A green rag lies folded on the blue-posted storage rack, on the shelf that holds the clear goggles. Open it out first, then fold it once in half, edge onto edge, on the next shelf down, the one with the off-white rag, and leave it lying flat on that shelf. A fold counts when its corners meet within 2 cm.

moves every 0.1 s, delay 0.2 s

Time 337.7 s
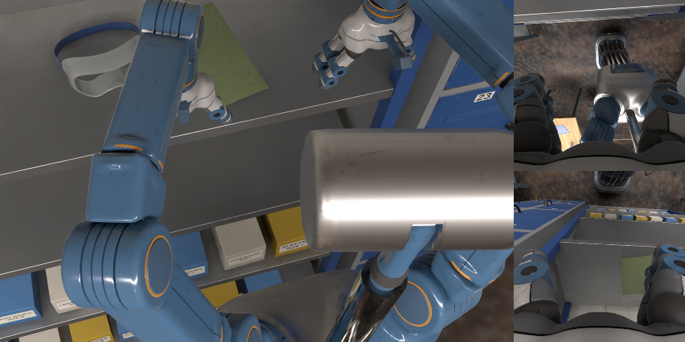C560 R551706422500600500404500471115t500428616i515570617m485570617e600673366 L480721400500600500596500529115t500572616i515429617m485429617e471673323

hold
R500502500 L500502500
R500509500e500509500 L500509500e500509500
R500517500e500518500 L500517500e500518500
R500523499e500522500 L500523499e500522500
R500525500e501521499 L500525500e500521499
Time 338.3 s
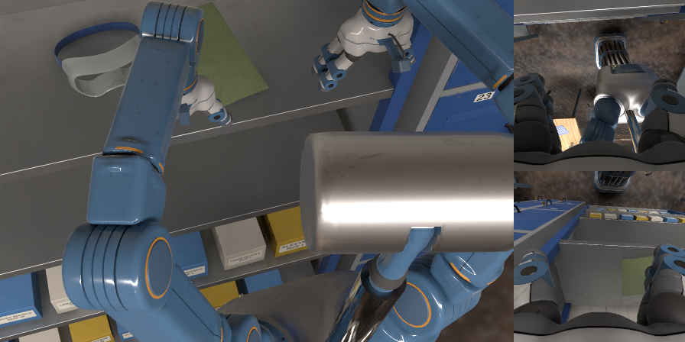C560 R551710422500600500404500471115t500428616i515570617m485570617e600677366 L480725400500600500596500529115t500572616i515429617m485429617e471677324

R500523500e501520499 L500523500e500521500
R500520499e500520500 L500520499e500520500
R500519499e500520500 L500519499e500520500
R501518500e500520500 L500517499e500520500
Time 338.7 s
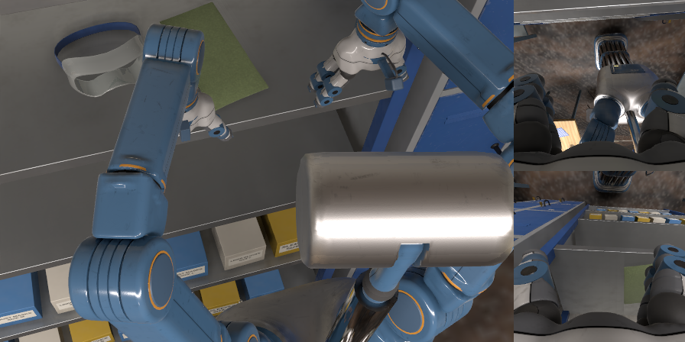C560 R551719422500600500404500471115t500428616i515570617m485570617e600684366 L480734400500600500596500529115t500572616i515429617m485429617e471684323

R500513500e499520501 L500512500e500520501
L500505500
hold
hold
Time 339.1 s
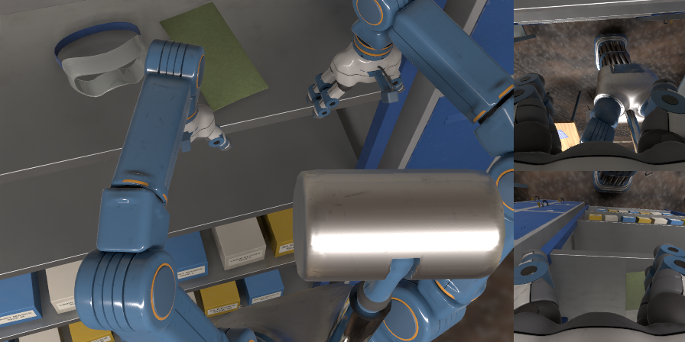C560 R551726422500600500404500471115t500428616i515570617m485570617e600693366 L480741400500600500596500529115t500572616i515429617m485429617e471693323

hold
hold
R501503499499504501500t500501500i500498500m500498500 L503501502500507500500t500499500i500501500m500501500
R502505499498508502500t500503501i500497501m500497501 L506501503500514501500t500496502i500503502m500503502
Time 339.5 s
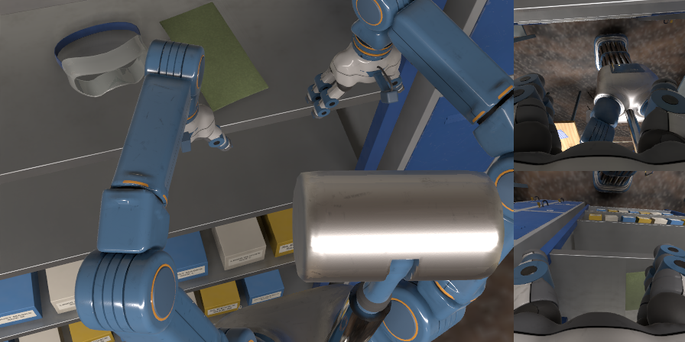C560 R551726422500600500404500471115t500428616i515570617m485570617e600693366 L480740400500600500596500529115t500572616i515429617m485429617e471693324

R504508499498511502500t500501500i500498500m500498500 L509501505501521501500t500499500i500502500m500502500
R505510498498514503500t500504500i500496500m500496500 L512502506501527501500t500496500i500504500m500504500
R505511497497516504500t500504499 L513502506501531501500
R505512498496517504500t500506499i500494499m500494499 L513501507501533501500t500496499i500503499m500503499
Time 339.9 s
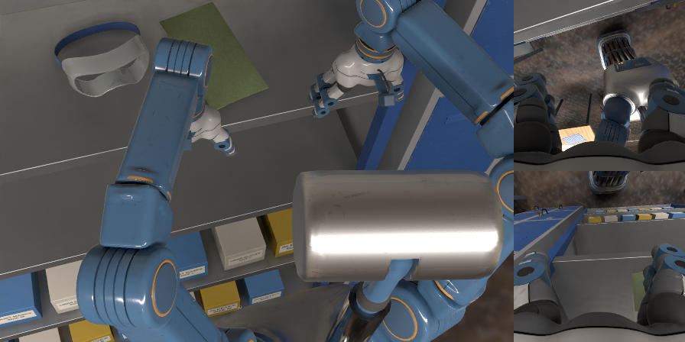C560 R552729422497600497401497484115t500430616i515568618m485568618e601693365 L483741402499600501600501505115t500570617i515432618m485432618e471693325

R505512498496517503500i500497499m500497499 L513502507501533501500t500496499i500503499m500503499
R505512498497517503500t500506500i500495500m500495500 L513502508501533502500t500496499i500504499m500504499
R505512498497517504500t500505500i500496500m500496500 L513502507501533502500t500495500i500504500m500504500
R506512498496517504500t500508500i500493500m500493500 L513502507501533501500t500495500i500505500m500505500
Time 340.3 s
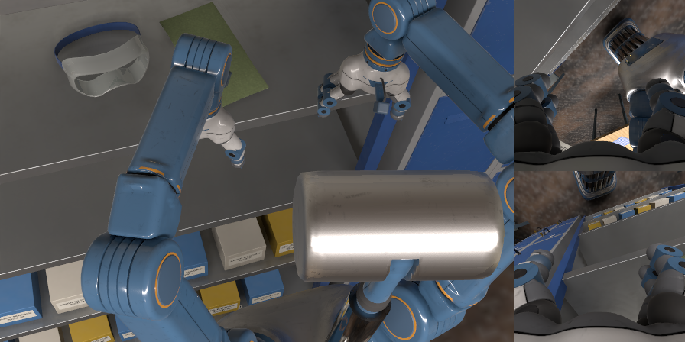C560 R554735421490599493401491513102t500437616i515561617m485561617e604694362 L489742406497600503587504452104t500564616i515437617m485437617e473693329

R506512498497517504500t500505500i500490500m500490500 L513502508501533501500t500495500i500505500m500505500
R505511498497517504500t500507500i500494500m500494500 L512502510501533501500t500495500i500505500m500505500
R504509498497517505500i500496500m500496500 L509502516501533502500t500495500i500505500m500505500
R504508499498516506500t500507500i500496500m500496500 L506503523502532503500t500495500i500505500m500505500
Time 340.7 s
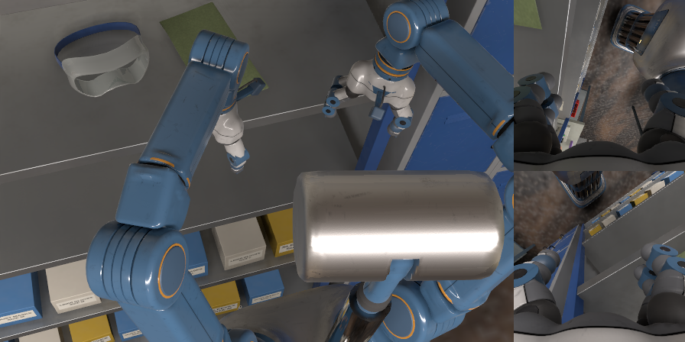C560 R557739420483598492407487535088t500443616i515554618m485554618e606694360 L494743409497600505558506419095t500559616i515442617m485442617e473693332

R503506500500516507500i500496500m500495500 L503504531502532504500t500495501
R502504500500516508500t500507500i500493500m500493500 L501504538501533504500t500489501i500508501m500508501
R502503500500516508500i500490500m500490500 L500504542501533505500t500498500i500501500m500501500
R502503500501515508500t500505500i500493500m500493500 L499504543502532505500t500495500i500505500m500505500
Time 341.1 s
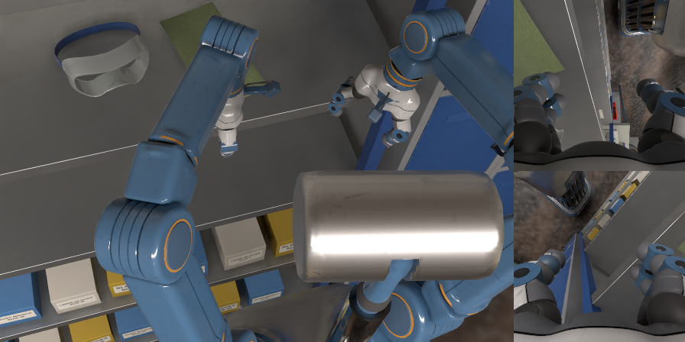C560 R558743420470595495423479560075t500451616i515549618m485549618e609694353 L496744423496600509506509401082t500552616i515448618m485448618e475695344

R502502500501515508500t500505500i500495500m500495500 L499504542502532505500t500503499i500500499m500500499
R503502499501516508500t500505500i500495500m500495500 L498504542502533505500
R503503499501516508500t500505500i500495500m500495500 L498504542503533505500i500499500m500499500
R502503500501515508500t500505500i500495500m500495500 L499504542503533505500t500501500i500500501m500500501
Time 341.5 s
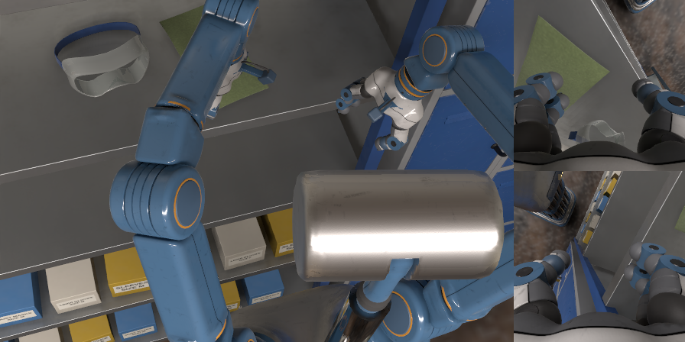C560 R559744420459591504442470576062t500457616i515542618m485541618e612695346 L494746442494599513458509410078t500551616i515450617m485450617e477701360

R502502500501515508500t500505500i500495500m500495500 L499504540502531505500i500501500m500501500
R502502500500514508500t500505500i500495500m500495500 L499504538502529505500t500499500i500501500m500501500
R502502500500511506500t500505500i500495500m500495500 L499503531502524504500
R501501499501508504500t500505500i500494500m500494500 L499502522501518503500
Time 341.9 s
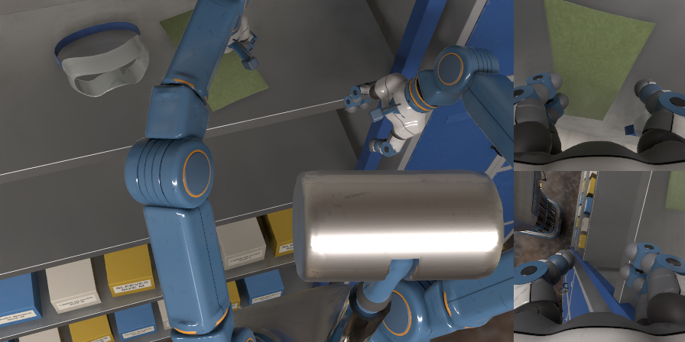C560 R560745420450586515465464587052t500462616i515536618m485536618e614696339 L493748459494598519421507439079t500552616i515450617m485450617e480710375

R500500499501504502500t500502499i500498499m500498499 L500501511501509502500
R500500499500501501500t500508498i500493498m500493498
Rt500502500i500498500m500498500
Rt500503500i500497500m500497500 L500499500500500500500
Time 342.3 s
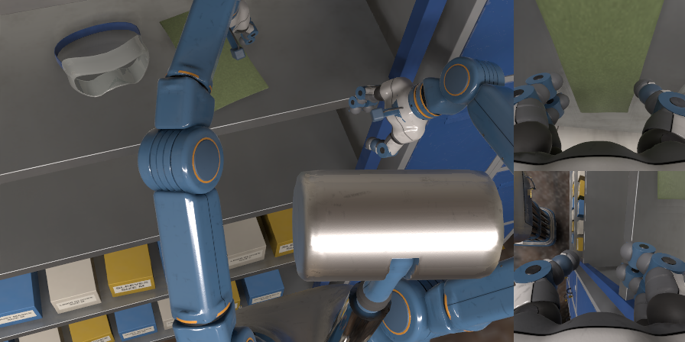C560 R560746420448583519473463589042t500467615i515531617m485531617e614697337 L493749465494598520412505453078t500551616i515450617m485450617e482715381

Rt500508497i500493498m500493498 L500500500
Rt500499500i500501500m500501500 L500501500
Rt500497501 L498505503
L496510506
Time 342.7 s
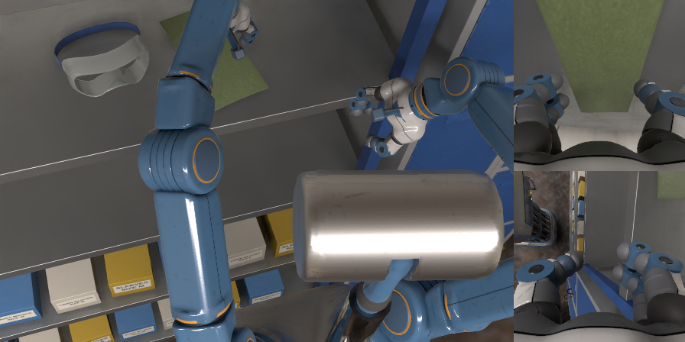C560 R560746420448583519473463589032t500472614i515527616m485527616e614697337 L493749466494598520412505453078t500551616i515450617m485450617e482715381

Rt500498501i500502501 L495514507500499500500
L495515507
L497513504500499501500
L499509501
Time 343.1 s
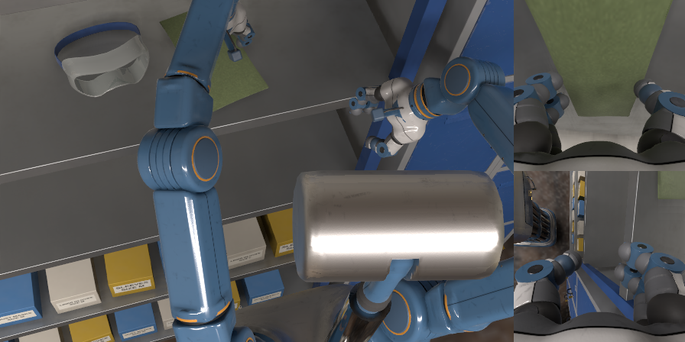C560 R560746420448583519473463589039t500468616i515530617m485530617e614697337 L491754468494598520412505452078t500551616i515450617m485450617e482717382

L500506500
L500505500
L500505500
hold
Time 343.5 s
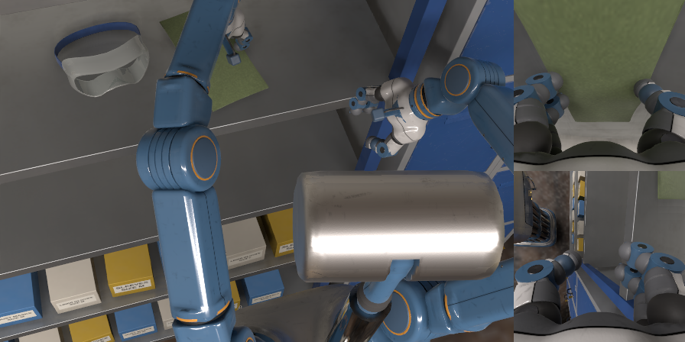C560 R560746420448583519473463589040t500468616i515531617m485530617e614697337 L490757469493598520413504452078t500551616i515450617m485450617e481717383

hold
L502504497499496498500
L504504494498491498500t500500501
L506504492498489498500
L507504490497487498500
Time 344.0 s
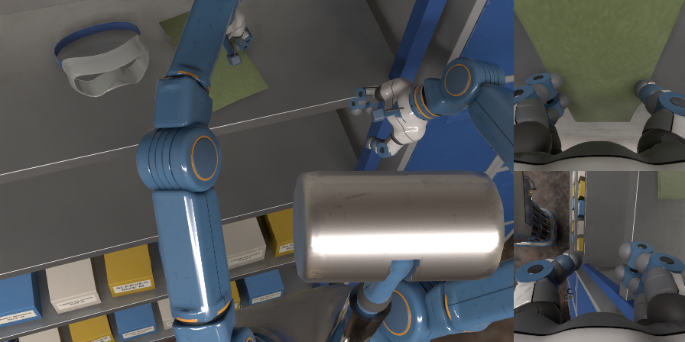C560 R560746420448583519473463589040t500468616i515531617m485530617e614697337 L491757468492598519415503448078t500551615i515450617m485450617e482717382

L508504489497485497500
L508504488497484497500t500498500
L508504487497483497500
L509504486498482496500
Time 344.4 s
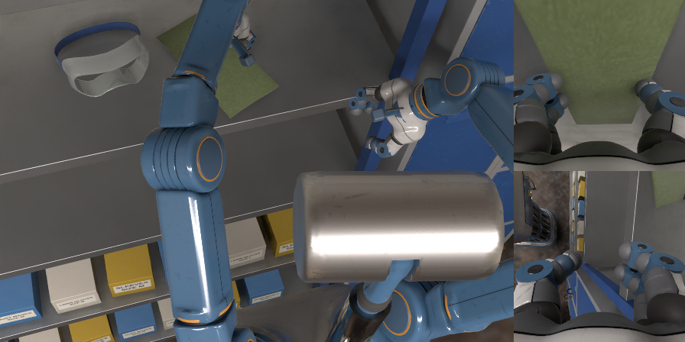C560 R560746420448583519473463589040t500468616i515531617m485530617e614697337 L493757464491599514425502434079t500552616i515450617m485450617e483716382

L509504486498482496500
L509504486497481496500t500498501
L509504486498480495500
L509504487499480496500
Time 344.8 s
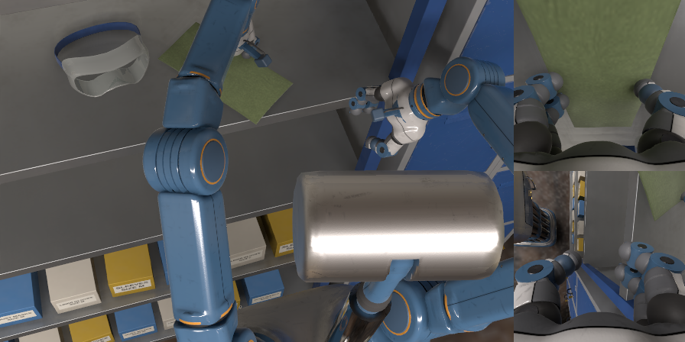C560 R560746420448583519473463589040t500468616i515531617m485530617e614697337 L497757458492599507447502415078t500551616i515450617m485450617e484713379

L509504487499480496500
L509504487499480496500
L508504489500480496500
L507504490500480496500t500501500
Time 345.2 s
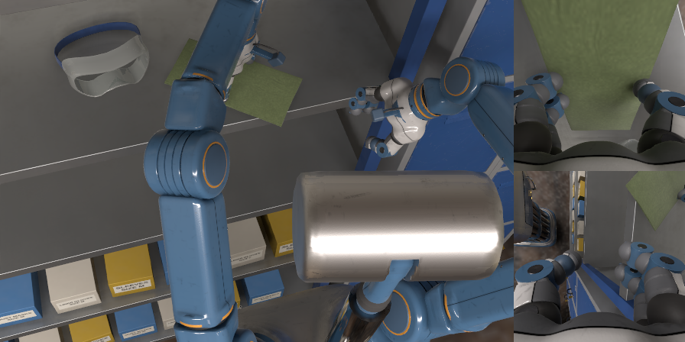C560 R560746420448583519473463589040t500468616i515531617m485530617e614697337 L501757452495600502474501404077t500550616i515450617m485450617e485710376

L506504491500480496500
L505504493501481497500
L503503496501483499500
L501503499501484500500
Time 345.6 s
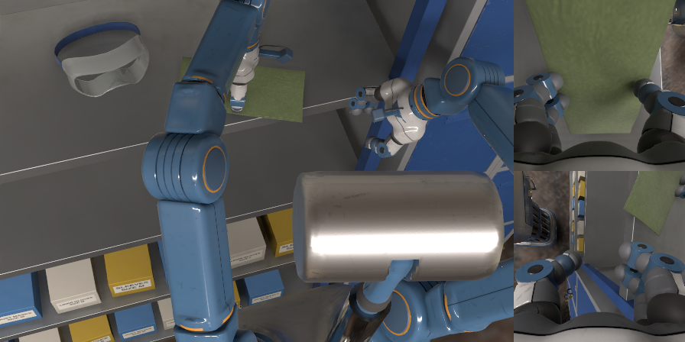C560 R560746420448583519473463589040t500468616i515531617m485530617e614697337 L504757448500600500502500400078t500551616i515450617m485450617e484708373

L500503501501484500500
L500503501501486500500
L501503500501488500500
L501503500501489500500
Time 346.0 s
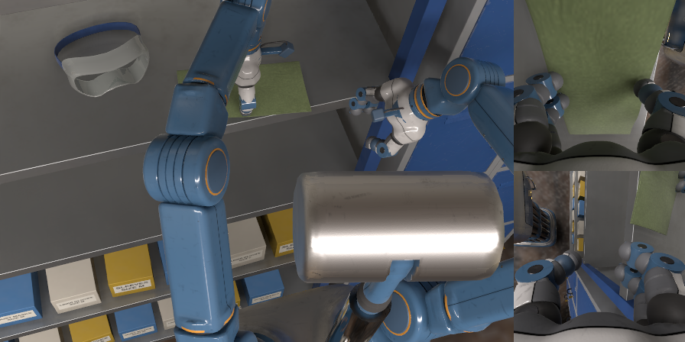C560 R560746420448583519473463589040t500468616i515531617m485530617e614697337 L504757448500600500523500403078t500551616i515451617m485450617e485707373

hold
hold
L500503501501499500500
hold
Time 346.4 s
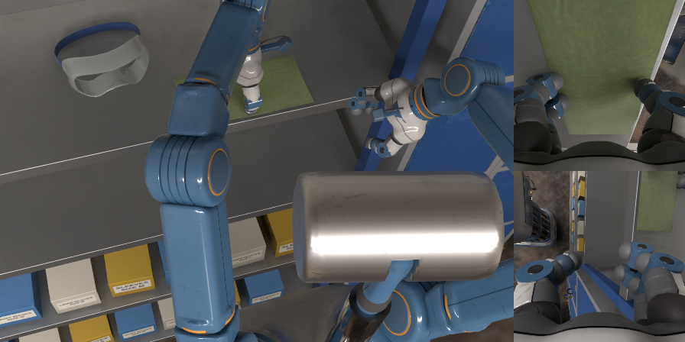C560 R560746420448583519473463589040t500468616i515531617m485530617e614697337 L504757447500600500536500407078t500551616i515451617m485450617e486707372

hold
L500502501500500500500t500499500
L500502501499500500500t500497500i500503500m500503500
L500502502t500496500
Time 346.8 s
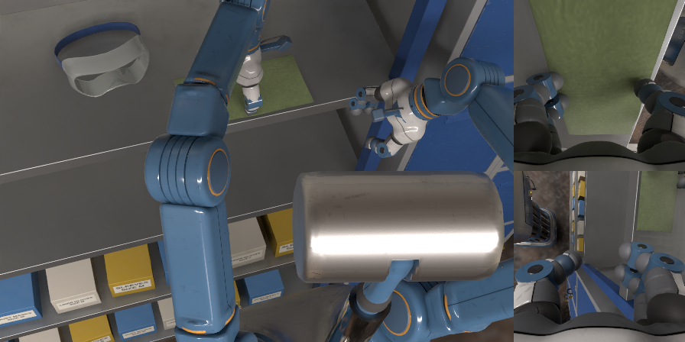C560 R560746420448583519473463589040t500468616i515531617m485530617e614697337 L504757448500600501537501407078t500552616i515451617m485451617e485707372

L500502503t500487499i500510499m500510499
L499502503t500479497i500517498m500517498
L499502503t500477495i500519497m500519497
L499502504t500481495i500517497m500517497
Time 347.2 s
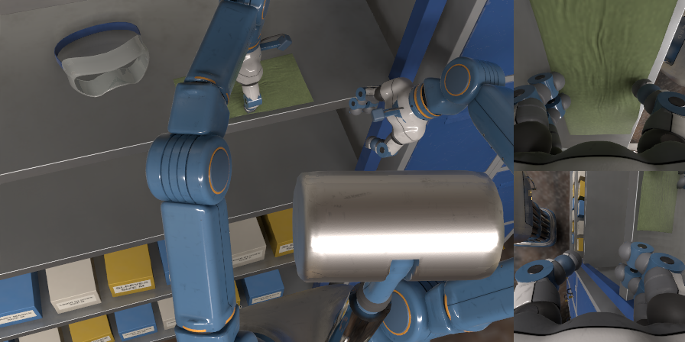C560 R560746420448583519473463589040t500468616i515531617m485530617e614697337 L504757448500600500537500407067t500545616i515456617m485456617e486708374

L499501504m500512498
L499500503t500497500i500505500m500504500
L499500502t500506503i500497502m500496502
L499500502t500512505i500492503m500491503
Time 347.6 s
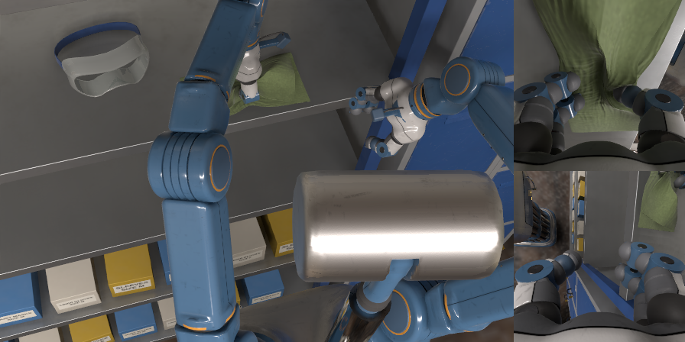C560 R560746420448583519473463589040t500468616i515531617m485530617e614697337 L503758450500600500537499407029t500525611i515473614m485473614e486709375

L499500503t500509504i500494503m500494503
L499501503t500507503i500495502m500495502
L499502503t500501502i500501501m500500501
L499503503t500496499i500504499m500503499
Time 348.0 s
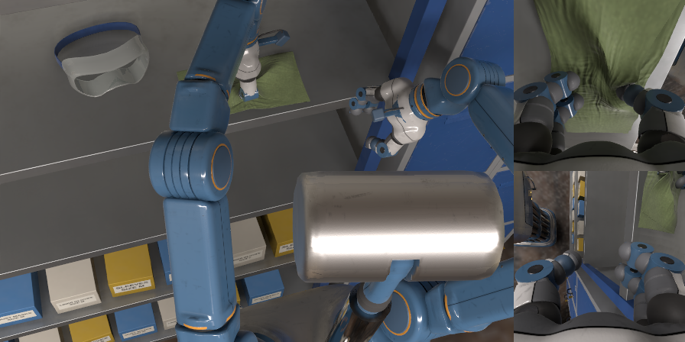C560 R560746420448583519473463589040t500468616i515531617m485530617e614697337 L503757451500600500537500407040t500532615i515469617m485469616e486709376

L498503503t500488496i500510497m500509498
L498503504t500481492i500515494m500515495
L499502504t500482492i500515494m500515495
L499501504t500487494i500512495m500512495
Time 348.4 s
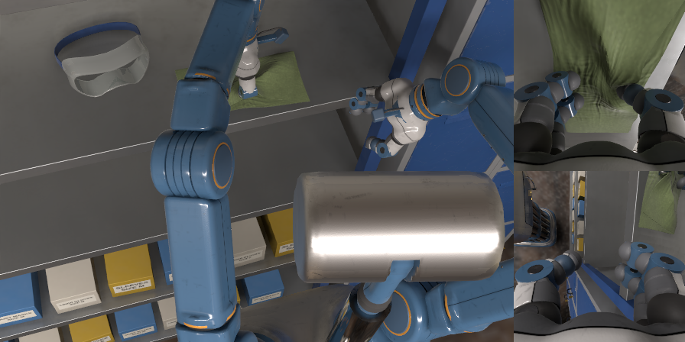C560 R560746420448583519473463589040t500468616i515531617m485530617e614697337 L502757452500600500537499407031t500527614i515473616m485473616e487711377

L499500503500500500500t500492497i500509497m500509497
L499500502i500507498m500506498
L499500502t500496500i500506499m500505499
L499500503t500496499i500506498
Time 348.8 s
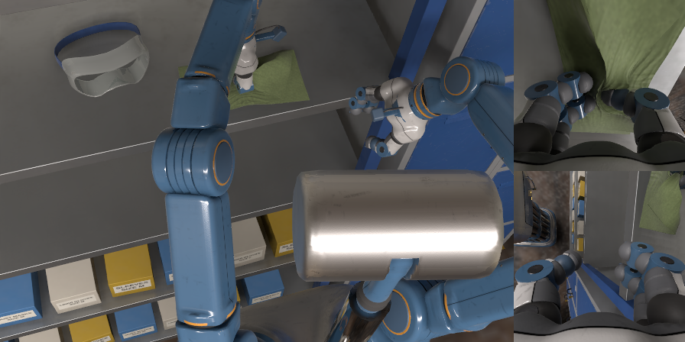C560 R560746420448583519473463589040t500468616i515531617m485530617e614697337 L502758454500600499537499407005t500513608i515485612m485486611e487712378

L499500503t500496499i500506498m500504499
L500500503t500495498i500506497m500505498
L500500503i500506497
L499501503t500495498i499507497m500505498
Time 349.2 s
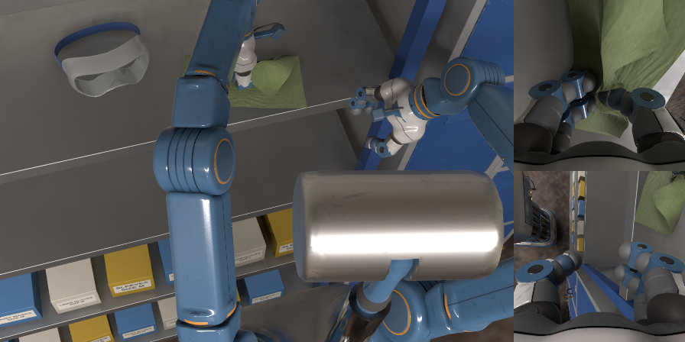C560 R560746420448583519473463589040t500468616i515531617m485530617e614697337 L501758455500600500537499407000t500510609i516487612m485488612e487713380

L499500502m500506497
L499500502t500495497
L499500503t500494497i499507497m499507497
Lm499507496
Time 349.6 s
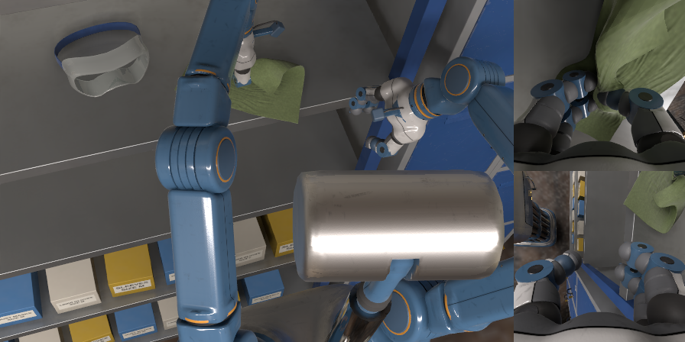C560 R560746420448583519473463589040t500468616i515531617m485530617e614697337 L501758456500600499537499407000t500509609i516489613m485488613e488714381

Li499507496m499508496
Lt500493495i499508495
hold
Lm500508495
Lt500492495
hold
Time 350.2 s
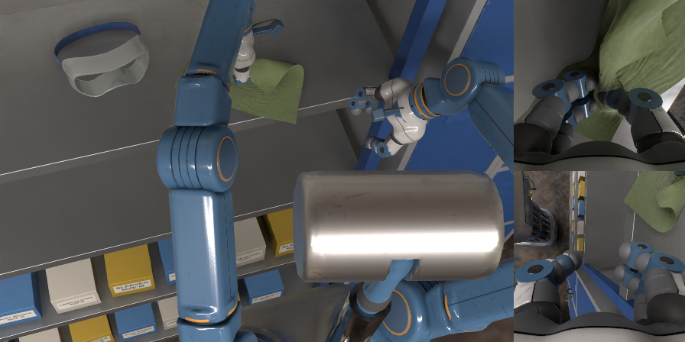C560 R560746420448583519473463589040t500468616i515531617m485530617e614697337 L501758457500600499537499407000t500509610i516489613m485489614e488715382

L500502499500499500500
L500503497500497500500i499509495
L499503494499493500500
L499503490499489500500m499509495
L499503488500486500500
L500503488500486500500
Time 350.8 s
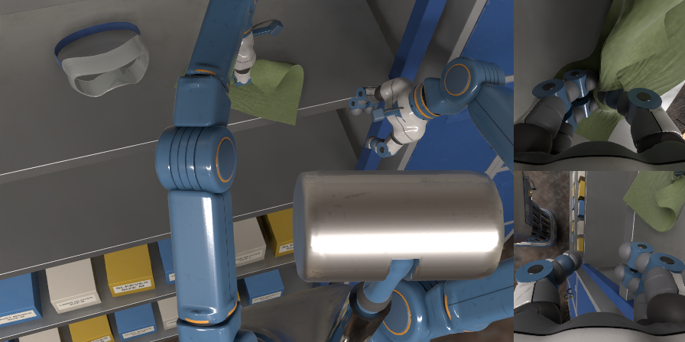C560 R560746420448583519473463589040t500468616i515531617m485530617e614697337 L500758455500600499544499410000t500509610i517489614m485489614e487713379

L499503488500486500500
L499503488499485500500
L499503487499485500500
L499503487500486500500
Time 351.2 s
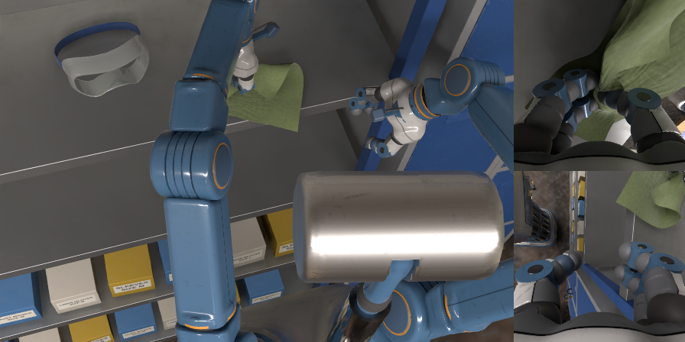C560 R560746420448583519473463589040t500468616i515531617m485530617e614697337 L500758451501600500561500421000t500509610i517489614m485489614e486708374

L499503487500486500500
L499503488499486500500
L499503489499487500500
L499503491500490500500
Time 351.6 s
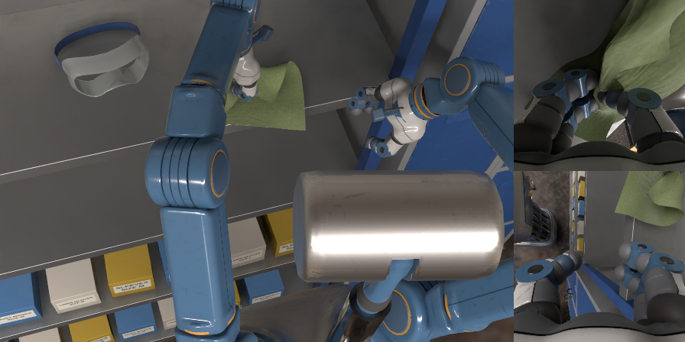C560 R560746420448583519473463589040t500468616i515531617m485530617e614697337 L500758446501600500575500434000t500509610i517490614m485489614e485705370

L500502495500494500500
hold
L500503499
hold
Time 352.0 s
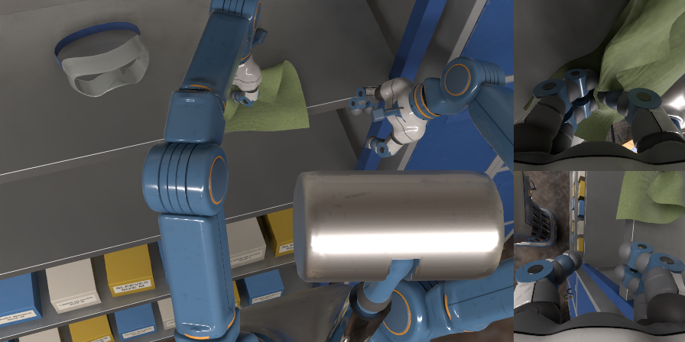C560 R560746420448583519473463589040t500468616i515531617m485530617e614697337 L500758443500600500584500445000t500509610i517490614m485489614e485703367

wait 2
L499499502501500501500t500493495m500508495
L499495504502500504500t500495497i498506497m500506497
L498490507504500507500t500496498i498504498m500505497
L498486509506500508500t500497499m500504498
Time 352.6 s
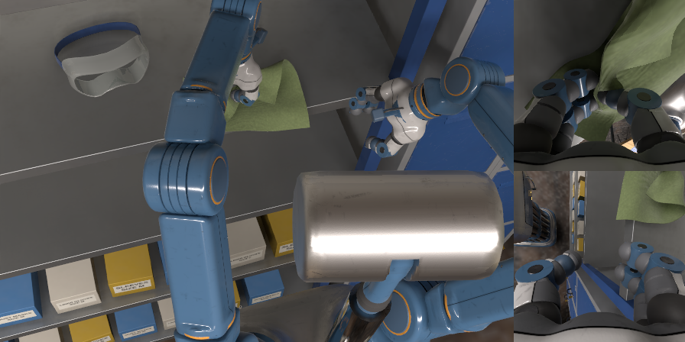C560 R560746420448583519473463589040t500468616i515531617m485530617e614697337 L500757444498600501584503446000t500509611i517490614m485489614e486703367

L498484510507500509500t500498499i498503499
L498484510507500509500t500498499m500503498
L498488509505500507500
L498491506504500505500t500498500i499503499
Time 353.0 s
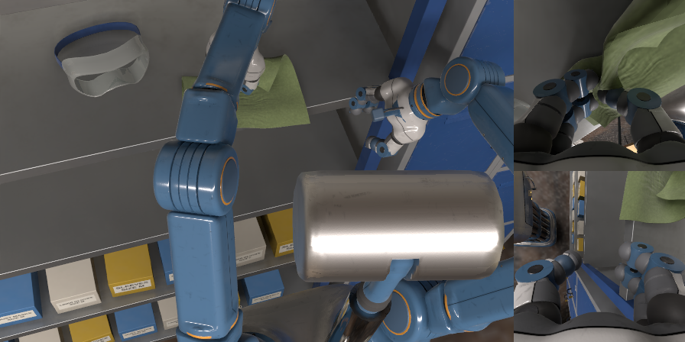C560 R560746420448583519473463589040t500468616i515531617m485530617e614697337 L499752447486599509583516446000t500510611i517490614m485489615e489703367

L499495503m500503499
hold
hold
hold
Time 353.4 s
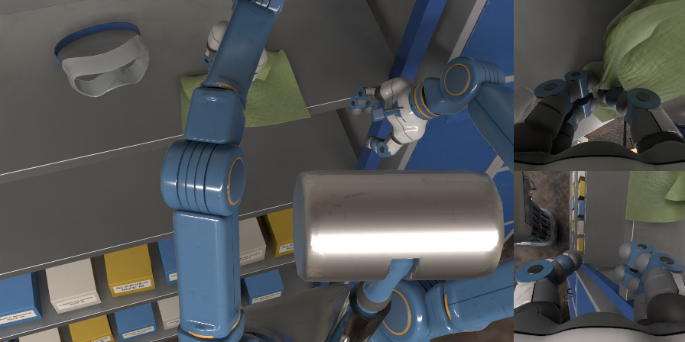C560 R560746420448583519473463589040t500468616i515531617m485530617e614697337 L498749450480597513581524447000t500510612i516489615m485489615e491702367

hold
hold
R496499504t500499500 L500499502500504501500
R491498509501501500500i500501500m500502500 L501499504500509501500
R487498514502501499500 L502499506500513500500
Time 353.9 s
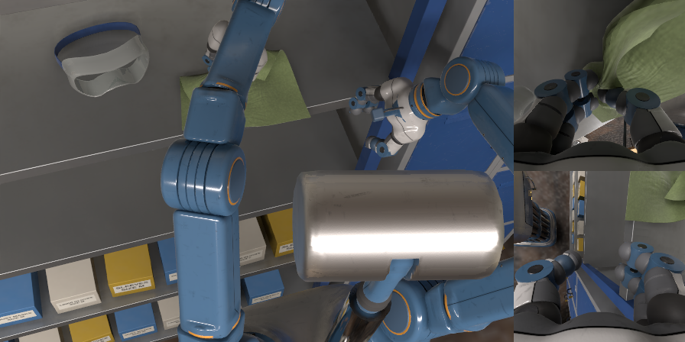C560 R560746420448583519473463589040t500468616i515531617m485530617e614697337 L498749450480597514581524447000t500510612i516489615m485489615e491703367

R486499517t500498500i500502500 L503498508500516500500
R485498518502500500500 L503498508500517500500
R485498517502500500500m500501500 L503498507500517500500
R487498514i500501500 L503498506500515500500
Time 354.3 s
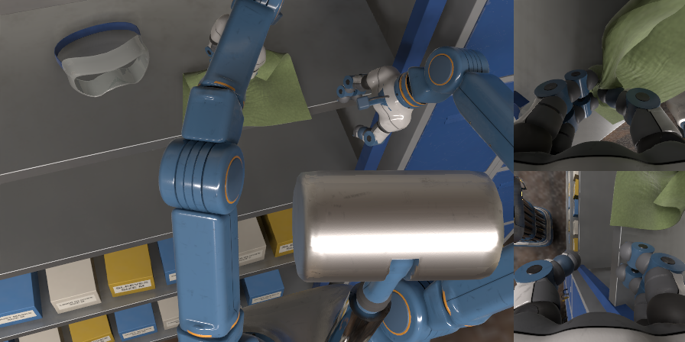C560 R554745427449583521473461588042t500467616i515532617m485532617e612695343 L499748453483597517568524431000t500510612i516489615m485489615e491703368

R490498511501501499500 L502499505500511500500
R495498506 L501499502500506500500
R499499501501500500500 L501499500
hold
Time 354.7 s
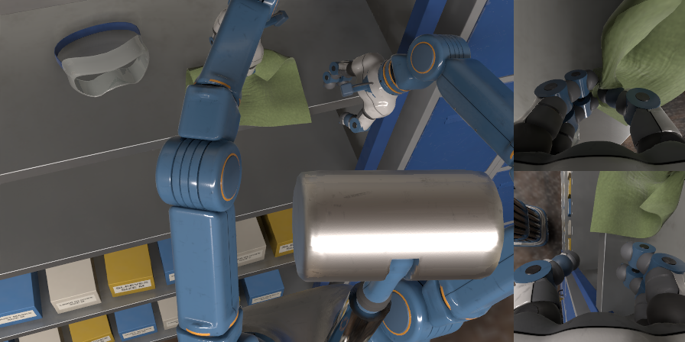C560 R549744432450584523474460588044t500466616i515533618m485532617e610694350 L500748455487597520553524419000t500510612i516489615m485489615e489704369

hold
R500500500
hold
hold
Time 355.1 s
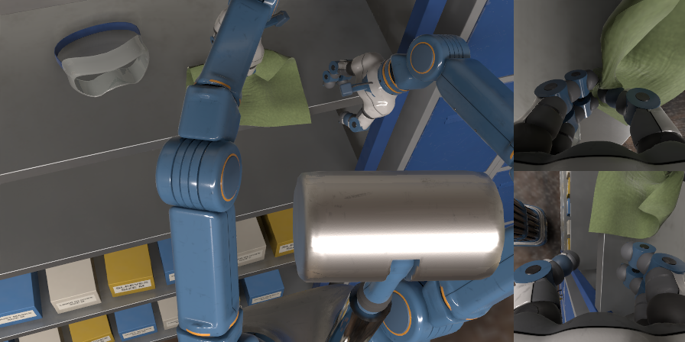C560 R549744432450583524473459587044t500466616i515533618m485533617e610694350 L500747455487597520553524419000t500510612i516489615m485489615e489704369

hold
R499500501 L500499500
R498500502 L499499500501500499500
R496500504 L499499501501501499500t500499500i499502499m500502499
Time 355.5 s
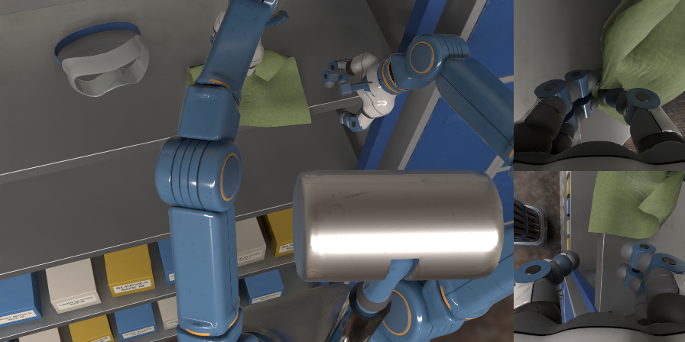C560 R549744433450583524473459587044t500466616i515533618m485533617e610694350 L500747455487597520553524419000t500510612i516489615m485489615e489704370

R495500505 L499499501501501500500t500505502i499497501m500497501
R495501506501500500500 L500499501502501500500t500509503i499494502m500494502
R495501506 L500499501t500509503i499493502
R495500505 L500498501501501499500t500508502i500493501m500493501
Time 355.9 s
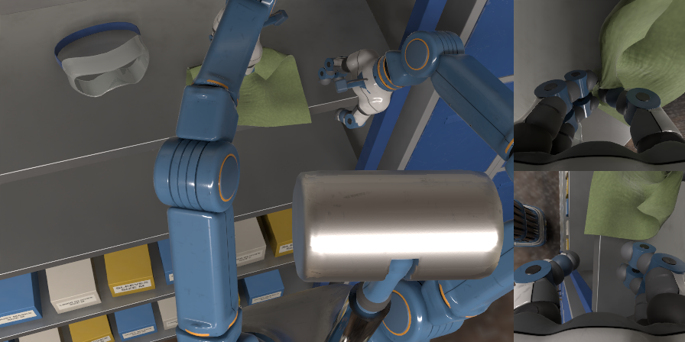C560 R547744434450583524473459587044t500466616i515533618m485533617e609694352 L500747456487597522552525418001t500512613i516488616m485488616e489704369

R495500505501501499500 L499498501502501499500t500504501i500496501m500496501
R495501507 L499496501503502499500t500506500i500494500m500494500
R494501507 L498494499504503499500t500503500i500497500m500496500
R493501508501500500500 L498490499507506497500t500506500i500494500m500493500
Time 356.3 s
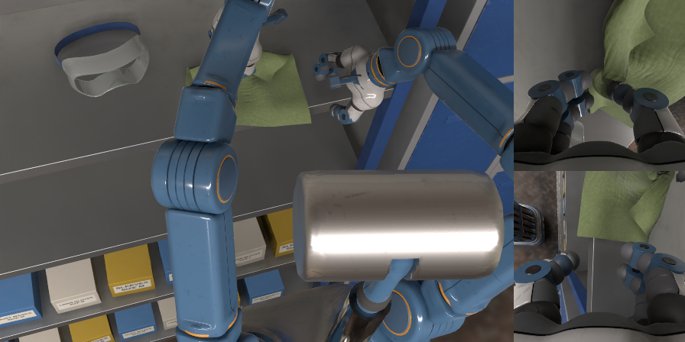C560 R545745437451583525474458587044t500466616i515533618m485533617e608694355 L500746456489596525551527418015t500520616i515482617m485482617e488703368

R493500508 L497488498509508496500t500503500i500497500m500497500
R492500508501500500500 L495486497510509496500t500506500i500493500m500493500
R491501509 L493487496510509495500t500503500i500496500m500497500
R491501511501500500500 L485492494509510494500t500506500i500493500m500494500
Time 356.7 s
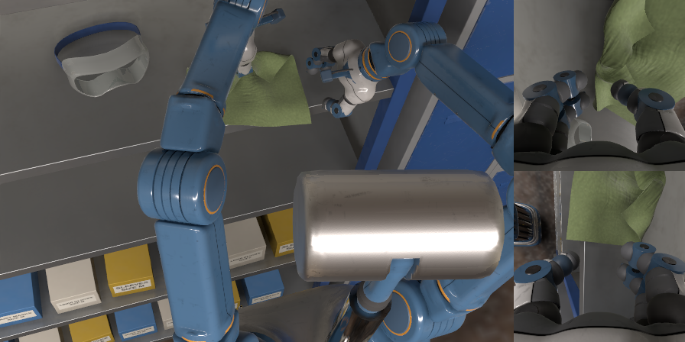C560 R542745441451583526474457587044t500466616i515533618m485533617e606694359 L499742456495593536544534417025t500525616i515477617m485477617e484701362

R490502513501501499500 L475497491507511494500t500503500i500497500m500497500
R488501514502501499500 L466500488506512493500t500505500i500494500m500494500
R488501513 L462502486506512493500t500503500i500497500m500497500
R490501511 L466503488505510494500t500504500i500496500m500495500
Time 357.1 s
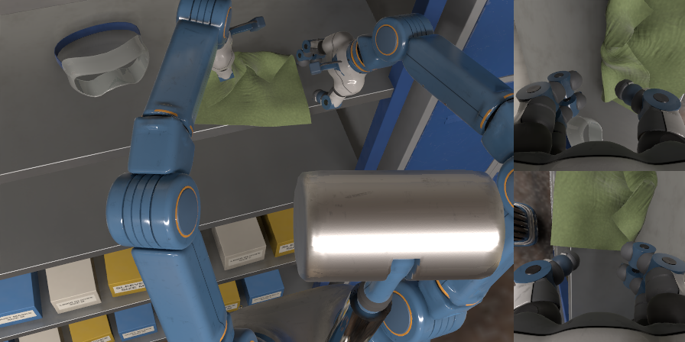C560 R536746446452583528474456586044t500466616i515533618m485533617e603694366 L489739452512587548533543416036t500530616i515471617m485471617e473697349

R493501508501500500500 L475502491503507495500
R497500505 L487501495502504497500
hold
hold
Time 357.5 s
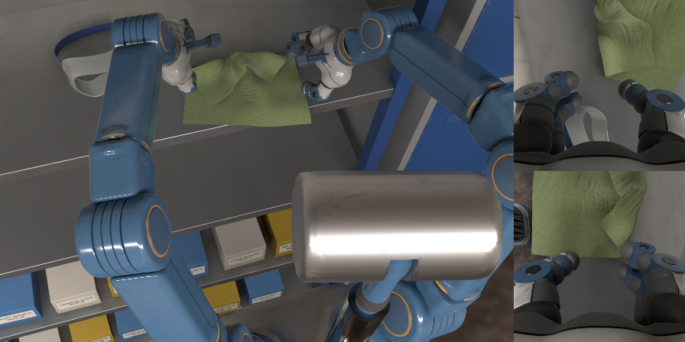C560 R533746450452583529474455585044t500466616i515533618m485533617e601695370 L477740447523582552526546415044t500534616i515468617m485467617e467697342

hold
hold
hold
R498503500 L501507499
R497505500 L503515499
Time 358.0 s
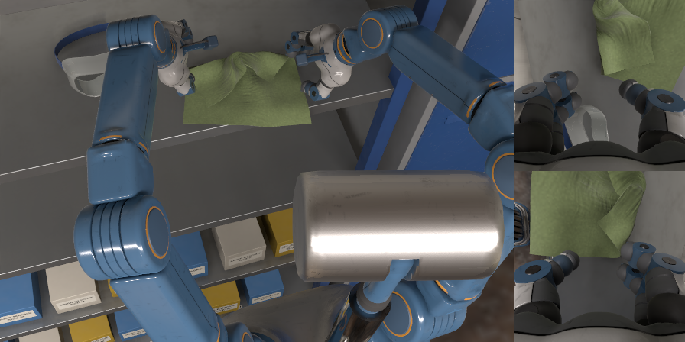C560 R533746450452583529474455585044t500466616i515533618m485533617e601695370 L478741447524582552526546415045t500534616i515467617m485467617e467697342

R496508500 L504521499
R496510500 L504523498499500500500
R498513499 L503522497
R500514498499500500500 L502518497499500500500
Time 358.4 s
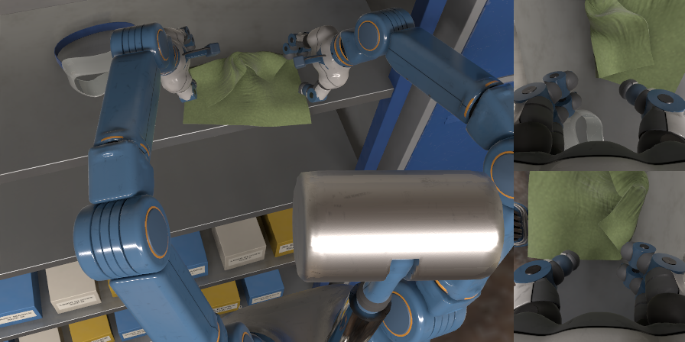C560 R532749450452583529474455585044t500466616i515533618m485533617e601695370 L479746447524582552526546415045t500534616i515467617m485467617e467697342

R500511498 L501512497
R500507498 L500507496499500500500
R499505498 L500505493
R498504498499500499500t500497501 L499504489t500503501
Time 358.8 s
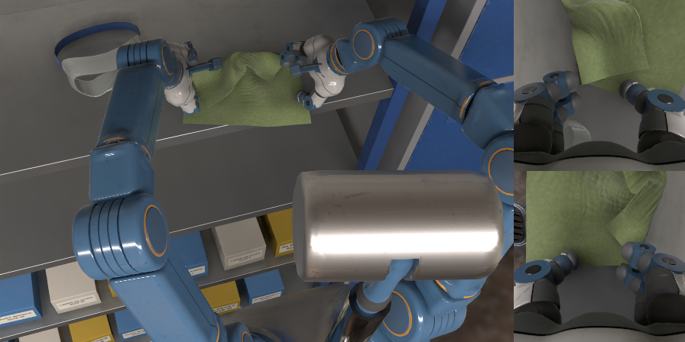C560 R531754450452583528474456586044t500467615i515533618m485533617e600695372 L480754446524583551526545414044t500533615i515467617m485467617e467697342

R497503498 L499503486
R497503497t500495502 L499502485t500506502
R497502496t500494502 L499502484t500507502
R497502496t500493503 L499502483t500508502
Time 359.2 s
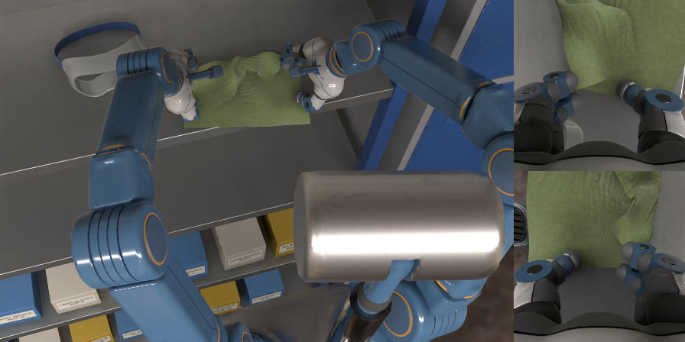C560 R531754449452583528474457586041t500469615i515533618m485533617e600695372 L480754442524583550526544414040t500530614i515467617m485467617e467696338

R497503496t500492502 L499503484t500509502
R497503496t500492502 L499503485t500509502
R497502497t500491502 L499502489t500509502
R498501499501500500500t500489502i500502500m500502500 L500501493500500500500t500511502i500498500m500499500
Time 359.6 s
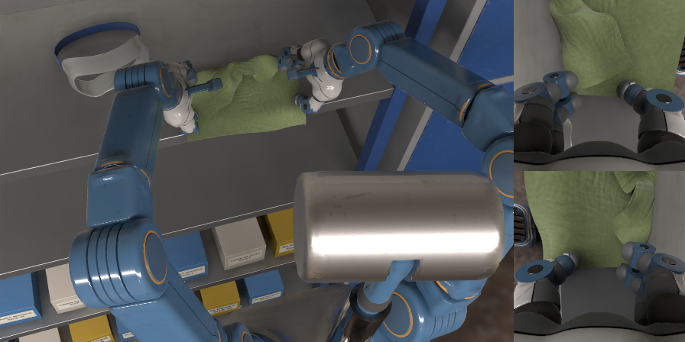C560 R530754448452583528474456586041t500469615i515533618m485533617e600695371 L480754435524583550527544414042t500531615i515467617m485467617e468695332

R499495500502500501500t500489502 L500495497501500500500t500511502
R499489499503500501500t500489501i500502500m500503500 L500489498503501500500t500513501i500497500m500497500
R500486495505499503500t500489500i500504500m500504500 L501485495506502499500t500512500i500496500m500496500
R503486489506497506500t500498499 L503486489508503497500t500503499i500496500m500496500
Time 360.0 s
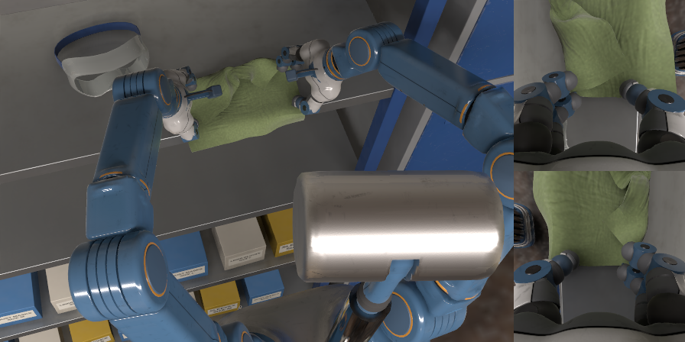C560 R529753447452583529474455585050t500461617i515534618m485534617e601694369 L480753432524583551526545415050t500539617i515466617m485466617e468695327

R506490481506494510500t500498499i500507500m500507500 L505491481510506495500t500501499i500493500m500493500
R508495475506492513500t500501499 L506495475511508492500i500493500m500493500
R508498473506491514500t500495500i500510500m500510501 L506497472512509490500t500504500i500490500m500491500
R508499474506491514500t500499500i500504500m500504500 L506498473513509490500t500501500i500496500m500496500
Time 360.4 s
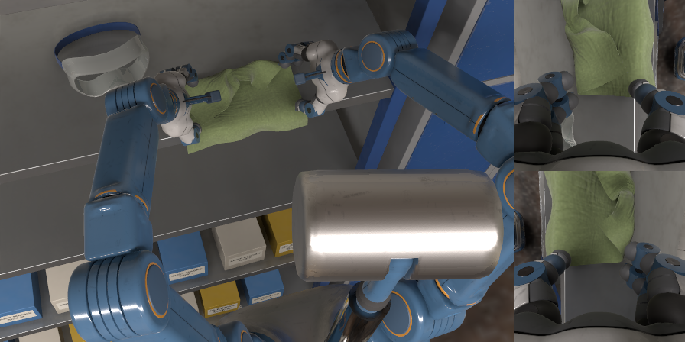C560 R531748441441574532475445580060t500456616i515539618m485539617e606694359 L481748426532574559523555420061t500545616i515461617m485461617e470694316

R506499478505492513500t500494500i500508500m500507500 L505499478511507492500t500506500i500492500m500492500
R504499483504494510500t500494500i500507500m500507500 L504499483508506494500
R502499491502496505500m500506500 L502499491505504497500
R501500497 L501500498
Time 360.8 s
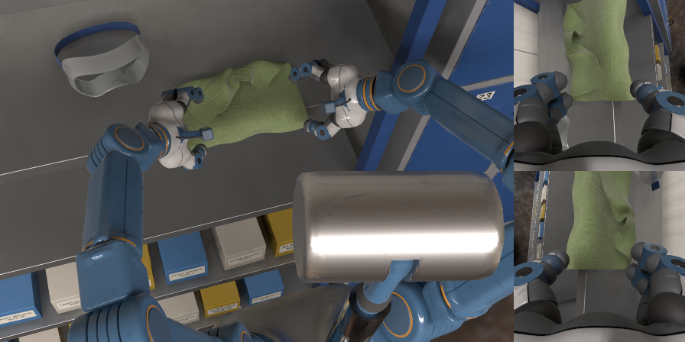C560 R535747431424558529478435573071t500452616i515546618m485546617e612695349 L484747415547558567522565428072t500549616i515453617m485453617e471695305

R500500500500500500500
Lt500501500
hold
hold
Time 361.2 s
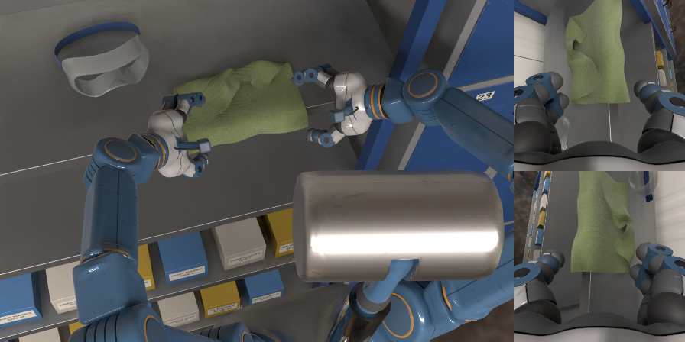C560 R535747429422555528478433571079t500448616i515550618m485550618e612695348 L484747414550555567522567429079t500551616i515450617m485450617e471695305

hold
hold
R499505502502499501500t500498500i500502500m500502500 L500504501502501500500t500501500i500498500m500498500
R498510504504498503500t500497500i500503500m500504500 L501509502504501500500t500502500i500497500
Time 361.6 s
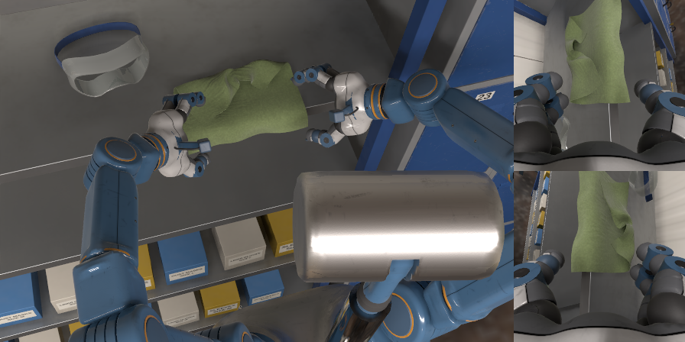C560 R535747429422556528478433571080t500448616i515551618m485550618e612695348 L485747414550555567522567429079t500552616i515450617m485450617e471695305

R496514505505498504500t500496500i500504500m500504500 L501513504506501500500t500503500m500497500
R496516506506498504500 L500516505507502500500i500498500
R496517506507498503500t500495500i500505500m500504500 L500517505508502500500t500503500i500497500m500497500
R496516506507498503500t500497500i500503500 L501516504508502500500
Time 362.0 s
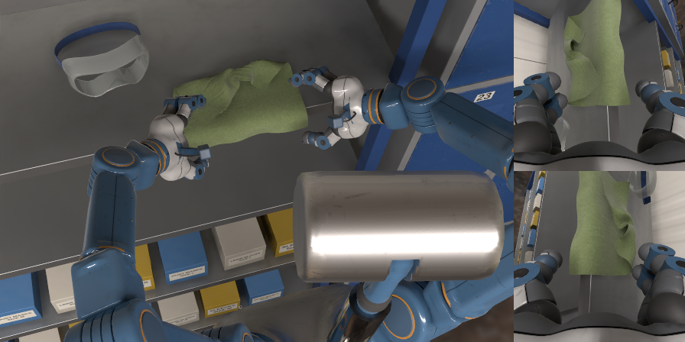C560 R534752431419550529480428567086t500445616i515553618m485553618e612695351 L485752415551551570520572433083t500554616i515448617m485448617e470695306

R497516507506499503500t500496500i500504500m500504500 L500516505506502500500t500502500m500497500
R498515509505499502500 L499514507505501500500i500498500
R497512510503499501500 L499512509t500501500i500499500
R497509511 L498509511502500500500
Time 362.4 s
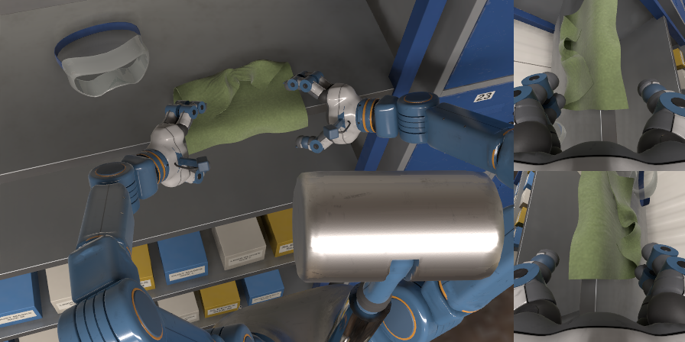C560 R532759434416543532482422560093t500441616i515557618m485557618e610695358 L485759418553543573518578441088t500556616i515446617m485445617e468695312

R497505511 L496505513
R497501511 L496501515
R497500510 L496500514
R498500508t500502500i500499500m500498500 L497500511t500498500i500502500m500503500
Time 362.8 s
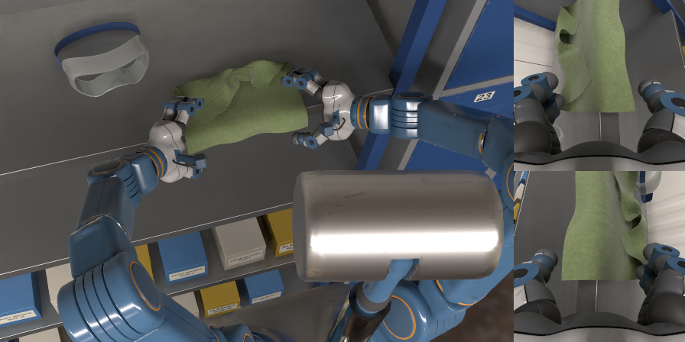C560 R531763440415542532482421558096t500440616i515558618m485558618e605695366 L483762424553541574518580443089t500557616i515445617m485444617e466695321

R499498503t500501500i500500499m500499500 L499498505t500497500
R500496499t500503500i500498500m500497500 L500497499t500498500
R501496496t500503500i500497500m500496500 L501496496
R501496496t500504500i500496500m500496500 L501497496t500496500i500504500m500504500
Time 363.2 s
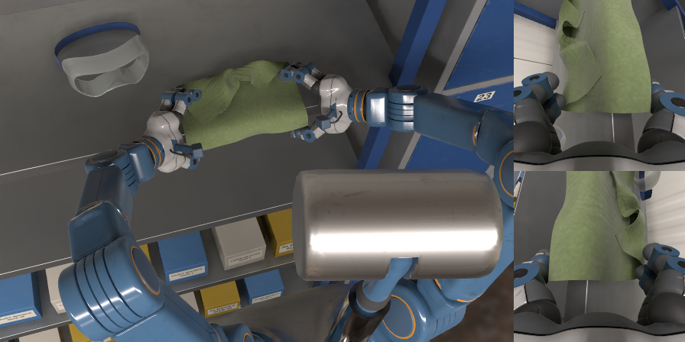C560 R530762442415542532482421558094t500441616i515558618m485557618e604695368 L482762427553541574518580442086t500555616i515446617m485446617e466695324

R501496497t500504500i500496500m500496500 L501497498t500495500i500505500m500505500
R501497498t500504500i500496500m500496500 L501497498t500495500i500505500m500505500
R500497498t500504500i500496500m500496500 L501497498t500495500i500505500m500505500
R500496497t500504500i500496500m500496500 L501497497t500495500i500505500m500505500
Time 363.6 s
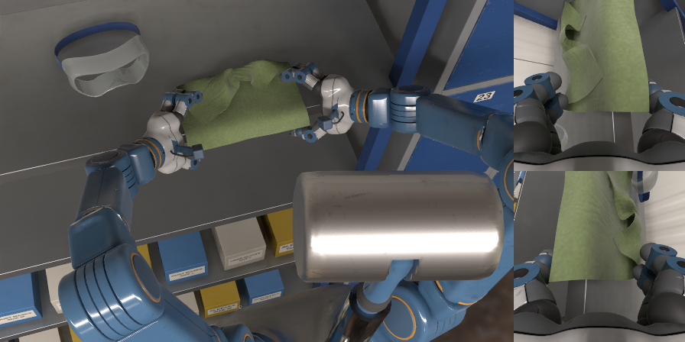C560 R530761440415542532482421558085t500446616i515554618m485553618e606695365 L482760426553541574518580443078t500551616i515450617m485451617e466695322

R501496497t500504500i500496500m500495500 L500497497t500495500i500505500m500505500
R501497497t500506500i500493500m500495500 L500497497t500495500i500505500m500505500
R501497498t500504500i500495500m500495500 L501497498t500495500i500505500m500505500
R501497498t500506500i500494500m500495500 L501496498t500495500i500505500m500505500
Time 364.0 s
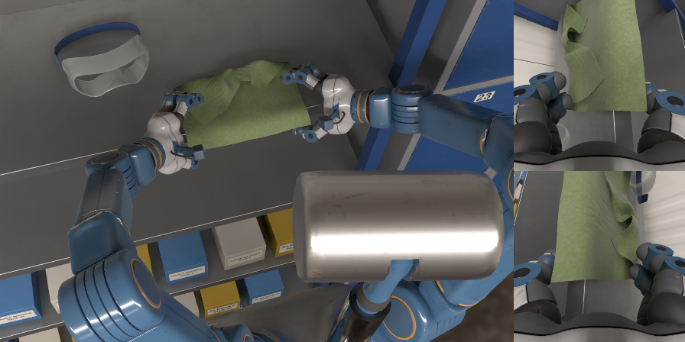C560 R531759439415542532482421558076t500450616i515549618m485548618e607695364 L483759424553541574518580443067t500545616i515455617m485456617e466695320

R501496497i500495500m500495500 L501496497t500495500i500505500m500505500
R501496497t500507500i500493500m500495500 L501497497t500495500i500505500m500505500
R501496497i500495500m500495500 L501497497t500495500i500505500m500505500
R500497497t500505500i500495500m500495500 L500497498t500495500i500505500m500505500
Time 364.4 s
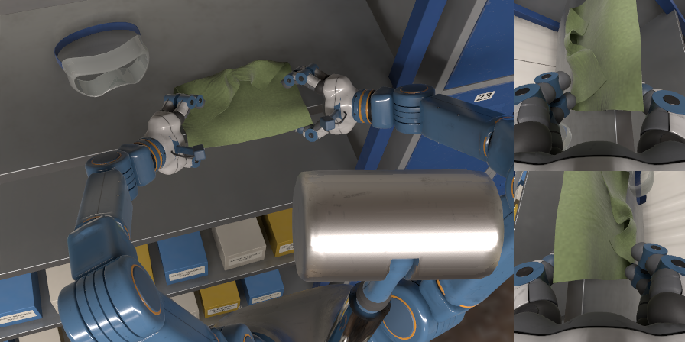C560 R531758438415542532482421558064t500456616i515543618m485543618e608695362 L483758423553541574518580443057t500540616i515460617m485461617e467695318

R500499497t500505500i500495500m500495500 L500498498499501500500t500495500i500505500m500505500
R501500497499500500500t500505500i500495500m500495500 L501499497498500500500t500495500i500505500m500505500
R501500497498500500500t500506500i500494500m500495500 L501500496498500500500t500495500i500505500m500505500
R501500496497500499500t500506500i500494500m500495500 L501500496498500499500t500495500i500505500m500505500
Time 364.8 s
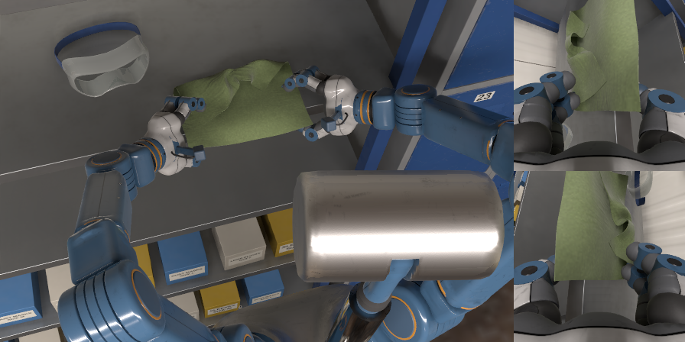C560 R531757437415542532482421558055t500461616i515538618m485538618e608695361 L483757423553542574518579442047t500535616i515465617m485465617e467695317

R501500496t500506500i500494500m500494500 L501500497498500499500t500495500i500505500m500505500
R501500496498500499500t500506500i500494500m500494500 L501500497497500500500t500495500i500505500m500505500
R501501496497500500500t500506500i500494500m500494500 L501500497497500500500t500495500i500505500m500505500
R501500496498500500500t500506500i500494500m500494500 L501500497498500499500t500495500i500505500m500505500
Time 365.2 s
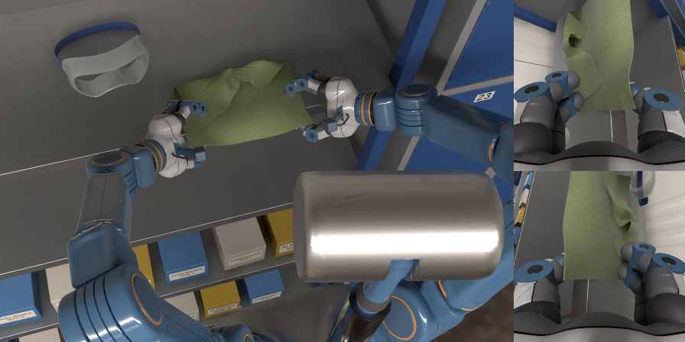C560 R532757436416544530481423561042t500468616i515532618m485533618e609695360 L484757421553544572519577439037t500530616i515470617m485471617e467695316

R501500497498500499500t500506500i500494500m500494500 L501500496498500499500t500495500i500505500m500505500
R501500497498500499500t500505500i500494500m500494500 L500500496498500499500t500499500i500501500m500501500
Rt500502499i500498499m500498499 L500500498t500497499i500503499m500502499
Rt500504499i500496499m500497499 Lt500499500i500503500m500502500
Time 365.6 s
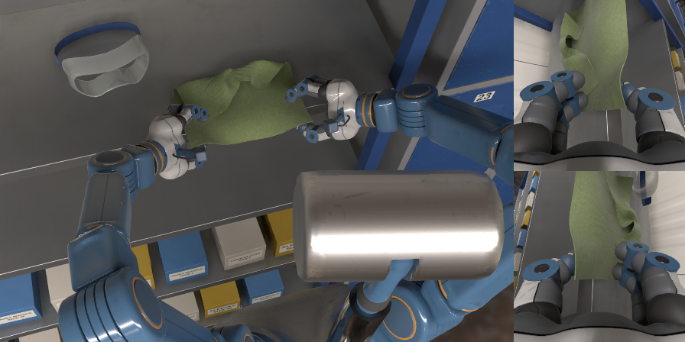C560 R532757434416546529480425564028t500475616i515525618m485526618e609695359 L484757420554546571520574436026t500524616i515475618m485476617e467695315

Rt500501500i500498500m500497500 Lt500497499i500502499m500502499
Rt500505500i500495500m500495500 Lt500496498i500503499m500503499
R500500499t500505500i500495500 Lt500496500i500504500m500504500
Rt500505500i500495500m500495500
Rt500505500i500495500m500495500 Lt500497501i500504501m500503501
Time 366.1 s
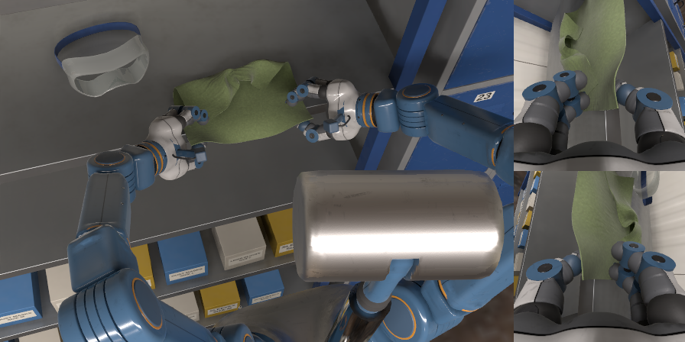C560 R532757434416546528480426564020t500479616i515521618m485522617e609695358 L484757420554546570520574436020t500521615i515478617m485478617e467695315

Rt500505500i500495500m500495500 Lt500496500i500505500m500504500
Rt500505500i500494501m500494500 Lt500496500i500505500m500505500
Rt500505500i500493503m500493502 Lt500495500i500506500m500505500
Rt500505500i500492501m500493502 Lt500496500i500507502m500505500
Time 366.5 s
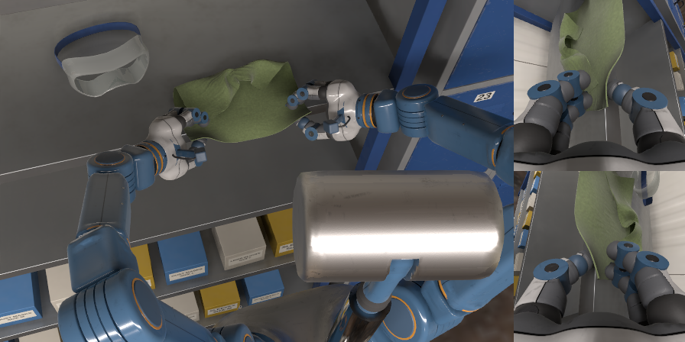C560 R532757434416546528480426564010t500484616i515516618m485517618e610695358 L484757420554546570520574436013t500517616i515482618m485482617e467695315

Rt500506500i500492499m500492501 Lt500495500i500507502m500507503
Rt500506500i500492497m500493499 Lt500495500i500508500m500507502
Rt500506500m500494498 Lt500495500m500508500
R500500500t500506499 Lt500495500
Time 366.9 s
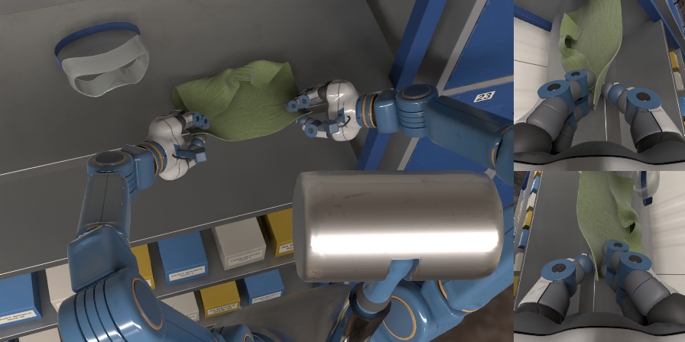C560 R532757434416546528480426564000t500489616i515511621m485512621e610695358 L484757420554546570520574436004t500513616i515487620m485486619e467695315

Rt500503499m500495498 Li500504498m499507497
Rt500502498 Lt500499499m499503499
hold
Ri499501500 Lt500494497i501502499m500503499
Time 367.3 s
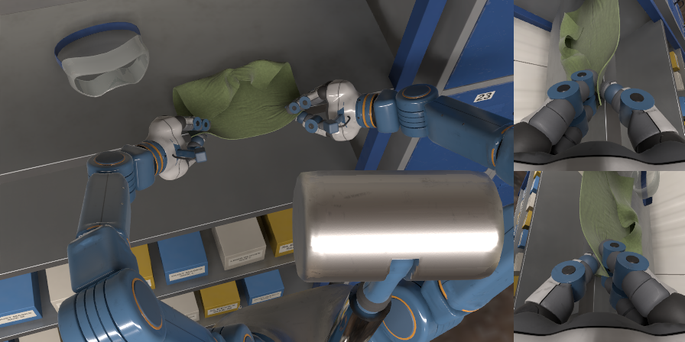C560 R532757434416546528480426564000t500492618i516509620m485509620e609695358 L484757420554546570520574436000t500511618i514490620m485489621e467695315

Rt500503498m500501500 Lt500491495i501504498m500506497
Rt500507496i499499499m500498499 Lt500488494i501507497m500509496
Rt500510495i499496499m500495498 Lt500488493
Rt500512493i499495497m500493497
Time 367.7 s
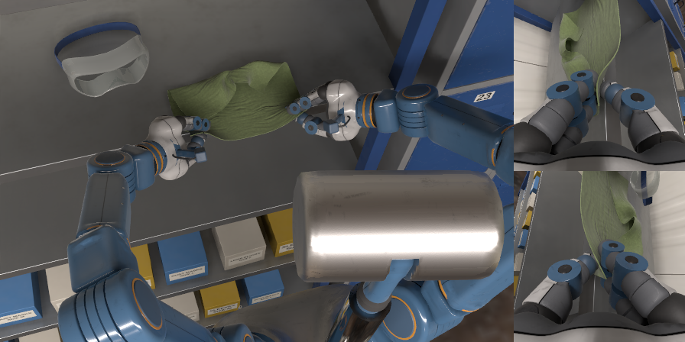C560 R532758434416546528480426564000t500491617i516507619m485509620e609695359 L484757420554546570520574436000t500511617i515490620m485489621e467695315

R500499500
R500498500 L500498500
R500495499 L500495499
R501492498 L501492498
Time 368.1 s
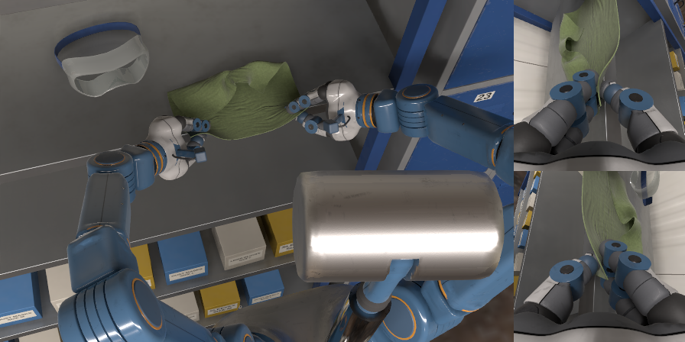C560 R532757434416546528481426564000t500493617i516509620m484508620e610695358 L484757420554546570520574436000t500510617i515491620m485490620e467695314

R501488497 L501489497
R501485497 L501486497
R500488498 L501487498
R500494499
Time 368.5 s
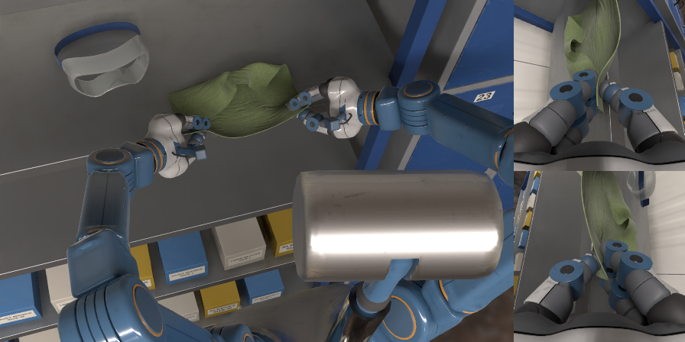C560 R533753433416547528480426564000t500493617i516509620m484508620e611695355 L484753419554546570520574436000t500510617i515491620m485490620e468695311

hold
hold
R500500500
hold
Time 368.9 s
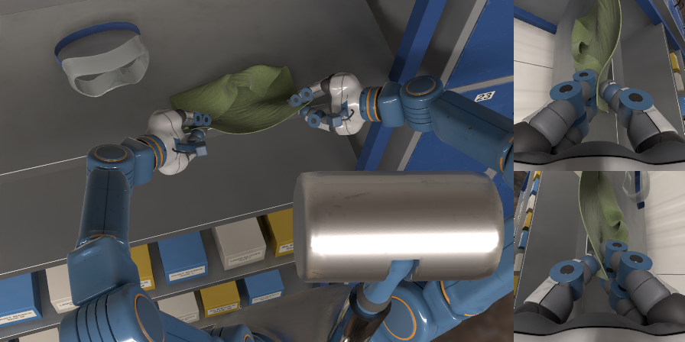C560 R533751433416547529480426564000t500493617i516509620m484508620e611695354 L485751419554546570520574436000t500510617i515491620m485490620e468695310

R500496498499500500500 L499496498499500500500
R498490496 L498489495
R497482492498500499500 L496481491498500500500
R496474488498501499500 L495474487497499500500
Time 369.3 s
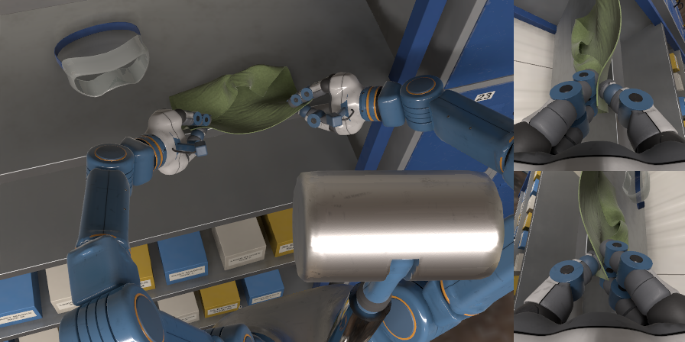C560 R533750433416547528480426564000t500493617i516509620m484508620e611695354 L484750418554547570520574436000t500510617i515491620m485490620e468695310

R495469485497501499500 L493470484497499500500
R494468483497500498500 L492469483497500500500
R491470481496500498500 L490470481496500499500
R488472478496500499500 L487473477496500499500
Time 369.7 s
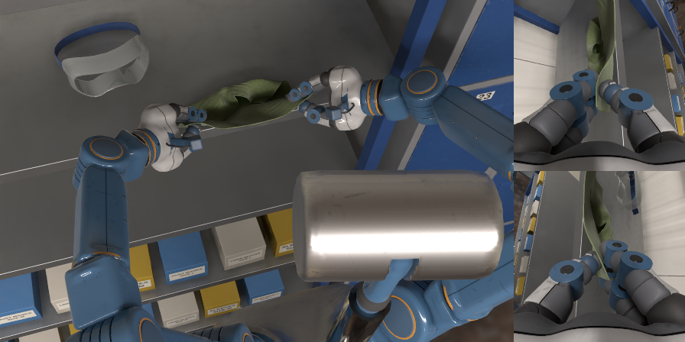C560 R531739427417549527480429567000t500493617i516509620m484508620e614696346 L482739412553549569521571433000t500510617i515491620m485490620e471696300

R486475475496500499500 L485475474496500499500
R486477473496500499500 L484477473496500499500
R487481475497500500500 L485481475497500499500
R489485481498500500500 L489486481498500499500
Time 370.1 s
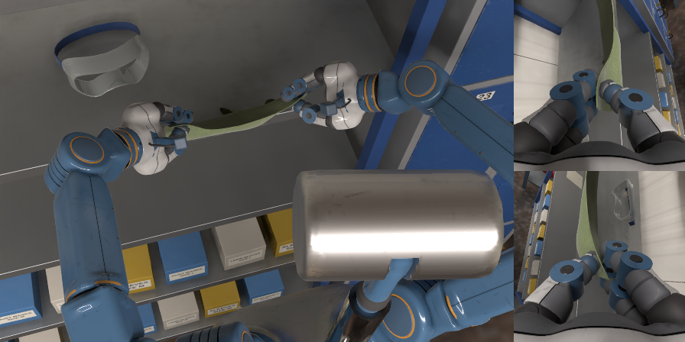C560 R527728419419553525478433571000t500493617i516509620m484508620e614696341 L477728403554552566522567429000t500510617i515491620m485490620e473698294

R493491488498500500500 L493491489498500500500
L497496496
R500499500
hold
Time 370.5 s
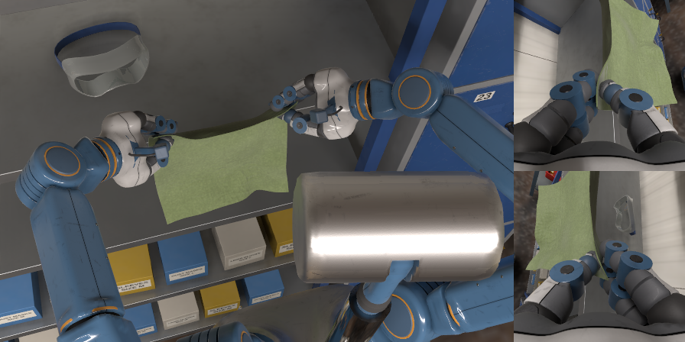C560 R522722410419554523478436573000t500493617i516509620m484508620e615697337 L473722395554554564523564427000t500510617i515491620m485490620e475699290

hold
hold
hold
R500500500 L500500500
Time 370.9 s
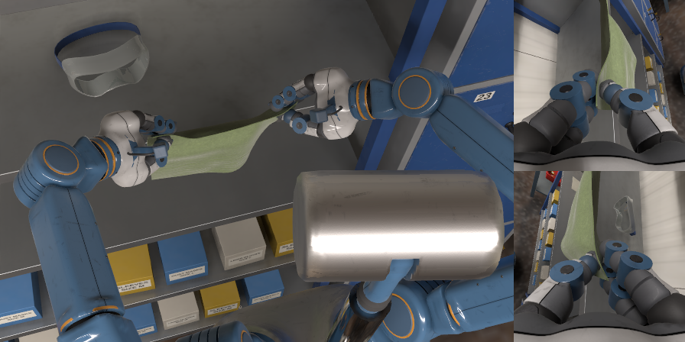C560 R522722410419554523478436573000t500493617i516509620m484508620e615697337 L473721395554554564522564427000t500510617i515491620m485490620e476699290

R500503500e499503499 L500503500e502503501
R500507500e499508499 L500507500e502507501
R500511500e500512500 L500511500e501512500
R500515500e500516500 L500515500e500516500
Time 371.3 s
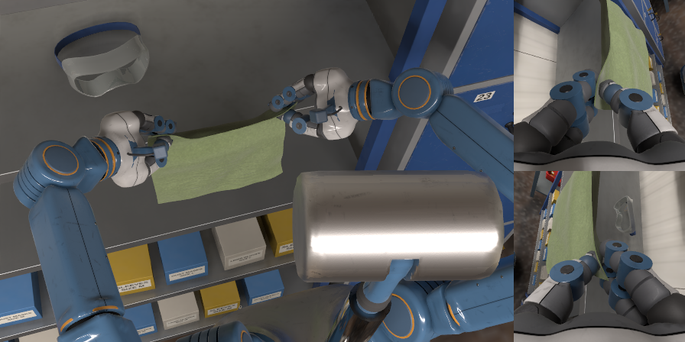C560 R522723410419554523478436574000t500493617i516509620m484508620e614699337 L473723395554554564522564427000t500510617i515491620m485490620e476700290

R500519500e500520500 L500519500e500520500
R500522500e500522500 L500522499e500522500
R500525499e501522500 L500525499e500522499
R500526499e501521500 L500527500e500521499
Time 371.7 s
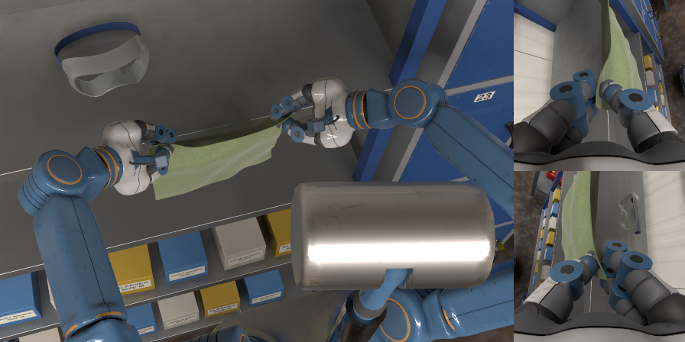C560 R522730410419554523478436573000t500493617i516509620m484508620e614707337 L473730395554554564522564427000t500510617i515491620m485490620e476708290

R500523500e500520500 L500523500e500520500
R501521500e500520500 L499520500e500520500
R501520500e500520500 L500520500e500520500
R500519500e500520500 L500519500e500520500
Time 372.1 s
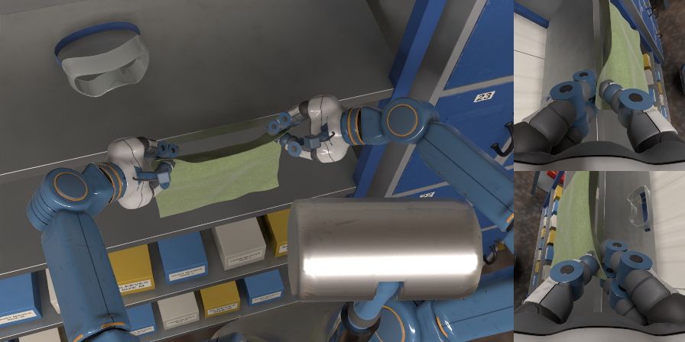C560 R522740410419554523478436573000t500493617i516509620m484508620e615713337 L473740394554554564522564427000t500510617i515491620m485490620e476715290

R500520500e500520500 L500519500e500520500
R500519500e500520500 L500519500e500520500
R500518500e500520499 L500519500e500520500
R500520500e500520500 L500520499e500520500
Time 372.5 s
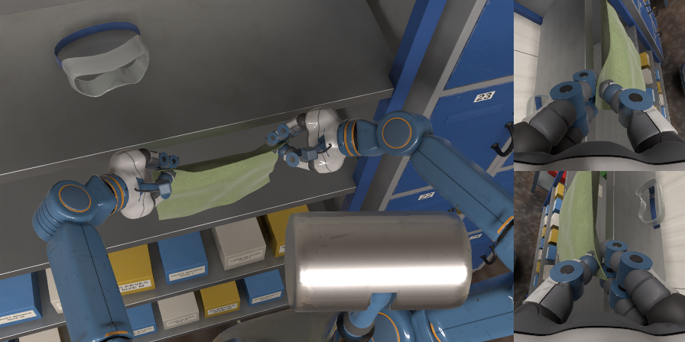C560 R522749410419554523478436573000t500493617i516509620m484508620e615722337 L472748395554554564522564427000t500510617i515491620m485490620e476724290

R500521499e500520500 L500520499e500520500
R500520499e500520500 L500519500e500520500
R500518500e500520500 L500519500e500520500
R500518500e500520500 L500519500e500520500
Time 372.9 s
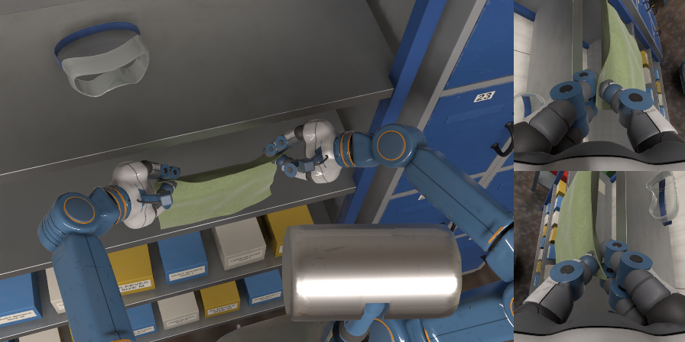C560 R522759410419554523478436573000t500493617i516509620m484508620e615733337 L472758394554554564522564427000t500510617i515491620m485490620e476735290

R500521500e500520500 L500520500e500520500
R500521500e500520500 L500520500e500520500
R501519500e500520500 L500519500e500520500
R501519500e500520500 L500520500e500520500
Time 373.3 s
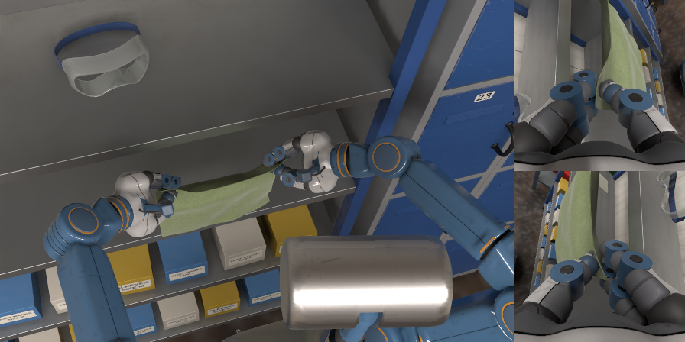C560 R522766410419554523478436573000t500493617i516509620m484508620e615740337 L472766394554554564522564427000t500510617i515491620m485490620e476741290

R500519500e500520500 L500519500e500520500
R500519500e500520500 L500519500e500520500
R500519500e500520500 L500520500e500520500
R500520500e500520500 L500520499e500520500
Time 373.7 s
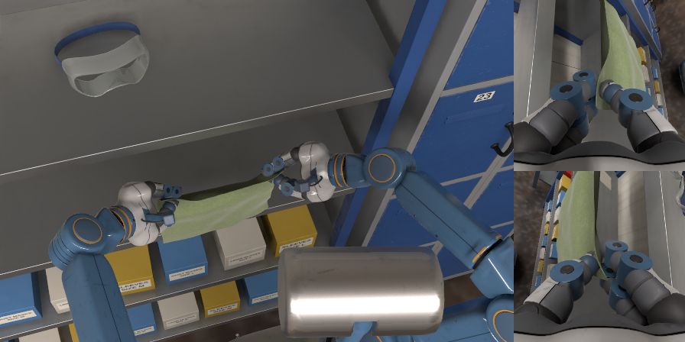C560 R522776410419554523478436573000t500493617i516509620m484508620e615751337 L472776395554554564522564427000t500510617i515491620m485490620e476752290

R500520499e500520500 L500520499e501520500
R500520499e500520499 L500520500e500520500
R500519500e500520500 L500519500e500520500
R500520500e500520500 L500519500e500520500
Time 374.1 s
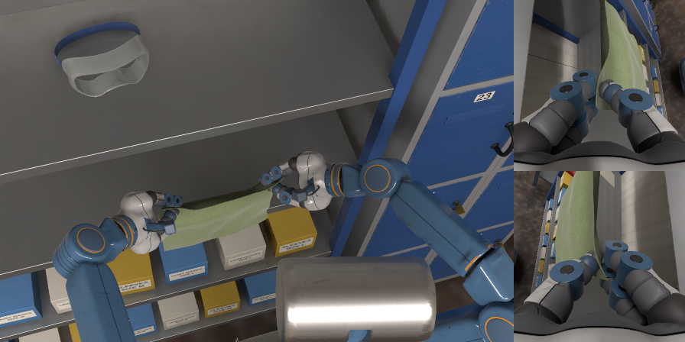C560 R522784410419554523478436573000t500493617i516509620m484508620e615757337 L472784394554554564522564427000t500510617i515491620m485490620e476759290

R500520500e500520500 L500519500e500520500
R500518500e500520500 L500518500e500520500
R500515500e499520500 L500516500e500520500
R500512500e499517500 L500512500e500517500
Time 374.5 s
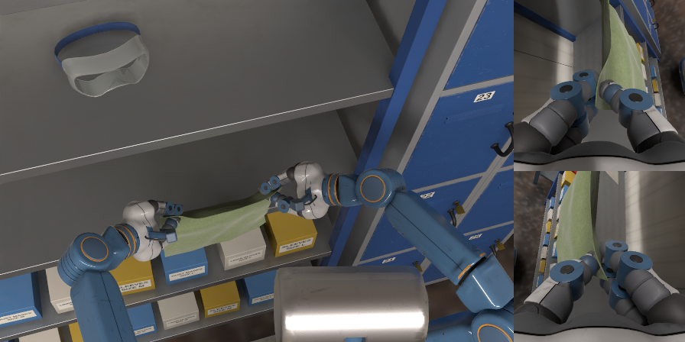C560 R522792410419554523478436573000t500493617i516509620m484508620e615766337 L472792395554554564522564427000t500510617i515491620m485490620e476768290

R500507500e500511500 L500507500e500511500
R500503500 L500503499e500504500
hold
L500501500
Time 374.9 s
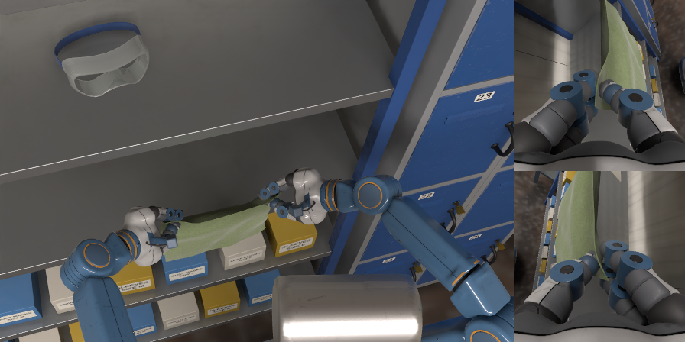C560 R522798410419554523478436573000t500493617i516509620m484508620e614773337 L472797395554554564522564427000t500510617i515491620m485490620e476775290

hold
hold
hold
hold
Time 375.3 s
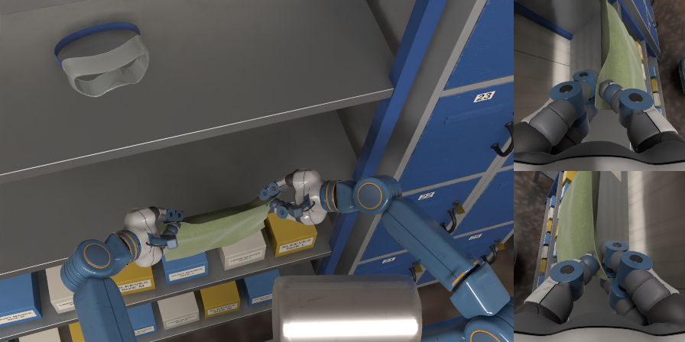C560 R522798410419554523478436573000t500493617i516509620m484508620e614773337 L472798395554554564522564427000t500510617i515491620m485490620e476775290

hold
hold
hold
hold
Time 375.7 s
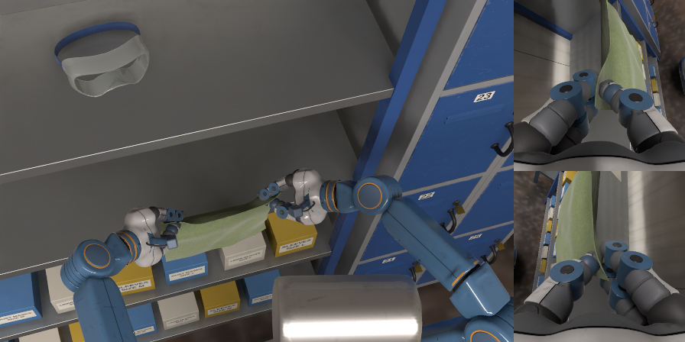C560 R522798410419554523478436573000t500493617i516509620m484508620e614773337 L472798395554554564522564427000t500510617i515491620m485490620e476775290

hold
R493500503504500501500 L492501504504500500500
R485501508508499502500 L484502508508501501500
R476503513512499504500 L475503512512502502500
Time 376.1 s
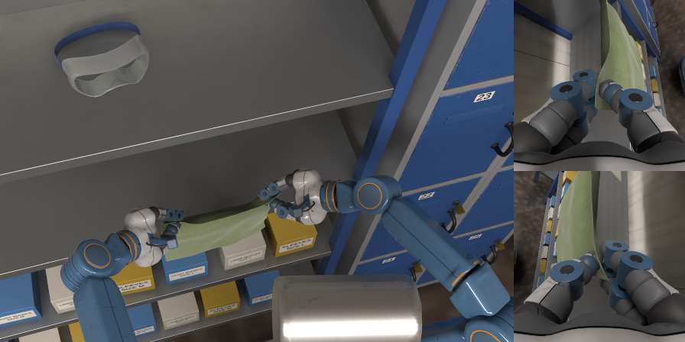C560 R522798410419554523478435573000t500493617i516509620m484508620e614773337 L472798395554554564522565427000t500510617i515491620m485490620e476775290

R471504516515498505500 L469503516516502503500
R468503518516498506500 L467503518517501503500
R469502520516499506500 L468504519516501503500
R476503521514500504500 L475504521514500503500
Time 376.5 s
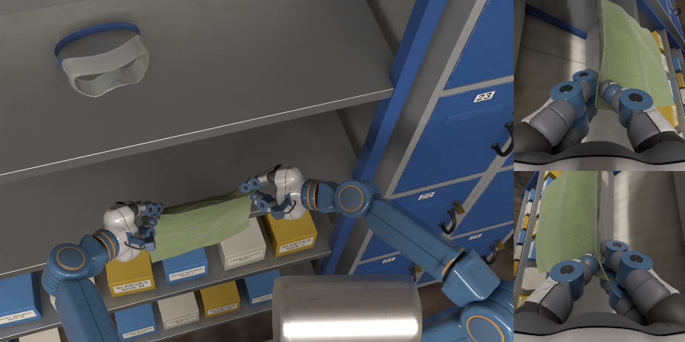C560 R511799415415543530481421559000t500493617i516509620m484508620e613772344 L461799400554542573518579441000t500510617i515491620m485490620e472775294

R483503523512501503500 L482503523512498504500
R487502524511502503500 L486502524510498504500
R489503527510503502500 L488502527510497504500
R490503531510504501500 L490503531509496503500
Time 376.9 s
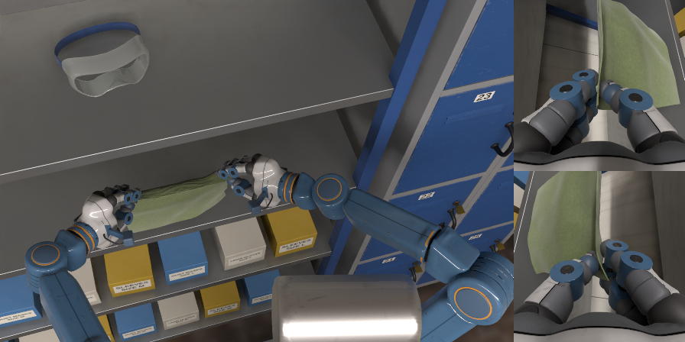C560 R500800426412529538488410541000t500493617i516509620m484508620e607770358 L449801410551529581512590459000t500510617i515491620m485491620e467773305

R491502534510504501500 L491503533509496503500
R491502540510505501500 L490502539509496504500
R489502547509505500500 L488503546508495504500
R487503550506505500500e466501526 L486504550504494503500
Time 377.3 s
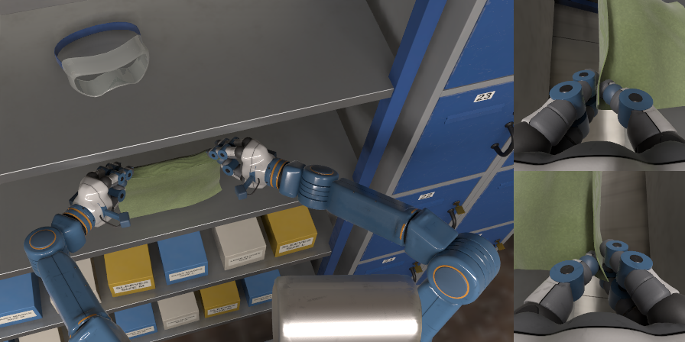C560 R495802440415521547492404528000t500493617i516509620m484508620e598769366 L444802425545521587509596472000t500510617i515491620m485491620e465772318

R487503550503505500500 L486504549502494502500
R488502548502505499500 L487503547501494502500
R490503547501505499500 L488504546500495501500
R491506543500504499500 L489508542500496500500
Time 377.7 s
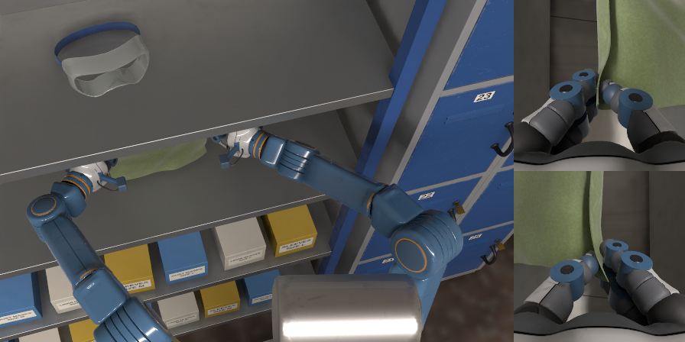C560 R488803459418519554493403523000t500493617i516509620m484508620e586770375 L438803444538519590507597477000t500510617i515491620m485491620e463773333

R492510536500503500500 L490512535500497500500
R495514523500502500500 L493515522499498500500
R499518510499501500500 L497518508498499500500
R503522495497500499500 L501522493497499499500
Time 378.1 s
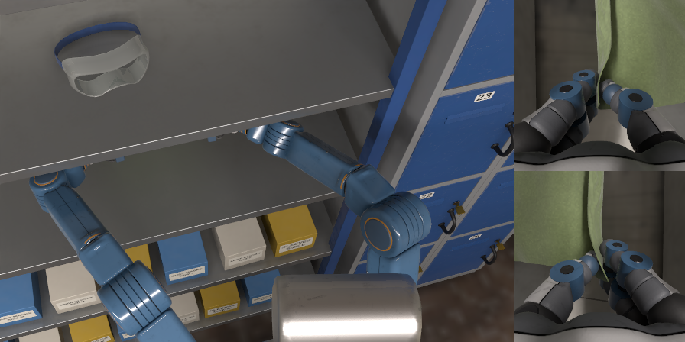C560 R483808476421520558493403523000t500493617i516509620m484508620e575775386 L434808461534520592507597477000t500510617i515491620m485491620e462779350

R506525484495500499500 L504525482496500499500
R507525477494500499500 L505526475495500498500
R508526474494500499500 L506526473494500498500
R508527473494499499500 L506526472493501498500
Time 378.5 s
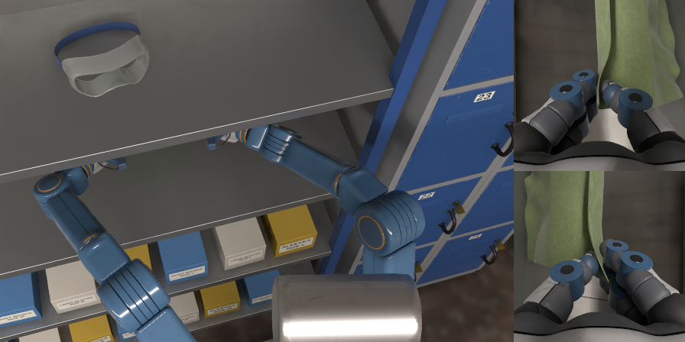C560 R484818473421524557491405529000t500493617i516509620m484508620e572776387 L435818458534524591508596472000t500510617i515491620m485491620e461780352

R508527472493498499500 L506527471493502498500
R508526472493498499500 L506527470493502497500
R508526471492498499500 L507527469493503497500
R508526470492497499500 L507527469493503497500t500490494
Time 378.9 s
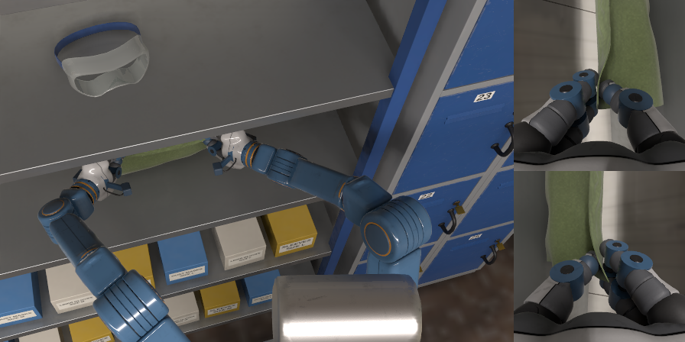C560 R488829462421531552489408537000t500493617i516509620m484508620e574774383 L438830447537531588511592463000t500510617i515491620m485491620e461778346

R509526470492497499500e511499498 L507526470493503496500
R509525471492497500500 L507525470493503496500
R508523471493496500500 L507523469493504496500
R508521470494496501500 L507520469494504496500
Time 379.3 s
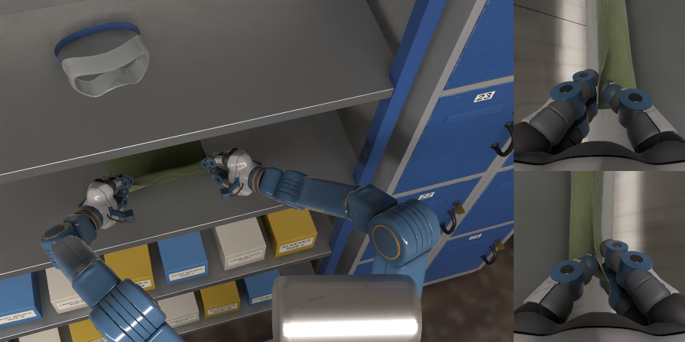C560 R492841450419538546486413547000t500493617i516509620m484508620e578773381 L441841435542537583515588454000t500509617i515491620m485491620e460777342

R508518470494496501500 L507518469495504496500
R508516472494495501500 L508516471496504497500
R507514474495496501500 L507514473496504497500
R506512477497497501500 L506513477497503497500
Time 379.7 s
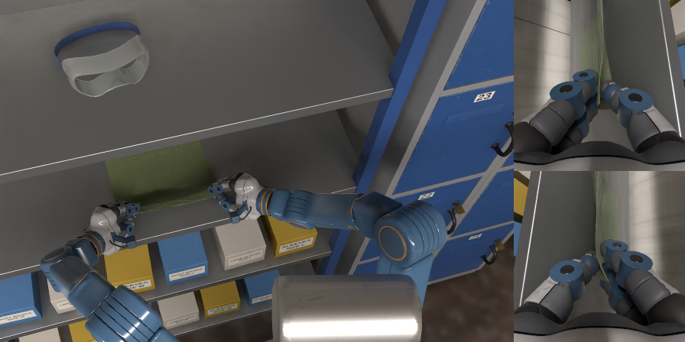C560 R496851436416541536483418554000t500493617i516509620m484508620e581772381 L445851421549540577517582446000t500509617i515491620m484491620e459777338

R505511481498498501500 L505511480498502498500
R504509486498499500500 L504509485
R503507490 L503506489499501500500
L502503494
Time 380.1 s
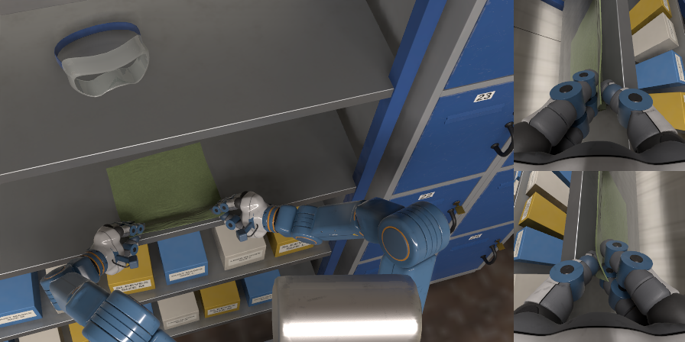C560 R498855428415541532483420557000t500493617i516509620m484508620e582772380 L448856413552541575518580443000t500509617i515491620m484491620e458777337

R500501498
R500500499
hold
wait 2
R501503498 L500500499
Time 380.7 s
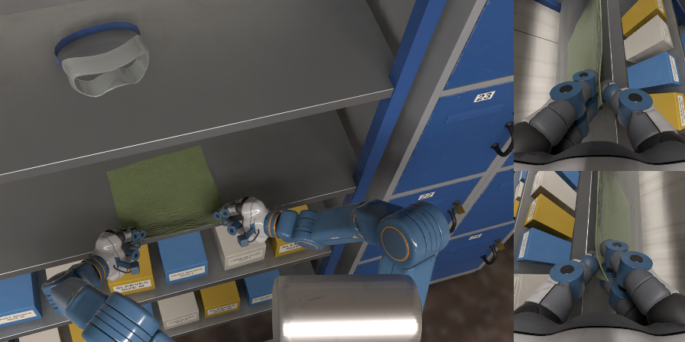C560 R499856427415542532482420557000t500493617i516509620m484508620e581772380 L448857412553541574517580443000t500509617i515491620m484490620e458777336

R501506496 L500501499
R501507495
R501506496m501494497
R501505498t500504496i499495498m501496498 L499499501t500494495i501504497m501505497
Rt500499499i499497499m501498499 L499498502t500499498i501502499m501503499
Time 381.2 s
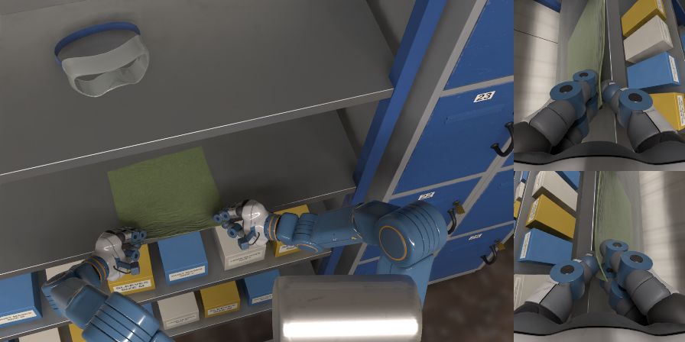C560 R499858426415541532483420557000t500494616i516510620m484508620e580772381 L448857411553541574517580443000t500509617i515491620m484490620e458777336

R501502501t500489500i499504498m501505498 L500498502t500509500i501493498m500495497
R501501502t500494501i499503500m501503500 L500498501t500502499i501498499m500497500
R500499502t500488500i499508497m501510498 Lt500507499i500491496m500491496
R500498501t500494500i500505499m501507497 Lt500502499i500494499m500494499
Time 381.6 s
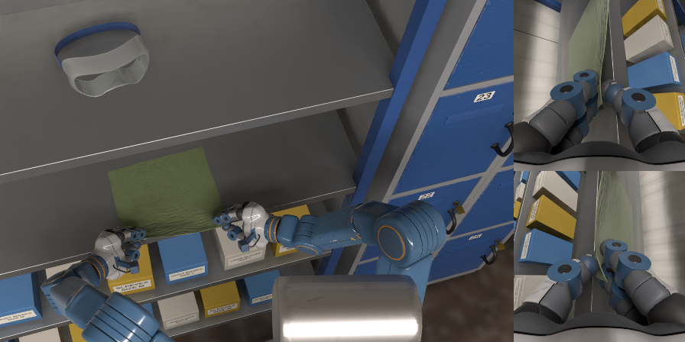C560 R499859425415541532482420557000t500490616i516510619m484509619e580772381 L448856412553542574517580443000t500514617i515490620m485491619e458777336

R500497501t500492500i500508498m500509498 L500501499t500507500i500490500m500490500
R500498502t500498500i500503499m500503499 L500503499t500502500i500497500m500497500
R499499502t500494500i500507500m500507501 L501505498t500508501i500494500m500494500e501501505
Rt500497500i500504500m500504501 L500506498t500506501i500498499m500498499
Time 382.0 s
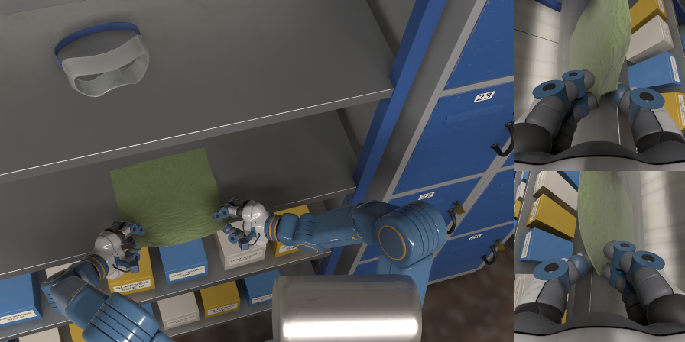C560 R499858426415542532482420557010t500482616i515515618m485515617e580772381 L448856412553541574517580443009t500517615i515485618m485484618e458777336

R499501501t500492500i500509500m500508501 L500507499t500514502i500493500m500493500
R499502501t500498500i500503500m500503500 L500508500t500512503i500497500m500498500
R499504502t500493500i500507500m500507500 L499508501t500519503i500493500m500493500
R500504502t500498500i500503500m500503500 L499505501t500507501i500497500m500497500
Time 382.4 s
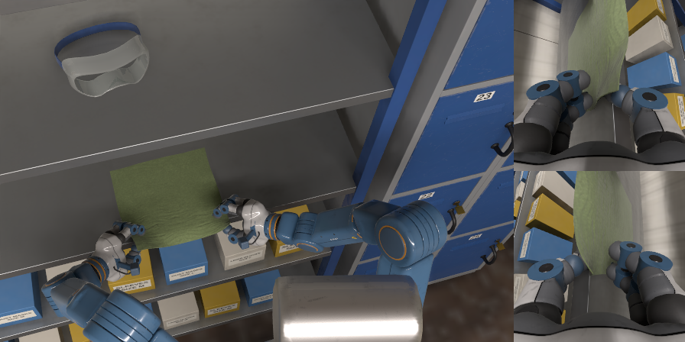C560 R499858426415542532482420557020t500477616i515520617m485520617e580772381 L449857411553541574518580443013t500516613i515480617m485480617e458777338

R501503500t500493500i500508500m500508500 L500503500t500506500i500492500m500492500
R500503500t500498500i500503500m500503500 L500504500t500501500i500495500m500495500
R500504501t500493500i500507500m500507500 L500504501t500505500i500491500m500491500
R500505501t500497500i500503500m500503500 L500504501t500501500i500496500m500496500
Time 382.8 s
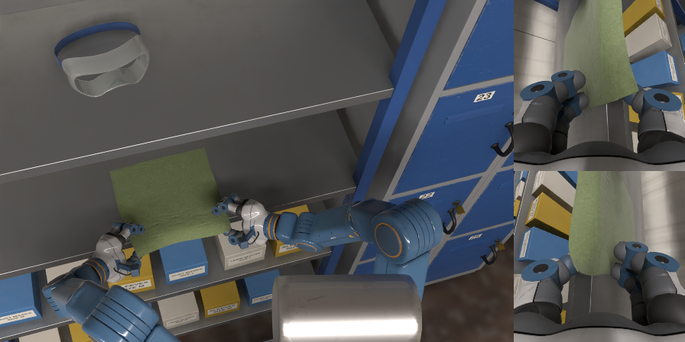C560 R499860427415542532482420557031t500473616i515526617m485526617e579773382 L448860412553542574517580443033t500531616i515475617m485475617e457778340

R500504500t500493500i500507500m500507500 L500504500t500506500i500492500m500492500
R500504500t500498500i500503500m500503500 L500504500t500502500i500497500m500497500
R500504501t500493500i500507500m500507500 L500503501t500507500i500492500m500492500
R500504501t500498500i500503500m500503500 L500503501t500502500i500497500m500497500
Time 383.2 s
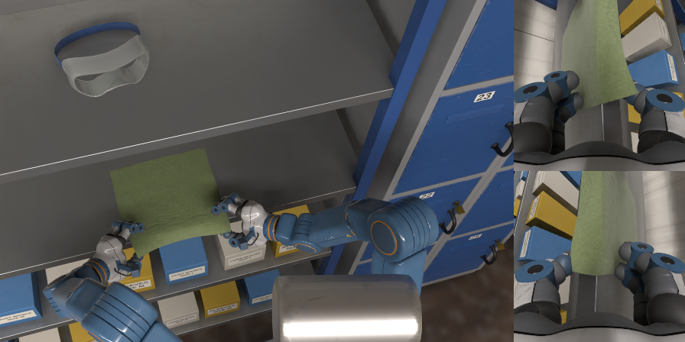C560 R499862427415542532482420557041t500467616i515531617m485531617e577774384 L448862412553542574518580443043t500534616i515468617m485468617e457779341

R500503501t500493500i500507500m500507500 L500503500t500507500i500493500m500493500
R500502500t500492500i500508500m500508500 L500503500t500507500i500493500m500493500
R500501500
hold
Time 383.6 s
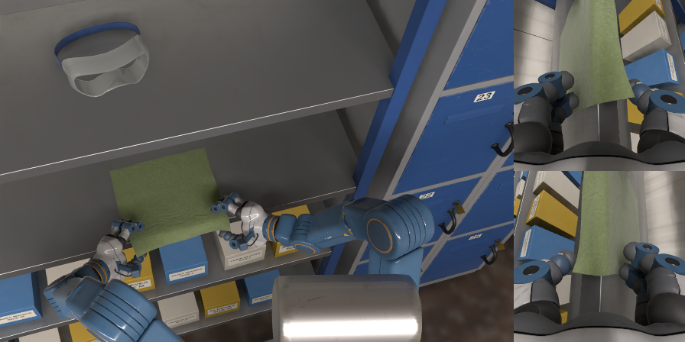C560 R499863428415542532482420557052t500462616i515536617m485536617e576774385 L448863412553542574517580443054t500539616i515462617m485462617e456779343

hold
hold
R498500501 L502500502t500501500
R495500502 L505500505i500499500m500499500
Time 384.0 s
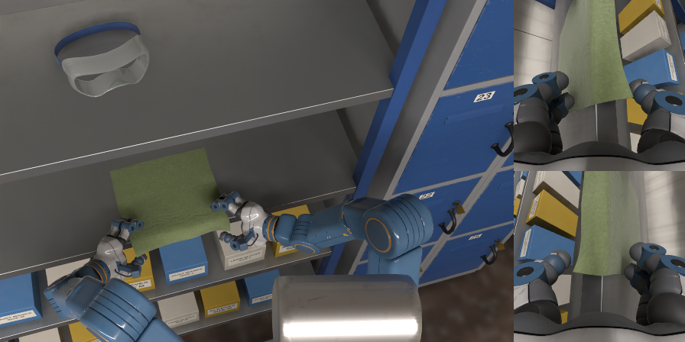C560 R499864428415542532482420557065t500455616i515543617m485543617e575775385 L448864412553542574518580443065t500545616i515457617m485457617e456780343

R494500502 L506500506t500501500
R495499502t500502500i500498500m500498500 L505500505t500499500i500500501m501500500
R497497501t500503500 L503499502t500497500i500502500m500502500
R499496499t500502500 L502497500t500498500
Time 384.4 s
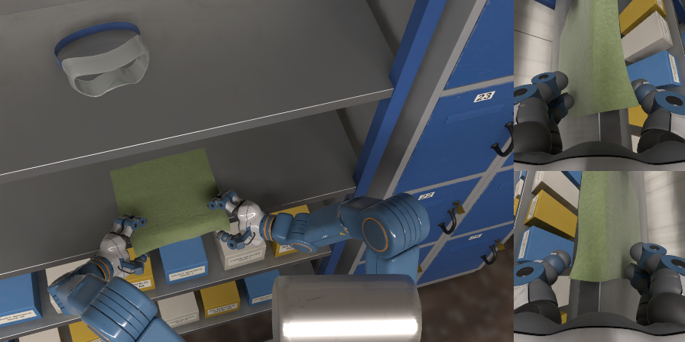C560 R497864429415542532482420557065t500455616i515543617m485543617e574775386 L450864415553541574517580443066t500545616i515456617m485456617e456780344

R501495498 L501495498i500501500m500501500
R501495497t500504500i500497500m500496500 L500494497t500496500i500503500m500504500
R501495497t500505500i500495500m500495500 L500495497t500495500i500505500m500505500
R500496498t500505500m500495500 L501495497t500495500i500505500m500505500
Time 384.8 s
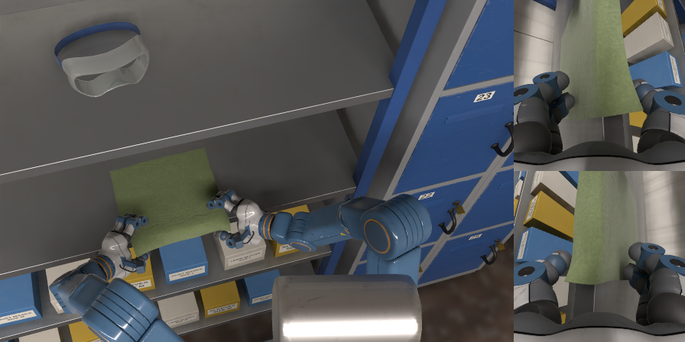C560 R496862428415542532482420557061t500458616i515541617m485541617e575774384 L450862414553542574517580443062t500543616i515458617m485458617e457779342

R500496498t500505500i500495500m500495500 L501495498t500495500i500505500m500505500
R501495498t500505500i500495500m500495500 L500495498t500495500i500505500m500505500
R501495498t500505500i500495500m500495500 L500495497t500495500i500505500m500505500
R501495498t500506500i500495500m500495500 L501495497t500495500i500505500m500505500
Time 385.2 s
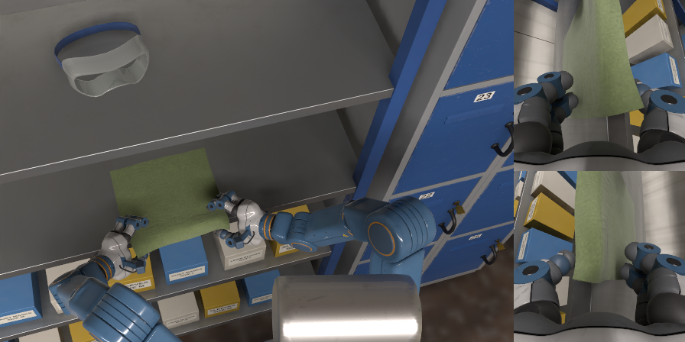C560 R497860428415542532482420557051t500463616i515537617m485536617e576774383 L451861414553542574517580443053t500538616i515463617m485463618e457778340

R501496497i500495500m500495500 L501495498t500495500i500505500m500505500
R500496497t500505500i500495500m500495500 L501496498t500495500i500505500m500505500
R500496497498500500500t500504500i500495500m500495500 L501497497498500500500t500495500i500505500m500505500
R501498496497500499500t500502500i500499500m500499500 L501498496497500499500t500495500i500505500m500505500
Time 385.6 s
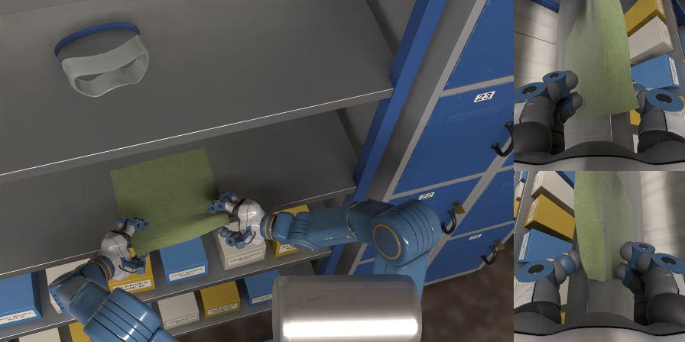C560 R497859427415542532482420557040t500469616i515531617m485531618e578773382 L451859413553542574518580443042t500532616i515468617m485468618e458777338

R502499496496500499500t500504498i500497499m500497499 L501498495496500499500t500495500i500505500m500505500
R501499496496500499500t500505500i500496500m500495500 L501498495496500499500t500495500i500505500m500505500
R501498496497500499500t500505500i500496500 L501499496497500499500t500496500i500505500m500506500
R501498496497500499500i500496500m500495500 L501499496497500499500t500498499i500501499m500502499
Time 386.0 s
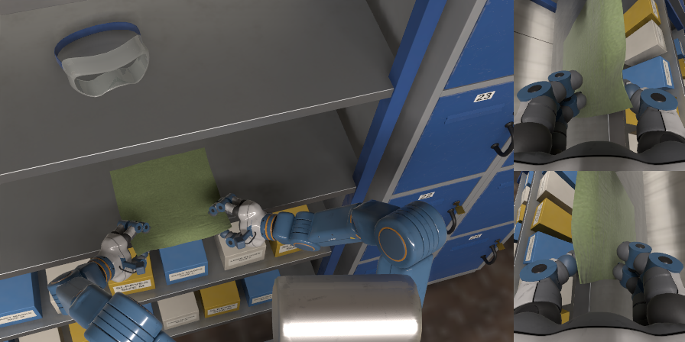C560 R497858425416545530481423562031t500473615i515527617m485527617e581772380 L451858411553545572519576438030t500526616i515474618m485474618e459776335

Ri500496500 Lt500496499i500504499m500504499
Rt500502499i500498500m500498499 L500499499499500500500t500499500i500501500m500501500
Rt500501500m500499500 Lt500497499i500503499m500503499
Rt500505500i500496500m500495500 Lt500499500i500501500m500501500
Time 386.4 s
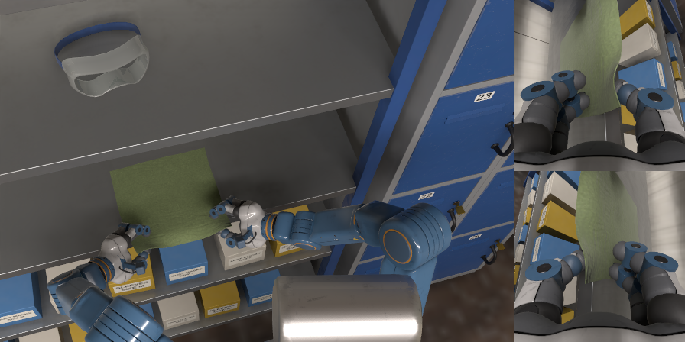C560 R498857424416546529481425564024t500476616i515524617m485523617e582772379 L452857410554546570519575436023t500523615i515477617m485477617e460775334

Rm500496500 Lt500496500i500504500m500504500
Rt500505500i500495500m500495500
Rt500505500i500495500m500495500 Lt500496500i500504500m500504500
Rt500505500i500495500m500495500 Lt500496500i500504500m500505500
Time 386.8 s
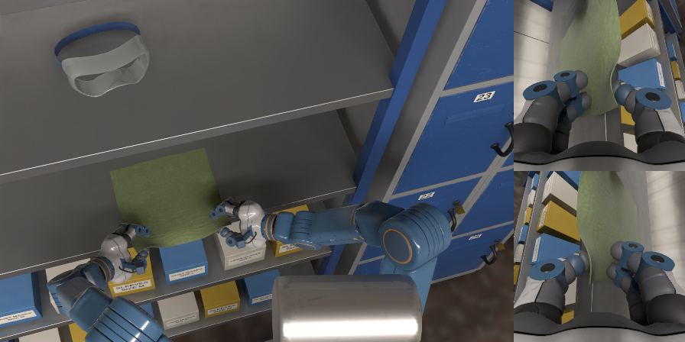C560 R498857424416546529480425564016t500481616i515520617m485519617e582772379 L452857410554546570519574436018t500520616i515479617m485480617e460775334

Rt500505500i500495500m500495500 Lt500496500i500504500m500505500
Rt500505500i500494501m500493503 Lt500496500i500504500m500505500
Rt500505500i500493503m500493502 Lt500496500i500505500m500506503
Rt500505500i500493502m500492500 Lt500496500i500506502m500506502
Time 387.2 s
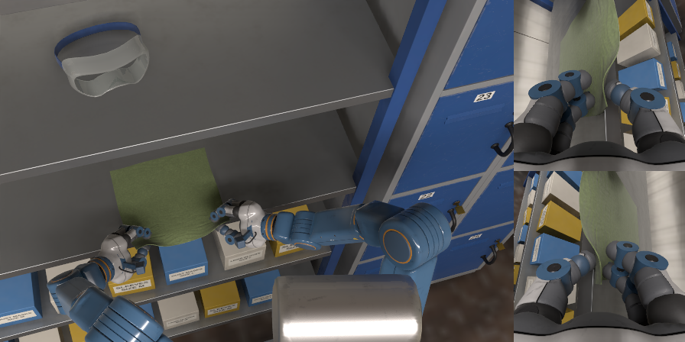C560 R498857424416546529480425564006t500486616i515515618m485514619e582772379 L452857410554546570519574436009t500516616i515483617m485485617e460775334

Rt500505500i500492499 Lt500495500i500506503m500508500
Rt500506500i500492497m500494498 Lt500495500i500508501
Rt500506499 Lt500495500
Rt500505499 Lt500494499i500507497m500505498
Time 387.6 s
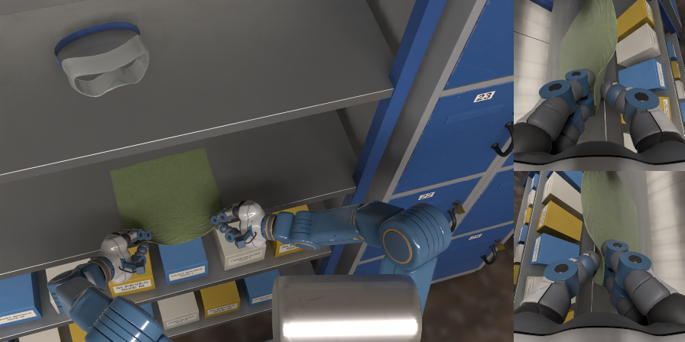C560 R498857424416546529480425564000t500490617i515510621m485509620e582772379 L452857410554546570519574436001t500512616i515487621m485490620e460775334

Rt500502499i500499500 Lt500499499
Lm500502500
Rt500504498m501500500 Lt500495498i500503499m500504499
Rt500507496i500496498m501497499 Lt500491496i500505498m500506498
Rt500510494i500493497m501495497 Lt500488494i500508496m500509496
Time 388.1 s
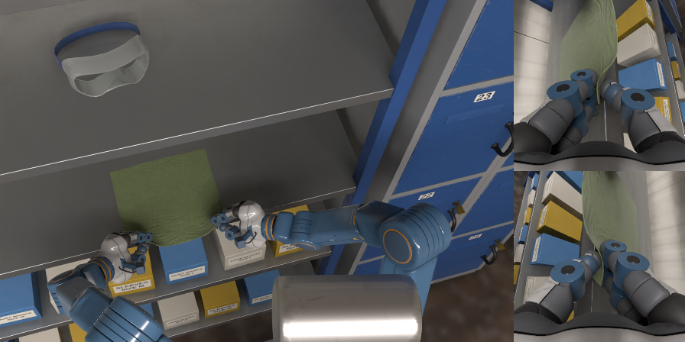C560 R498857424416546529480425563000t500492617i516510620m484508620e582772379 L452857410554546570519574436000t500512617i515490620m485489621e460775334

R500499500t500511493i499492496m501493496
R500498499 L501498500t500489493
R501495499 L501495499
R501491498i499492496 L501492498
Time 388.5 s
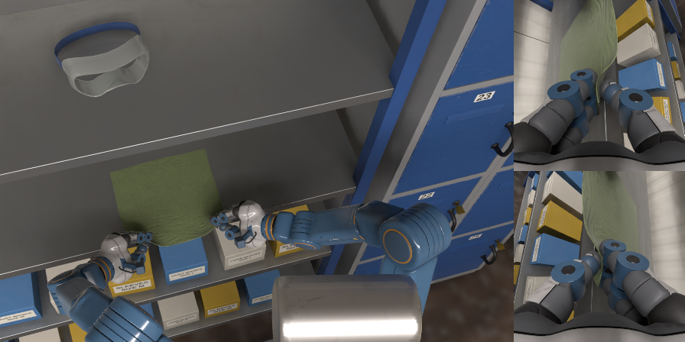C560 R498857424416546529481425564000t500494617i516509620m483507619e582772379 L452857410554546570519574436000t500510617i515489621m485490621e460775334

R501488498t500510494 L501488498
R500486497 L500485498
R500488498 L500488498
R501494499 L500494498
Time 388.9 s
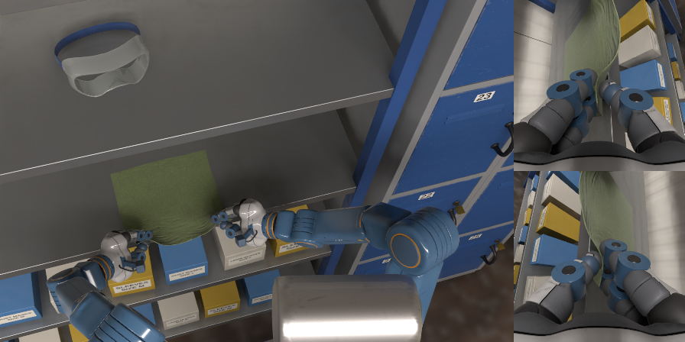C560 R498853423416546529480425563000t500494616i516509620m482506619e585771377 L452853409554546570520574436000t500510617i515489621m485490620e461774331

R500498500m503495498
hold
hold
hold
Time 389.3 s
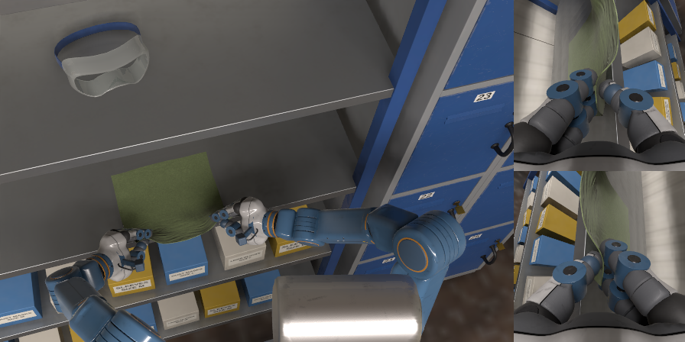C560 R498851423416546529480425564000t500495616i517510620m482506619e587770375 L452851409554546570519574436000t500510617i515489621m485490620e461774328

R500499501 L500499501
R499495504498502498500 L499494504498498501500
R497490508497503496500 L497489508496497502500
R496486511497504495500 L496485511495496503500
R496484514496504494500 L494485514494495503500
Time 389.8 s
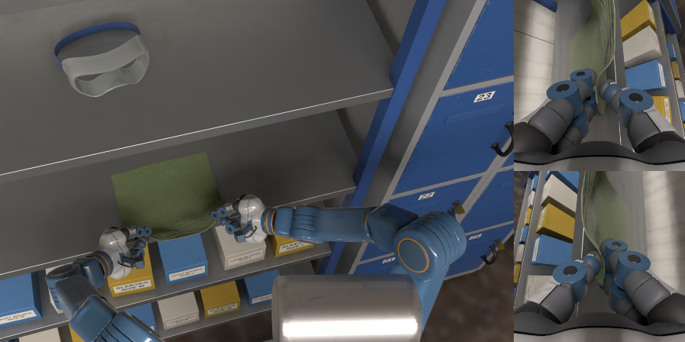C560 R497849425418549529480427566000t500495616i517510620m482506619e588770374 L451849410552549570520573434000t500510617i515489621m485490620e462773326

R495485515496504494500 L494485514494495503500
R496488516498505495500 L495488513495496503500
R495491514498504496500 L494491513496497503500
R495492514498503497500 L494493513497497503500
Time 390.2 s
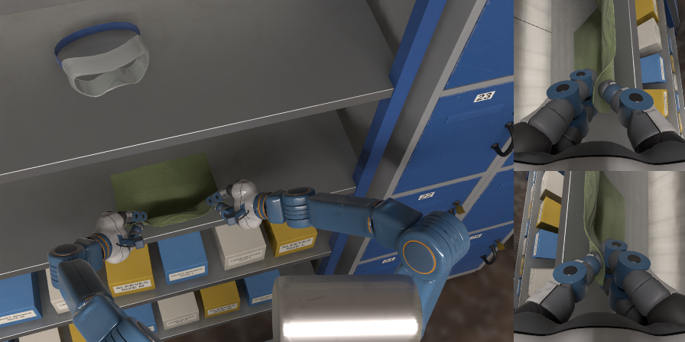C560 R495843431425558532478432570000t500495616i517510620m482506619e589770375 L449843416545557569522568429000t500510617i515489621m485490621e463773324

R496493514497503496500 L494494513496497502500
R495497518496504494500 L493496516495496503500
R493501523496505493500 L490501522494495504500
R492508526496506492500 L489508524493495505500
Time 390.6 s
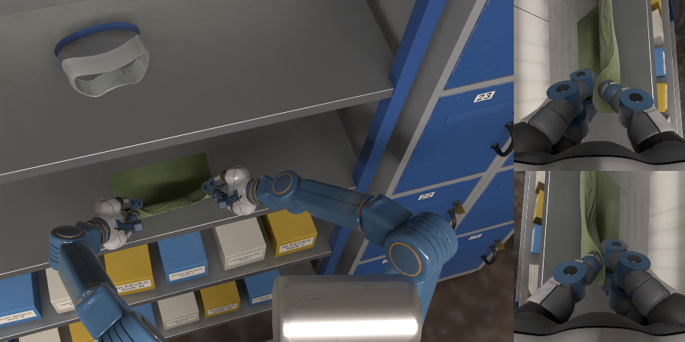C560 R493840437429562533477436573000t500495616i517510620m482506619e583770373 L446840421541562567522564427000t500510617i515489621m485490621e464773327

R493514525497505493500 L490514523493495505500
R494518522497504494500 L491517520494496504500
R495519520497503495500 L491519517496497503500
R495518519498502497500 L491518516497498502500e502507526
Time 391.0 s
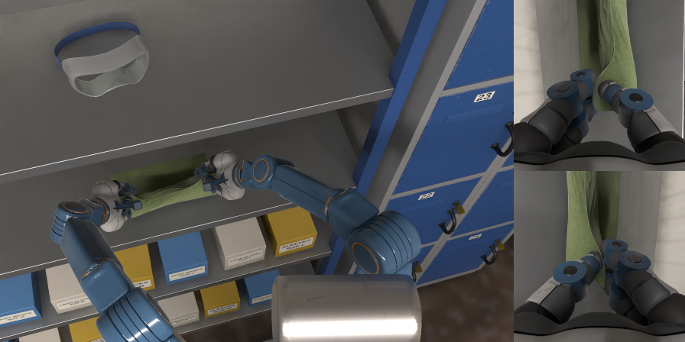C560 R488844447439571534476442578000t500494617i517510620m482507619e568771374 L442844431532571562524558422000t500510617i515489621m486490621e464774337

R496517518499502498500 L491516515498498502500
R497513517 L492512515
R497509515500501499500 L492508513499499501500
R498505513 L493504510
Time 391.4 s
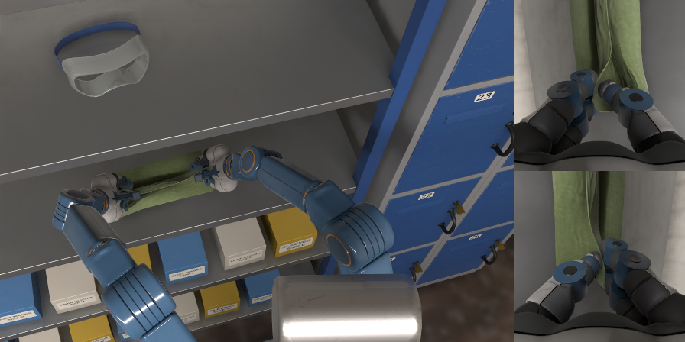C560 R485851455443575534475445580000t500494617i517510620m482507619e558775380 L439852439528575560524555420000t500510617i515489621m487490621e464777348

R499503510 L494502508
R500502505m502494497
L498500500
hold
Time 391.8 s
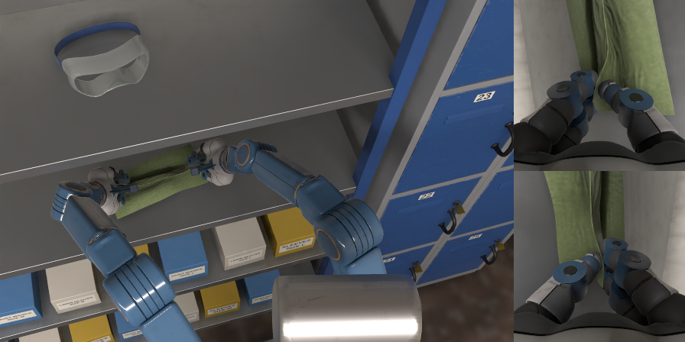C560 R484853460444575534475445580000t500494617i518510620m483507619e554779384 L436854444528575559524554420000t500510617i515489621m487490621e463780355

hold
R499501503500498500500 L497500498500497500500
R495501505500496500500 L495500497500495500500
R492501507500494500500 L493500496500494500500
R490500508500493500500 L492500495500493500500
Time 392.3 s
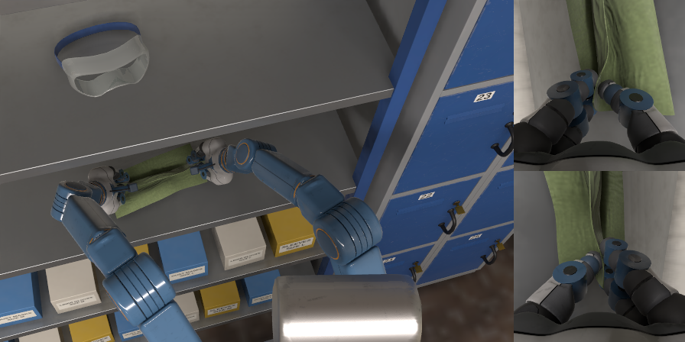C560 R483853461443575533474445579000t500494617i518510620m483507619e553780385 L436854444527575560527554420000t500510617i515489621m487490621e463780354

R491500508500493500500 L493500496500493500500
R493501506500494500500 L494500496500494501500
L496500497500496501500
R500500501
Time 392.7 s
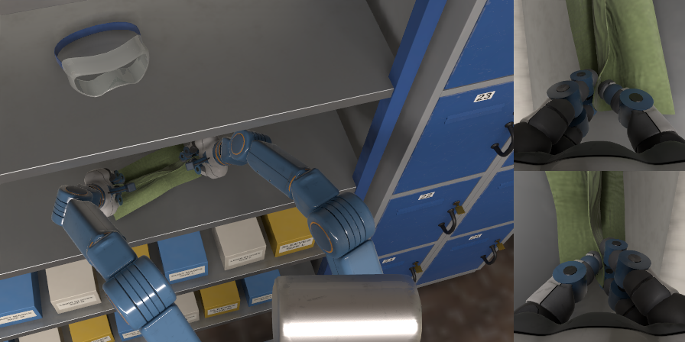C560 R478853464440575527466445576000t500494617i518510620m483507619e551784390 L434854442521575562534554423000t500510617i515489621m487490621e464779352

hold
hold
L498499499t500490494
R500500501t500507495i497493497m502496498 L498499499501500500500t500493495i500507497m498507497
R500499502t500496500i497500498m502503499 L498499500t500501498i500498499m498499499
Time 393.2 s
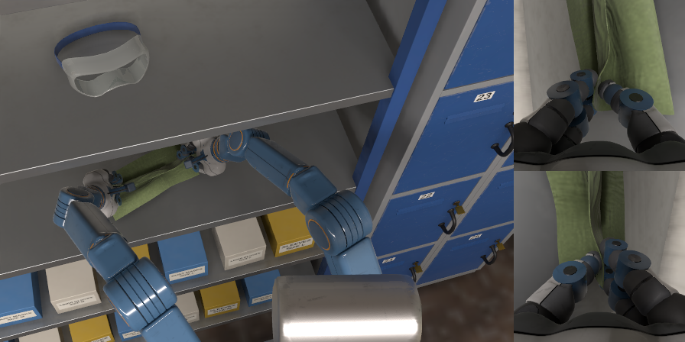C560 R477853464440575526465445576000t500494617i518510620m483507619e551784391 L433854442519575563535554424000t500510617i515489621m487490621e464779352

R501498502t500494500i497501500m502503501 L498498501t500502499i500501499m498500499
R501498502501500500500t500490499i497505498m502507499 Lt500508499i500495496m498493497
R499498502t500495498i497505499m502505500 L499498501501500501500t500504499i500497497m498496496
R497498503501500501500t500493499i498508497m501508499 L499498503t500508499i500491497m499491495
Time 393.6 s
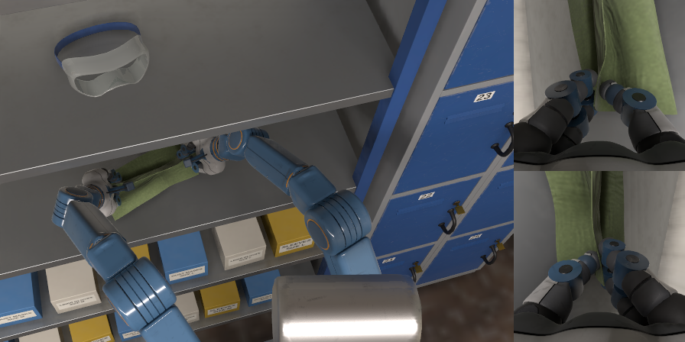C560 R477853465440575527465445576000t500489617i517508620m484508619e551784391 L432853443519575563535555424000t500512616i515489620m486490620e464779352

R497498505501500501500t500498500i500507500m500504499 L498498504502500500500t500502500i500496500m500495499
R495498508502500501500t500494500i500510500m500508500 L497498506502500501500t500506500i500492500m500491500
R493498510503500501500t500498500i500504500m500503499 L495498508503500501500t500503500i500496500m500495501
R493498512503500502500t500494500i500507500m500507500 L494497510503500501500t500507500i500492500m500491501
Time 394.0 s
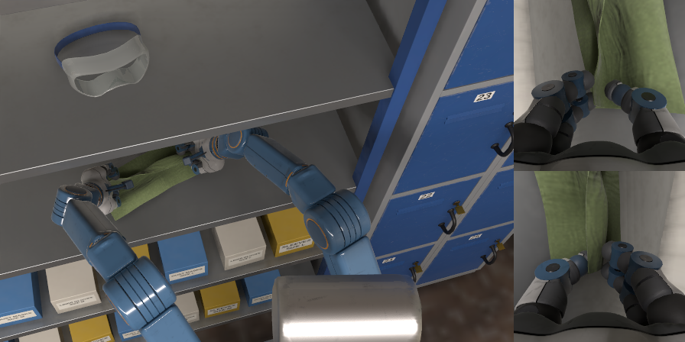C560 R476852467439574528465443575008t500483616i515514617m485514618e550785392 L432853444518574565535557426011t500518616i515484617m485485616e463779353

R493497513503500502500t500498500i500502500m500503500 L494496510503500501500t500503501i500497501m500496501
R493495513504500502500t500493500i500507500m500507500 L495496509504500502500t500506500i500493500m500493500
R493494512504500501500t500498500i500502500m500503500 L494495508504500502500t500503500i500497500m500497500
R494492511504500501500t500493500i500507500m500507500 L494492507504500501500t500505500i500494500m500495500
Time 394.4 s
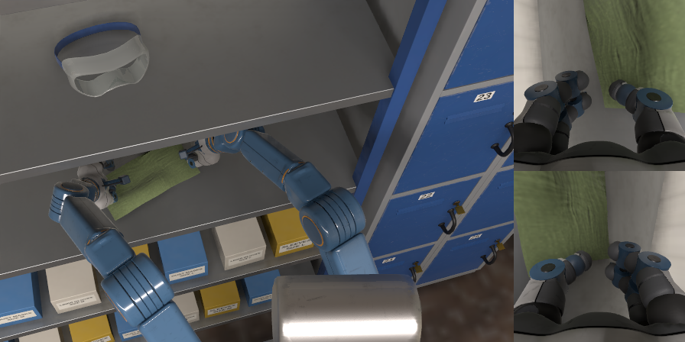C560 R473851472438572531466440572017t500479616i515519617m485519617e548788394 L429852448517572567534560428022t500523616i515479617m485478617e463780355

R495490510504500502500t500498500i500503500m500503500 L495490506504500501500t500503500i500497500m500497500
R498486506504500502500t500493500i500507500m500507500 L497486502503500502500t500505500i500495500m500495500
R501482501503500501500t500498500i500503500m500503500 L499482498503500502500t500503500i500497500m500497500
R503482498502500501500t500495500i500506500m500506500 L501482496503500501500t500503500i500496500m500496500
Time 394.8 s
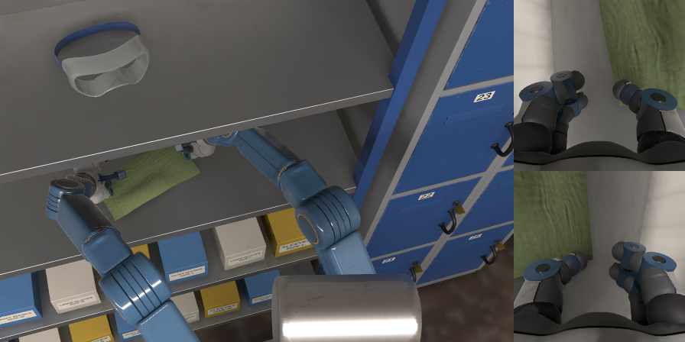C560 R470848477436568535468434568027t500474616i515524617m485524617e547790396 L426848451515568572532565432032t500528616i515474617m485474617e462781355

R503486497502500501500t500496500 L501486497t500502500
R502493499 L501493499
hold
R500500500
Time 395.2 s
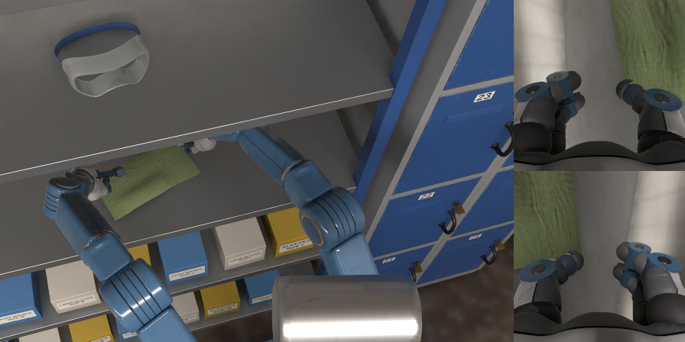C560 R471842477435566537469432566036t500470616i515529617m485529617e549788394 L426842450514566574531568434038t500531616i515470617m485470617e462779352

hold
R501500498t500499500i500501500m500501500 L500499498t500502500i500499500m500499500
R504499489499501500500 L501499493500502500500
R507498479499502501500t500498500i500503500m500503500 L501498487500504499500t500503500i500497500m500497500
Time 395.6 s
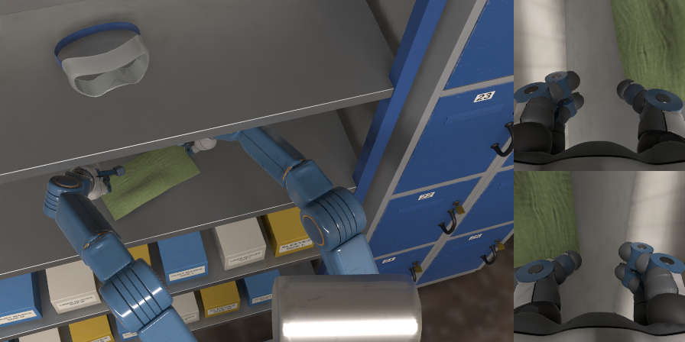C560 R471841477435566537469432566040t500468616i515531617m485531617e549787394 L427841450514566574531568433040t500532616i515469617m485469617e462779352

R511496468499503502500t500497500i500503500m500503500 L502497479500506498500t500503500i500497500m500497500
R515497459498503502500 L502497473500507497500m500497500
R517497454497504502500t500495500i500505500m500505500 L502497469499508497500t500504500i500495500m500496500
R518497452497503502500t500498500i500502500m500502500 L502497467499508497500t500502500i500497500m500497500
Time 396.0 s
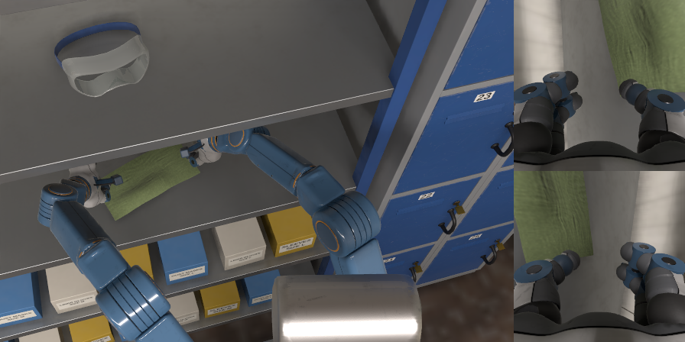C560 R475840466435565538472432568045t500466616i515533617m485533617e554781389 L427841444520566573528567431045t500535616i515467617m485467617e462778348

R521497453497501502500t500495500i500506500m500506500 L501497463499508496500t500505500i500494500m500495500
R523497454497500503500t500498500i500502500m500502500 L500496459499507495500t500502500i500498500m500497500
R525496455496498504500t500494500i500506500m500506500 L499496454499506495500t500506500i500494500m500494500
R526496456496496504500t500498500i500502500m500502500 L498497451499506494500t500503500i500498500m500498500
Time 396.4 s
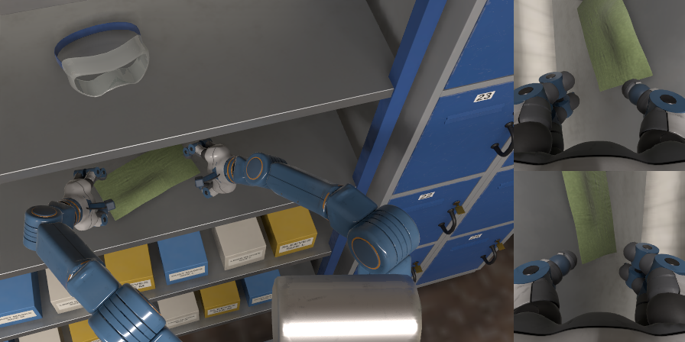C560 R485839447434564538477434572053t500462616i515537618m485537617e568772377 L429839428532565569523565428053t500538616i515463617m485463617e460776339

R526497459496495504500t500494500i500506500m500506500 L498496452499505494500t500506500i500494500m500494500
R524497462496495504500t500498500i500502500m500502500 L498496455499505494500t500502500i500498500m500498500
R520497469497496503500t500495500i500505500m500505500 L498497463499504495500t500505500i500495500m500495500
R514498478498497502500m500504500 L498498473500503497500
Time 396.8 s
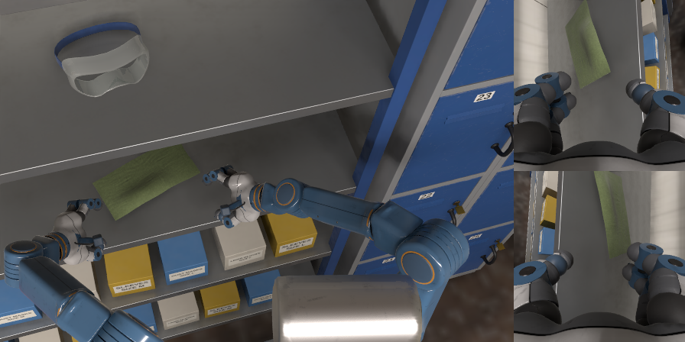C560 R498837426427562530477437574062t500457616i515541618m485541617e592769368 L429838405544562565523563425063t500544616i515458617m485458617e461774326

R507500489 L499500486
R502501497499500501500
L500500500499500499500
hold
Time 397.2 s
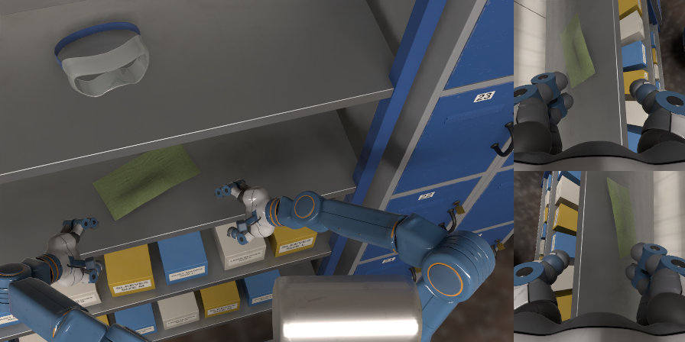C560 R502837420425561527477438575068t500454616i515544618m485545617e598769365 L429837398547560564523562425069t500547616i515455617m485455617e461774323

hold
hold
R500499500
hold
hold
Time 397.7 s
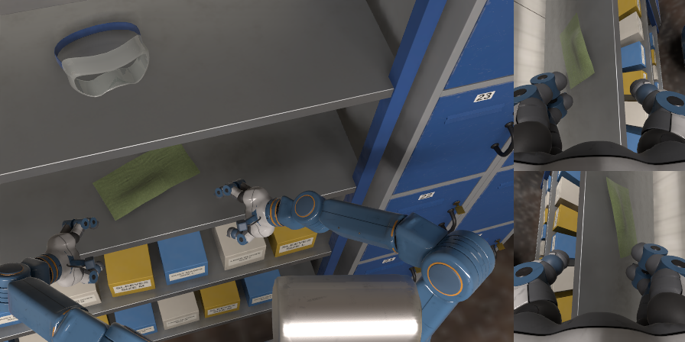C560 R502837420425560527477438575069t500454616i515545617m485545617e598769365 L428837398548560564523561425069t500547616i515455617m485455617e461774323

hold
hold
hold
hold
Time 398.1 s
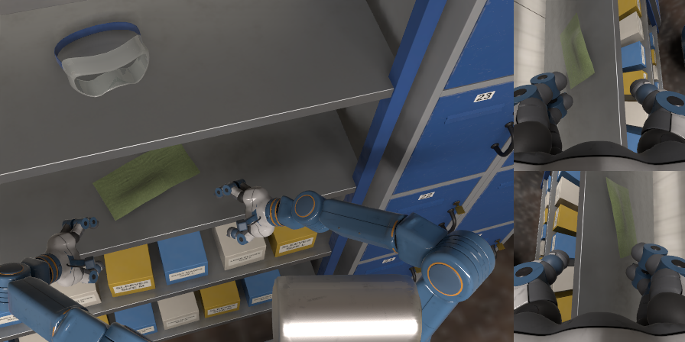C560 R502837420425560527477438575069t500454616i515545617m485545617e598769365 L428837398548560564523561425069t500547616i515455617m485455617e461774323

hold
hold
hold
hold
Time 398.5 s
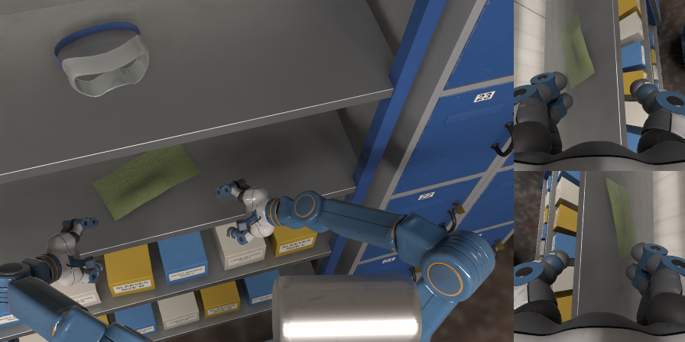C560 R502837420425560527477438575069t500454616i515545617m485545617e598769365 L428837398548560564523561425069t500547616i515455617m485455617e461774323

done
